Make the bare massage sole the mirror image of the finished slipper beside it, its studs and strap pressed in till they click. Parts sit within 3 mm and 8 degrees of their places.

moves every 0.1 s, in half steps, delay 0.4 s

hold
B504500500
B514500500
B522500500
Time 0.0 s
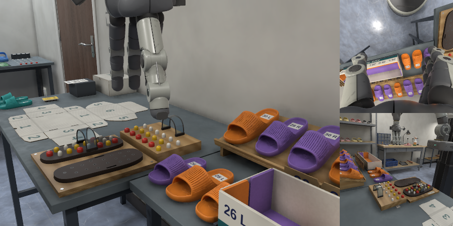C517 R495526375500600500472500596152t500408676i530590678m500590678r470590678e415399378

B520500500
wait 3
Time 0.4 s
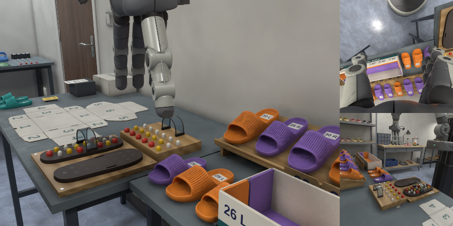C517 R498526376500600500472500596152t500408676i530590678m500590678r470590678e418399378

hold
hold
hold
hold
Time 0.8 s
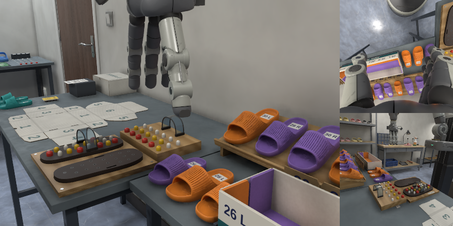C517 R502526377500600500472500596152t500408676i530590678m500590678r470590678e423399380

hold
hold
Ri500501500r500501500
Ri500508497r500508497
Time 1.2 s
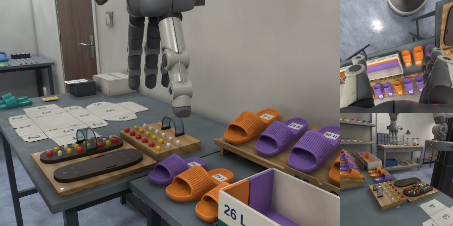C517 R502526377500600500472500596152t500408676i530590678m500590678r470590678e423399380

Ri500517491r500517491
Ri500528483r500528483
Ri500524485r500524485
Ri500518487r500518487
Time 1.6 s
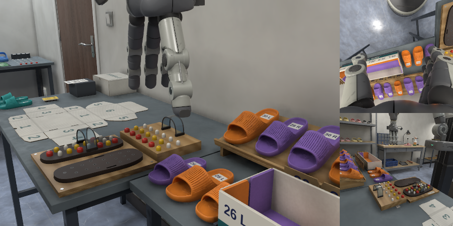C517 R502526377500600500472500596152t500408676i530591678m500590678r470591678e423399380

Ri500509492r500509492
Ri500505496r500505496
hold
R500500502t500506500m500494500
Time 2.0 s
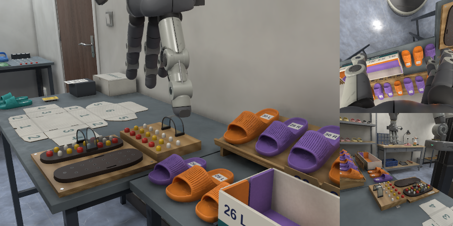C517 R502526378500600500472500596152t500407676i530618662m500590678r470618662e423399380

R498500509t500512500m500488500
R496500521t500511500m500489500
R495500538500502500500t500510499m500490499
R494500552t500508499m500490499
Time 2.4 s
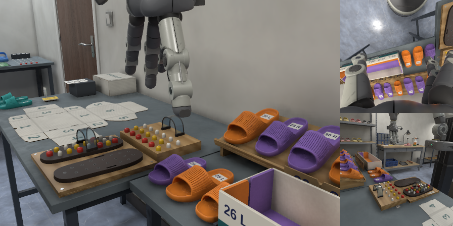C517 R502526378500600500472500596152t500407676i530625657m500590678r470625657e423399380

R491502567502502500500t500507500m500489500
R489504576502502500500t500507500m500488500
R487506580500502502500t500507500m500488500
R488506582500502502500t500507500m500488500
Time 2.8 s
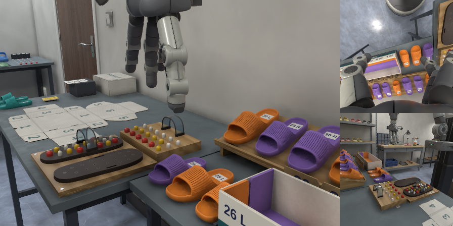C517 R502526384500600500473500596131t500421676i530625657m500576678r470625657e422398381

R490508584502502500500t500508500m500488500
R490508582502502500500t500508499m500488500
R487510580t500509499m500488496
R488514582502502500500t500509500m500488491
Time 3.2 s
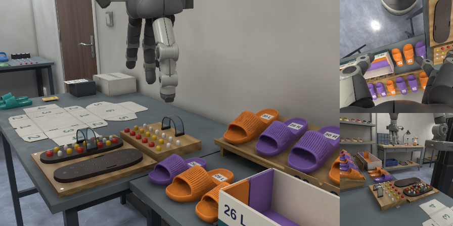C517 R499527400499600500475499597109t500429676i530625657m500561678r470625657e422399385

R490514584t500509500m500487484
R490514582502502500500t500510500m500488486
R490516582t500510500m500489491
R490518582502502500500t500511495m500490496
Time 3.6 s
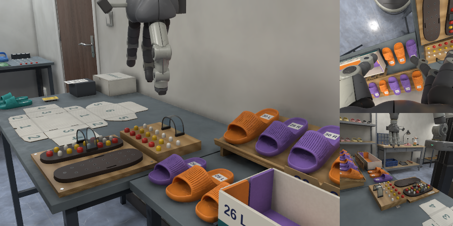C517 R497529418499600501476499597085t500438676i530625657m500546676r470625657e423400391

R488518582t500512490m500490499e509518543
R488520582502502500500t500512485m500488499e507520546
R490522582502502500500t500513486m500495500
R489522580502502500500t500510490m500495500
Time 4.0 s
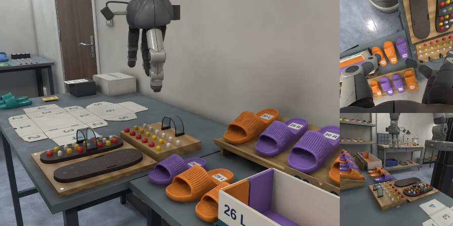C517 R494533437500600502478498598060t500448676i530625657m500531661r470625657e425403398

R489524580502502500500t500508495m500497500
R488526582502502500500t500506499
R488528582t500505501m500498500
R490528582502502500500t500508501
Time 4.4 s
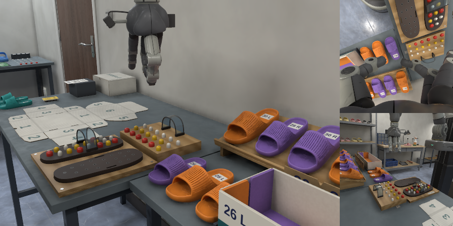C517 R492537455499600502480498598033t500464660i530625657m500521660r470625657e427408408

R490528582t500506500
R490530582502502500500t500505500
R490534582t500505500
R489534580504502499500e502546551
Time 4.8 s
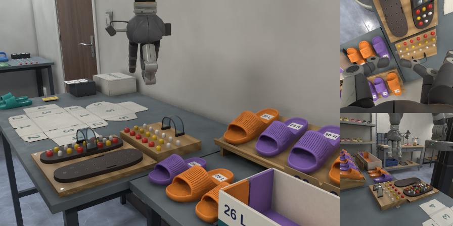C517 R489543473499600502481498598023t500471658i530625657m500518660r470625657e430414418

R487536580t500502499i500499501m500496499r500499501
R487536580502502500500t500501500i500499500m500499500r500499500
R490538582502502500500t500502499m500497499
R490538582t500501500i500501499m500502500r500501499
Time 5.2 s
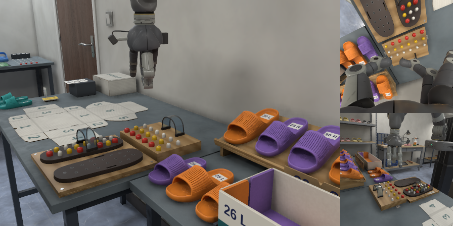C517 R487550491499600503483497598017t500478658i530625657m500518660r470625657e432424429

R489540580502502500500m500502501
R489540576t500501500m500502501
R493536567504502499500
R494528552504502499500
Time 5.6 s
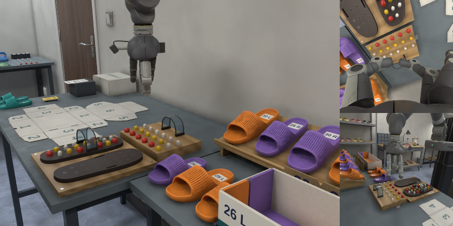C517 R485559509499600504485496599012t500480658i530623658m500515659r470623658e432436440

R496518533
R498510519
R500502508
hold
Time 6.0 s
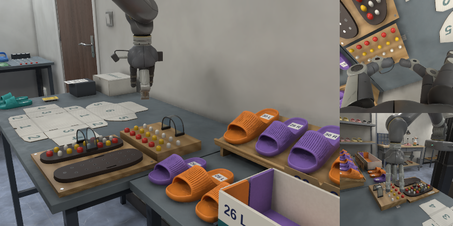C517 R482567525499600504486496599013t500480658i530625656m500517660r470625656e432451449

R500500500
hold
R500506500
R500520498
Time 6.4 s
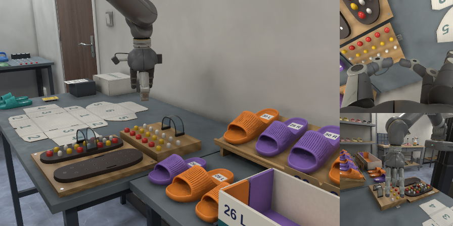C517 R482569529499600505486495599013t500480658i530625656m500517660r470625656e432457452

R500538498
R500556500
R500566502
R500562500
R500552500
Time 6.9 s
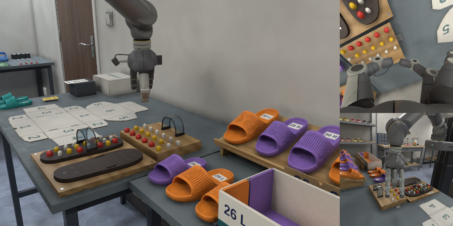C517 R482571529499600505486495599013t500480658i530625656m500517660r470625656e433458452

R500540500
R500534500
R500526500
R500522498
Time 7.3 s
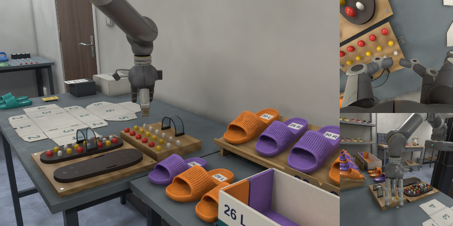C517 R482584529499600505486495599013t500480658i530625656m500517660r470625656e434467454

hold
R500502500
hold
hold
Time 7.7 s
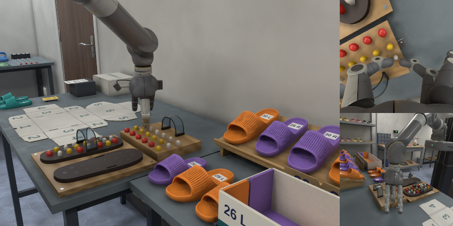C517 R482592529499600505486495599013t500480658i530625656m500517660r470625656e435473455

Rt500505500m500495500
hold
Rt500505500m500495500
Rt500504500m500495500
Rt500499500i500499501m500498499r500499501
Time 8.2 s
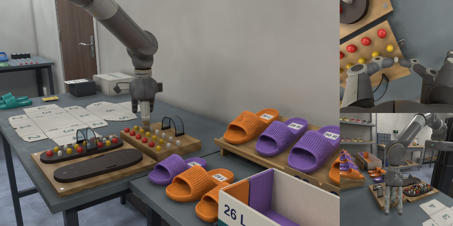C517 R482593529499600505486495599013t500480658i530625656m500517660r470625656e435474455

Rt500501498i500495504m500495497r500495504
Ri500493506r500493506
R500498500t500503498i500493506r500493506
R500492500i500492506r500492506
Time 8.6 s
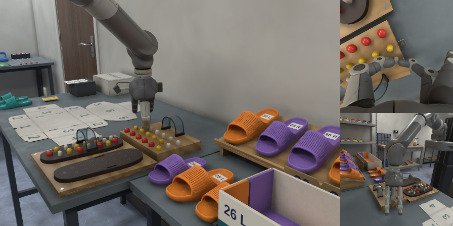C517 R482593529499600505486495599005t500485658i530625656m500513661r470625656e435474455

R500482500i500492506r500492506
R499474496500502500500i500493505r500493505
R500470488i500493505r500493505
R499470474500502500500
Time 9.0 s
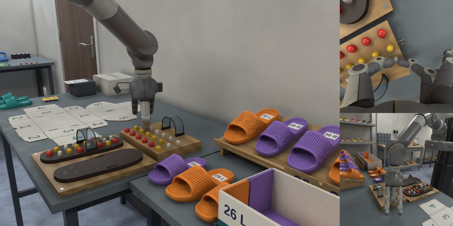C517 R482593529499600505486495599006t500484658i530619662m500512660r470619662e435474455

R497476452500506500500
R494486428500508500500e494428481
R492494410500506500500e498426472
R492498400498506500500
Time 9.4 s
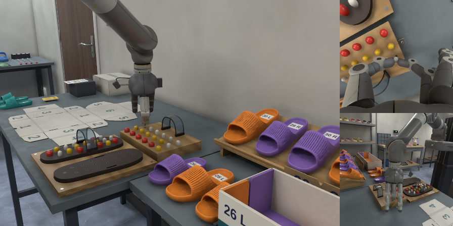C517 R482588528499600505487495599005t500484658i530611668m500512660r470611668e435469454

R493500391498508500500
R491500392498508500500
R489498394498506502500
R490502398498506502500
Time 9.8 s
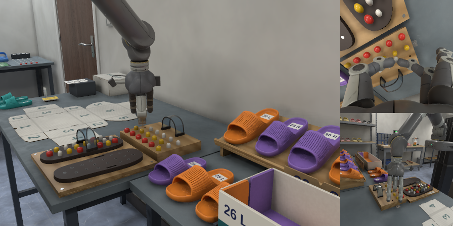C517 R480585514500600506491494599005t500484658i530608670m500512660r470608670e434453449

R492510410498508500500
R494518430498506500500
R495516454500504500500
R498512472500504500500
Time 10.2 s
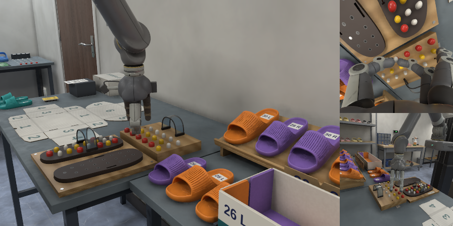C517 R479585490500600506497494600005t500484658i530608670m500512660r470608670e437440439

hold
hold
hold
hold
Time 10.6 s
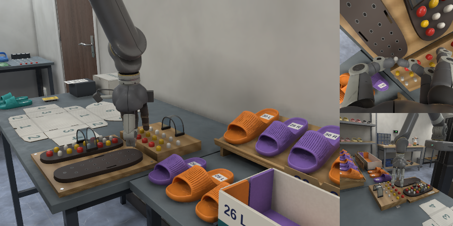C517 R477588474500600506501494600005t500484658i530608670m500512660r470608670e440435433

R500510498
R500518498m500496499
R500518498t500502499i500501499m500497499r500501499
R500512500i500502498r500502498
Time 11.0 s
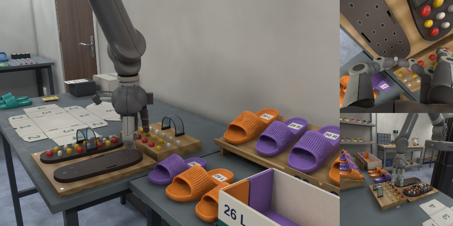C517 R477588473500600506502494600005t500484658i530608670m500512660r470608670e440435433

R500512500i500503497r500503497
R500514500i500504497r500504497
R500510500i500504498r500504498
Ri500504498r500504498
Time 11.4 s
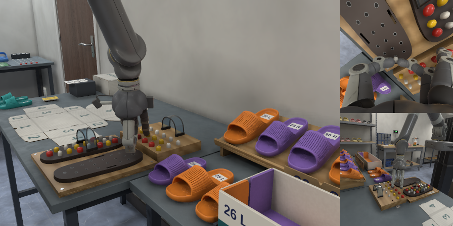C517 R477591473500600505502495600005t500484658i530608670m500512661r470608670e441437434

hold
Ri500501499r500501499
Rm500498499
R500498500t500501500m500499500
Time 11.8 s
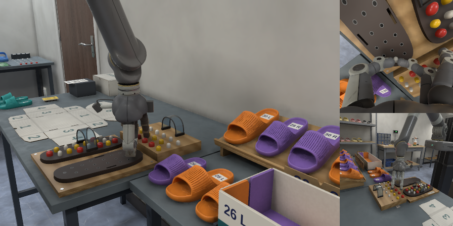C517 R477594473500600505502495600005t500484658i530612667m500512661r470612667e442439434

R500496500t500499500i500500501m500501500r500500501
R500488500t500497500m500502500
R500482500t500496500m500504500
R500484508506500501500t500494500i500504497m500507500r500504497
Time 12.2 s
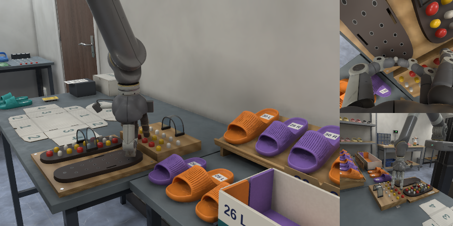C517 R477594473500600506502494600005t500484658i530614666m500512661r470614666e442439434

R501492516513500502500t500496500i500507494r500507494
R504500518516500499500i500507494r500507494
R501506516516500499500i500507494r500507494
R500512510
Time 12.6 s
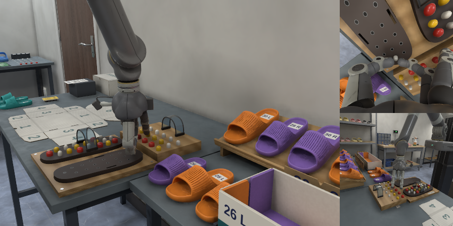C517 R477592473500600506502494600009t500482658i530614666m500514661r470614666e441437434

R501520504i500503497r500503497
R500532502i500501499r500501499
R498542502
R499538504t500497505
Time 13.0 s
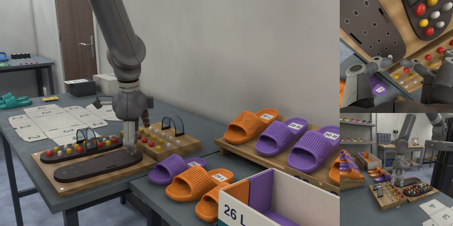C517 R477591477500599516503484599018t500478658i530621660m500520661r470621660e446437428

R500532508t500494509
Rt500492512
Rt500491514
R500524510t500490515
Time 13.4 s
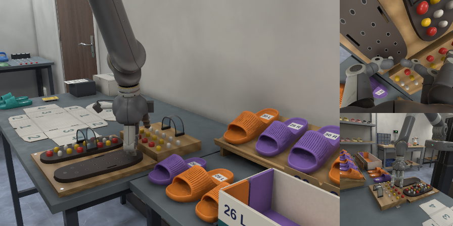C517 R477594476501599516503484599015t500482651i530624657m500520661r470624657e448439429

R500502510t500488516
R500480510t500487516
R499474506t500488512
R498478500t500491507e493482493
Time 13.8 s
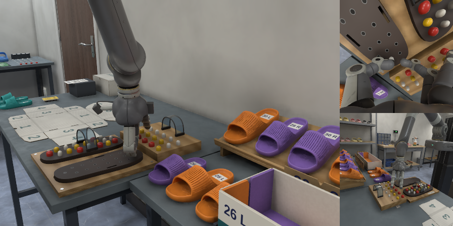C517 R477594476501599516503484599014t500483650i530625657m500520661r470625657e448440429

R501484504t500497501e491490504
R501494516498500500500t500505494e489502515
R501500536494500501500t500508492e482514532
R502500553492500500500
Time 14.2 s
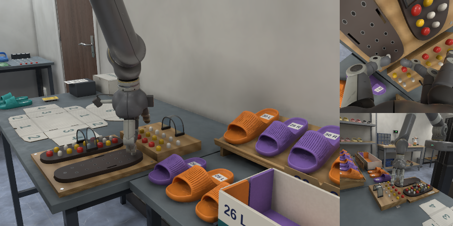C517 R477589478500599517503483599025t500472665i530625657m500520661r470625657e446436428

R503500567492500500500t500504496
R503500575492500500500
R504500571492500500500
R503502558492498500500
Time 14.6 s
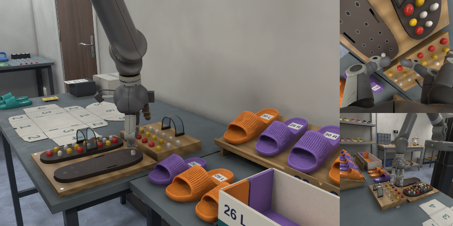C517 R478588483500599514503486599022t500475660i530625657m500520661r470625657e443436431

R502512538
R500520522498500498500
R502524510
R500524502500500500500
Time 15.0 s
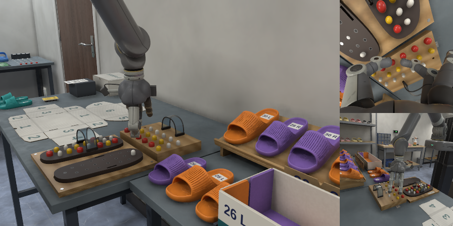C517 R478588498500600508503492600019t500478658i530625657m500520661r470625657e437444442

hold
R502504498
hold
hold
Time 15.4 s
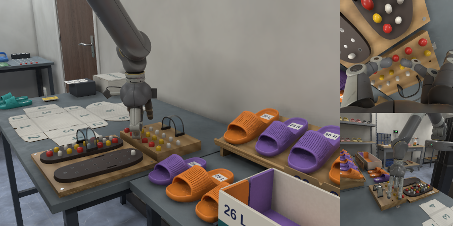C517 R479592502500600505502495600019t500478658i530625657m500520661r470625657e435450447

Rt500503500m500495499
R500500500t500504500m500494499
hold
Rt500504500m500495500
Rt500499500m500499500
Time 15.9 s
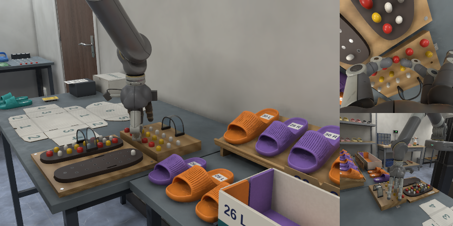C517 R479593502500600505502495600019t500478658i530625657m500520661r470625657e436452447

Rt500501499i500497503m500496498r500497503
Rt500501498i500493506m500496497r500493506
R500498500t500503499i500493506m500495498r500493506
R500492500i500493505r500493505
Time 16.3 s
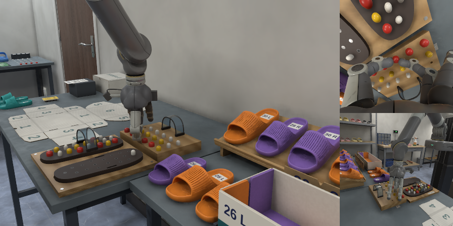C517 R479593502500600505502495600011t500481658i530625657m500515660r470625657e436452447

R500484500i500494505r500494505
R500478498t500503498i500494505m500496498r500494505
R498476492i500493505r500493504
R496478482i500499501r500499501
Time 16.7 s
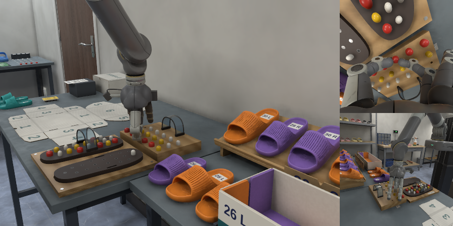C517 R479593502500600505502495600011t500480658i530619662m500514660r470619662e436452447

R493486467r500500499
R488494451i500501499r500498501
R486500438i500501499r500500499
R484500430
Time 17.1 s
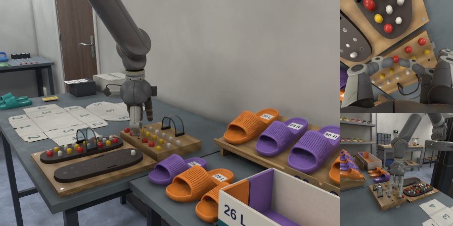C517 R478589502500600505502495600011t500480658i530612667m500514660r470612667e435448446

R485500434
R487500444
R490504461
R494506479
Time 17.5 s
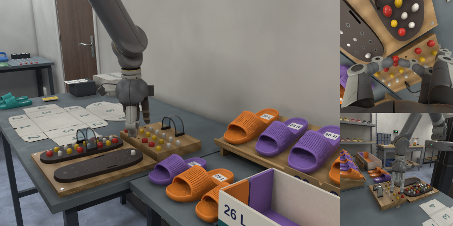C517 R476587492500600506502494600011t500480658i530610669m500514660r470606671e435441441

R498504490
hold
hold
hold
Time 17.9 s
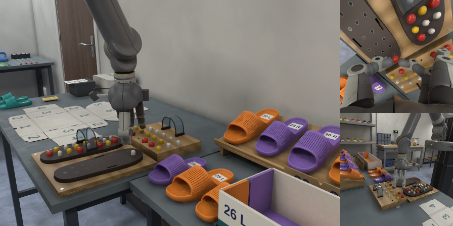C517 R473588480500600506502494600011t500480658i530610669m500514660r470607671e437436436

R502510502t500502499
R503518504i500505496r500507495
R500518502i500506496m500497498r500508494
R500514500i500507495r500508494
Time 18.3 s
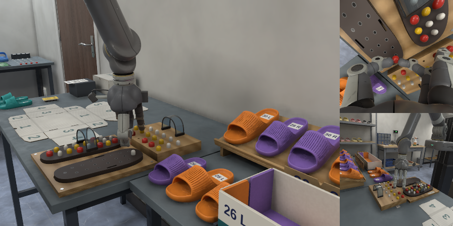C517 R473588478500600505502495600011t500480658i530610669m500514660r470607671e437436436

R500514500i500507495r500507494
R500514500i500505496r500507494
Ri500503497
R500502500r500507494
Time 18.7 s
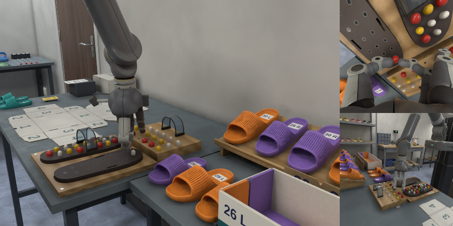C517 R473592479500600505502495600011t500480658i530611668m500514660r470610669e438438437

Ri500503497
Ri500505496
Rt500501499i500505496m500498499r500505496
Rt500501500i500502499m500499500r500502499e493500505
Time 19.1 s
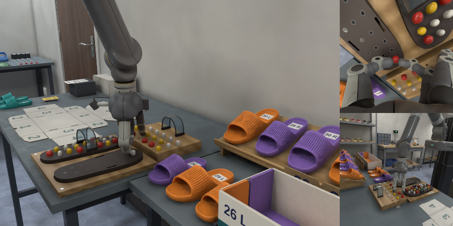C517 R473594479500600505502495600011t500480658i530614666m500514660r470611668e439440438

R500496500t500499500i500499500m500501500r500500501
R500488500t500498500m500502500
R500482500t500496500i500499500m500504500
R500484508506500501500t500498500i500505496m500504500r500508494
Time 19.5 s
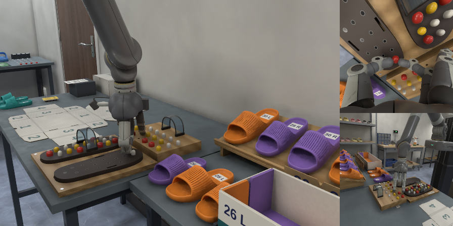C517 R473594479500600505502495600011t500480658i530614666m500514660r470612667e439440438

R499492516514500499500i500509494r500511492
R501500516516500499500r500509493
R500506512514500499500t500501500i500507494r500511491
R500512508510500500500i500504496
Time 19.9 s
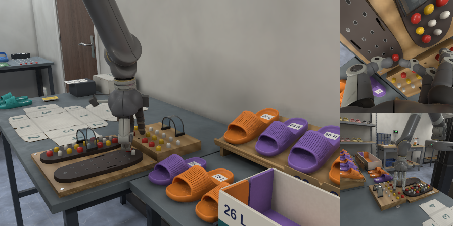C517 R473591479500600506502494600015t500478658i530613666m500517660r470607671e437439438

R498522502i500503497r500510492
R498534500r500509492
R498544502r500505496
R496540503t500495506r500503497
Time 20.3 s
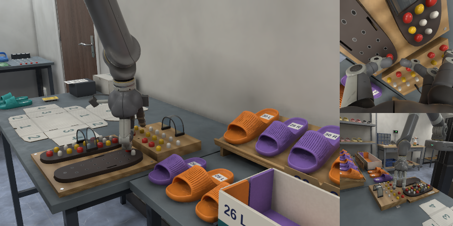C517 R474592483501599516502484599017t500478658i530622660m500519660r470615665e442437433

Rt500492509
Rt500490511
R498532509t500489513
R497528507t500493512i500501499m500498500r500501499
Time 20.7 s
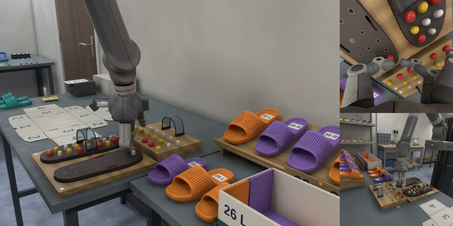C517 R474594482501599517502483599011t500485650i530624657m500519660r470623659e444440433

R497504507t500494508i500499501m500494497r500499501
R497482507t500500505i500495504m500486493r500493506
R498472502t500507499i500493506m500481489
R500470500t500499503i500502499m500504503r500502498
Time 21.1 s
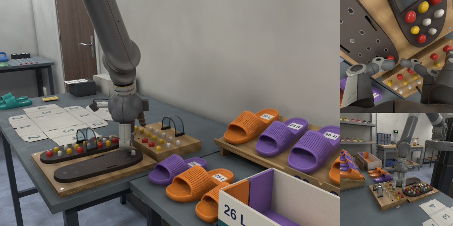C517 R474594482501599516502484599011t500484649i530624657m500519660r470624657e444440433

R503480505500498500500t500497503m500510506
R511492516498496500500
R520500531496494501500
R531500543494494501500i500501499
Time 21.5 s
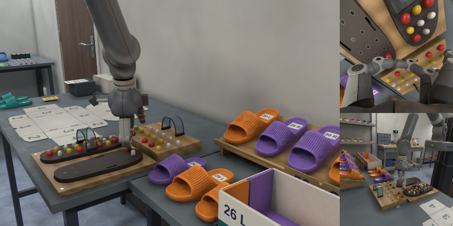C517 R473590483501599517502483599000t500485655i530619661m500505653r470619662e443437432

R540500557492492500500m500501500
R544500569494492499500
R547500570494492499500
R546500568494492499500
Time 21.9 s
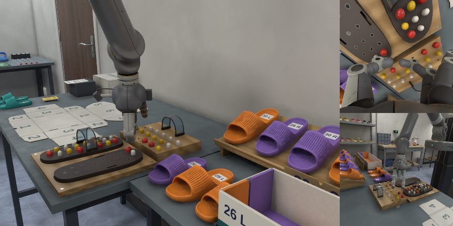C517 R477588488500599515499485599012t500481658i530624658m500516660r470624657e442437433

R541500561494492499500
R534502550495492497500
R523510534498494498500
R512520520498496498500
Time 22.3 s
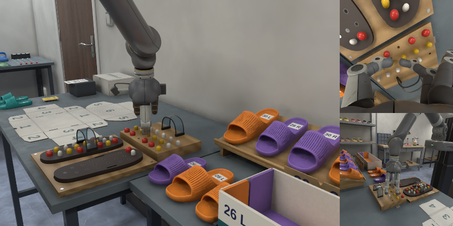C517 R486588502499600509493491599013t500480658i530623658m500517660r470625657e442448441

R508526509
R503524504
R502514500502500500500
hold
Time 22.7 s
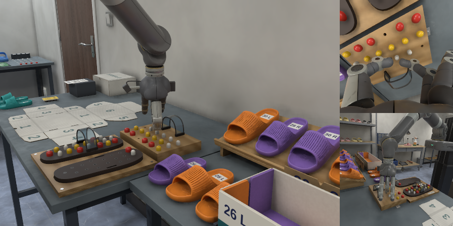C517 R493589512499600505488495599013t500480658i530623658m500517660r470625657e442461446

hold
hold
Rt500506500m500495500
hold
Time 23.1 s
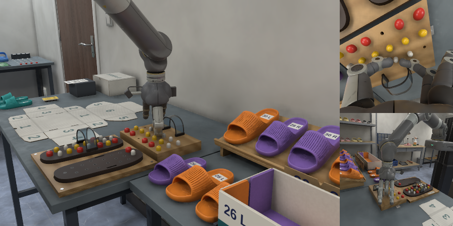C517 R493594513499600505487495599013t500480658i530623658m500517660r470625657e443466448

Rm500495500
Rt500504500m500495500
Rt500500499i500501499m500498499r500499501
Rt500501498i500498502m500496497r500495505
R500500500i500495504r500493506
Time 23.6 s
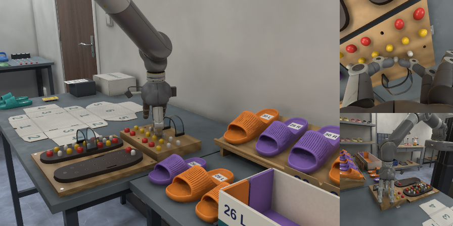C517 R493593513499600505487495599007t500484658i530623658m500514660r470625657e443466448

R500496500t500503498i500494505m500495497r500493506
R500488500i500495504m500495498r500493506
R500480500i500498502r500492506
R497474495
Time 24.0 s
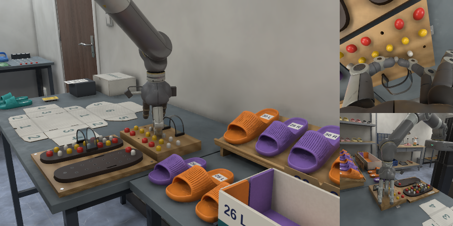C517 R493593513499600505487495599005t500484658i530622659m500513660r470624658e443466448

R495468487r500498502
R490470471r500498501
R482480453i500499500r500498501e489444484
R475490434
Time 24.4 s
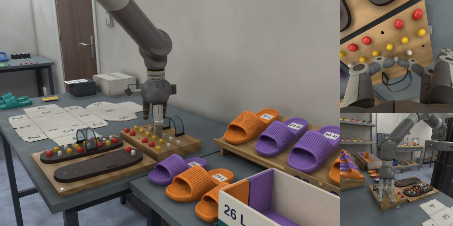C517 R493591513499600505487495599005t500484658i530614666m500513660r470615665e443464447

R468494421i500498502r500497502
R466498413i500494504r500497502
R466500409
R466500409i500498501
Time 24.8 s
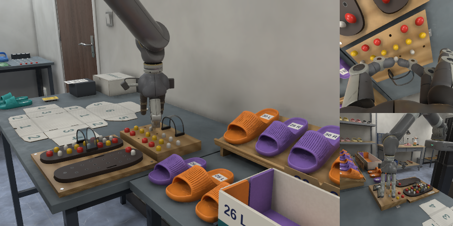C517 R491585506499600506487494599005t500484658i530614666m500513660r470610668e441454444

R464500409i500498501
R467504417
R473512428i500497501r500499500
R479518447
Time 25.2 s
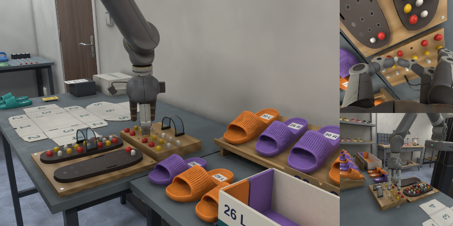C517 R484585488500600506487494599005t500484658i530609669m500513660r470607670e440441437

R487516466
R493510483
hold
hold
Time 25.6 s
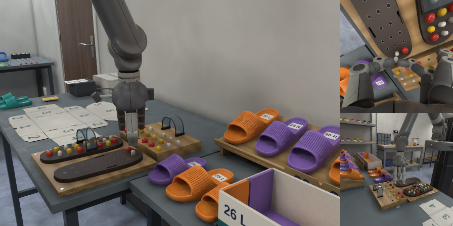C517 R477586470500600506487494599005t500484658i530607670m500513660r470607671e441433429

hold
R500510498m500496499
R500518498t500503499i500502499r500501499
R500518498i500503498m500497499r500503498
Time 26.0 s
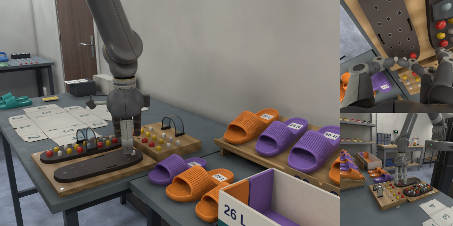C517 R475588465499600505487495599005t500484658i530605670m500513660r470606670e442432428

R502514500i500505498m500497498r500504498
R500512500i500505497r500505497
R500514500t500502499i500504498r500504498
Ri500503498r500503498
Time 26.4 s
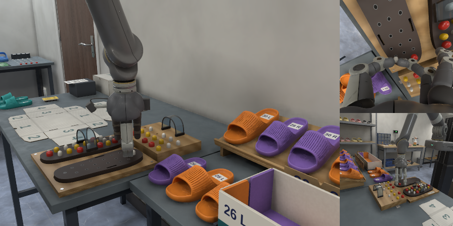C517 R475591465499600505487495599005t500484658i530606670m500513661r470606670e443434429

hold
Ri500502499r500502499
Rr500502499
R500500500m500498499r500501499
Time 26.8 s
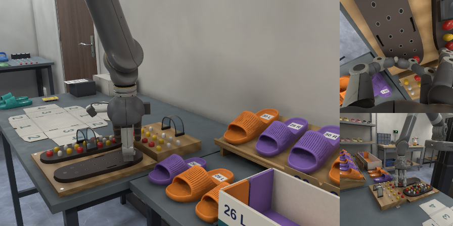C517 R475594465499600505487495599005t500484658i530612667m500513661r470612667e444436430

Rt500501500i500499500m500499500r500499501
R500496500t500499500i500499501m500501500r500498501
R500488500t500497500m500502500
R500482500t500496500m500504500
R497486507506500501500i500504496m500504500r500506495
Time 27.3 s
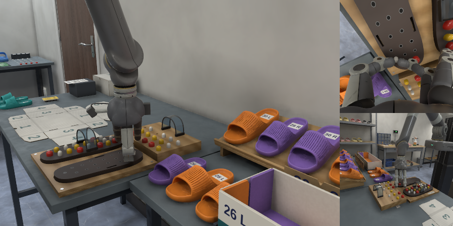C517 R475594465499600505487495599005t500484658i530615665m500513660r470614666e444436430

R497494515513500502500i500505496r500509493
R499500515517500503500i500509492r500510492
R498504513515500503500r500507494
R500512508511500502500i500509492r500504496
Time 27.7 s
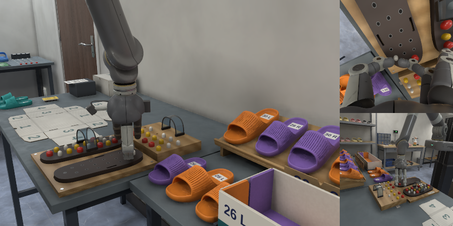C517 R475592465499600505487495599009t500482658i530614666m500515661r470612667e444435429

R499522504i500508493r500503498
R498532500i500505496
R498542502i500504496
R497538507i500501499
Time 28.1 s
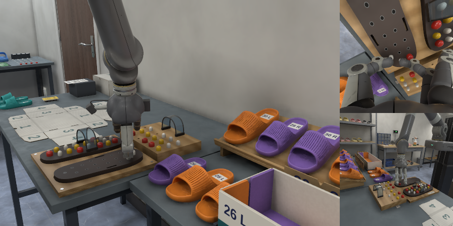C517 R474591468498599515487484598013t500480658i530618663m500517661r470622659e449435422

R498532509t500494509
Rt500492512
Rt500491514
R498524511t500489515m500500499
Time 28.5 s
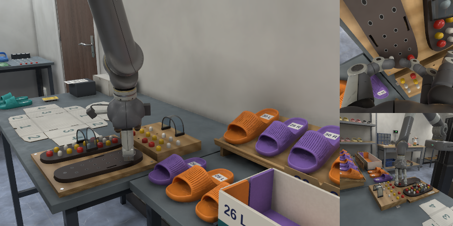C517 R475594467498599517487483598009t500485650i530624658m500517661r470625656e452437422

R498502511t500488516
R498480511t500487517
R497474507t500488513
R498476500500500500500t500491508
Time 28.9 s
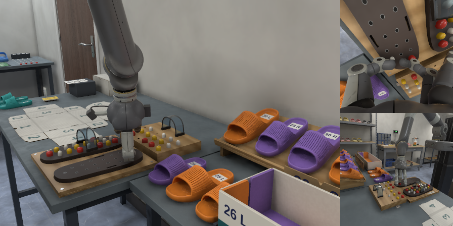C517 R475594467498599517487483598008t500486649i530625657m500517661r470625657e452437422

R501484506t500496502
R506492519498500500500t500505494
R511498543496500501500t500508492e481512538
R516500562496500499500t500507492
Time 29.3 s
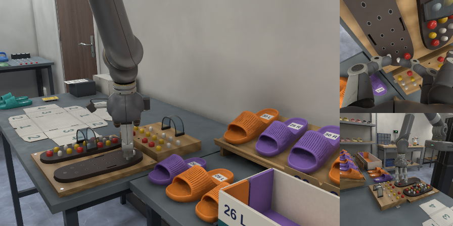C517 R474589469498599517487483598019t500474666i530625657m500517660r470625657e450434421

R518500582494500499500
R523500593494500499500
R526500599496500499500
R526500599495500497500
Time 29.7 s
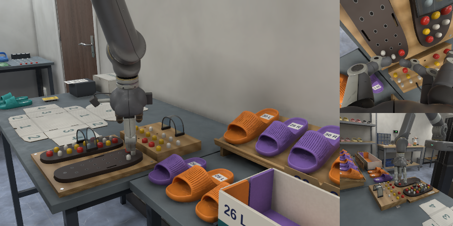C517 R476588475497599515487484598016t500478661i530625657m500517660r470625657e447434424

R526500599495498497500
R523500597496500499500
R523500583496500499500
R518502570496500499500
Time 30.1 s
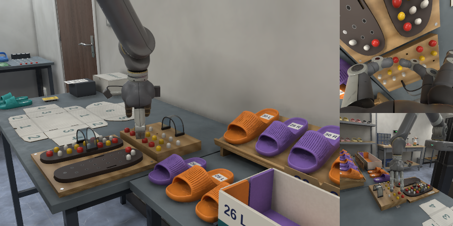C517 R481588496498599511487489599013t500480658i530625657m500517660r470625657e442443437

R512510549
R508520529500500498500
R505524513
R501522504
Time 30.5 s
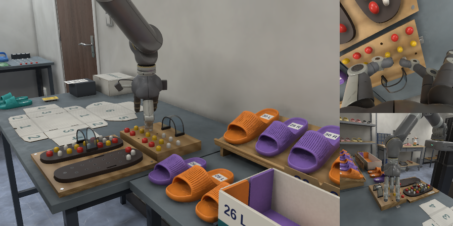C517 R486588515498600506487494599013t500480658i530625657m500517660r470625657e439458447

R500514500
hold
hold
hold
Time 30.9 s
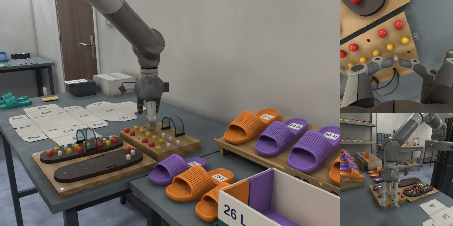C517 R488592521499600505487495599013t500480658i530625657m500517660r470625657e439469451

Rt500503500m500496500
hold
Rt500503500m500496500
Rt500504500m500496501
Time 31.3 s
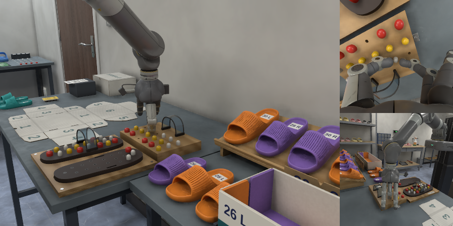C517 R487593521499600505487495599013t500480658i530625657m500517660r470625657e439470451

Rt500504500m500496501
Rt500504500m500495500
Rt500500499i500499501m500497498r500499500
Rt500501498i500495504m500496497r500496503
R500500500i500493506m500496496r500494505
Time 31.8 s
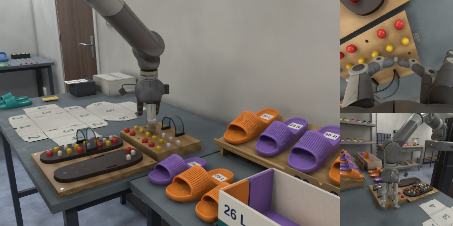C517 R487593521499600505487495599006t500483658i530625657m500513660r470625657e439469451

R500496500t500504498i500493506m500495497r500496504
R500488500i500492506r500498501
R500480498
R499476494i500495504r500497502
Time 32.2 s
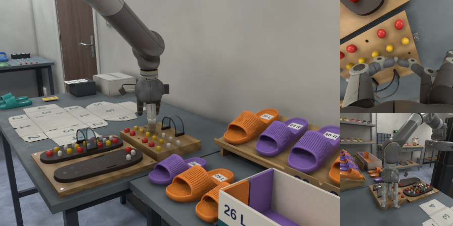C517 R487593521499600505487495599005t500484658i530624658m500512661r470621661e439469451

R497476486500502500500i500495504r500493504
R490482471500504500500
R484492450500506500500i500501499r500494504
R478498431500506500500
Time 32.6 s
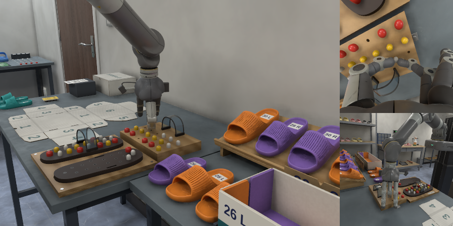C517 R487591521499600505487495599005t500484658i530614666m500512660r470615665e439467451

R473500416498506500500r500497502
R469500406498506500500i500499500e491434473
R468500402500508500500i500497502e492438469
R468498402500508500500i500496503e497444466
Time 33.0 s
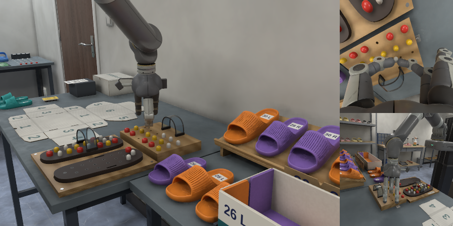C517 R485587515499600506489494599005t500484658i530610669m500512660r470608669e438458448

R469500404498508502500i500495503
R472500412498506502500i500497501
R475500425498506500500
R482502442498506500500i500498501
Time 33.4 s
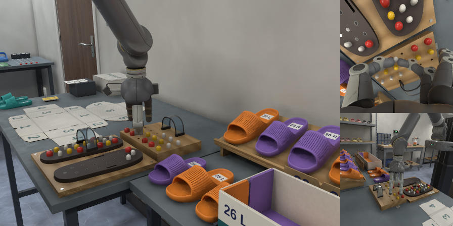C517 R479587495500600506495494600005t500484658i530611667m500512660r470605671e437444442

R487506464498504500500
R494506481498502500500
hold
hold
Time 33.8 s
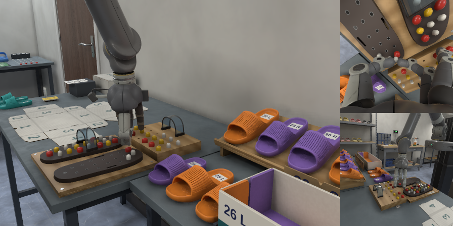C517 R473587476500600506500494600005t500484658i530607670m500512660r470605671e437434434

hold
R500510500t500503498i500501499m500495498r500501499
R498520500i500502499r500503498
R498520500i500504498m500496498r500504498
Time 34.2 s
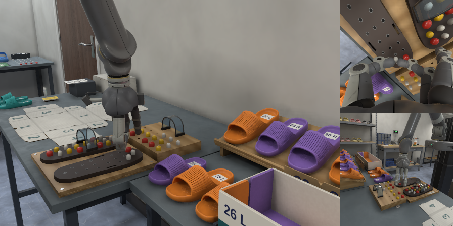C517 R471588470500600505502495600005t500484658i530605671m500512660r470605671e437433433

R500514500i500505497r500505497
R500514500t500502499i500504497r500504497
R500514500i500504497r500504498
R500508500r500503498
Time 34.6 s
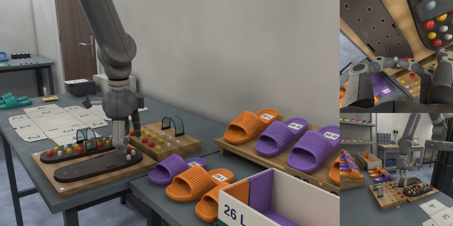C517 R471591471500600505502495600005t500484658i530606670m500512661r470606670e438434434

Ri500503498r500502498
Rr500502498
Ri500502499
Rm500498499r500501499
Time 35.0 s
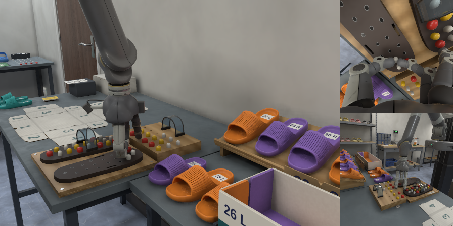C517 R471594471500600505502495600005t500484658i530611667m500512660r470613667e439437435

Rt500501500i500499500m500499500r500499501
R500496500t500499500i500498501m500501500r500498501
R500488500t500497500m500502500
R500482500502500500500t500496500m500504500r500499501
R499486506508500500500t500496500i500505497m500506500r500505497
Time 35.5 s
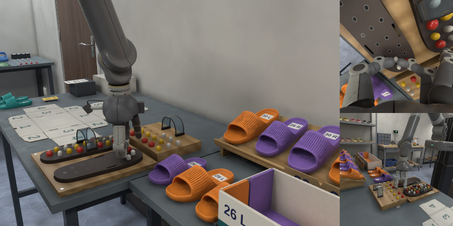C517 R471594471500600505502495600005t500484658i530614665m500512660r470614665e439437435

R501492514513500502500i500508494r500508494
R503500516515500501500i500509493r500509493
R501504516516500499500i500507494r500507494
R500512508i500505496r500505496
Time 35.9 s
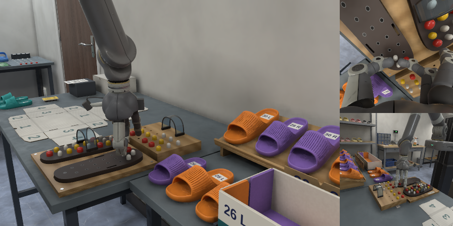C517 R471591471500600506502494600010t500481658i530613666m500515660r470613666e439435434

R498522502
R498534502
R498544502
R498540502t500495506
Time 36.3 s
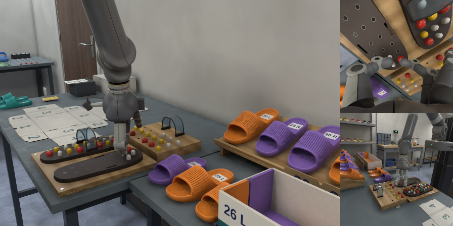C517 R471592474501599517502483599016t500480658i530622659m500518661r470622659e444435428

R499536506502500502500t500494508
R499534506t500492509
Rt500492511
R499530506t500490512m500502503
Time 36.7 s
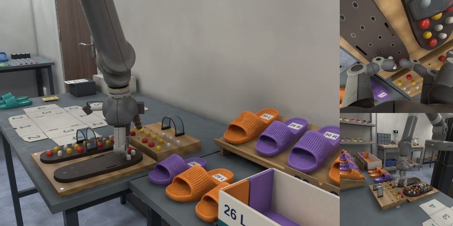C517 R471594474501599517502483599010t500484651i530624657m500518658r470624657e446437429

R499506506t500489514
R499482506t500488515m500503504
R498474502t500488514m500501501
R500476498m500499499
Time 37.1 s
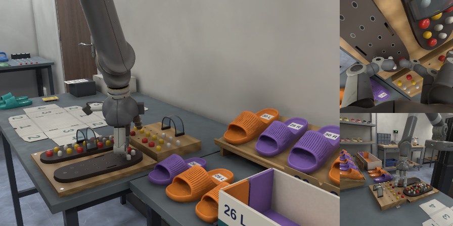C517 R471594474501598517502483598010t500484650i530624657m500517658r470624657e446437428

R504482507500500500500t500497503
R504492522498500500500t500505494
R509498543496500501500t500508492
R514500560494500501500t500507493
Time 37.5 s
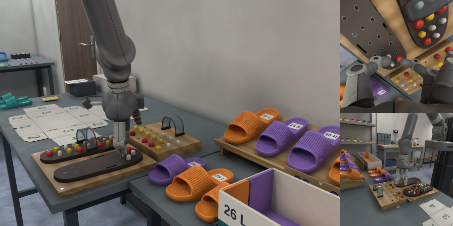C517 R471590475500599517502483598023t500473665i530624657m500520661r470624657e445434427

R518500580492500500500t500504496e465536562
R521502594492500500500e464546566
R520500600494500499500
R523500595494500499500
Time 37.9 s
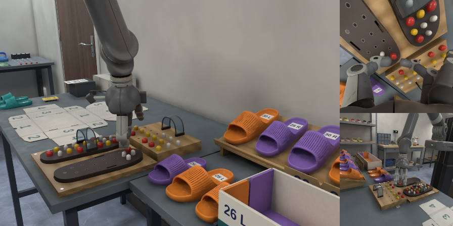C517 R473588481500599515502485599019t500477661i530624657m500519660r470624657e442434429

R521500584496500499500
R516502570496500499500
R511510547496500499500
R505520527
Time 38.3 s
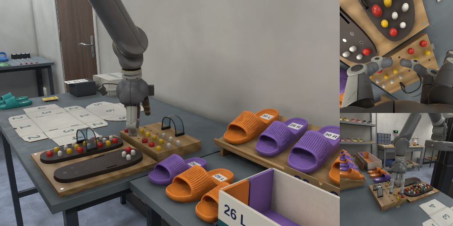C517 R477588501500600509502491600016t500479658i530624657m500518660r470624657e436444442

R502524512
R501522504
R500514500
hold
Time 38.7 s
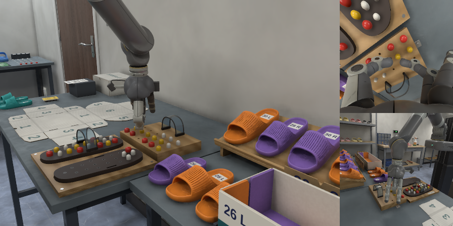C517 R480589515500600505502495600016t500479658i530624657m500518660r470624657e434456450

hold
hold
Rt500504500m500495500
hold
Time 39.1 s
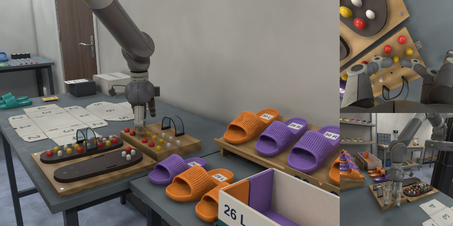C517 R480593516500600505502495600016t500479658i530624657m500518660r470624657e434461452

Rm500495500
Rt500504500m500495500
Rt500504500m500495500
Rt500501498i500499501m500497498r500499501
Ri500494505m500496497r500494505
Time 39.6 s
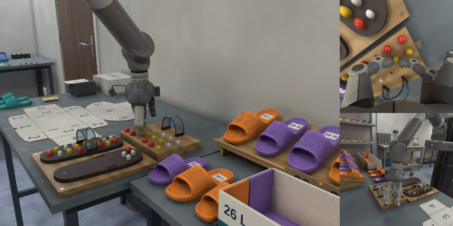C517 R480593516500600506502494600009t500482658i530624657m500515660r470624657e434461452

Rt500501497i500493506r500493506
R500498500i500493506r500492506
R500496500i500492506r500492506
R500490500t500502499r500492506
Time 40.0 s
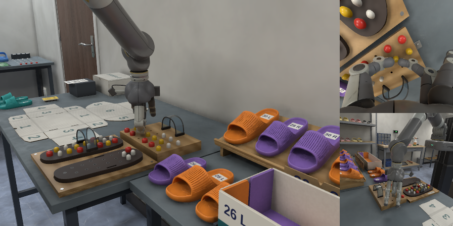C517 R480593516500600506502494600008t500483659i530624658m500514661r470624658e434460452

R500482500r500492505
R499476494i500495503r500494504
R495474487
R490480471i500495503r500497502
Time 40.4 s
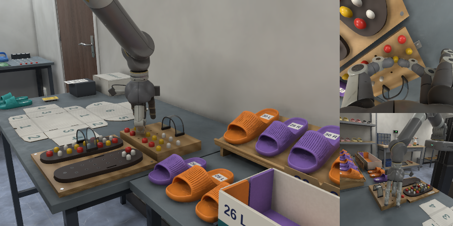C517 R480593516500600506502494600008t500482658i530615665m500513660r470614665e434460452

R484492450498500500500i500496503
R478498431
R471500416
R468500409
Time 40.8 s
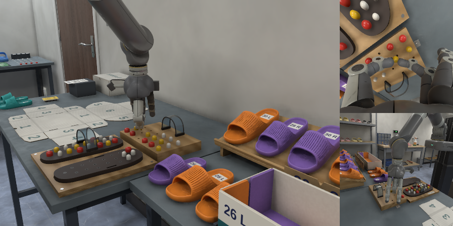C517 R480588514500600506502494600008t500482658i530609669m500513660r470608670e434456450

R469500406i500501499
R472500412
R475500423
R480502443i500499500
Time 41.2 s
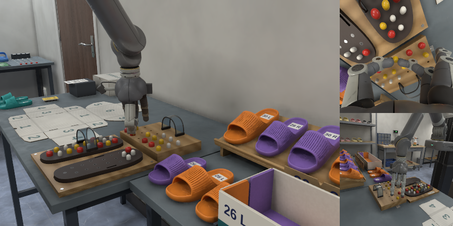C517 R474587498500600505502495600008t500482658i530606671m500513660r470606671e433445445

R487506464
R495506483
R499504494
hold
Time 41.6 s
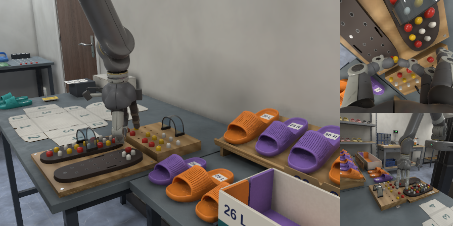C517 R468587480500600506502494600008t500482658i530607670m500513660r470606671e434435438

hold
hold
R498508502i500501500m500497498
R498516502t500501499i500502499r500502499
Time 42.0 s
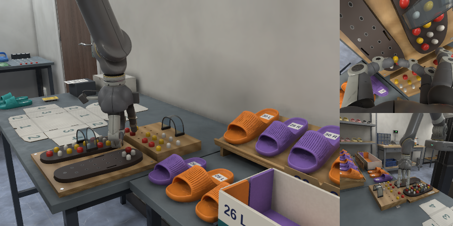C517 R467589476500600505502495600008t500482658i530605671m500513660r470606671e435433436

R500518500t500501500i500503498m500498499r500503498
R500514500i500504498r500504497
R500514500i500504497r500504497
R500514500t500502499i500504497r500504497
Ri500503498r500504498
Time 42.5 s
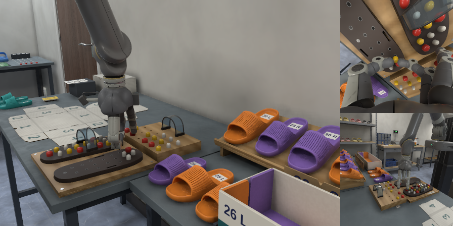C517 R467590476500600505502495600008t500482658i530607670m500513660r470606671e435435437

Ri500503498r500503498
Ri500502499r500502499
Ri500501499r500501499
hold
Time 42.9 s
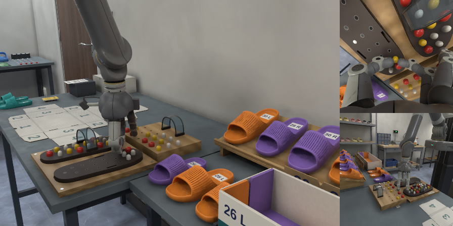C517 R467594477500600505502495600008t500482658i530610668m500513660r470610668e436437438

Rt500501500m500499500r500499500e495500503
R500496500t500499500i500499500m500501500
R500488500t500497500i500499501m500502500
R500482500502500500500t500496500m500504500
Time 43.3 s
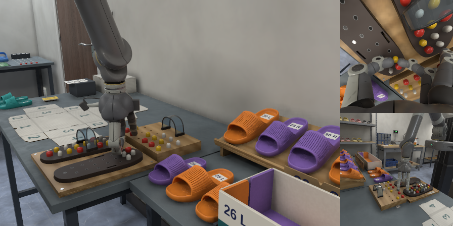C517 R467594477500600505502495600008t500482658i530614666m500513660r470614666e436438438

R499486506508500500500t500496500i500504497m500506500r500505497
R501492516512500500500i500507494r500507495
R502500518514500499500t500499500i500509493r500508494
R499506516516500499500m500502500r500507494
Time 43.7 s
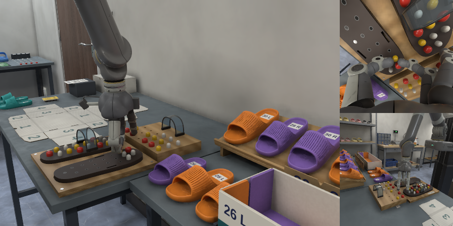C517 R467592477500600505502495600010t500480658i530613666m500514660r470613666e435437438

R500514508510500500500i500505496
R500520502r500504497
R500532502
R500542502
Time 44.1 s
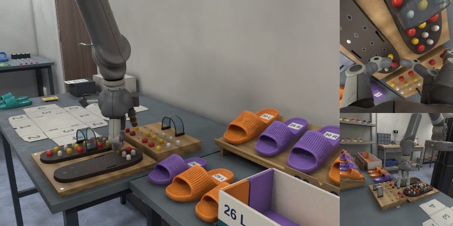C517 R467591480501599514502486599018t500478658i530621660m500519660r470620661e438435434

R500538502t500495506
Rt500493510
Rt500491512
Rt500489514
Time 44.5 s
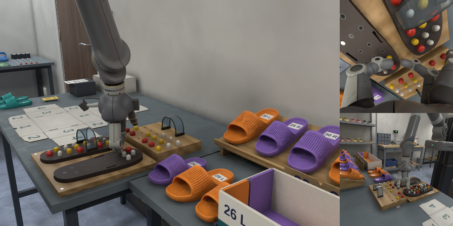C517 R467594480501599516502484599015t500482652i530624657m500520660r470625657e442437433

R500524508t500488515
R499504506t500486516
R499482506t500485516
R500476502t500486512
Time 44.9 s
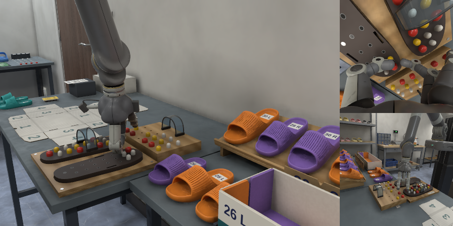C517 R467594480501599516502484599013t500484649i530624657m500520660r470625657e442438433

R499476496t500489507
R504484501
R512494510498496500500t500505495
R524500520494492501500t500509492i500501500
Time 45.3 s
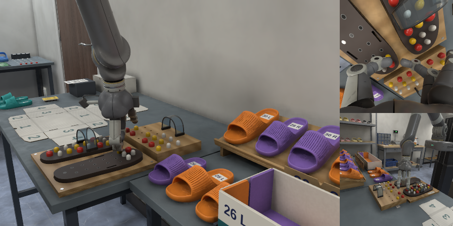C517 R467590481501599516502484599022t500475662i530624657m500520660r470625657e440435432

R536500527492490500500
R546498536492490500500
R551500541492490500500t500503498
R549500539492488500500e502538528
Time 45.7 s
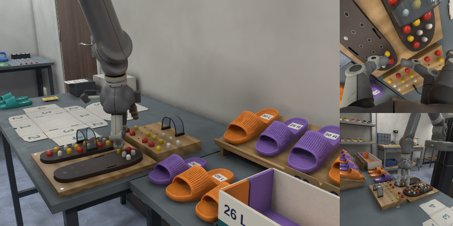C517 R469588482500599516500484599026t500470664i530624657m500520660r470625657e440433431

R541502531494490499500e499536527
R527510521496492499500e502532520
R516520511496494499500e505530515
R507524507
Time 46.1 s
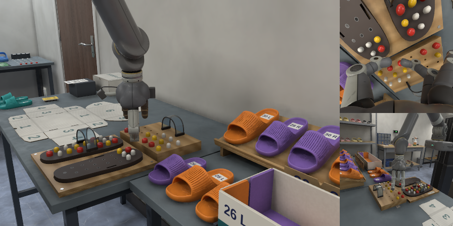C517 R479588490499600509492491599020t500477659i530625657m500520660r470625657e441440436

R502524502
R500516498
hold
hold
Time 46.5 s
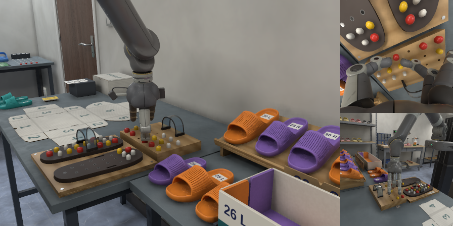C517 R484591494499600505486495599019t500478658i530625657m500520660r470625657e441447441

hold
Rt500504500m500495500
hold
Rt500504500m500495500
Rt500504499m500495500
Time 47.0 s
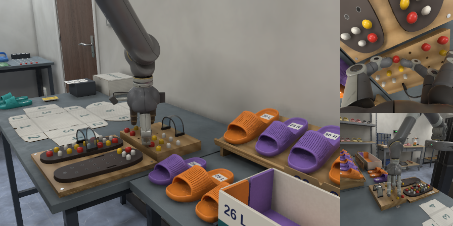C517 R484593494499600505486495599019t500478658i530625657m500520660r470625657e442450442

Rt500499500m500499500
Rt500501498i500498502m500497498r500499501
Ri500494505m500496497r500495504
Rt500503498i500493506m500495498r500493506
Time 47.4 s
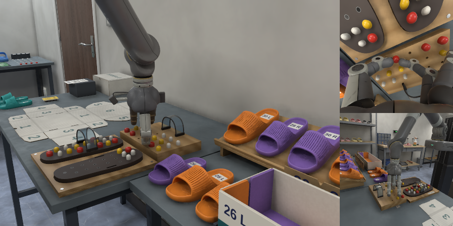C517 R484593494499600505486495599012t500481658i530625657m500516660r470625657e442450442

R500498500i500493506r500493506
R500494500i500492506m500496498r500492506
R500488500i500494505
R500482500i500497502r500497502
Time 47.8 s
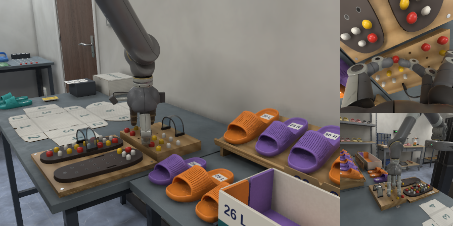C517 R484593494499600505486495599011t500480658i530621660m500515660r470622660e442450442

R497478496i500497502r500496503
R496476489i500499500r500495503
R491480475
R482490459
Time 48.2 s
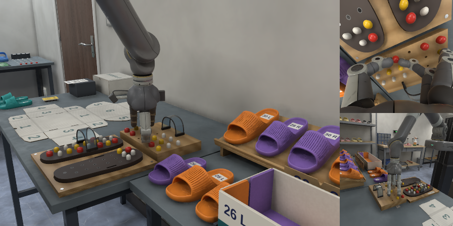C517 R484592494499600505487495599011t500480658i530614666m500515660r470613666e442449441

R472498442r500497501
R467502429
R466500421
R466500421
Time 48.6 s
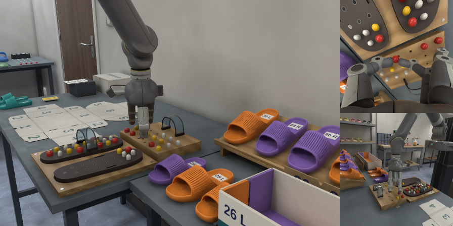C517 R483587490499600505486495599011t500480658i530608670m500515660r470608670e441444439

R467500427
R471500436
R478502451
R486506470
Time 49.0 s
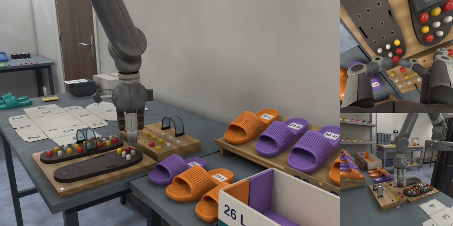C517 R476587475499600506486494599011t500480658i530608670m500515660r470605670e440436433

R495506485
R499504494
hold
hold
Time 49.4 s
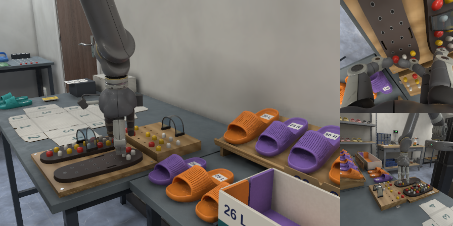C517 R470588462499600506486494599011t500480658i530608670m500515660r470605670e441430427

hold
R500510500t500502499r500501500
R500518500i500507495r500502499
R500518500i500508494r500503498
R500514500i500508494m500497498r500504498
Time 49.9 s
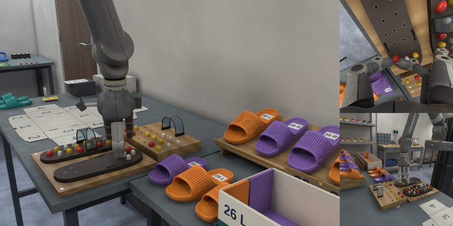C517 R469588461499600505486495599011t500480658i530608670m500515660r470605670e441430427

R500514500i500507494r500504497
R500514500i500507495r500504498
R500508500i500507495m500497499r500503498
Rr500503498
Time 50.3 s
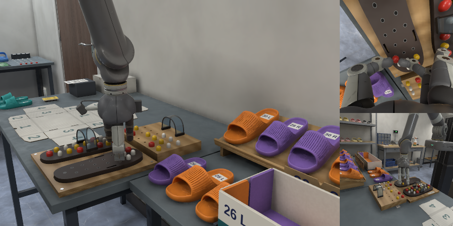C517 R470591461499600505486495599011t500480658i530610669m500515660r470607670e443432428

hold
Ri500502498r500502499
Rt500501500i500501499m500498499
Ri500500501m500499500r500499500
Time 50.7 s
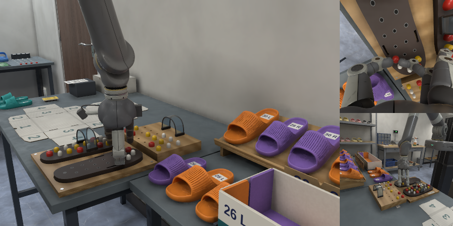C517 R470594461499600505487495599011t500480658i530614666m500515660r470612667e444434429

R500496500t500499500m500501500r500498501
R500488500t500498500m500503500
R500482500t500497500i500499501
R497484507506500501500t500498500i500502499m500504500r500504497
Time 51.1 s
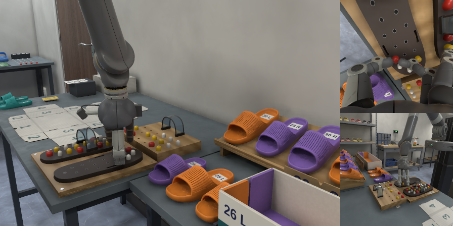C517 R470594461499600505487495599011t500480658i530618663m500515660r470615665e444434428

R497492515513500502500i500505496m500502500r500508494
R497500517517500503500i500506495r500509493
R499504515515500503500i500505495r500508494
R500512508510500500500i500504497
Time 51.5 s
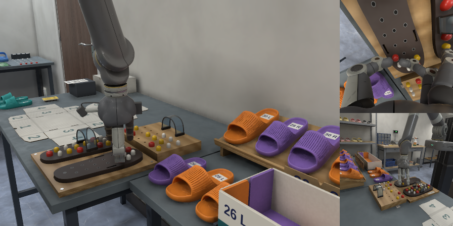C517 R470592461499600505486495599015t500479658i530617663m500517660r470613666e443432428

R499522504t500501500
R498532500r500501499
R498542500500500502500t500498503
R497538505
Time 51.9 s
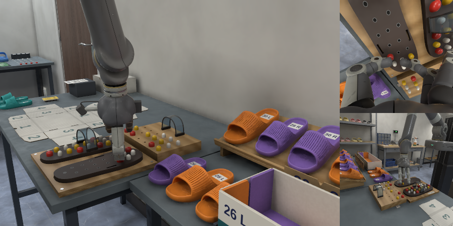C517 R469591465498599515487484598018t500478658i530622659m500519660r470622659e448432421

Rt500493510
Rt500491512
Rt500490513m500501501
R496526509t500489515
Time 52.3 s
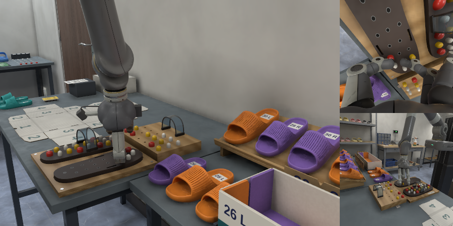C517 R469594464498599517487483598012t500484650i530624657m500519660r470624657e451435421

R496504509t500487516
R497480507t500486516
R496476503t500487512
R498478498
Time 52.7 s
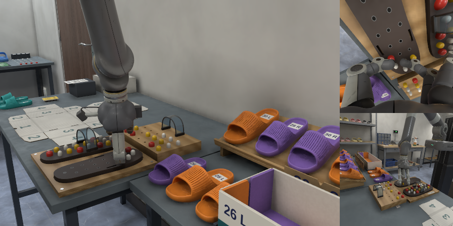C517 R469594464498599516487484598011t500484650i530624657m500519660r470625657e450435421

R503484505500502500500t500495502
R508492519498504500500t500505495
R513498536496506501500t500508492
R520500549496508499500t500508493
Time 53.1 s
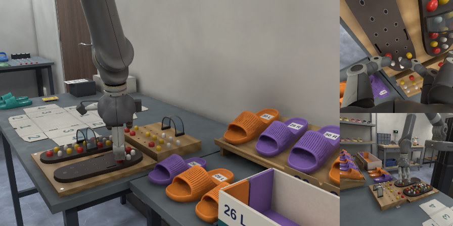C517 R469590465498599517486483598022t500474664i530624657m500519660r470625657e448432420

R527500564496510499500e472524555
R529500574494510499500
R531500582494508499500t500501499
R533500583496508499500
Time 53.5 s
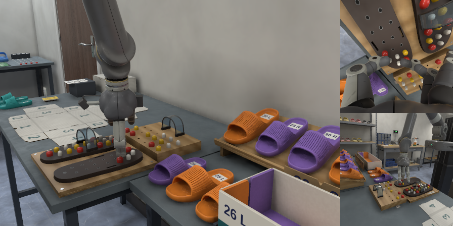C517 R470588469498599515489484598022t500474662i530624657m500519660r470625657e446431422

R534500579496510499500
R532500577496510499500
R528500570496510499500
R523502556496508499500
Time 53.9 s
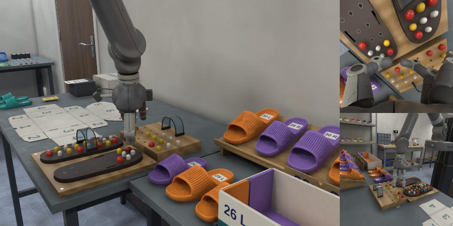C517 R477588485499599511496489599018t500478659i530624657m500519660r470625657e441438434

R516510538498506498500
R511520522498504498500
R504524509500502500500
R500524502
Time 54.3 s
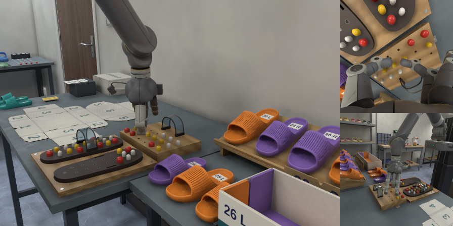C517 R484588502500600507504493600018t500478658i530624657m500519660r470625657e438449444

R502514500
R500506500
hold
hold
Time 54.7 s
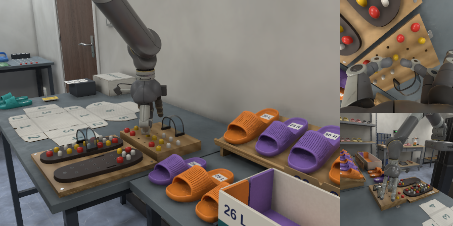C517 R486591508500600505507495600018t500478658i530624657m500519660r470625657e438457448

Rt500504500m500495500
Rt500505500
Rm500495500
Rt500504500m500495500
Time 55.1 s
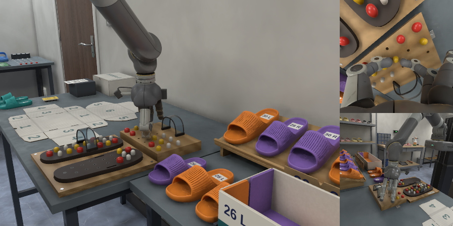C517 R486594508500600505507495600018t500478658i530624657m500519660r470625657e438458448

Rt500504500m500495500
Rt500499499m500499499
Rt500501498i500498502m500496497r500497503
Ri500494505r500493506
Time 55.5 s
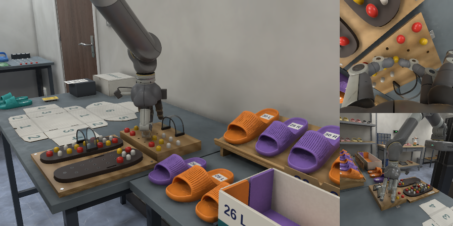C517 R486593508500600505507495600009t500483658i530624657m500515660r470625657e438458448

R500498500t500503499i500493506m500495498r500493506
R500496500i500493506m500496498r500493506
R500492500i500493505r500493505
R500486498t500503498
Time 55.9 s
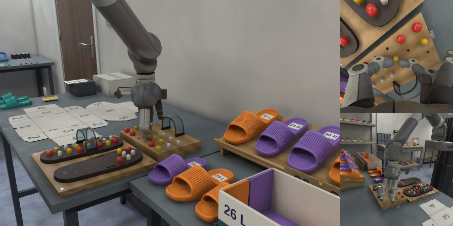C517 R486593508500600505507495600008t500482658i530624658m500513660r470624658e438458448

R500478498
R496472493500502500500i500495503r500495503
R493468483500506500500i500494504r500494504
R483474467500510500500
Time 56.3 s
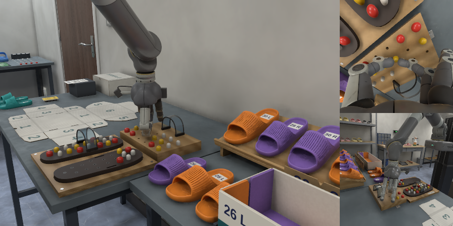C517 R486592508500600505507495600008t500482658i530615665m500513660r470615665e438457448

R476484452498514500500i500496503r500496502
R469492437498514500500
R465498427500514500500
R462500422500514500500i500500499
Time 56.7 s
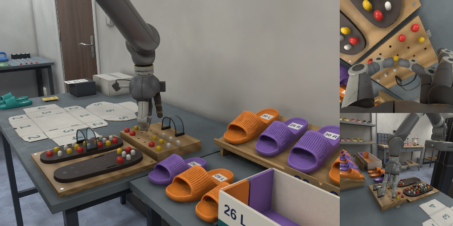C517 R485586505501600506510494599008t500483658i530609669m500513660r470609669e437452446

R462500420498514500500
R462500422498514500500
R463502426498514502500i500499500
R466508433500514502500
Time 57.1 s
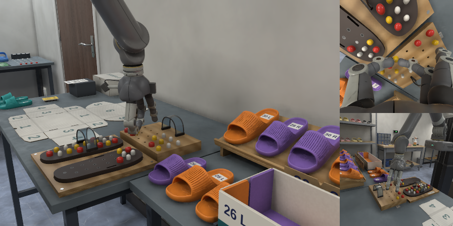C517 R478585490501600506521494598008t500483658i530606671m500513660r470605671e434441442

R473516444500512500500
R480516463498510500500
R489512478498508500500
R496506489
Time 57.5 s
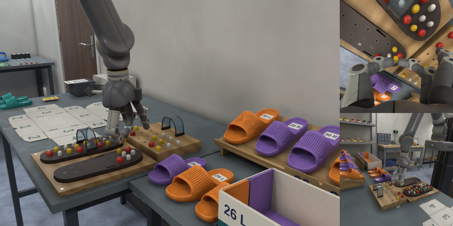C517 R470585474502600505531495595008t500483658i530605670m500513660r470606671e432432436

R499502496
hold
hold
R500510502i500501500m500496499
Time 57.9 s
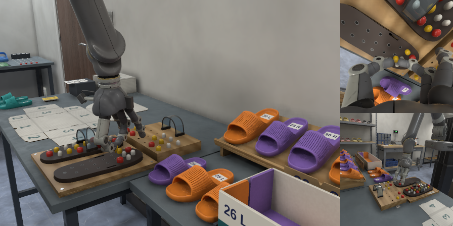C517 R466588466502600505538495592008t500483658i530605671m500513660r470606671e432430434

R500520500t500502499i500503499m500497499r500502499
R500520500i500504498r500503498
R500514500i500504498r500505497
R498514500i500504497r500505497
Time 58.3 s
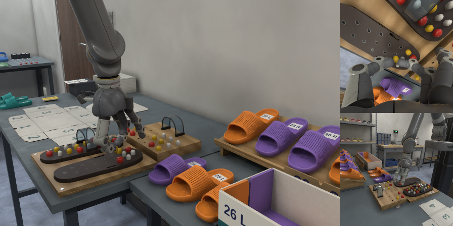C517 R466588466502600505538495592008t500483658i530605671m500513660r470606671e433430434

R500514500i500504497
R500508500i500503498r500503498
Ri500503498r500503498
R500500500m500498499
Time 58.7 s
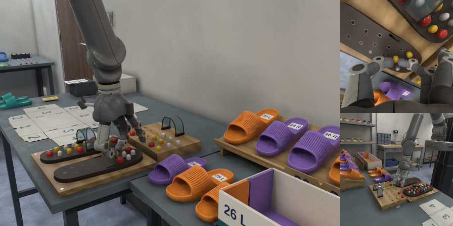C517 R466593466502600505538495592008t500483658i530609669m500513661r470609668e434433436

Ri500502499
Rt500501499i500501499
Ri500499500m500499500
R500496500t500499500m500501500r500499500
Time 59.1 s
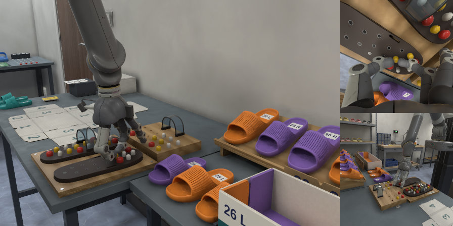C517 R466594467502600505538495592008t500483658i530613666m500513661r470613666e435434436

R500488500t500498500m500503500
R500482502502500500500t500496500m500504500
R504484507506500499500t500495500i500505497m500506500r500505497
R507492513511500496500t500497500i500506496r500507496
R505500517515500493500i500507495r500508495
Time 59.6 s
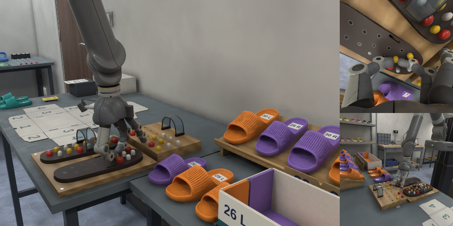C517 R466594467502600505538495592008t500482658i530613666m500513661r470613666e435434436

R505504515515500493500i500507494r500506495
R504512507i500506495r500504496
R502520502r500504496
R500532502i500503498
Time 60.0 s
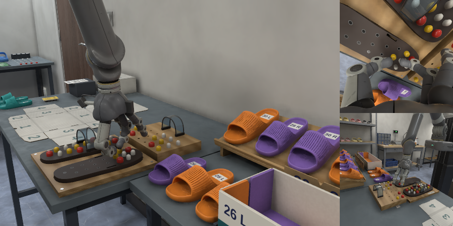C517 R467591468504600509538490592017t500478658i530616663m500519661r470617663e436432433

R498542502t500497503
R498538502t500495506
R501532506t500492510
Rt500491511
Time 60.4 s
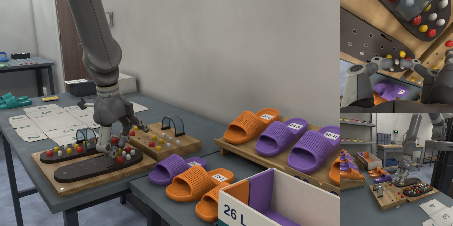C517 R467592470507599516538483591017t500480655i530623658m500520661r470620661e439433431

Rt500490513
R501526506t500488514
R501504506t500487516
R501482506t500486515
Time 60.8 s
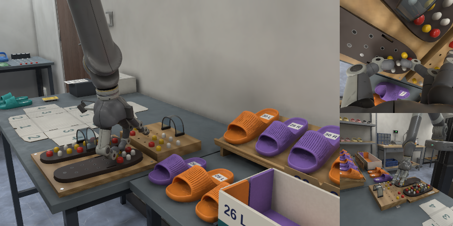C517 R467594470507599515538484591013t500483650i530625657m500520660r470621661e440434432

R498476500t500487512
R497476496t500490507
R499484506t500497501
R500494520500500502500t500506494
R500500539496500503500t500508492e478510533
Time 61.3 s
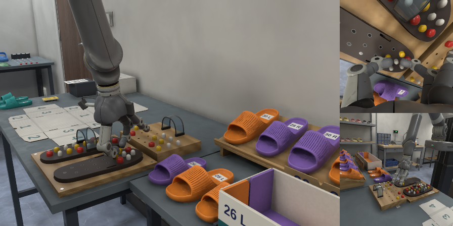C517 R468591471507599515538484591019t500478660i530625657m500520660r470621661e438432431

R501500557e465518548
R501500575494500501500e462526553
R501500586494500501500e462534554
R502500591494500501500t500501499e462538553
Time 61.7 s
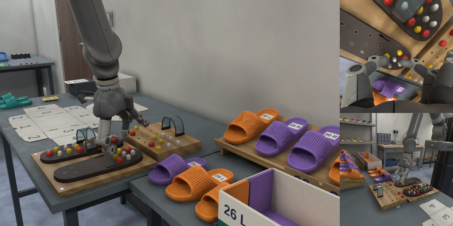C517 R467588473506599516538483591026t500470665i530625657m500520660r470621661e437430431

R500500592496500501500e467544549
R500500592496500501500
R499500588496500501500
R501500577496500501500
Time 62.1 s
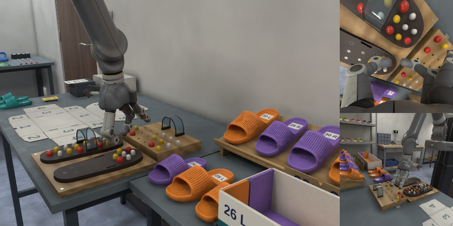C517 R467588488505599512538488592020t500477658i530625657m500520660r470621661e429435442

R501500565496498503500
R501510545
R501520524500500500500
R500524510
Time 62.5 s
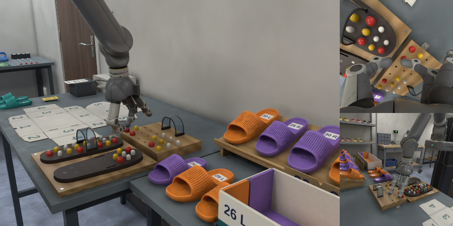C517 R467588508503600507538492592019t500477658i530625657m500520660r470621661e422446452

R500524502
R500514500
R500504500500500500500
hold
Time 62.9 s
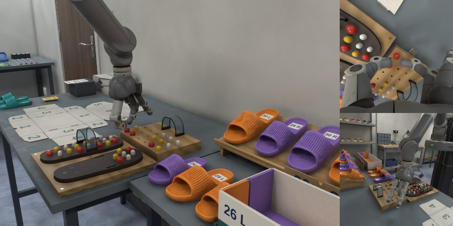C517 R467590518502600505538495592019t500477658i530625657m500520660r470621661e421455456

hold
Rt500504500m500495500r500504496
hold
Rt500504500m500494500
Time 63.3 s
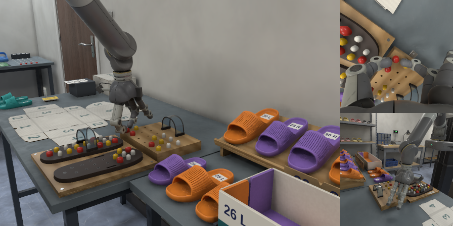C517 R467593519502600505538495592019t500477658i530625657m500520660r470621661e422458457

Rt500504500m500494499
Rt500499500m500499499
Rt500500499i500498502m500496498r500503497
Rt500501498i500495505m500496497r500499500
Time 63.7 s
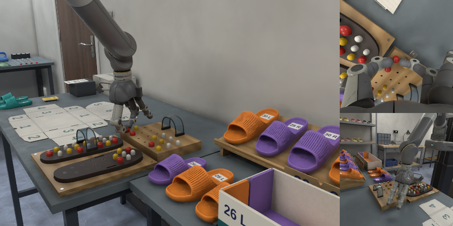C517 R467593519502600505538495592013t500480658i530625657m500516661r470620661e422458457

R500498498t500503498i500492506m500495498r500498502
R500494500i500492506m500496498r500498502
R500484500i500493506r500499501
R500478498i500492506
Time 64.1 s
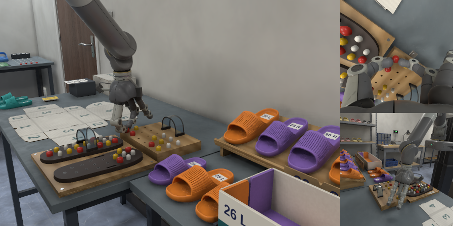C517 R467593519502600505538495592011t500480658i530624657m500515660r470619662e422457457

R500476490i500492505
R498480480i500497502r500499501
R495488464i500497502
R493496446i500496502
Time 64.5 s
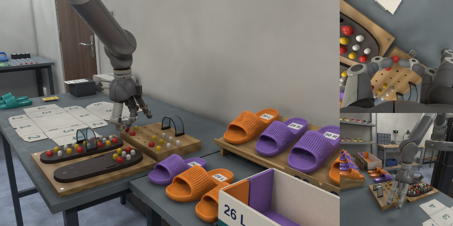C517 R467591519502600505538495592011t500480658i530616665m500515660r470615665e422456457

R492500428i500496502
R491500416
R489498413
R488498411
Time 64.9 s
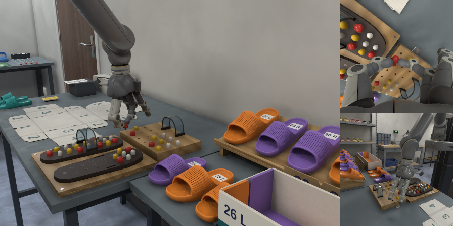C517 R466588513502600505538495592011t500480658i530609669m500515660r470614666e421450455

R488500411
R489500414e510466469
R491500424e509472474
R492500438
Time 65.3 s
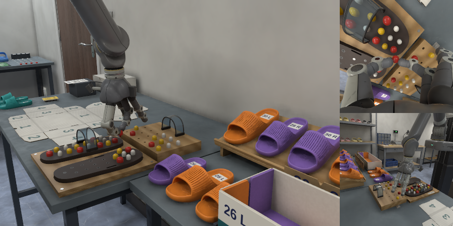C517 R464587495502600505538494592011t500480658i530606670m500515660r470614666e423440448

R495504456
R497506476
R498506490
hold
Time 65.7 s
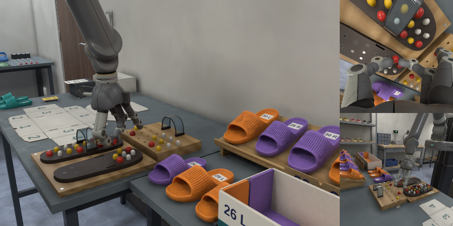C517 R462587477502600505538494592011t500480658i530606670m500515660r470614666e426432441

hold
hold
R502508500m500497499
R502516500t500502499i500501499r500501499
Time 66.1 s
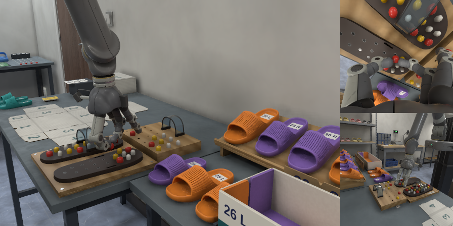C517 R462589472502600505538495592011t500480658i530606670m500515660r470614666e428431439

R502516500i500503498r500502499
R500514500i500504498r500503498
R500514500i500505497
R500514500i500504498m500498499r500502498
Ri500503498
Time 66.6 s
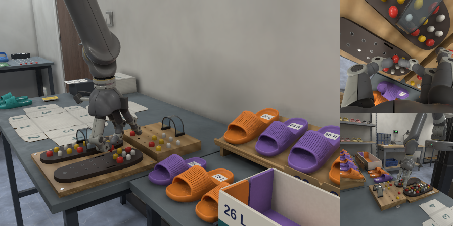C517 R462590472502600505538495592011t500480658i530606670m500515661r470614666e429432439

R500502498m500497499
Ri500502499r500498501
Ri500502499r500497502
Rt500501500i500501499m500498499r500498501
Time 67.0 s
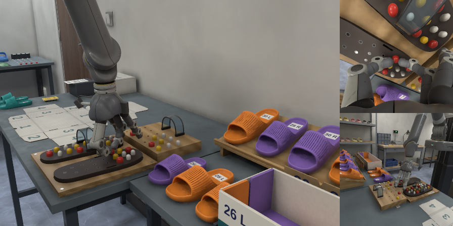C517 R462593472502600505538495592011t500480658i530611667m500515661r470616664e430435440

Ri500499501m500499500r500501499
R500496500t500499500i500498501m500501500r500503498
R502488500t500498500m500503500
R502482500502500500500t500496500m500504500
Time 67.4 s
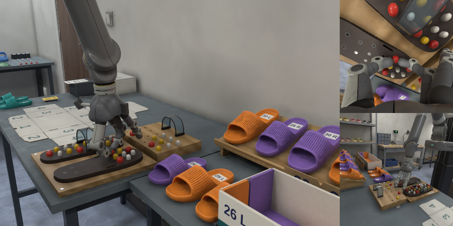C517 R462594472502600505538495592011t500480658i530615665m500514661r470616664e430435440

R502486508505500497500t500499500i500506496m500505500r500503498
R505492515511500496500i500509493m500503500r500505496
R505500515515500495500i500509493r500505496
R507506513515500495500i500505495m500500499r500503497
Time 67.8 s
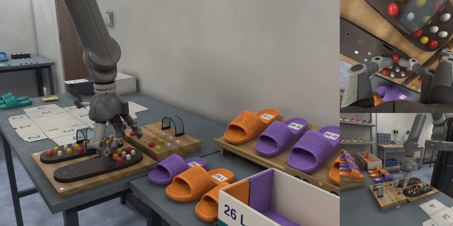C517 R462593472502600505538495592012t500480658i530612667m500515661r470618663e430434440

R504514507509500496500r500503497
R501520504i500505496
R498530500i500503497r500504496
R500540500t500497503i500503497
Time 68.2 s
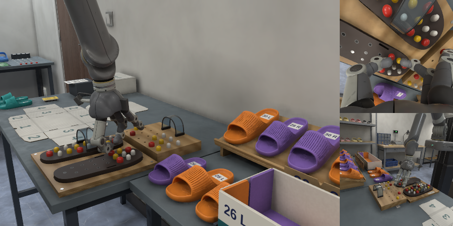C517 R463591475505599512538487592018t500478658i530618662m500519661r470622660e433432436

R500538500t500494506i500505496
Rt500492509i500503497r500503497
Rt500489512i500503497
Rt500488513i500505496
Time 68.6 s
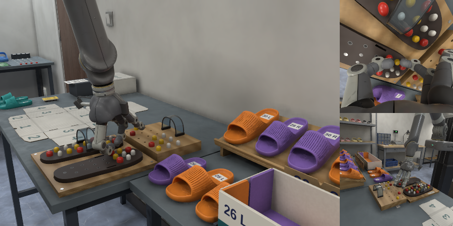C517 R463593476507598516538483591012t500483652i530620661m500519660r470622660e436434436

R503524505t500486514i500503497r500503497
R503502504t500485516i500503497
R501480504t500483516i500505496
R500474498t500484514i500503497r500503497
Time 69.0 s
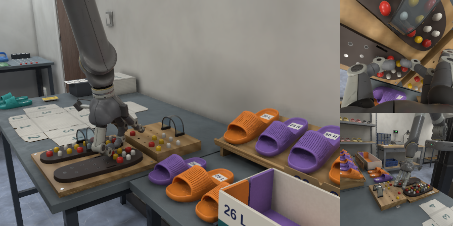C517 R463594475506599515538483591010t500485649i530618663m500519660r470621660e436435436

R499472496t500487509
R510470498500506500500t500494504i500505496
R523468502498514500500t500506495i500507493r500503497
R544472504495524503500t500511491
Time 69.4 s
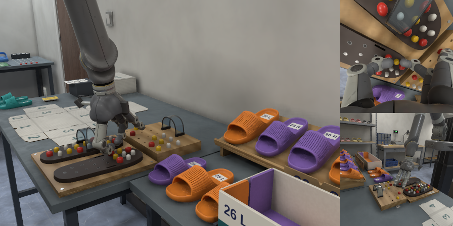C517 R463591477506599515537483591017t500478659i530617664m500519660r470620661e434432435

R566480503493532504500i500505496r500503497
R587492505493534505500i500505496r500503497
R599498505493536505500t500503498r500503497
R593504504493536505500e514548530
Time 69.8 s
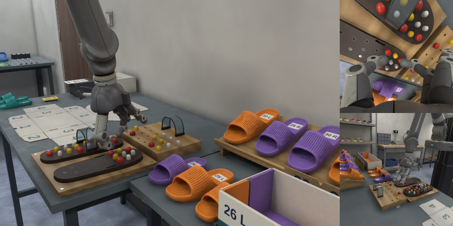C517 R466585476507599515542483589028t500468666i530619662m500519660r470619662e431428434

R574510504495534503500
R550520504496526503500i500501499
R531528502498516502500r500506495
R516532499500508500500
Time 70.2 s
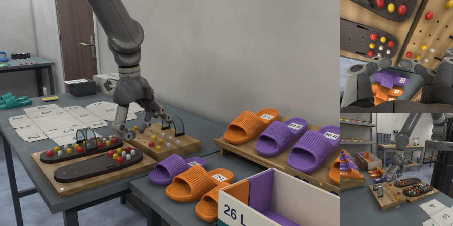C517 R483582477506600508564490576018t500478659i530623659m500519660r470617664e432433438

R504532499
R498530500r500505496
R498524500r500505496
R500514498r500505496
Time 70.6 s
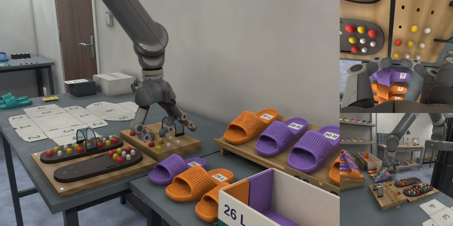C517 R496586478504600503578495562017t500478658i530625657m500519660r470616664e436444443

Rr500504496
hold
Rm500501501
Rt500501500m500500501
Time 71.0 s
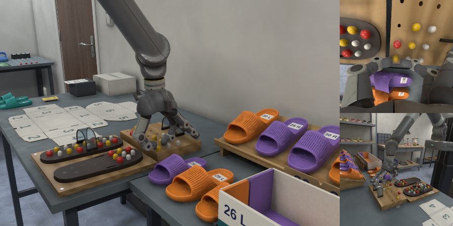C517 R496593478504600503579495561017t500478658i530625657m500519660r470620661e438448444

Rt500505500m500496501
hold
Rt500505500m500495500
Rt500504500m500495500
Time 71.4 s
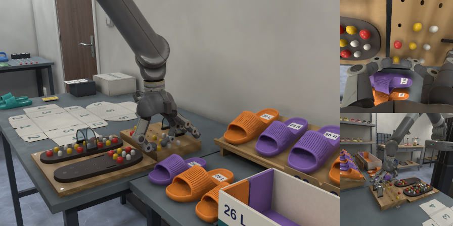C517 R496593477504600504579494561017t500478658i530625657m500519660r470624657e438448444

Rt500504500m500495500
Rt500500499i500499501m500498499r500499501
Rt500501498i500495504m500496497r500494505
Ri500493506r500493506
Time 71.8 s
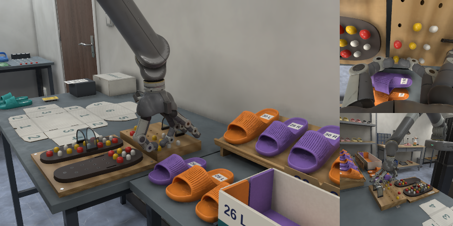C517 R496593477504600504579494561008t500483658i530625657m500515660r470624657e438448444

R500500500t500504498i500493506m500494497r500492506
R500496500t500504498i500492506m500495498r500492506
R500488500i500493506r500492506
R500480500r500493505
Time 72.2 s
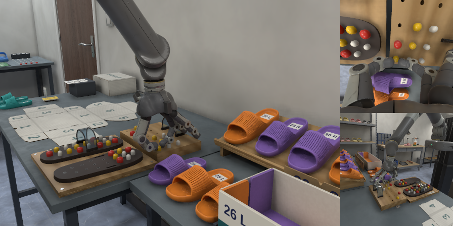C517 R496593477504600504579495561008t500483658i530622659m500514660r470622659e438448444

R495476497i500495503r500492505
R489476494i500499501
R473482487500502500500
R455492476498504500500i500498501
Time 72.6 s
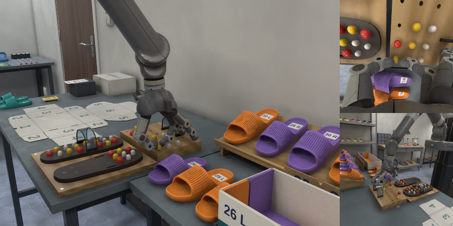C517 R496592477504600504579495561008t500483658i530614666m500514660r470612667e438448444

R438498467i500501499
R427500460500502500500
R420500457500502500500i500499500
R416500458500504502500
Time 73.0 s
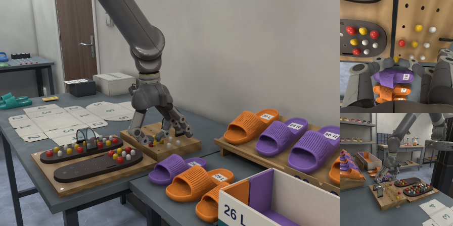C517 R492587475504600504580494560008t500483658i530612667m500514661r470606670e435442442

R425500460
R436500464498502500500i500496502
R452502475498502500500
R468506484
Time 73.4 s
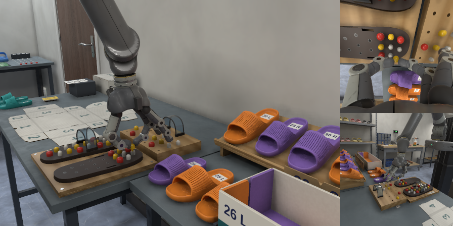C517 R475587466505600503581494559008t500483658i530611668m500514661r470606670e430434440

R484506493
R495502497500502502500
hold
hold
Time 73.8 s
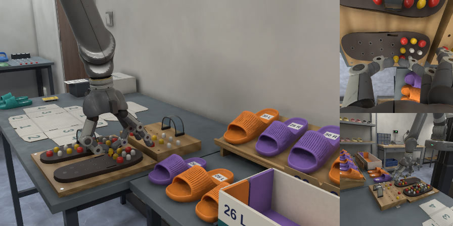C517 R463588460505600503582494557008t500483658i530606670m500514661r470606670e426428437

R502502500
R502510500t500503499
R500518500i500502499r500502499
R500518500i500503498r500503498
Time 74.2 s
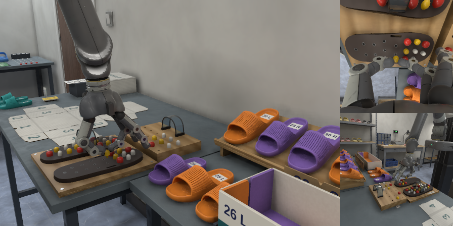C517 R461588459504600503582495557008t500483658i530606670m500514661r470606670e426428437

R500516500i500504498m500496498r500504498
R500514500i500504498r500504497
R500514500t500502498i500504498r500504497
R500508500500500498500i500503498r500503498
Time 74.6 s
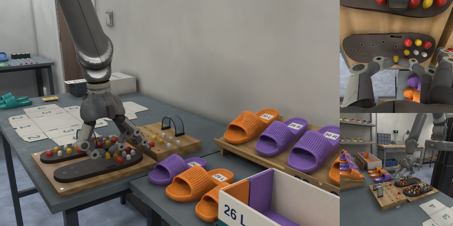C517 R461591459504600503582495557008t500483659i530607670m500514660r470607670e428429438

Rr500503498
Ri500502498r500503499
Rr500502499
Rt500502499i500501499m500497499
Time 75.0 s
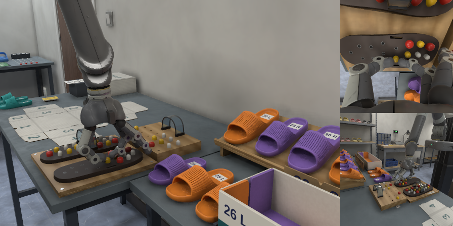C517 R461594459504600503582495557008t500483659i530612667m500514660r470611667e429432439

Rt500501500i500500501m500499500r500499500
R500498498t500499500i500499501m500501500r500499500
R500488498t500498500m500502500
R502480500t500496500m500504500
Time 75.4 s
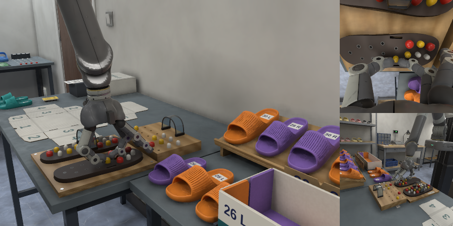C517 R461594459505600503582495557008t500483658i530614665m500514660r470615665e429432439

R505484505505500495500t500498500i500505496r500505497
R512494510508500490500i500509493r500508494
R514502509508500488500i500510493r500508494
R510506508508500488500i500507494r500506495
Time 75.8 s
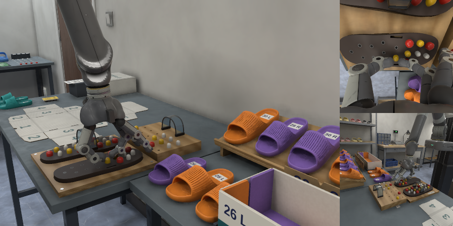C517 R461592459505600503582495557010t500482658i530612667m500515660r470613666e428431439

R505512505506500491500i500504497r500504496
R502520502i500502498
R502532500t500499501i500503497
R502542502i500504496
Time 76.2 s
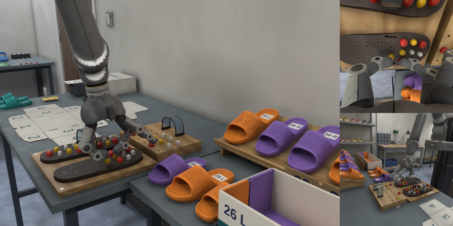C517 R464591461511599508582486556014t500480658i530622659m500518661r470621660e429429437

R505538503t500495506
Rt500492510r500501500
Rt500491512
Rt500490514
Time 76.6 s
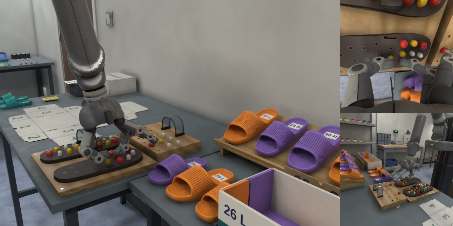C517 R464594461514599510581483556009t500485651i530621660m500518661r470624657e432431436

R507526505t500488515
R507504505t500487516
R507480505t500485517m500501501
R502476502t500486514
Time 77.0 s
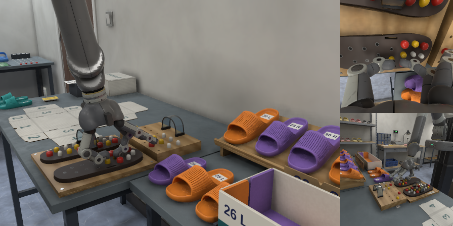C517 R463594461514598510581483556009t500485649i530621660m500517659r470625656e433432436

R500478498
R507484503500500500500t500494503
R520492510498500502500t500504495m500500499
R539498523497502505500t500508492
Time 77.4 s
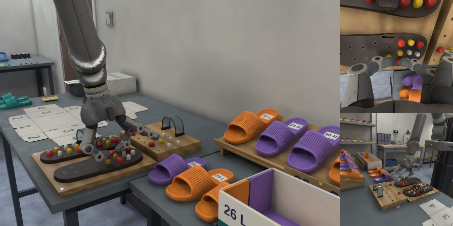C517 R465591462514599510581483556017t500477662i530621660m500518661r470625657e430429435

R560498533497504505500t500508492e494528530
R578500542497502505500t500506495e500538533
R587500548497502505500e514548530
R593500549497504505500
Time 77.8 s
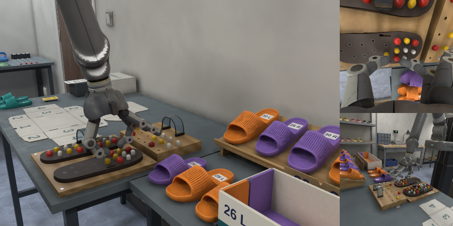C517 R468588463513599509581484556022t500473665i530621660m500518660r470625657e428427435

R591500549497504505500
R580500543497502505500
R566502536497502505500
R548510525498502502500
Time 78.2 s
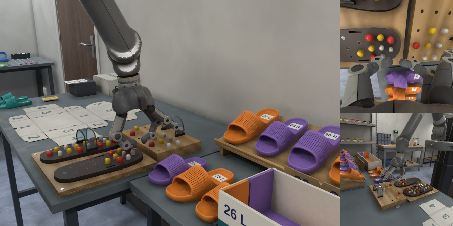C517 R485588472509599506583489554015t500479658i530621660m500518660r470625657e429436442

R529520515
R511524506
R502522502
R500514500500500500500
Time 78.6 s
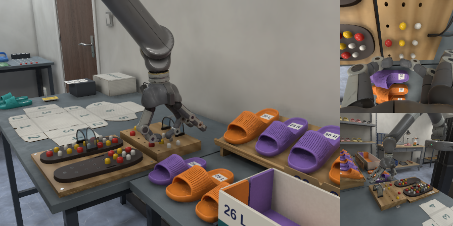C517 R501588481505600503585495553015t500480658i530621660m500518660r470625657e435448446

hold
hold
Rm500500501
Rt500503500i500503497m500497501
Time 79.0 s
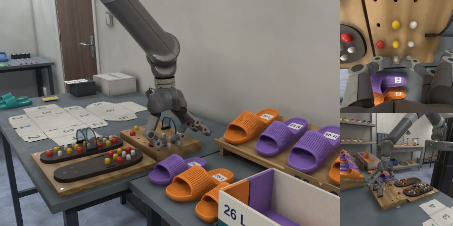C517 R503593483505600503585495553015t500480658i530621660m500518660r470625657e438455447

Rt500504500m500496501
Rt500505499m500495500
Rt500505500i500504496m500495500
Rt500504500m500495500
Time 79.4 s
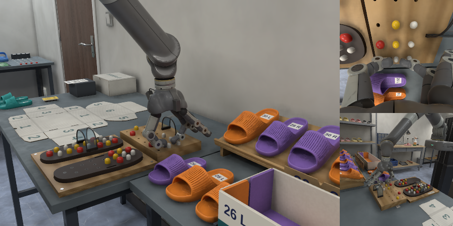C517 R503593483504600502585495553014t500480658i530621660m500518660r470625657e438455447

Rt500499499m500499499
Rt500500498i500503497m500496497r500498501
Rt500501498i500499500r500495504
Rt500503498i500497502m500496498r500493506
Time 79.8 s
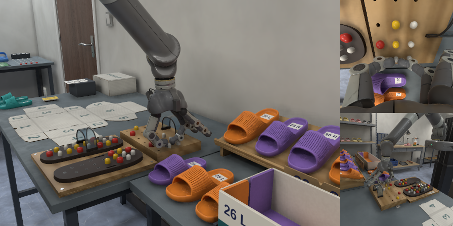C517 R503593483504600502585495553006t500484658i530620661m500513661r470625657e438455447

R500498500i500497502r500492506
R500494500r500492506
R500484500i500502499r500493505
R498476498r500492505
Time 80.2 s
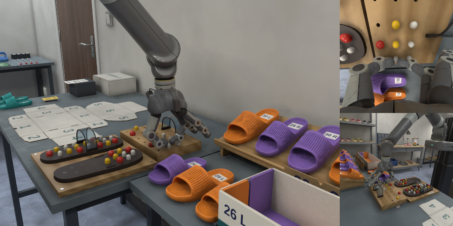C517 R503593483504600502585495553006t500483658i530617664m500512660r470621660e438455447

R493476495
R482480493r500494503
R465488487
R445496480
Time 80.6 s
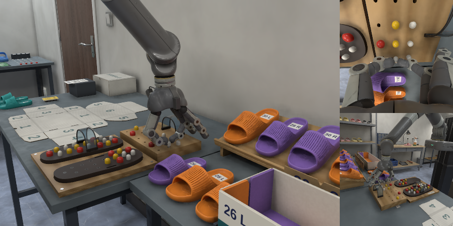C517 R503591483505600503585495553006t500484658i530612668m500512660r470612667e438454447

R427500474
R418500469
R412500467
R409498465
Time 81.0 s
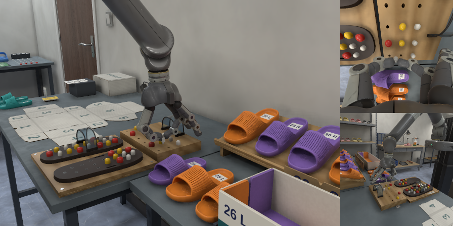C517 R498587480505600503585495553006t500484658i530614666m500512660r470605670e435448446

R411500465e462462493
R414500468e464468495
R425500472e472474493
R440500475e480480494
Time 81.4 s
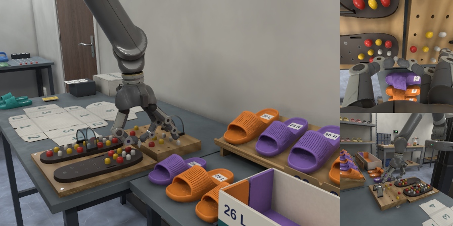C517 R480587473505600503585494553006t500484658i530614666m500512660r470605670e428438444

R458504484e489490498
R476508491e496498501
R489506496e500502502
hold
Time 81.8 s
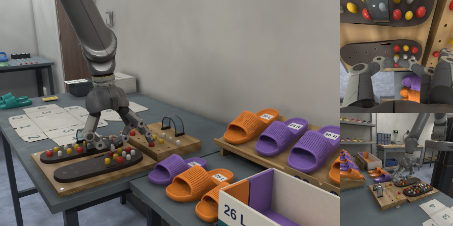C517 R462587467505600503585494553006t500484658i530614666m500512660r470605670e421431442

hold
hold
R502510500t500502499m500497499r500501500
R502518498r500502499
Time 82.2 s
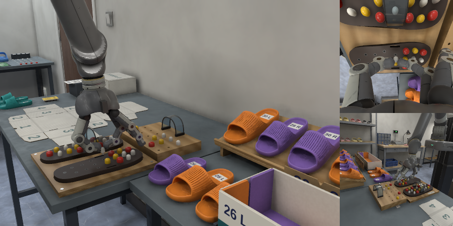C517 R457588465505600503585495553006t500484658i530614666m500512660r470605670e419429442

R502518498i500501499r500503498
R500514500i500502498r500504498
R500514500m500498499r500505497
R500514500i500500499
Ri500498501r500503498
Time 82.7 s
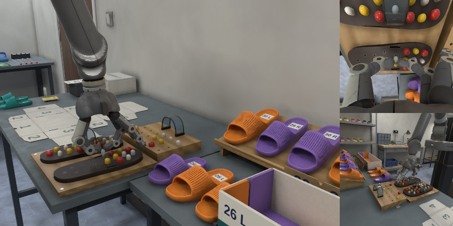C517 R457590465504600502585495553006t500484658i530614666m500512660r470606670e421431443

R500502500
Rr500502498
Ri500501500r500502499
Rt500501499
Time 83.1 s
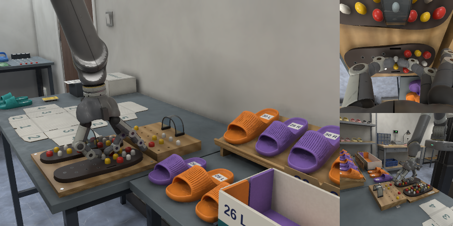C517 R457594465504600502585495553005t500484658i530615665m500512660r470611667e423433444

R500498500t500501500i500499500m500499500r500500501
R500496500t500499500m500501500r500498501
R500488500t500498500i500499500m500502500
R500482500502500500500t500496500m500504500r500499500
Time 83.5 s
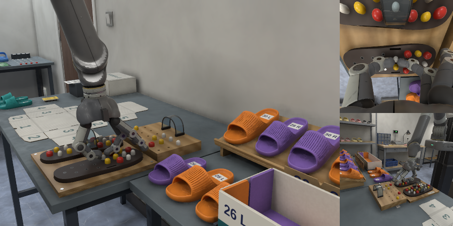C517 R457594465504600502585495553005t500484658i530615665m500512660r470614665e423433444

R507486505505500495500t500497500i500506496m500504500r500506496
R512492508506500489500i500508495r500509494
R512500510507500486500i500508494m500502500r500509493
R510506508507500486500i500506495r500505495
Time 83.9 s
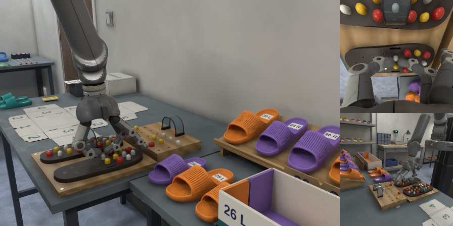C517 R457592465505600503585495553007t500483658i530613666m500513660r470612667e422432443

R507514503r500504496
R502520500502500498500r500505496
R502530500r500505496
R502540502t500498503i500501499r500505496
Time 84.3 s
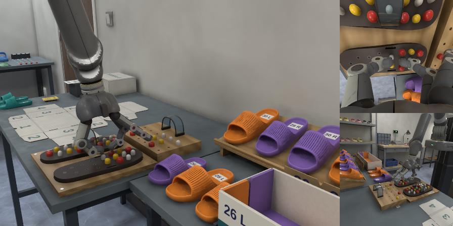C517 R460591467513599508584485552013t500481658i530621660m500517660r470621661e422430442

R505536503r500501499
Rt500494510
R509528506t500493512
Rt500492514
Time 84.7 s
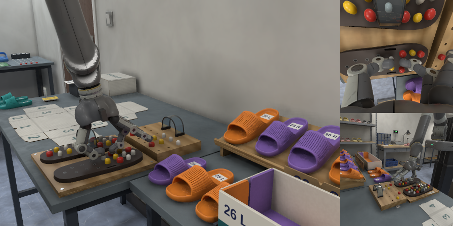C517 R459594466514599509584483552010t500484651i530624658m500517660r470624658e425432442

R509524506t500490515
R509502506t500489516
R509478506t500487517
R507474503t500488513
R502478500
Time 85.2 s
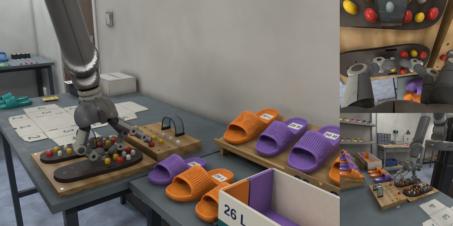C517 R459594466514599509584483551009t500486650i530624657m500518660r470624658e425433442

R509484502
R520492510500502502500t500504495
R542498518499502504500t500507492
R562500522497502505500t500507492
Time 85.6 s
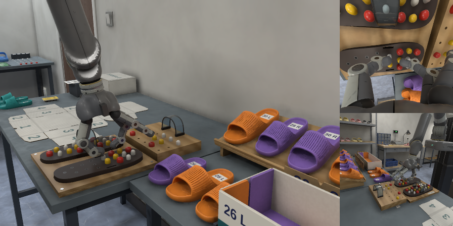C517 R461589467515599509584483552020t500475666i530624657m500518660r470624658e422429441

R578500531497502505500e509536523
R589500537497502505500e517544523
R594500540497502505500t500501499r500501499
R597500538
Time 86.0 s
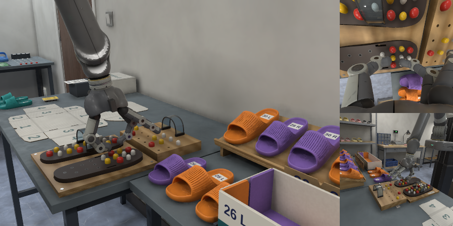C517 R467588470513599508585485551017t500477662i530624657m500517660r470624658e422429441

R597500538498502502500
R593498537499504504500
R582500535499504504500
R569502527498502502500
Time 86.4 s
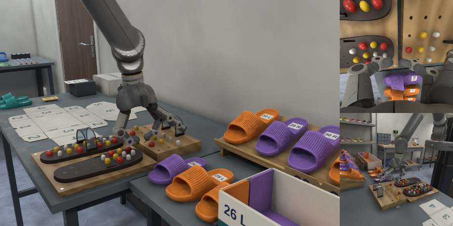C517 R486588478509599505586490550014t500480658i530624657m500517660r470624657e426439446

R547510519
R527520511500500502500
R511526506
R504524501
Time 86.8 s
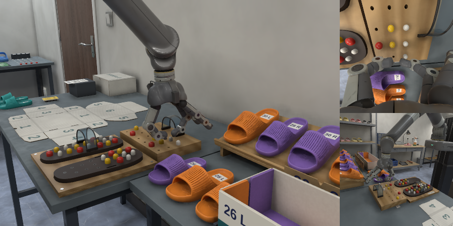C517 R506588486505600503587494548014t500481658i530624657m500517660r470625657e436452448

hold
R498504500
R500500500
hold
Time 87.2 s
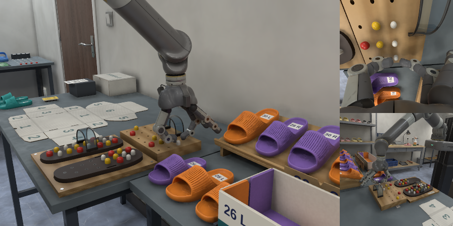C517 R511592488504600502588496548014t500481658i530624657m500517660r470625657e441462448

Rt500504500m500496500
Rt500505500m500495500
Rm500495500
Rt500504500m500495500
Rt500499500m500495500
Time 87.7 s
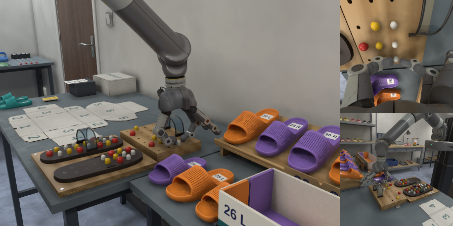C517 R511593488504600503587495548014t500481658i530624657m500517660r470625657e441462448

Rt500501498i500499501m500497498r500498502
Ri500494505m500496497r500494505
R500498500t500503497i500493506m500497497r500493506
R500492500t500504498i500492506m500496498r500493506
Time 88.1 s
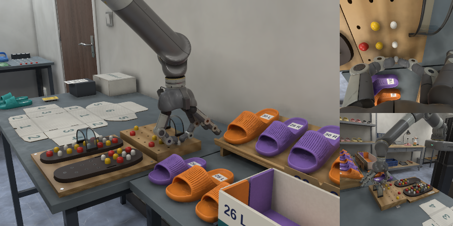C517 R511593488504600503587495548006t500484659i530624657m500513661r470625657e441462448

R500484500i500492506r500492506
R498478498i500492506r500493505
R493476493500502500500i500493505m500495498
R483478487i500492505r500495503
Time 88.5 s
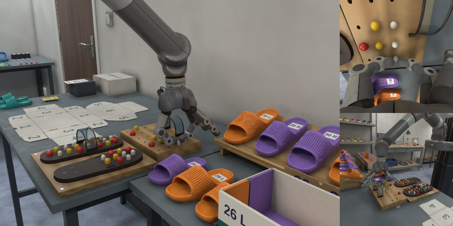C517 R511593488504600503587495548005t500483658i530620661m500512660r470620661e441462448

R465488476500502500500r500495503
R446496466500504500500e468456502
R432500454r500496503
R420498449498504500500
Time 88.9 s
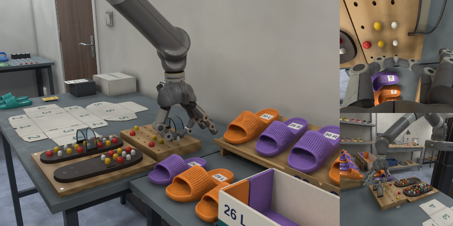C517 R510589487504600503588495548005t500484658i530611667m500513660r470612667e440458447

R415498443498504500500
R413500444500504500500
R413500444500504502500r500501499
R413500442498504502500
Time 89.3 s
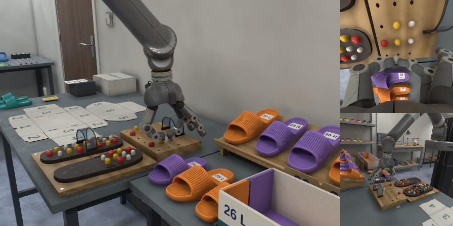C517 R499587480505600503589494546005t500484658i530606670m500512661r470608670e434448447

R413500444498504500500
R416500445498504500500t500503499r500499500
R427500451498504502500
R441502461498504502500
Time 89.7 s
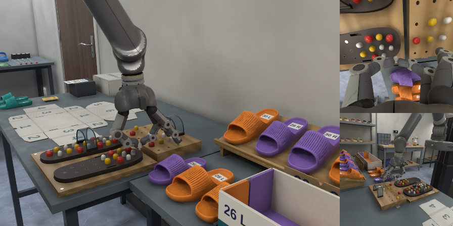C517 R480587468505600503590494543005t500484658i530606670m500512661r470606671e427436443

R460506473
R475506485500502500500
R488504492500502502500
hold
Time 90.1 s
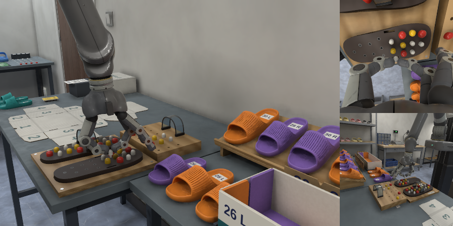C517 R463587456505600502591494540005t500484658i530606671m500512661r470605671e424427438

hold
hold
R502510502r500501500
R502520500i500502499m500496498r500502499
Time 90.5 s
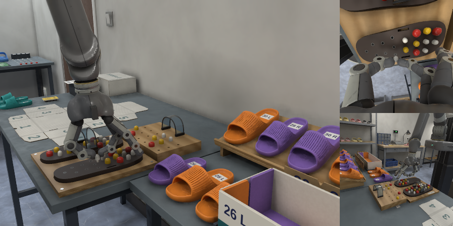C517 R456588452505600502592494539005t500484659i530606671m500512661r470605671e424426436

R502520500i500503498r500503498
R502514500i500504497r500504497
R500512500t500502499i500504497m500497498r500505497
R500512500i500504498
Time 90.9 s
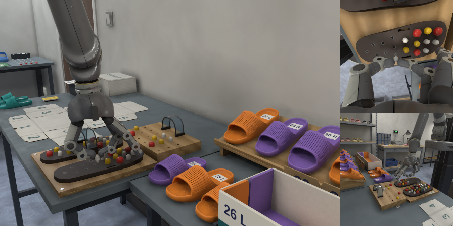C517 R456589452504600502592495538005t500484659i530606671m500512661r470606671e425426436

R500508500i500504498r500503498
R500504500r500502499
Ri500502499r500502498
hold
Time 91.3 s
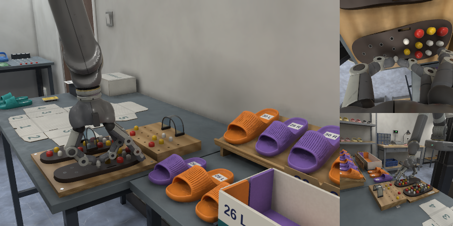C517 R456593452504600502592495538005t500484659i530609668m500512661r470610668e428429437

Ri500501499r500501499
hold
Rt500501499m500498499
R500500500t500501500m500499500r500499500
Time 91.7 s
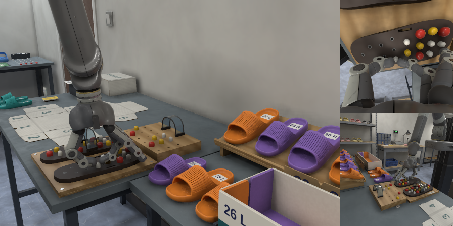C517 R456594452504600502592495538005t500484658i530614666m500512660r470613666e429430437

R500496500t500499500m500501500r500499501
R500486500t500497500m500503500
R502480502502500498500t500496500m500504500
R509486504502500491500t500496500i500504497m500506500r500504497
R513496506504500487500i500507495r500507494
R513502506505500485500i500508494r500509493
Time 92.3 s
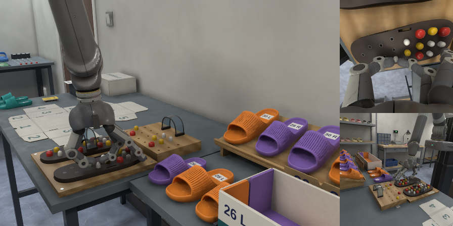C517 R456594452504600502592495538005t500484659i530614665m500512660r470613665e428430437

R511506506506500487500i500506495m500501500
R507514503i500503497r500505496
R502524500502500498500i500502498
R502536502t500499501
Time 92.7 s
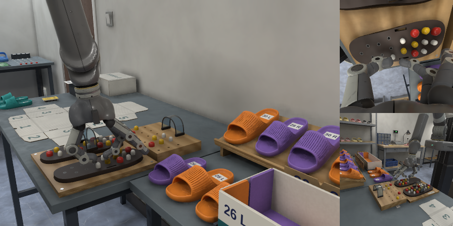C517 R458591453510599504592489538014t500480659i530618663m500518660r470617663e427427436

R502542502t500497504
R507536503t500495507
Rt500492511
Rt500490513
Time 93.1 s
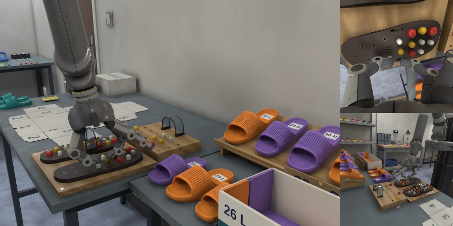C517 R460593453516599507591483538013t500482654i530624658m500519660r470624658e430429435

Rt500489515
R511518506t500487516
R511494506t500486517
R511474506t500484518
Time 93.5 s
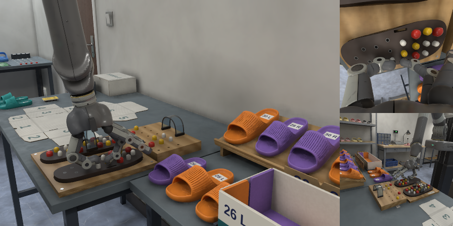C517 R458595453515599507591483538009t500486647i530624657m500519660r470624657e432431435

R505472503t500485515
R498472502t500489509
R502470508500500500500t500494503
R506464521498498502500t500506494
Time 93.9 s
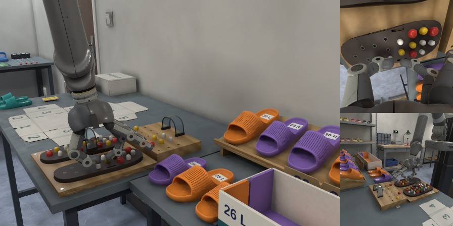C517 R460592454516599507591483538015t500481657i530624657m500519660r470624657e430429435

R511456543498496502500t500510491
R513456563498494502500t500510492e427496533
R516472578498494502500t500506495e440516545
R518488590496494503500t500503497e460532547
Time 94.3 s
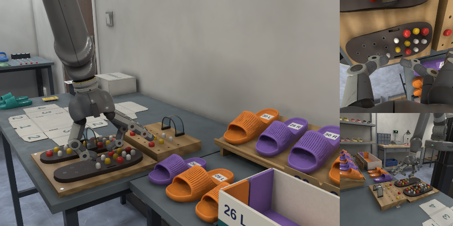C517 R460586455515599507591483538027t500468668i530624657m500519660r470624657e424424434

R521498594497496505500e476542545
R523500593499496504500e484546542
R521502594500494502500
R521502594500494502500
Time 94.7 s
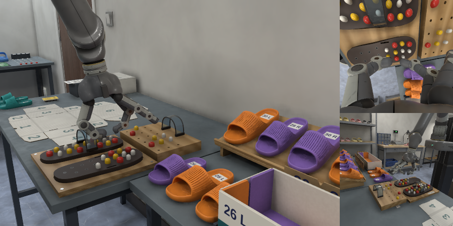C517 R463578470513599506590486542017t500478659i530624657m500519660r470624657e411423441

R521500594498494502500
R521504594498496502500
R519516594501496504500
R520530588501494504500
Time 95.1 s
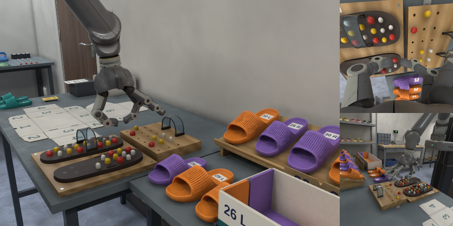C517 R468578491510599505588489546016t500480658i530624657m500519660r470624657e407434450

R517542576500494502500
R514548560500494502500
R510542541500496502500
R507534523
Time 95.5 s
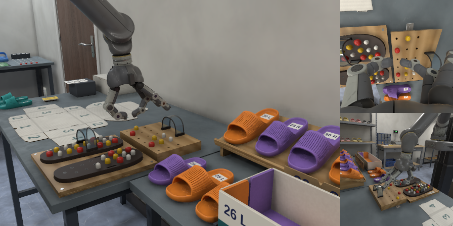C517 R472580511506600503587493549016t500480658i530624657m500519660r470624657e409447458

R504528509
R500522500
R500512498
hold
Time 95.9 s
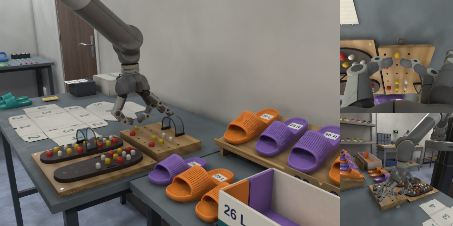C517 R475590523504600502585495552016t500480658i530624657m500519660r470624657e414464462

hold
hold
Rt500504500m500495500
hold
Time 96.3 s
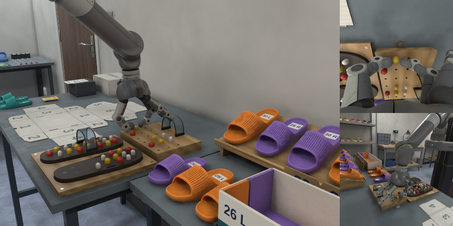C517 R475593524505600503585495552016t500480658i530624657m500519660r470624657e415468463

Rt500504500m500495500
Rt500504500m500495500
Rt500499500m500499500
Rt500501499i500498502m500496498r500498502
Rt500501498i500493506m500496497r500493506
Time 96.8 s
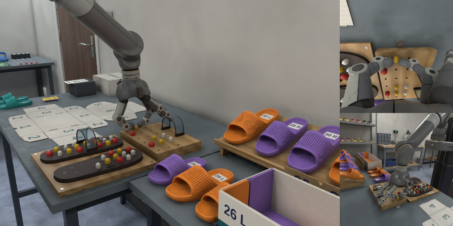C517 R475593524505600503585495552009t500482658i530624657m500515660r470624657e415468463

R500498500t500503498m500495497
R500492500i500492506r500492506
R500482500i500492506r500492506
R499474496i500492505r500492506
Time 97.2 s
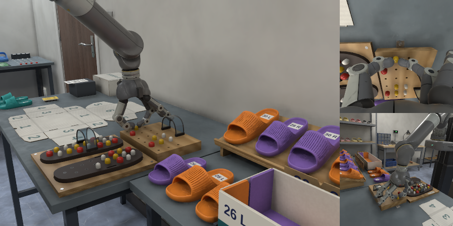C517 R475593524505600503585495552008t500482658i530623658m500514661r470624658e415468463

R498470490500498500500i500493505r500492505
R494464479
R486456460500496500500i500495503r500496502e479438488
R480450441500494500500i500497502r500497502e476422480
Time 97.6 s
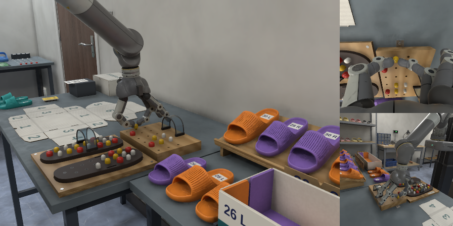C517 R475591524505600503585495552008t500482658i530614666m500513660r470614665e415467463

R475458425498494500500e478420474
R473474416498496500500e484426469
R472488412498496502500e489436467
R470498410498494502500
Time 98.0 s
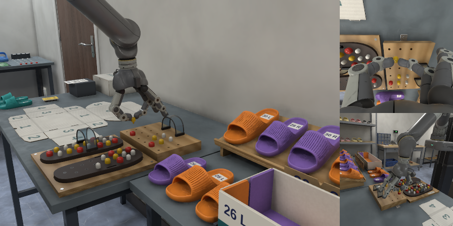C517 R472582517505600503584494554008t500482658i530607670m500513660r470607670e412457461

R469500408498494500500
R469500408498496500500
R470502410498496500500
R470510412498494500500
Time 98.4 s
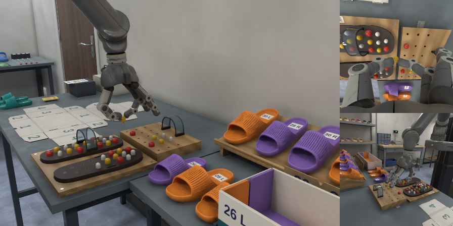C517 R466577499504600504582494558008t500482658i530606671m500513660r470605671e409440454

R470530412
R473544416498496502500
R477542427500494502500
R480532441500494500500
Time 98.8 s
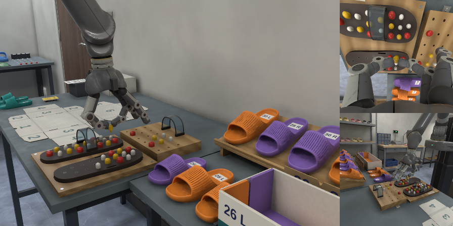C517 R460578479505600504579494561008t500482658i530606671m500513660r470605671e409429446

R486520460
R491512477
hold
hold
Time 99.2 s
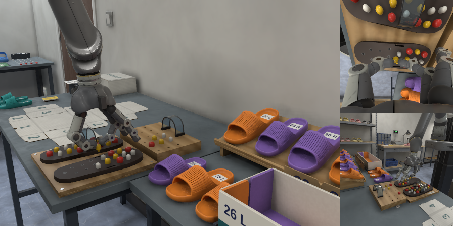C517 R454586462504600504577494564008t500482658i530606671m500513660r470605671e418426440

hold
R500508500
R500518498m500496499r500501499
R500518498t500502499i500501499m500497499r500502498
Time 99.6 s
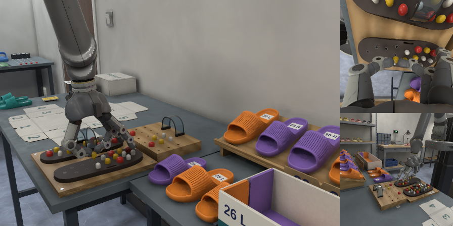C517 R453589457504600504576494565008t500482658i530606671m500513660r470605671e422426438

R500514500i500503498r500504498
R500514500i500504497r500505497
R500514500i500505497r500505497
Ri500504497
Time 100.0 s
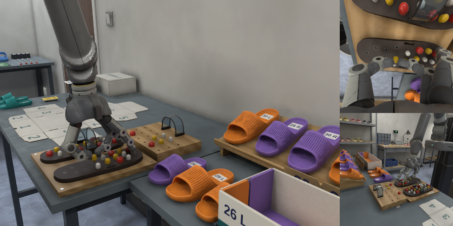C517 R453591457504600503576495565008t500482658i530606671m500514661r470605671e423428438

Ri500503498r500503498
Ri500503498r500503498
hold
Rt500501499i500501499m500498499
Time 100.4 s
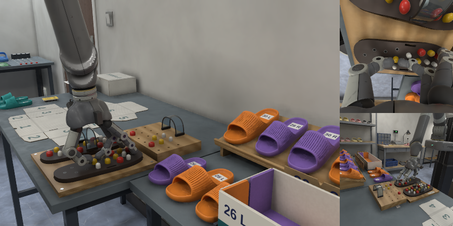C517 R453594457504600503576495565008t500482658i530611668m500513661r470611668e425430439

Rt500501500i500499501m500499500r500499500
R500498500t500499500i500498501m500501500r500499501
R500490500t500498500m500502500r500499501
R500482500t500496500m500504500
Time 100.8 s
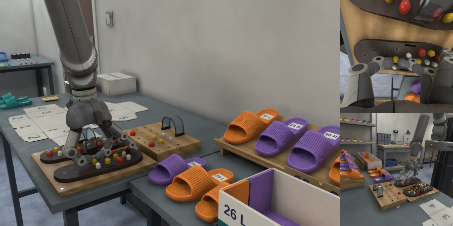C517 R453594457504600503576495565008t500482658i530614666m500513661r470613666e426430439

R507484505505498495500t500496500i500506496m500506500r500505497
R514492509508498490500i500509493r500508494
R516500511510500488500i500510492r500509493
R512506510510502488500i500507494
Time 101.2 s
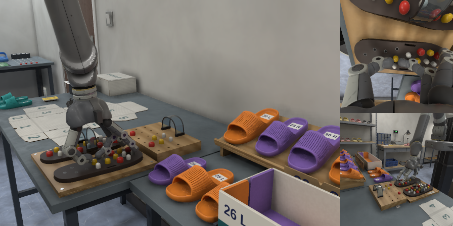C517 R453592457504600504576495565010t500481658i530612667m500515661r470613666e425429439

R505512505507500493500i500505496m500501499r500505496
R502520502m500500499r500504496
R502534502
R503544504r500503497
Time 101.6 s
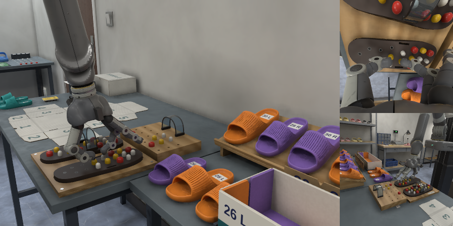C517 R455591460511599509575485565018t500478658i530621660m500520661r470620662e427427436

R507540507t500496506r500505496
Rt500493510
Rt500491513r500503497
Rt500491514m500501501
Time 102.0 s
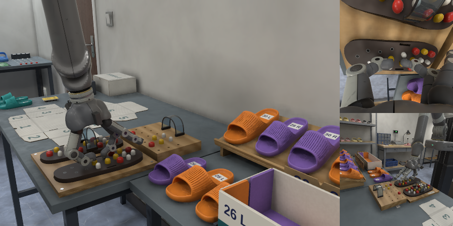C517 R455594459513599511575483564014t500482650i530624657m500520660r470621660e432429434

R510524510t500489516
R510500510t500488517
R510476510t500486518m500501501
R507472507t500486516
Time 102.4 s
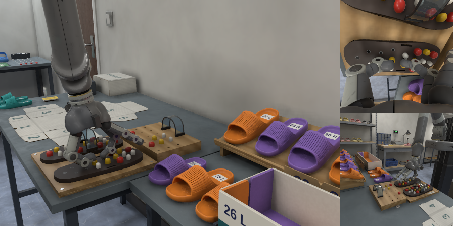C517 R455595459513599511575483564013t500483647i530624657m500519659r470625657e433431435

R502476502500502500500
R507484505500508500500t500495505
R517494513498514502500t500504496
R534500526497524505500t500509491
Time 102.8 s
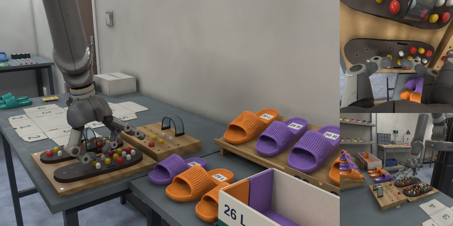C517 R456591460513599511575483564022t500475662i530624657m500520660r470625657e430428434

R553500538497532505500t500509491e447532562
R567498552497536505500t500506494e448548567
R577498560497536505500
R584500561497536505500
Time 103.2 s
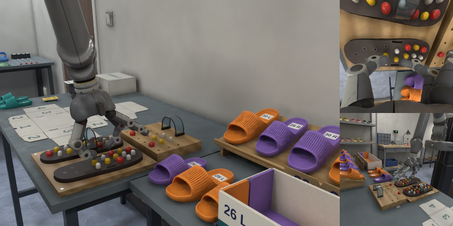C517 R459588462512599509580485558027t500470666i530624657m500520660r470625657e425426435

R581500559499536504500
R569500551499536504500
R558502544499534504500
R540512529501526504500
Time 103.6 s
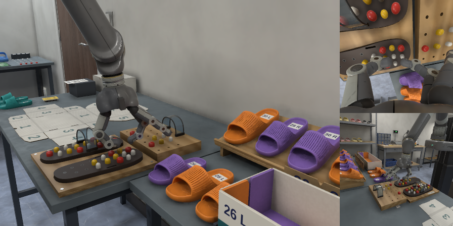C517 R474588473510599504593490535020t500477659i530624657m500520660r470625657e416436448

R526522517502518502500
R511524506
R502522502500502500500
R500514500
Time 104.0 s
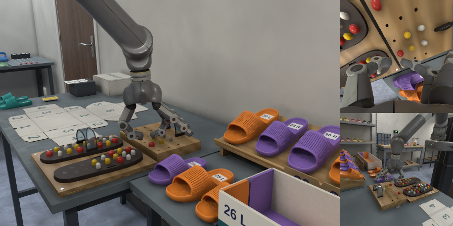C517 R488588484506600500599494509019t500478658i530624657m500520660r470625657e417450456

hold
hold
hold
Rt500503500m500495500
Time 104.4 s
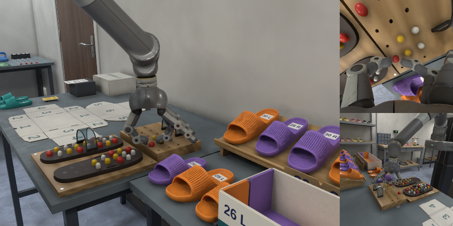C517 R490593486505600500600495503019t500478658i530624657m500520660r470625657e420457458

hold
Rt500504500m500495500
Rt500504499m500495500
Rt500504499m500495500
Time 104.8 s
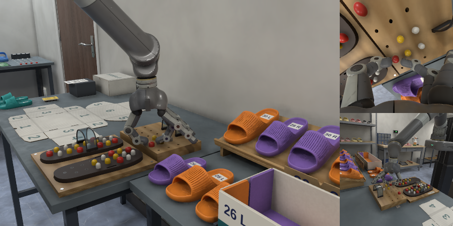C517 R490593486505600500600495503019t500478658i530624657m500520660r470625657e420457458

Rt500500499m500498499
Rt500502498i500496503m500496497r500495504
Ri500493506r500493506
Rt500503498i500493506m500495497r500493506
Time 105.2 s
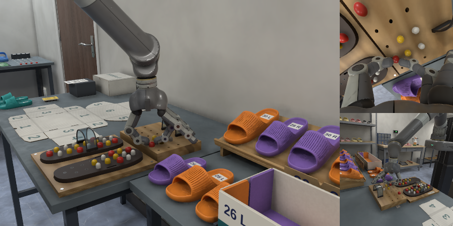C517 R490593486505600500600495503011t500481659i530624657m500515661r470625657e420457458

R500496500i500492506r500492506
R500488500i500492506r500492506
R500480500i500492506r500492506
R495478497i500492505r500492505
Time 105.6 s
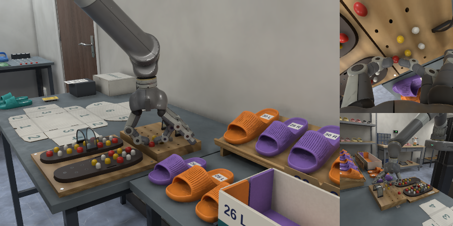C517 R490593486505600500600495503011t500481658i530620661m500515660r470620661e420457458

R488478492500502500500
R477482486
R461490477500504500500i500498501r500498501e469472500
R443498469500506500500
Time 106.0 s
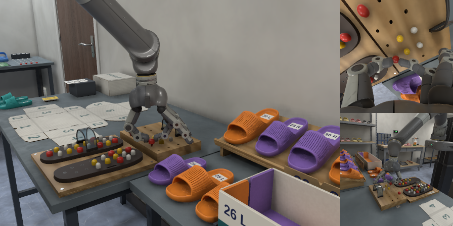C517 R490590486505600500600495503011t500481658i530611668m500515660r470611667e420455457

R431500461
R422500456500504500500
R420500455498504500500
R420500455498504500500
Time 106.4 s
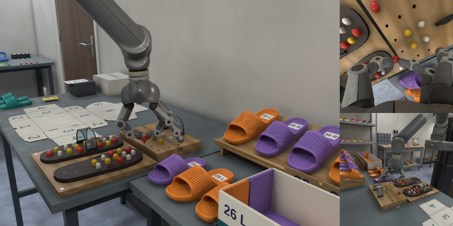C517 R484587482505600500600495501011t500481658i530606670m500515660r470606670e416450457

R420500457498506500500
R429500459e471470487
R438500465500504502500e477476488
R452504475500504502500
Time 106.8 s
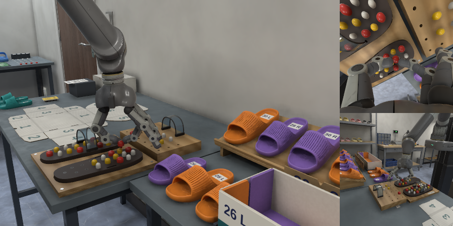C517 R467587472506600500600494498011t500481658i530605671m500515660r470606670e408440454

R470506482
R486506491498502500500
hold
hold
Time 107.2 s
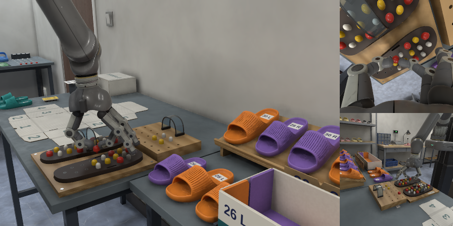C517 R452588464506600500600494494011t500481658i530605671m500515660r470606670e402433451

hold
hold
R500508500i500501500m500495498
R500518500i500502499r500502499
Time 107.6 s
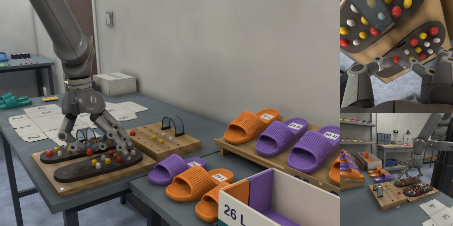C517 R449589462506600499600494493011t500481658i530605671m500515660r470606670e400432451

R500518500t500502499i500503498m500496498r500503498
R500514500i500504497r500504498
R500514500i500504497r500504497
R500514500502500500500i500504497r500504498
R500508500i500504498r500503498
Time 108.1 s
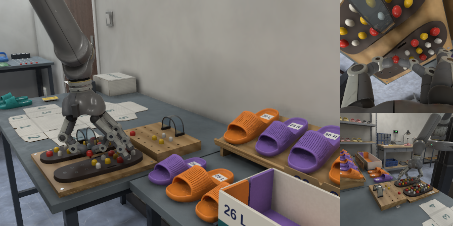C517 R449590462505600499600495493011t500481658i530606670m500515660r470606670e401434452

Ri500503498r500503498
Ri500502499
Ri500501499r500502499
Rm500497499
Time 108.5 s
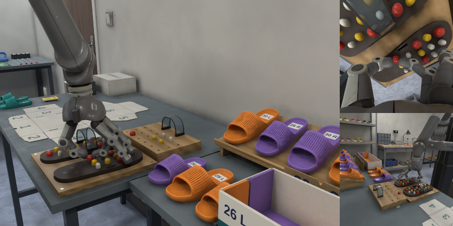C517 R449594463505600499600495493011t500481658i530611667m500515660r470611667e404435452

Rt500501500i500499500m500499500r500499500
R500496500t500499500m500501500r500498501
R500488500t500497500m500502500
R502480500t500496500m500504500
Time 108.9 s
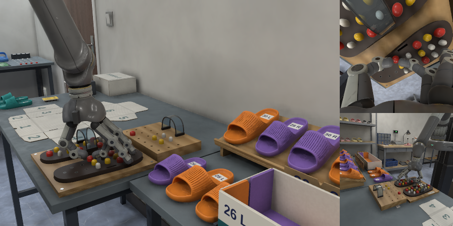C517 R449594462506600500600494493011t500480658i530614666m500515660r470614666e404435452

R508484498499500494500t500498500i500505497m500504500r500505497
R516494497497500486500i500507496r500508494
R516500499499500484500i500508495r500509493
R514504499499500486500i500506495r500507494
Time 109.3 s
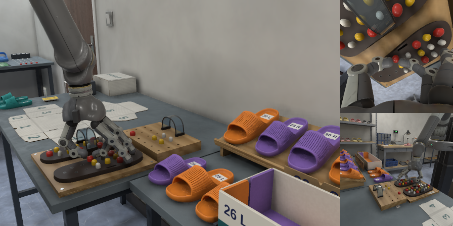C517 R449593463505600500600495493012t500480658i530613666m500516661r470613666e404435452

R508514500500500490500i500504496
R504522499i500504496
R502534500t500500501
R504546501r500501499
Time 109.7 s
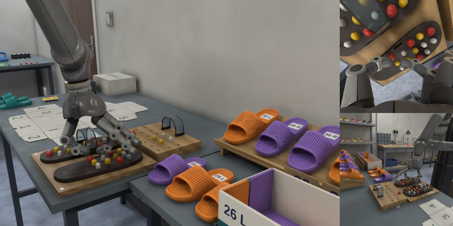C517 R452591462513599499599487493018t500478658i530620661m500519661r470620661e400434452

R508540500
R512532500498500498500t500495510
Rt500493512
Rt500492514
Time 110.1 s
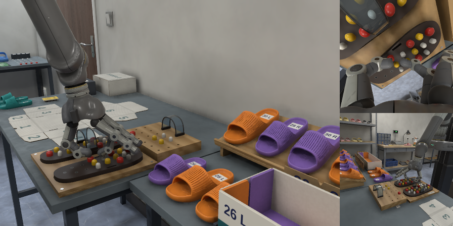C517 R452593462517599499598483493015t500481653i530620661m500519661r470624658e401435453

R516524499t500492513m500498500
R516500499t500494511m500498500
R516474499t500495510
R510468500t500495505i500504496m500498499
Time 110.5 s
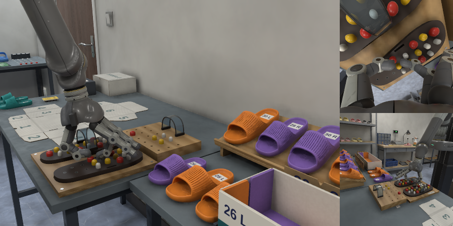C517 R451595462516599499598484492012t500484648i530620661m500519660r470624657e402437454

R504472501t500503500i500502498m500492497r500496504
R507482505t500501500i500505496m500500501r500501500
R516492511500498500500m500502501
R535500522501496504500t500500501i500505496
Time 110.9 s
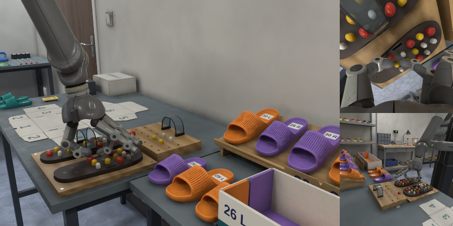C517 R452592462517599499598483493014t500480656i530620661m500517660r470624657e399435453

R551500533i500504496
R567500542501496504500i500502498e520534518
R575500548501496506500
R582500551499496506500
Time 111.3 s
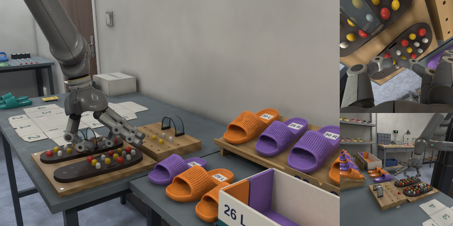C517 R455588464517599499598483493012t500480657i530621660m500515660r470624658e396433452

R586500552501496504500
R584500553501496504500
R584500553501496504500
R582500553503496504500
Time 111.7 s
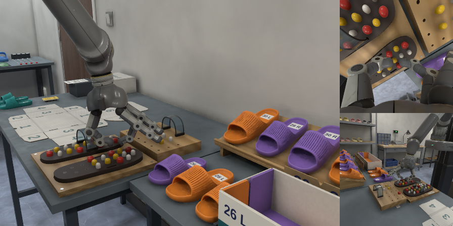C517 R468588472513599500599487496014t500480658i530625657m500517660r470624658e402441456

R579500549503496504500
R570500543501496504500
R558502537501496504500
R540510527
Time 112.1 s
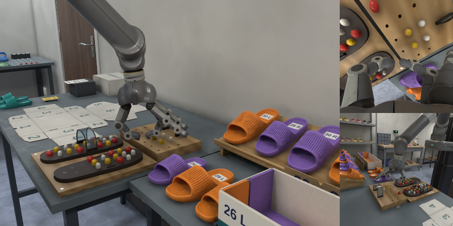C517 R486588484509600499600491499014t500480658i530625657m500517660r470624658e413452459

R523520514502498500500
R509524506e509526502
R502524502502500500500e503520504
hold
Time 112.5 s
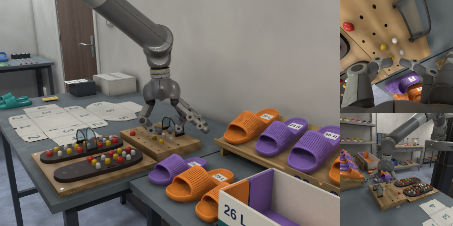C517 R502588494505600499600495502014t500480658i530625657m500517660r470624658e425464458

R500504498
hold
hold
Rt500505500m500496500r500501499
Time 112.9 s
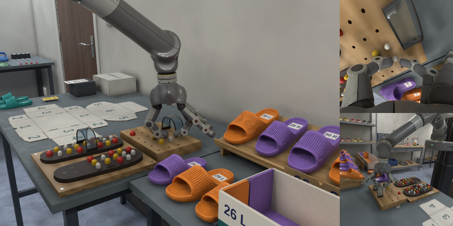C517 R505593496505600500600495503014t500480658i530625657m500517660r470624658e428470458

Rm500495500
Rt500505500m500495500
Rt500504500m500495500
Rt500499500m500499500
Rt500501499i500498502m500497498r500500499
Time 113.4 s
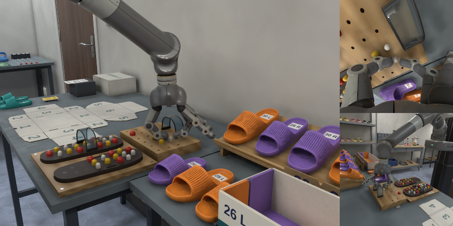C517 R505593496505600500600495503013t500481658i530625657m500517660r470624658e428470458

Rt500501498i500493506m500496497r500497503
R500498500t500503498m500495497r500495504
R500494500i500493506m500496498r500495504
R500484500i500492506
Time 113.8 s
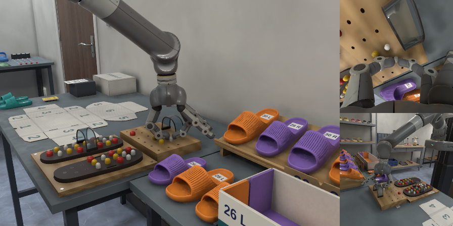C517 R505593496505600500600495503005t500484659i530625657m500513661r470623658e428470458

R498476498r500494504
R493470495i500497502
R485466487i500497502r500496503
R470458473500502500500i500496502r500495503
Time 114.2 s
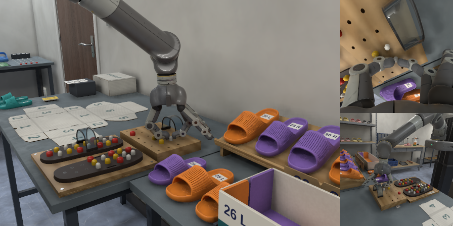C517 R505593496505600500600495503006t500484658i530618662m500513660r470618663e428470458

R454450462500504500500
R437456451498504500500i500496502r500497502
R427470443498504502500i500497502r500497502e447432490
R425486440498504502500
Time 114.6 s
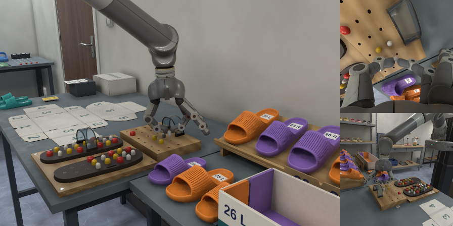C517 R503587495505600500600495503006t500484658i530612667m500513660r470612667e425463458

R424496438498504500500
R424500436498504500500
R424502436
R424502438498502502500
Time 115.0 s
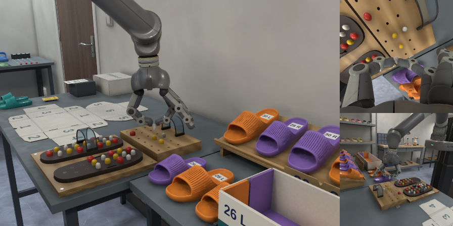C517 R491578484506600501600494500006t500484658i530607670m500513660r470608670e415447456

R424508438498504502500
R425526440498504500500e483476487
R427542441498504500500e498490492
R436542447500504500500e513494491
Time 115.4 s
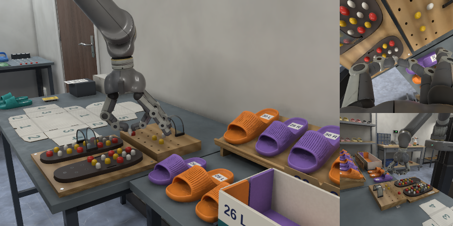C517 R474577471506600500600494497006t500484658i530606671m500513660r470606671e407435451

R448534455500504502500
R463522469
R478514482
R491506494
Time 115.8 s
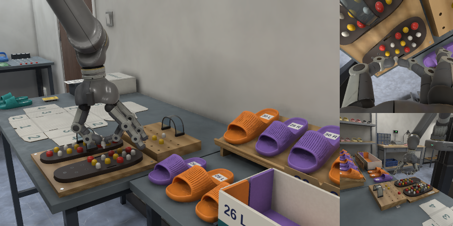C517 R457583457506600500600494495006t500484658i530606671m500513660r470606671e404429447

hold
R500500498
hold
hold
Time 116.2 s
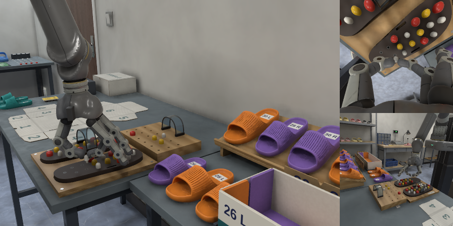C517 R449588450505600500600495493006t500484658i530606671m500513660r470606671e409428445

R502510500t500502499i500501499m500497499r500501499
R502518500i500502498r500502498
R502518498i500504498r500504497
R500514500i500505497r500505497
R500514500i500504497r500505497
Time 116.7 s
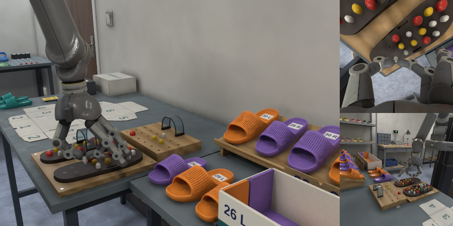C517 R448588450505600500600495493006t500484658i530606671m500513660r470606671e409428445

R500514500i500503498
Ri500503498m500498499r500503498
hold
R500500500i500502499
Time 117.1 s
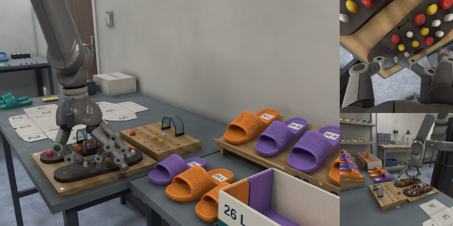C517 R449592450505600500600495493006t500484658i530610668m500513660r470609669e412430446

Rr500502499
Rt500501499r500501499
Rt500501500i500499501m500499500r500499500
R500496500t500499500i500498501m500501500
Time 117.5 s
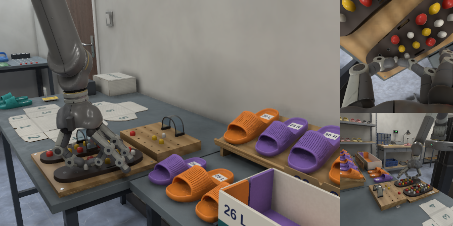C517 R449594450505600500600495493005t500484658i530613666m500513660r470613666e414431446

R500488500t500498500m500502500
R502482500500502498500t500496500m500504500
R508486500498502492500t500496500i500506496m500506500r500505497
R512494500500500488500i500509493r500507495
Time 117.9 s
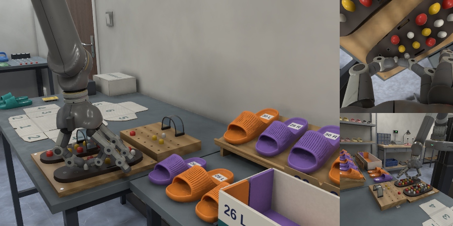C517 R449594450505600500600495493005t500484658i530615665m500513660r470613666e414431446

R516500499499500484500i500509493m500503500r500508494
R516504499499500484500i500505495m500501500r500507494
R508514498
R504522499i500505496
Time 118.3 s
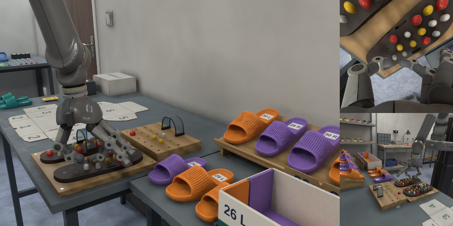C517 R450591450509600499599491492013t500481658i530616664m500517660r470616664e411429446

R504534499r500502499
R506544499t500497504i500505496
R508540500i500504496
Rt500493510
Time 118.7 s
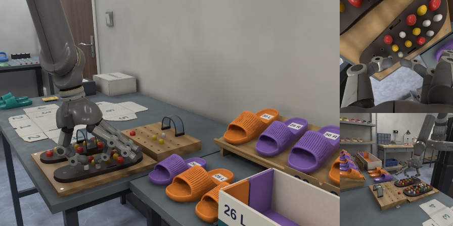C517 R452592450517599499598483492014t500481655i530619662m500519660r470623658e415429444

Rt500492512i500501499m500500504
Rt500490514
Rt500489515m500500505
R512522500t500487516
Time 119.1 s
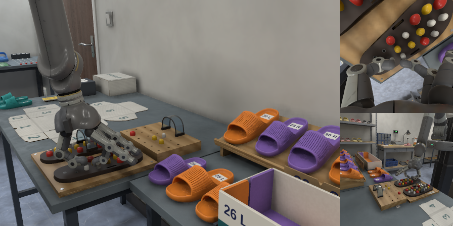C517 R451595450517599500598483492011t500484649i530623658m500519657r470625657e424430441

R512504498t500486517m500501505
R512488500t500485517m500502504
R508480498t500485516m500501501
R502478500t500488511m500500498
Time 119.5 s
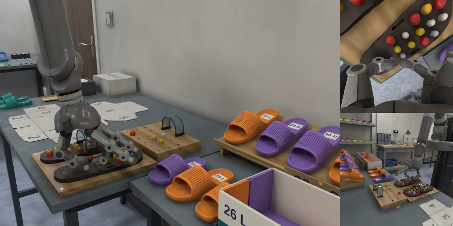C517 R451594450517599500598483491010t500484650i530624657m500518658r470625657e424430440

R505476505t500492506
R510476510t500497501
R523482522498500500500t500507492
R538492535498500502500t500510491
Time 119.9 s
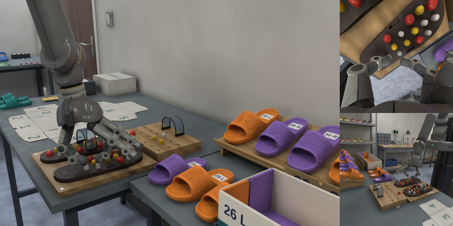C517 R453590449516599499598484492022t500474665i530624657m500519662r470625657e412428444

R553498549501500504500t500509492
R564500557501500506500t500505495
R569500560
R570500564501500504500
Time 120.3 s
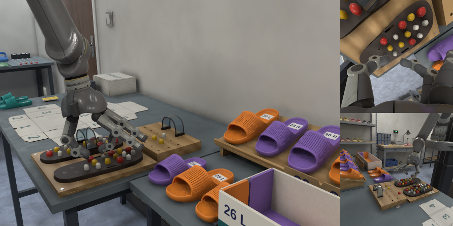C517 R456585453516599499598484492023t500472665i530624657m500519660r470625657e402428448

R570500566501500504500
R574500565501500504500e531554520
R572500565501498504500e534554518
R570500564503500504500e541552512
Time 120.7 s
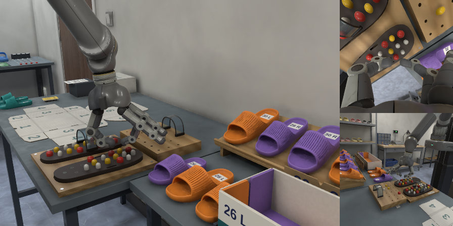C517 R470585466512599499599488492016t500479658i530624657m500519660r470625657e402437454

R564504557503500504500
R554512548503500504500
R540520537503500504500
R525528524
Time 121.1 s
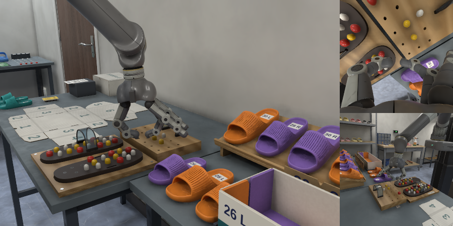C517 R486585480508600498599492493016t500479658i530624657m500519660r470625657e409449459

R513530512
R505526503
R500518500
hold
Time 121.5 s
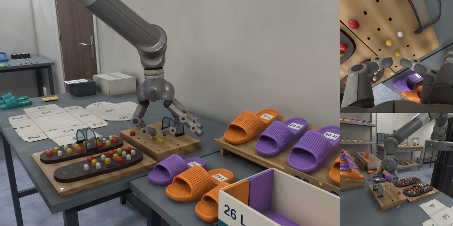C517 R497589490505600499600495492016t500479658i530624657m500519660r470625657e418460460

hold
Rt500499500m500499500
Rt500503500m500495500
Rt500504500
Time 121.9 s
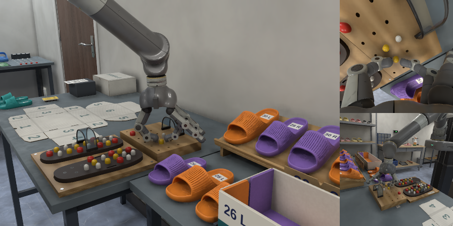C517 R497594491505600499600495492016t500479658i530624657m500519660r470625657e421465460

Rt500505500m500495500
Rt500504500m500495500
Rt500504500m500495500
Rt500500499m500497498
Rt500501498i500495504m500496497r500496503
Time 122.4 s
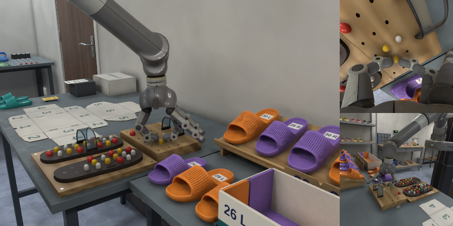C517 R497593491506600500600494492010t500482658i530624657m500515660r470625657e421465460

Ri500493506r500493506
R500500500t500504498i500493506m500494497r500493506
R500496500i500492506m500495498r500492506
R500488500i500493505r500493505
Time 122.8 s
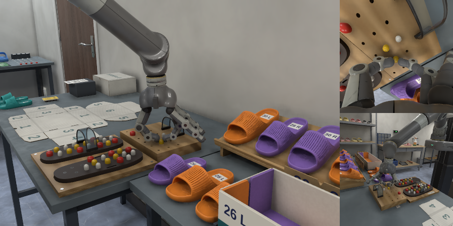C517 R497593491506600500600494492007t500483659i530624657m500514661r470624657e421465460

R500480500i500494504r500494504
R495472497i500494504r500494504
R488470490500504500500i500494504m500494497r500494504
R472472481500508500500
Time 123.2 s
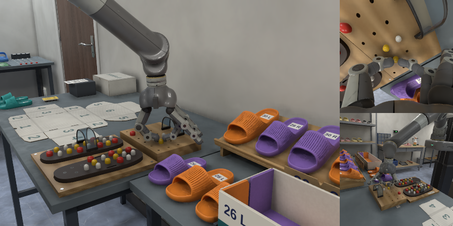C517 R497593491505600500600495492008t500483658i530615665m500513661r470615665e421465460

R455480470498510500500e462464502
R439488461498510500500i500498501r500497501e453460501
R425496452500512500500e449456498
R418500447500512502500e448454494
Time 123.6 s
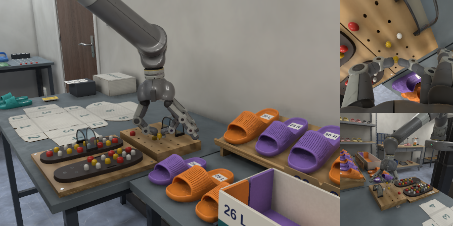C517 R496587489506600500599494490007t500483658i530608669m500513661r470608669e419460460

R415500443498512502500
R414500446498512500500
R414502446498512500500
R416502445498512502500
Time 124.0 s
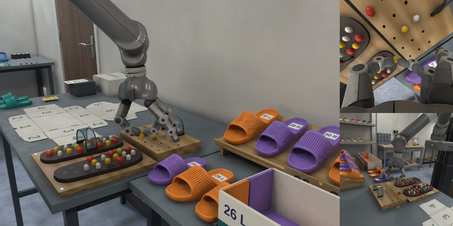C517 R481585480506600500598494482007t500483658i530606671m500513661r470605671e409451459

R418500447498512502500
R425506452500512500500e465472489
R435514458500512500500
R451518469498510502500
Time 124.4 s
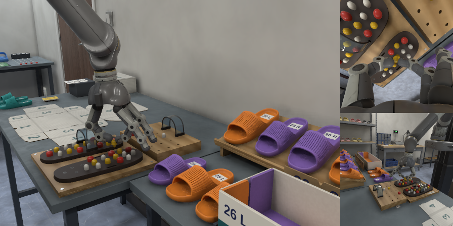C517 R462585468506600499596494473007t500483658i530606671m500513661r470605671e398441457

R471514479498506502500
R485508489498504500500
hold
R498502500500500500500
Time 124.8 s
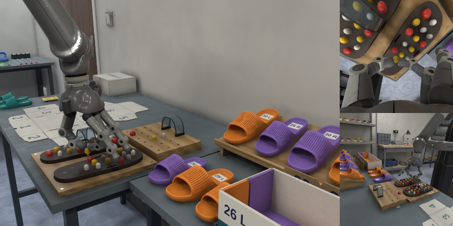C517 R447587458505600499593494464007t500483658i530606671m500513661r470605671e392434454

hold
hold
R500500500
R502508500t500503498m500495497r500501500
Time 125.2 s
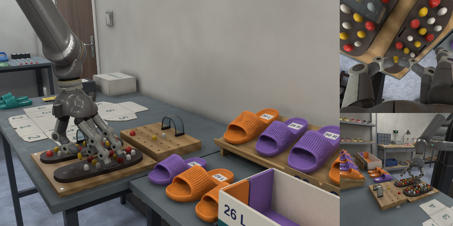C517 R444588456505600498592494462007t500483658i530606671m500513661r470605671e391434454

R504516499t500503499i500502499r500503499
R502518500t500502499i500503498m500495498r500504498
R502514500i500504497r500504498
R500512498i500504497m500496498r500504497
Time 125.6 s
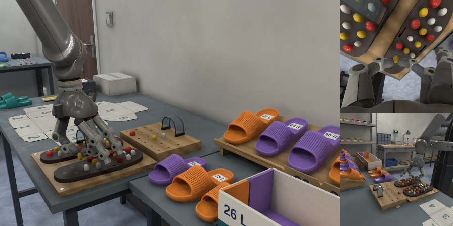C517 R444589456505600498592494462007t500483658i530606671m500513661r470605671e391434454

R500514498i500504497r500504497
Ri500504498
R500502500i500503498r500503498
Ri500502499
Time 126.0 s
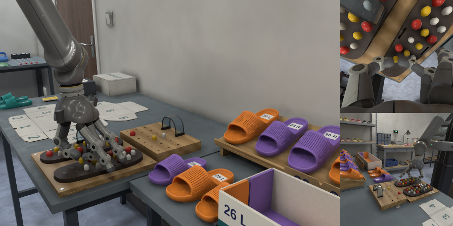C517 R444592456505600498592495462007t500482659i530609669m500513661r470610669e393436455

Ri500501499r500502499
Rt500502499m500497499
Rt500501500m500499500r500499500
R500496500t500499500i500499501m500501500
R500488500t500497500i500499501m500502500
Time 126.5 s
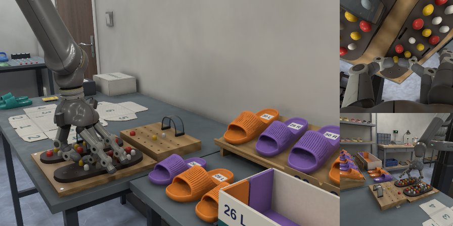C517 R444594456505600498592495462007t500482658i530614665m500513661r470614665e394438456

R502482500t500496500m500504500
R507484496497500495500i500504497m500505500r500505497
R513492493495500487500i500508494r500507495
R513500495495500485500t500500499i500509493m500502499r500508495
R513506495493500487500i500507494r500507495
R509514496496500491500i500504496r500505496
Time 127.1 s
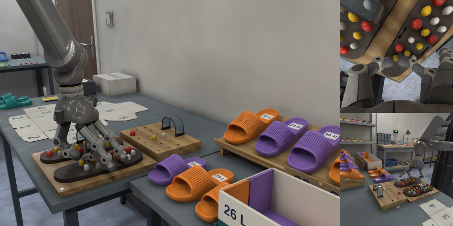C517 R444592456505600498592495462011t500481659i530613666m500515661r470613666e393436455

R504522499i500503497
R502532498r500501499
R504544497t500498503i500501499r500503497
R507538496
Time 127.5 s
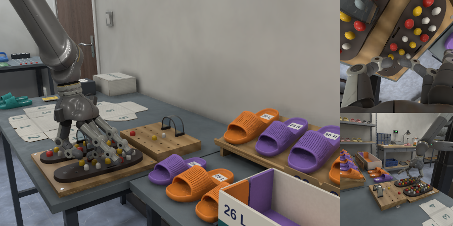C517 R447591455514599494591484462016t500479658i530622660m500518660r470622659e387438456

Rt500494510
Rt500492513
Rt500491514
R513520493t500489516
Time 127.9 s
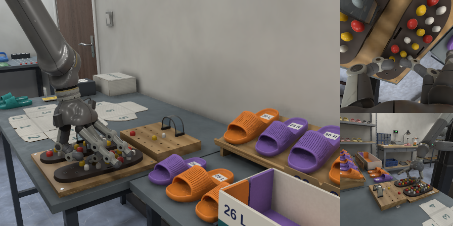C517 R446595455516599495591483463011t500484649i530624657m500518660r470622659e389440458

R513498493t500488517e486506503
R513474495t500486518
R507470496t500486516
R502474500
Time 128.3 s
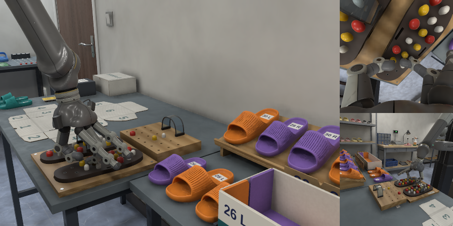C517 R446595455516599495591484463010t500485647i530624657m500518660r470622659e389440458

R505484505
R515494513500500502500t500505495
R528500529501500504500t500509491
R544500544501500504500t500509491
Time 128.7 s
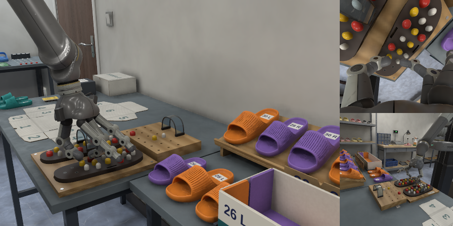C517 R448589455516599494591483462023t500472665i530624657m500518660r470622659e385438456

R556500554501500504500
R566500564503500504500
R571500568503500504500
R571500569503500504500
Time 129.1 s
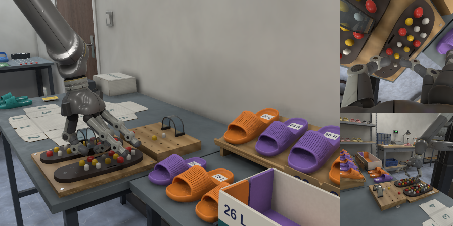C517 R452588460514599494591484462020t500475662i530624657m500518660r470622659e385438456

R571500569503500504500e542548516
R571500569503500504500e545548513
R569500568503500505500e551550510
R566500566
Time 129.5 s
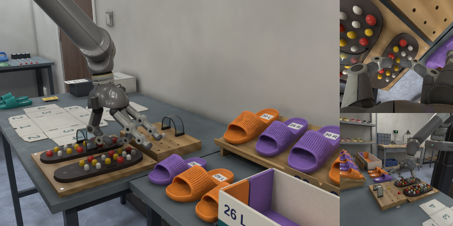C517 R467588474511599495592488462016t500479658i530624657m500518660r470622659e391447461

R558500558505500503500
R548500547505500503500
R533510532
R520520520502498502500
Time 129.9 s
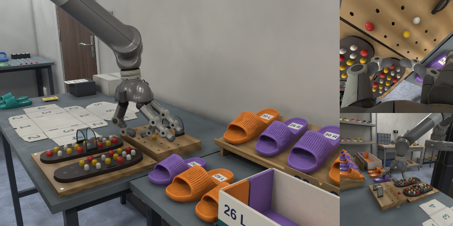C517 R482588489507600496592492462016t500479658i530624657m500518660r470622659e402458464

R508524509
R502522502502500500500
R500514500
hold
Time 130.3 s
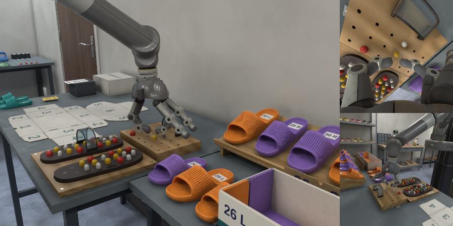C517 R491590498505600497592494462016t500479658i530624657m500518660r470622659e411467464

R500500500
hold
Rt500503500m500496500r500503497
Rt500504500m500495500
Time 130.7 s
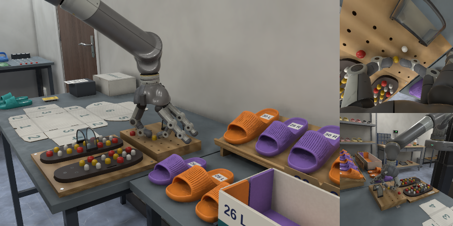C517 R492593499505600498592495462016t500479658i530624657m500518660r470622659e414471464

hold
Rt500504499m500495500r500503497
Rt500504499m500495500
Rt500500499m500499499
Rt500502498i500497503m500496497r500501499
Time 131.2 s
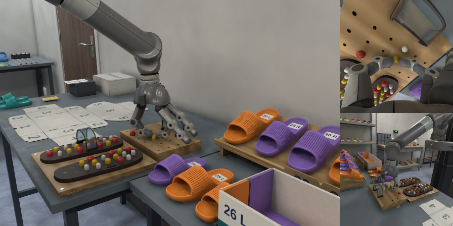C517 R492593499505600498592495462010t500481659i530624657m500515660r470622660e414471464

Ri500495504r500498502
Rt500503498i500493506m500495498r500496503
R500496500i500492506r500496503
R500492500i500493505r500496503
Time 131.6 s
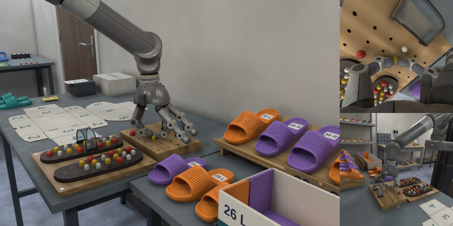C517 R492593499505600498592495462008t500482659i530624657m500514661r470621660e414471464

R500486500i500492505r500495504
R498478498
R495470493i500495503
R487466484500502500500i500497503r500500499
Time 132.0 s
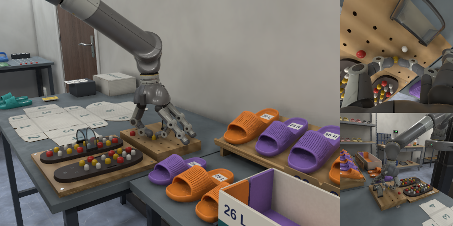C517 R492593499505600498592495462008t500482658i530616663m500513660r470616664e414470464

R474464471
R458466455500504500500i500497503r500502499
R447478441i500496502r500495503e454446493
R440492432498504500500
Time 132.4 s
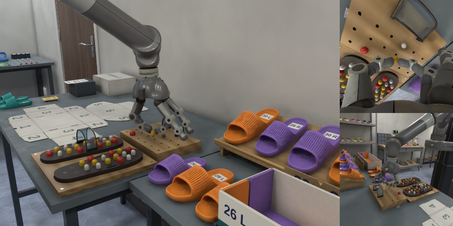C517 R491588498505600498592495462008t500482658i530610668m500513660r470612667e413467463

R435500429r500496503
R435500429498504500500r500496502
R435500427
R435500427498504502500r500499500e470456482
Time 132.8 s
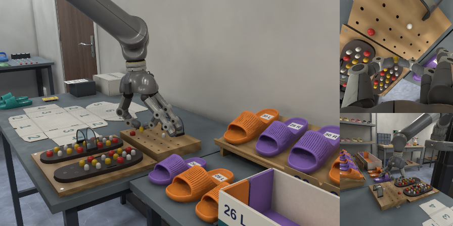C517 R481582487505600499591495460008t500482658i530606671m500513660r470611668e405455462

R433500428m500495497r500499500e472458481
R435500427498504500500e476460480
R435506427e484464479
R437514431500504502500e494472481
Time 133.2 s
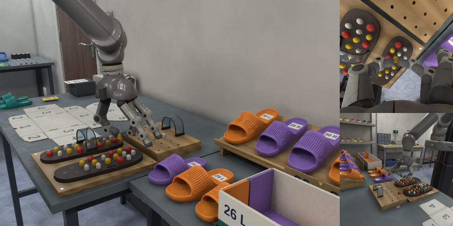C517 R467582472505600498590494457008t500482658i530605671m500513660r470605671e397443458

R445522440e504484487
R455528450498504500500e511492496
R469522465e516498497
R482514479e510500500
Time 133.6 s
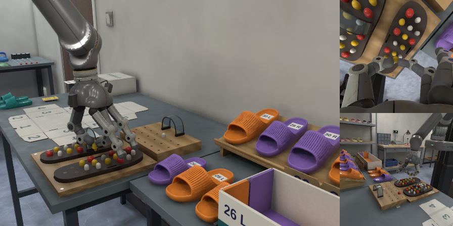C517 R452583456505600498589494455008t500482658i530605671m500513660r470605671e392434454

R492508491e502502502
R497502496e500502502
Re500502500
hold
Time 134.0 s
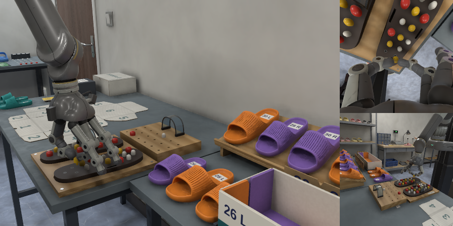C517 R444588446505600498588494453008t500482658i530605671m500513660r470605671e394431451

R500502500
R502510500t500502499i500502499m500496498r500502499
R504518499i500503499r500504498
R504518499i500504498r500505497
R502514500i500504498r500505497
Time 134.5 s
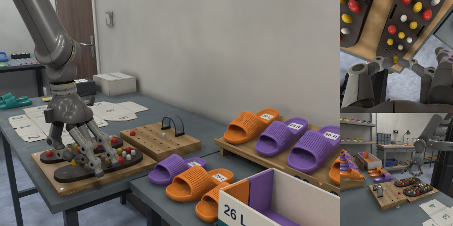C517 R443588445505600497588494453008t500482658i530605671m500513660r470605671e394432452

R500512500i500504497r500504497
R500512502i500504497m500497498r500504498
R500508500r500503498
Ri500503498r500502499
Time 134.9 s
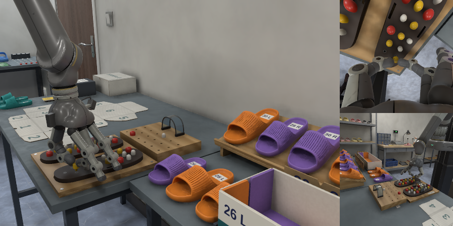C517 R444591445505600497588494453008t500482658i530608669m500513660r470608669e396434453

R500500500r500501499
hold
Rt500501500m500498499
Rm500499500
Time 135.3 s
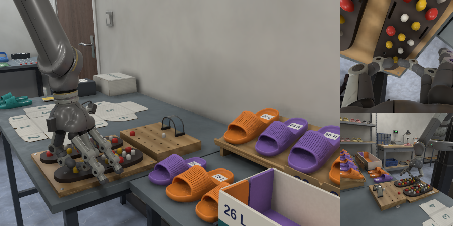C517 R444594445505600497588494453008t500482658i530612666m500513660r470613666e398436454

R500496500t500499500i500499500m500501500r500500501
R500488500t500498500m500503500
R500482498t500496500m500504500r500499501
R505486495497500495500t500498500i500506496m500504500r500504497
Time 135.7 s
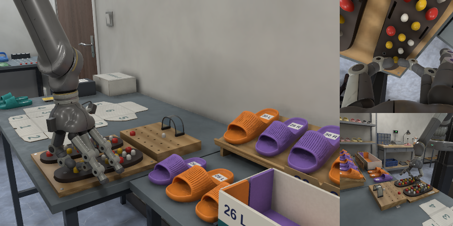C517 R444594445505600497588494453008t500482658i530614665m500513660r470614665e398436454

R513492493494500489500i500509494r500506495
R513500493493500485500i500509493r500508493
R511506494493500485500i500506495r500505495
R507514495
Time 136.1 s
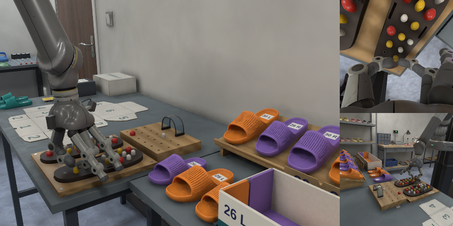C517 R444592445505600497588494453012t500480659i530613666m500515660r470614666e397434453

R502522498r500507494
R502534498t500500501r500507494
R504546497
R507540496
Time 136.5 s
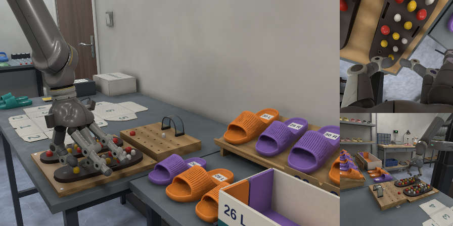C517 R446591444514599493587484453015t500479658i530622659m500518660r470618663e391436455

R513532493t500494511
Rt500492513
Rt500491515
R515520491t500489517
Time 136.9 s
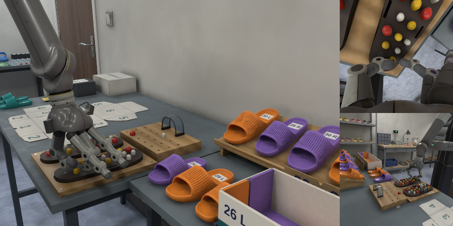C517 R445595445515599493587484453010t500485648i530624657m500518660r470623659e393438456

R515496491t500487519e488504502
R515472493t500486519e474486493
R509468494t500486517e478482490
R504474499t500490510e482486493
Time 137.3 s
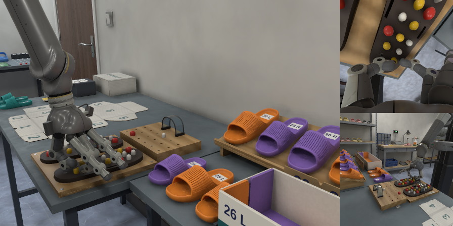C517 R445596445515599494587484453008t500486646i530624657m500518660r470623658e393439456

R505474507t500495505e480486494
R511476516t500505495e481492498
R524484528500500502500t500509491
R537496542501500504500t500509491
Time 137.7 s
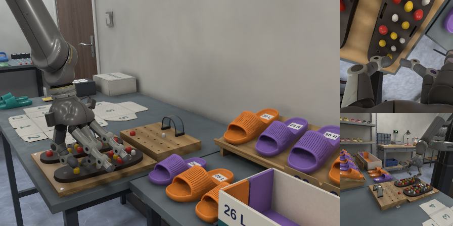C517 R447589443515599493587483453021t500473666i530624657m500518660r470623658e389435454

R552502555t500505494
R558500564501500504500t500503497
R561498569503500504500
R563500571
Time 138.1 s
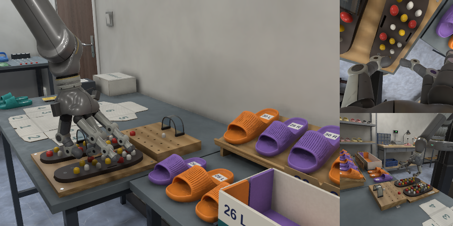C517 R451585448514599493587484453018t500476663i530624657m500518660r470623658e386434454

R563500571502500502500
R561500571503500504500e532546518
R563500569503500504500
R563500569505500503500
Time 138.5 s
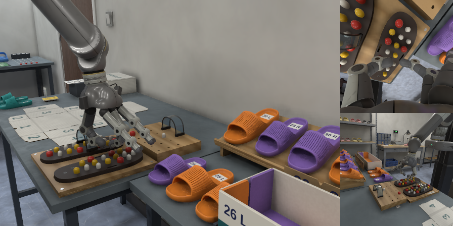C517 R463585463512599493587487453015t500480658i530624657m500518660r470623658e390442458

R561500571
R561500571502500502500
R561500569502500502500
R560502566505500503500
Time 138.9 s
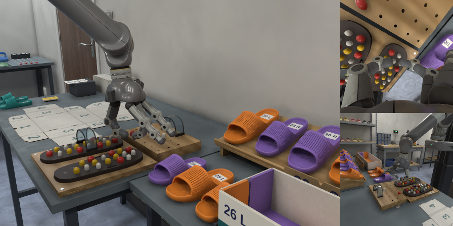C517 R477585478509599494588489453014t500480658i530624657m500518660r470623658e396452462

R553506559
R544514548504500501500
R529522535502500502500
R518528519502500502500
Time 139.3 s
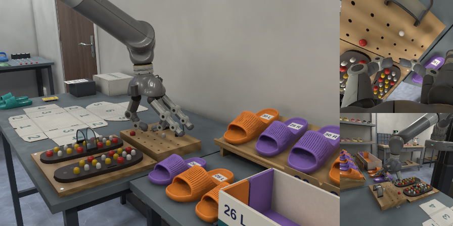C517 R490585494507600495588492453014t500480658i530624657m500518660r470623658e407462464

R508528509
R500524502
R500514500
hold
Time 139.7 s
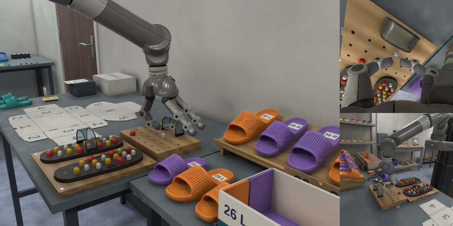C517 R498589503505600496588494452014t500480658i530624657m500518660r470623658e418473463

hold
hold
Rt500504500m500496500
Rm500495500
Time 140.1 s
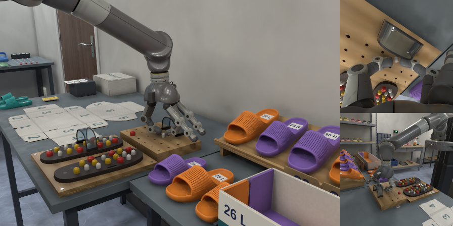C517 R499593504505600497588495452014t500480658i530624657m500518660r470623658e420478463

R500500500t500505500m500495500
Rt500504500m500495500
Rt500504500m500495500
Rt500500499m500498499
Rt500501498i500496504m500496497r500499501
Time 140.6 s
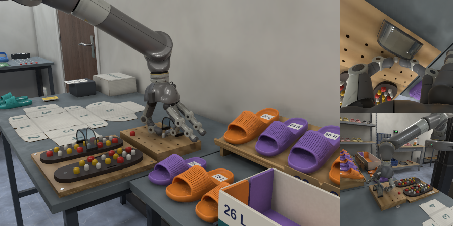C517 R499593504505600497588495452010t500482658i530624657m500515660r470623658e420477463

Ri500493506r500495504
Rt500503498m500495497r500494505
R500496500i500493505m500495498r500494505
R500492500i500493505r500494505e495502503
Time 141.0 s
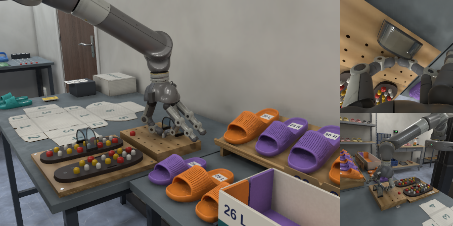C517 R499593504505600497588495452005t500485659i530624657m500513661r470623658e420477463

R500484500i500493505
R498480498i500492505r500497502
R493476493
R483478485
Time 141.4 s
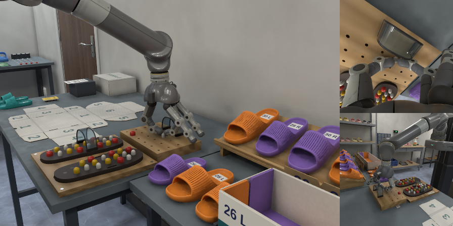C517 R499593504505600497588495452005t500484658i530617664m500512660r470618663e420477463

R466486472i500497502
R451494457
R434498444
R424500436
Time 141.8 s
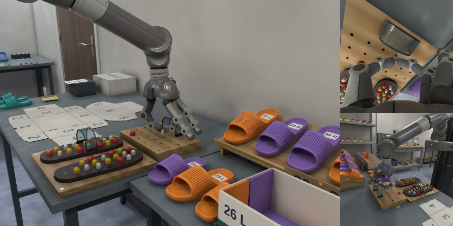C517 R498589503505600497588495452005t500484658i530608669m500512660r470611668e418475463

R419500432e442446497
R419500431e444448493
R417500431e451450489
R417500429e456448484
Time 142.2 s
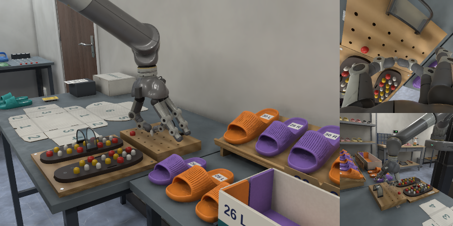C517 R488587495505600498588495452005t500484658i530605671m500512660r470609669e409464464

R418500429e462450481
R419500431e465454480
R419500432e469456480
R422500434e475458478
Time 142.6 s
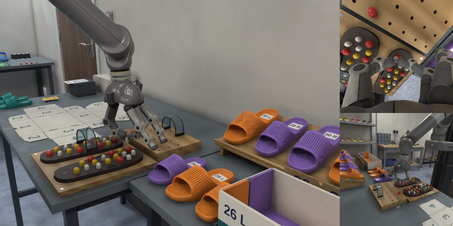C517 R470587480505600498588495452005t500484658i530605671m500512660r470609669e397451462

R431500440e482464479
R443500450e486472482
R460504465e494486489
R478508480e500498498
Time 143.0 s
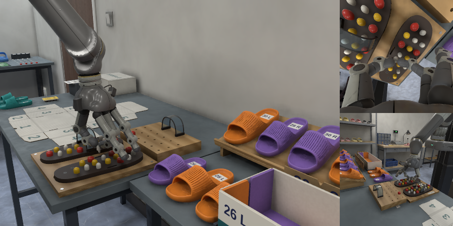C517 R452587464505600498588494452005t500484658i530605671m500512660r470609669e390440457

R490506492
hold
hold
hold
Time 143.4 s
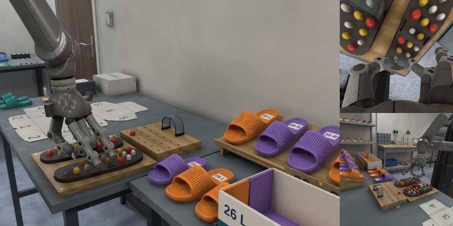C517 R440588453505600498588494452005t500484658i530605671m500512660r470609669e387433453

R502510500i500501499r500505496
R504518497i500502498m500496498r500506496
R504518497t500503499i500504498r500507495
R500514500i500505497
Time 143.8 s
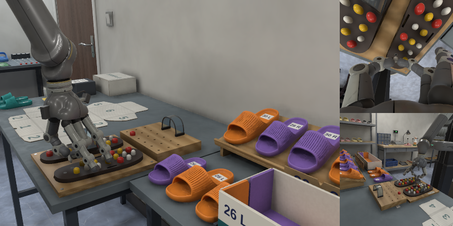C517 R438588452505600497588495452005t500484658i530605671m500512660r470609669e387433453

R500514502i500505497r500505496
R500514500t500502499r500503497
Ri500503498m500497499r500503498
R500502500i500503498
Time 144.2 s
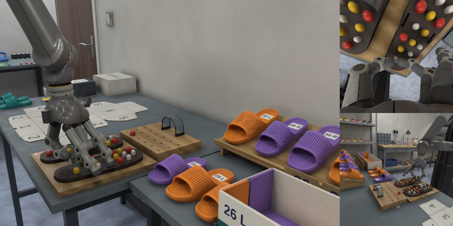C517 R439591452505600497588495452005t500484658i530607670m500512660r470612668e389435454

R500500500r500505496
hold
Rm500498499
Rt500501500m500499500r500501499
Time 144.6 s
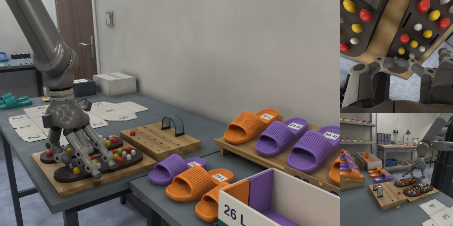C517 R439594452505600497588495452005t500484659i530611667m500512660r470613666e390437456

R500496500t500499500i500499500m500501500r500499500
R500488500t500497500m500502500
R502482498t500496500i500501500m500505500r500502498
R507486495497500495500t500494500i500506496m500507500r500506495
R515492493494500489500t500496499i500508494r500506496
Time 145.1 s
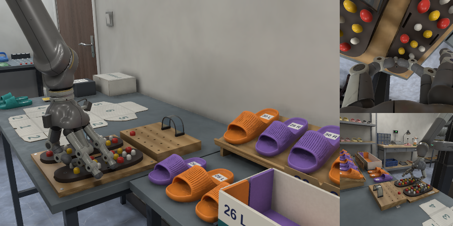C517 R439594452505600497588495452005t500484659i530614666m500512661r470615665e390437456

R515500493493500485500i500508494r500514489
R513506493493500485500i500506495r500512490
R509514494i500504496r500507495
R504522497m500500499r500505495
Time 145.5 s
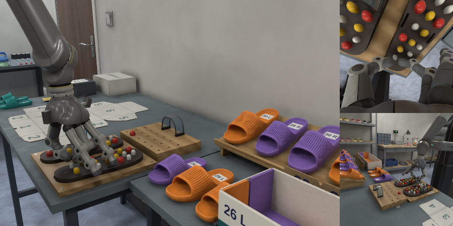C517 R439591452506600496588493452013t500480659i530615665m500516661r470610669e388435454

R502534498
R504548497t500498504
R507542495498500498500t500496506i500501500
Rt500493512
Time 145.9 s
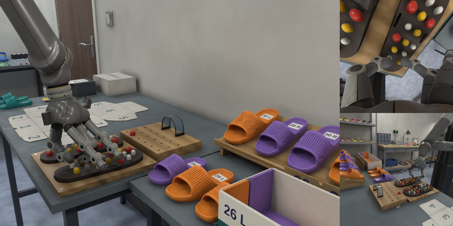C517 R442592450515599492587483453018t500479657i530623659m500520661r470621660e382439457

hold
Rt500490516m500501501
R515524491t500489518
R515498491t500487519
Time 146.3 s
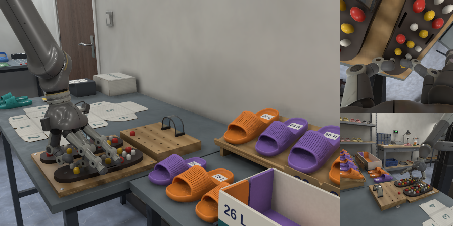C517 R441595451514599493587484453012t500484646i530625657m500520660r470624657e385440458

R513472491t500486520
R509470494t500485517
R502472500
R504470507t500494505
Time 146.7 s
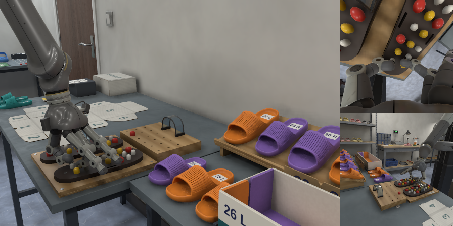C517 R441595451514599493587484453013t500484647i530625657m500520660r470624657e385440458

R510466518500500500500t500505495
R518458539500500502500t500509491e471496496
R528454560501500504500t500509491e475502499
R540468576501500504500t500506494e496518511
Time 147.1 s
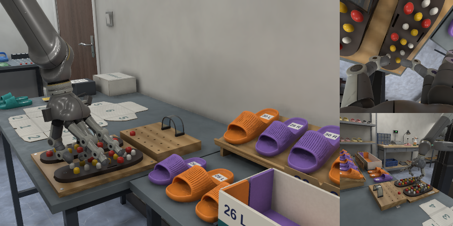C517 R443588450515599492587483453027t500469667i530625657m500520660r470624657e381436455

R548488586503500504500e515534524
R551498592503500505500t500501498e524542528
R547500595
R549500594503500504500
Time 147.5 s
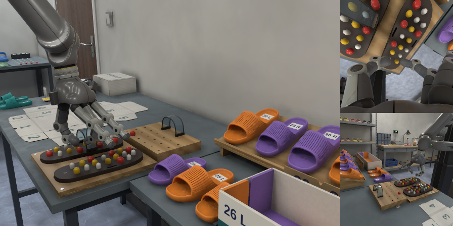C517 R446579458514599493587485453022t500475661i530625657m500520660r470624657e376434453

R549504594505500503500
R549514592505500503500
R547528591505500503500
R540540580505500505500
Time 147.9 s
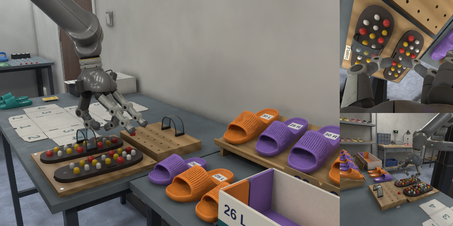C517 R457578478510599494587488453019t500478658i530625657m500520660r470624657e380443459

R533548565
R524544546505500503500
R514536528
R506530511
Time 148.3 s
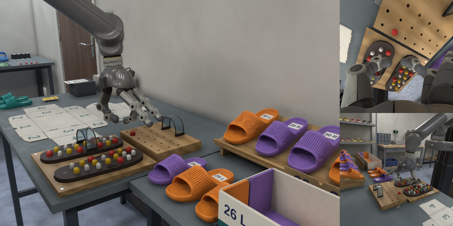C517 R467581499507600495587491452019t500478658i530625657m500520660r470624657e390456464

R500524502
R500514500
hold
hold
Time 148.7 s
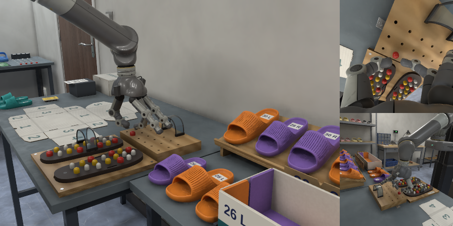C517 R473590510504600496588494452019t500478658i530625657m500520660r470624657e399468467

hold
Rt500504500m500495500
hold
Rt500504500m500495500
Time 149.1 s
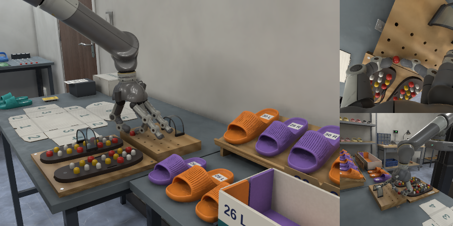C517 R473593510505600497588495452019t500478658i530625657m500520660r470624657e400471467

Rt500504500m500495500
Rt500499500m500499499
Rt500500499i500499501m500496498r500498502
Ri500495504m500495497r500495505
R500498498t500502499i500493506r500493506
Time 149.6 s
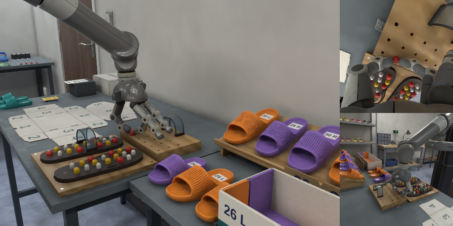C517 R473593510505600497588495452012t500481658i530625657m500516660r470624657e400470467

R500492498t500503499i500493506r500492506
R500484500i500492506r500493506
R500478500i500494504r500492506e492490500
R496472493i500497502r500492505e485482499
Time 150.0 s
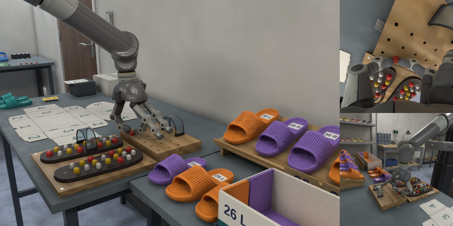C517 R473593510505600497588495452011t500480658i530623658m500515660r470623658e400470467

R490468482i500496503r500499501
R478464464i500494503
R469464445i500496503
R460476431
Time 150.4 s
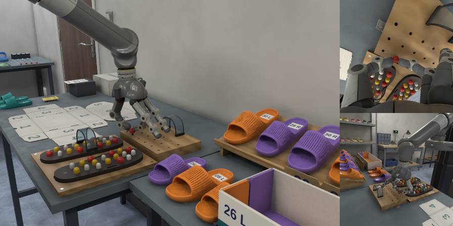C517 R473590510505600498588495452011t500480658i530613666m500515660r470615665e399468467

R453492420t500503498i500497501
R450500414i500499500r500501499
R450500412e469452480
R449500410i500499501e473456479
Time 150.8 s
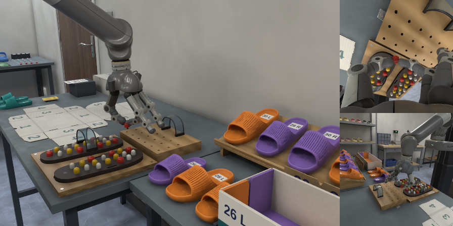C517 R469583503505600498588495452011t500480658i530608669m500515660r470612668e394458465

R449500410e479454476
R450500412e487454474
R450500412e493456473
R450506414e499462476
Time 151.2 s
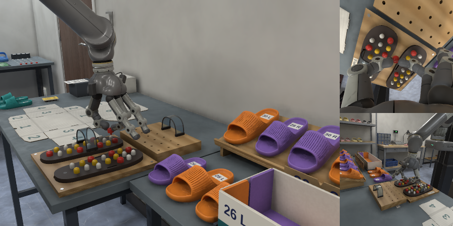C517 R458582484505600498588495452011t500480658i530607670m500515660r470611668e387446460

R453514418e508472480
R458524425e518482488
R465528438
R477522458
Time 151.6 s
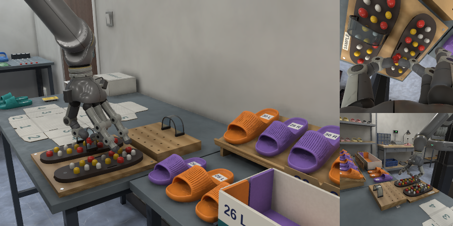C517 R447582465505600498588495452011t500481658i530605671m500515660r470610669e384435454

R487514476
R494506489
R499502496
hold
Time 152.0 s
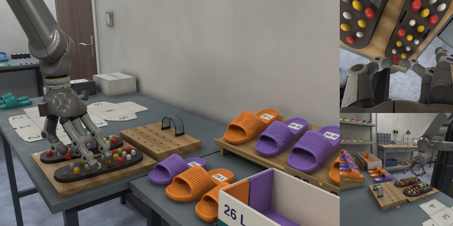C517 R438586448505600498588495452011t500481658i530605671m500515660r470610669e388430451

hold
R500510500
R500520500i500502499m500497499r500505496
R500520500i500503498
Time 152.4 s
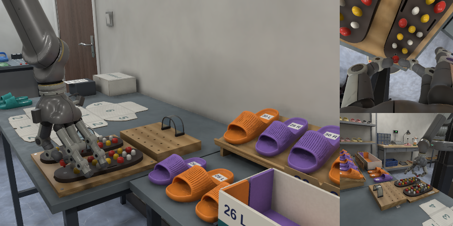C517 R436588445505600498588495452011t500481658i530605671m500515660r470610669e390430451

R500514500t500502499i500504497m500498500r500506495
R500512500i500504497m500498499r500507495
R500514500i500504497
Rt500502499i500504497r500507495
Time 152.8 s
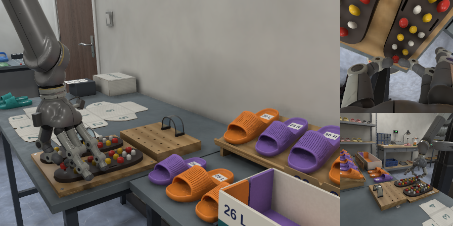C517 R436591445505600497588495452011t500481658i530606671m500515660r470610669e391432452

R500502500i500503498
Ri500503498r500503498
hold
Rm500498499
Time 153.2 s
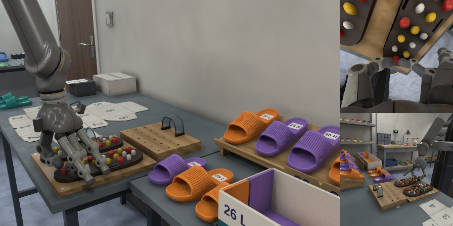C517 R436594445505600497588495452011t500481658i530610668m500515661r470615665e392435454

Rt500501500i500499500m500499500r500499500
R500496500t500499500i500499501m500501500r500498501
R500488500t500497500m500502500r500499501
R502482498t500496500m500504500
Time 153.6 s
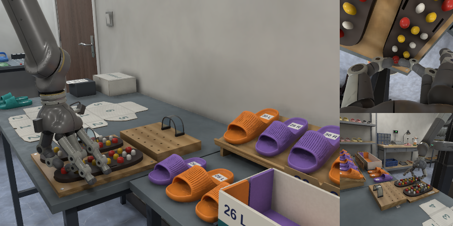C517 R436594445505600497588495452011t500481658i530613666m500515661r470618663e392435454

R507484495497498495500t500498500i500504497m500504500r500502498
R513492491494500489500i500508494r500504496
R515498493491500485500i500509493r500505495
R515504493493500485500i500507494m500500499r500505496
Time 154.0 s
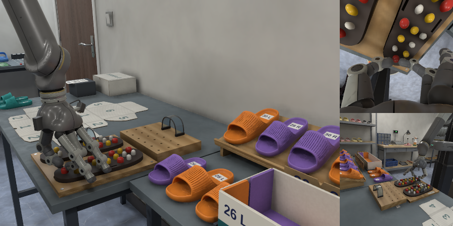C517 R436592445505600498588495452013t500480658i530613666m500516661r470617663e392434453

R507514496496500491500i500505496r500504497
R502522498r500505496
R500534500r500505496
R504548497t500498504r500505495
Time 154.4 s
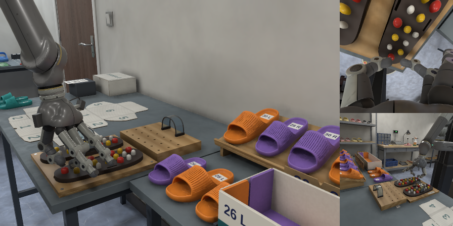C517 R439591444513599493587485453018t500478658i530620661m500520661r470616664e387434454

R507542496t500496508
Rt500493513r500504496
hold
R515528491t500490517r500505496
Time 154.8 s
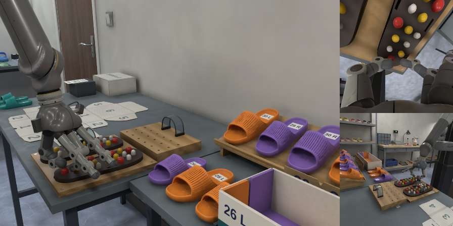C517 R438594444515599493587484453013t500483649i530625657m500519660r470621660e386437456

Rt500488518r500505496
Rt500486520m500500501
R515524491t500477521m500507501r500501499
R515500493t500465520m500517500r500501499
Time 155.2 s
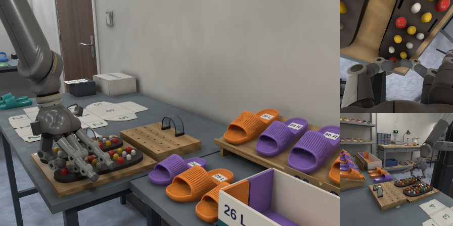C517 R438595444515599493587484453011t500485646i530624657m500520660r470621660e387438456

R513476493t500463518m500514500
R504472497t500465513
R498476502498498498500t500473506m500502500
R505470507498494498500t500501497
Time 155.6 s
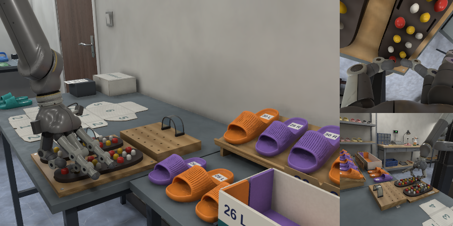C517 R438594444515599493587484453016t500483650i530624657m500522661r470623658e388437456

R515464515500488500500t500513494
R529460531500482502500t500516494
R544458546501474504500
R556474556501472504500
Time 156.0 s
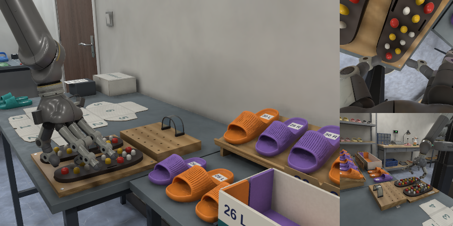C517 R440588444515599492587483454063t500447666i530624657m500534660r470623658e386432452

R566490564501472504500e531520514
R569500572501470504500e537530521
R570500576501470504500e545530520
R570500576503472504500t500501499e548532517
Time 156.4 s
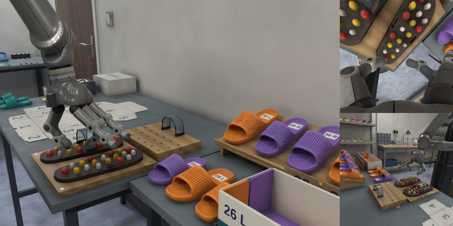C517 R447579452514599495594485469048t500462660i530624657m500534660r470623658e383428449

R570500574503472504500
R570500576501472504500
R570500576501472504500
R570500574503472504500
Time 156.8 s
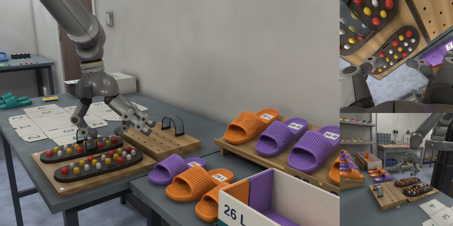C517 R462579468512599498599488490047t500463659i530624657m500534660r470623658e391433453

R572500573503470504500
R570500576501470504500
R570500576501472504500
R568500574501472504500e558570505
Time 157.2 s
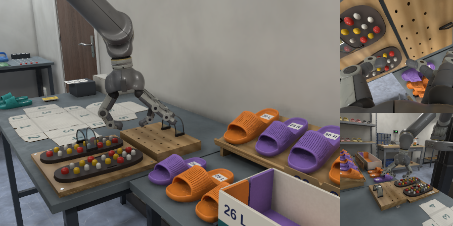C517 R478579484508600500599492512046t500464658i530624657m500534660r470623658e402442457

R565500569500472502500e559572500
R558500564500472502500e560574494
R550502555500472502500e561572488
R536510538502478502500e547562489
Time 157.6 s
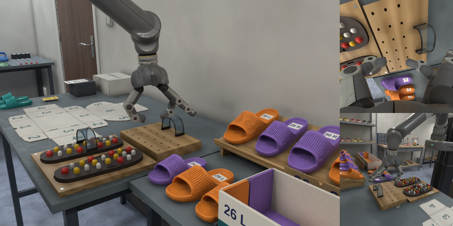C517 R493579501504600501594496534046t500464658i530624657m500534660r470623658e417454458

R521518522502486502500e531548490
R509524513502492500500
R503524505
R500516500502500500500
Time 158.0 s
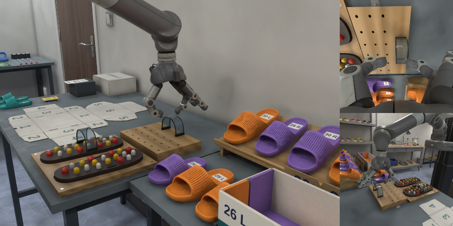C517 R505579514502600500585498553046t500464658i530624657m500534660r470623658e430471457

hold
hold
hold
Rt500502500m500496500
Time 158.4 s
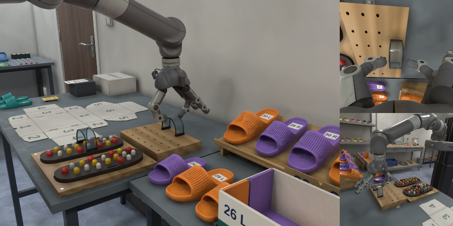C517 R507584516502600501582498557046t500464658i530624657m500534660r470623658e435479456

Rt500503500m500495500
R500500500m500495500
Rt500506500m500495500
Rt500506500m500495500
Rm500495500
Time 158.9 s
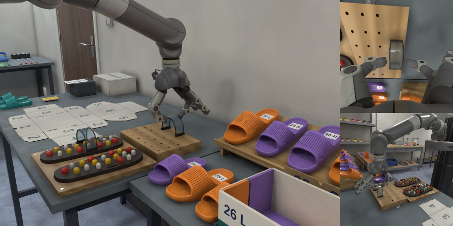C517 R507584516502600501582498557045t500465658i530624657m500533660r470623658e435479456

Rt500504500m500495500
Rt500499499m500498499r500501499
Rt500500499i500498502m500496498r500499501
Rt500501498i500493506m500495497r500495504
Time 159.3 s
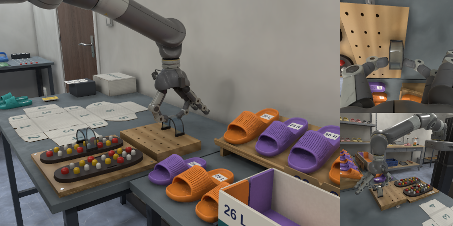C517 R507584516502600501582498557034t500470658i530624657m500527660r470623658e435479456

Rt500503499i500491508m500495498r500492506
R500496500t500504499i500491507r500492506
R500490500i500493505r500492506
R500482500i500496503r500492505
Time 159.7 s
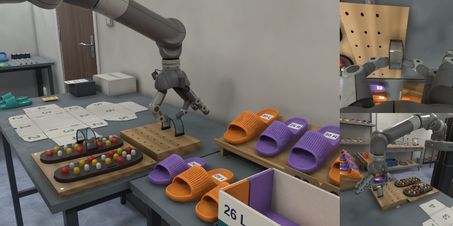C517 R507584516502600501582498557031t500470658i530624658m500525660r470622659e435479456

R500474498r500492505
R495470493i500502498r500493504
R487470486r500493504
R474482473
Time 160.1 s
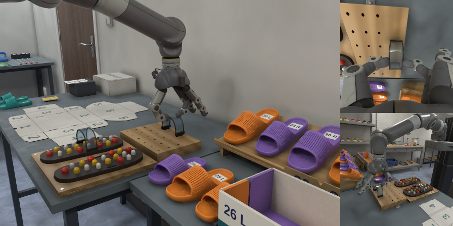C517 R507583516502600501582498557030t500471658i530610669m500524660r470613667e435479456

R461492459r500495503
R450498443
R442498434
R435500429
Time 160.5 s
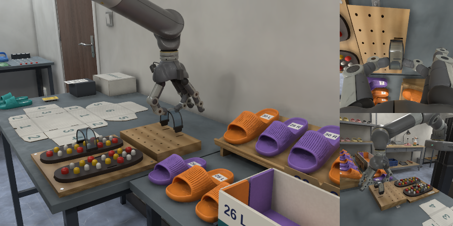C517 R505577514502600502582498557030t500471658i530606671m500524660r470604672e432472456

R435500427e455434491
R437500427e459442488
R437500427e464444485
R434500425
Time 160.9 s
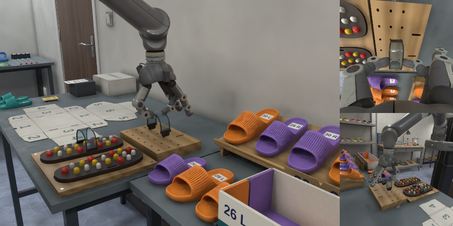C517 R493577501502600502582497557030t500471658i530605672m500524660r470600674e423455456

R437500427
R437500429
R437500431
R445500438
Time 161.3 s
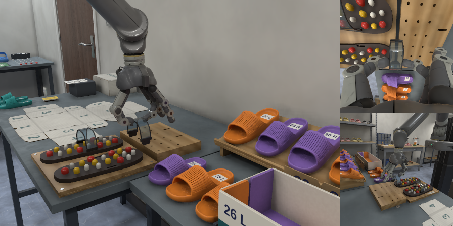C517 R479577485502600502582497557030t500471658i530605672m500524660r470600674e414441453

R453502448
R469506465
R482508479
R492506489
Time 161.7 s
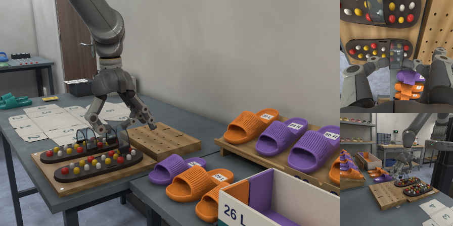C517 R465577469502600502582497557030t500471658i530605672m500524660r470600674e410429446

hold
hold
hold
R502510500500498502500e501510506
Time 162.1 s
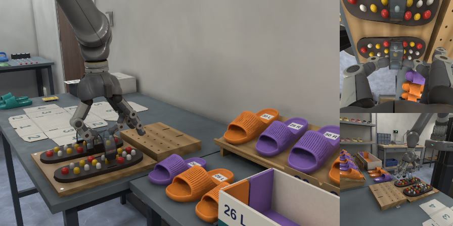C517 R459578462502600501582498557030t500471658i530605672m500524660r470600674e409425443

R504518497500496502500e510514508
R504518499e511510506
R502512500
R500512498
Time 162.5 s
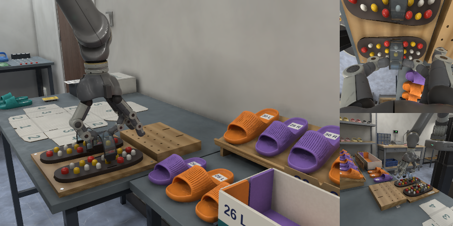C517 R459578462501600501582498557030t500471658i530605672m500524660r470600674e409425443

R498512500
R500514500
R500512500
R500508498
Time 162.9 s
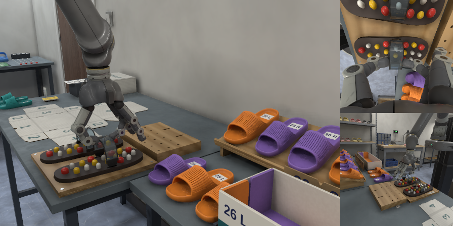C517 R459582462501600501581499558030t500471658i530605672m500524660r470600674e411428445

hold
R500500500
hold
Rt500502499i500505497m500496499
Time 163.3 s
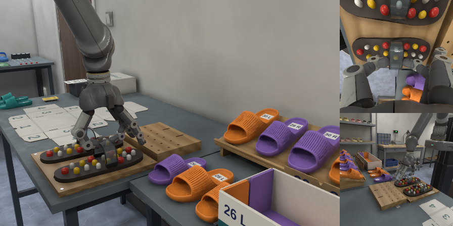C517 R459585462501600501581499559030t500471658i530605672m500524660r470600674e412430445

R500498500t500501500i500502499m500499500
Rt500499500i500500501m500501500
R500496500t500498500m500502500
R500492500t500496500i500499501m500503500
R500482498t500495500m500504499
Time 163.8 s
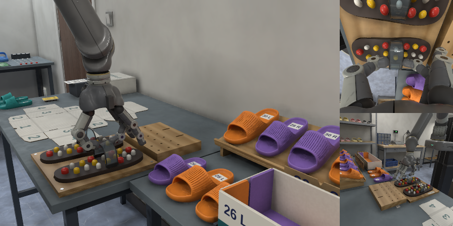C517 R459585462501600501581499558030t500471658i530606672m500524660r470600674e413430446

R502476500t500494500i500510493m500507500r500512493
R514480507501500496500t500496500i500512492r500516490
R526488517503500495500i500514489m500504500r500516489
R529498521503500495500r500513490
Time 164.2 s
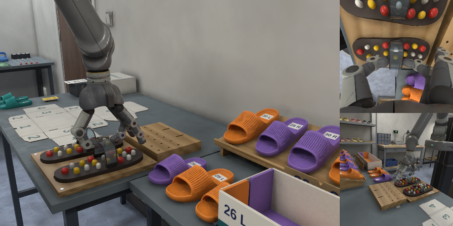C517 R459584462501600501581499558035t500469658i530605672m500527660r470600674e412429445

R526506517503500493500i500508493r500510492
R514514509r500507494
R505522503
R500532500r500502498
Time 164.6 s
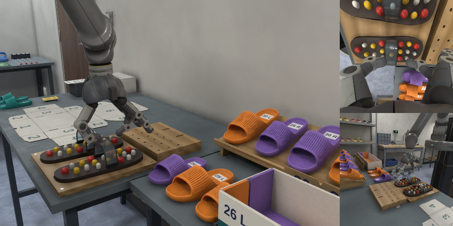C517 R463580465503600503581496558045t500464658i530616664m500533660r470615665e411427444

R500544502i500505496
R503542504t500499505
Ri500503497
Rt500498509
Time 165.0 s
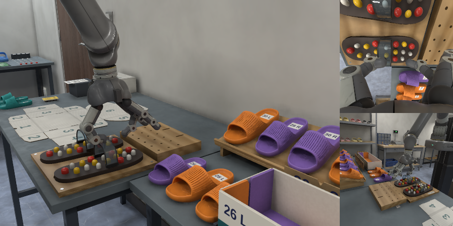C517 R465582466505600503581494558045t500465655i530621660m500533660r470623658e412429445

Rt500497511
R505530505t500494515m500505506
R507506505t500487524m500513518
R507482505t500478528m500513517
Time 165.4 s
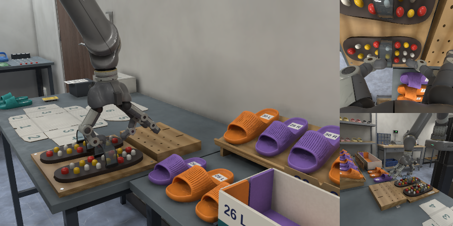C517 R465584466503600502581496558044t500466651i530624657m500533660r470624657e413431447

R503478504m500509511
R496484499t500481514
R486484501t500480507e482484493
R479478506t500484501e473484495
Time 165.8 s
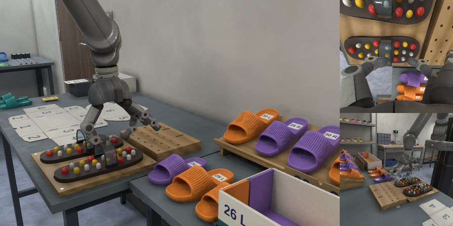C517 R466581466503600502581496558055t500465662i530625657m500543672r470624657e412430446

R470464522500500500500t500494496e458480494
R460452534t500503496e446478496
R448466545498500502500t500504497
R440488555498500502500t500504498
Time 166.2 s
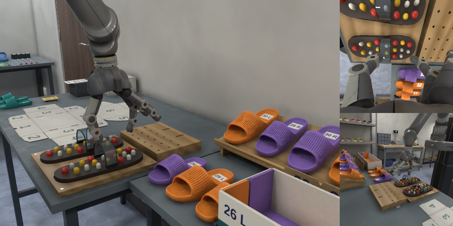C517 R465575467505600503581494558078t500448681i530625657m500548678r470624657e409426444

R434502558496500503500
R436502556496500503500
R444500548499500504500
R455500540499500504500
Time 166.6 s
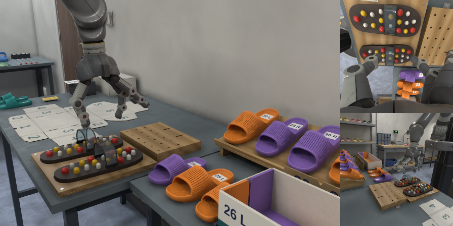C517 R455567476503600503581496558077t500448677i530625657m500548678r470624657e398422443

R471500526
R481500516498500502500
hold
R498500502
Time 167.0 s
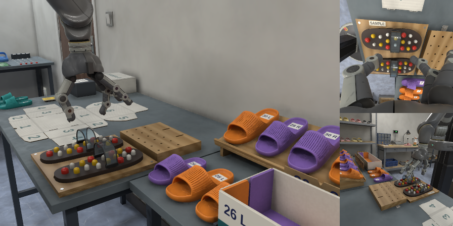C517 R442567487501600501581499558075t500450676i530625657m500548678r470624657e389424446

hold
hold
hold
hold
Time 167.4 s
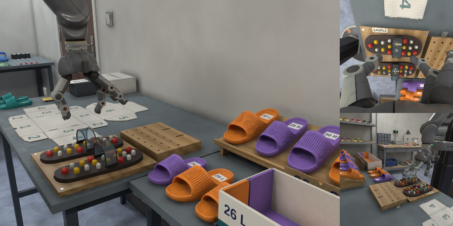C517 R438567490500600500581500558075t500450676i530625657m500548678r470624657e386426448

hold
hold
hold
hold
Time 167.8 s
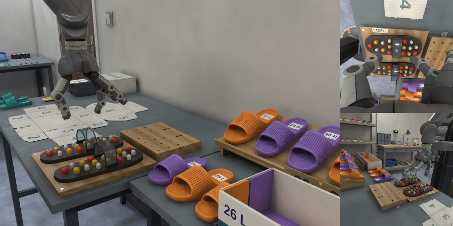C517 R438567490500600500581500558075t500450676i530625657m500548678r470624657e386426448

hold
hold
hold
hold
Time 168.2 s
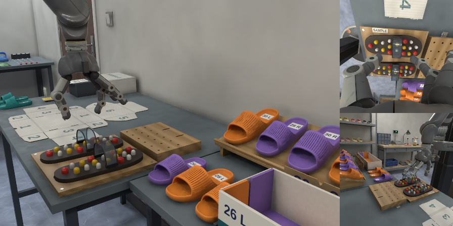C517 R438567490500600500581500558075t500450676i530625657m500548678r470624657e386426448

done
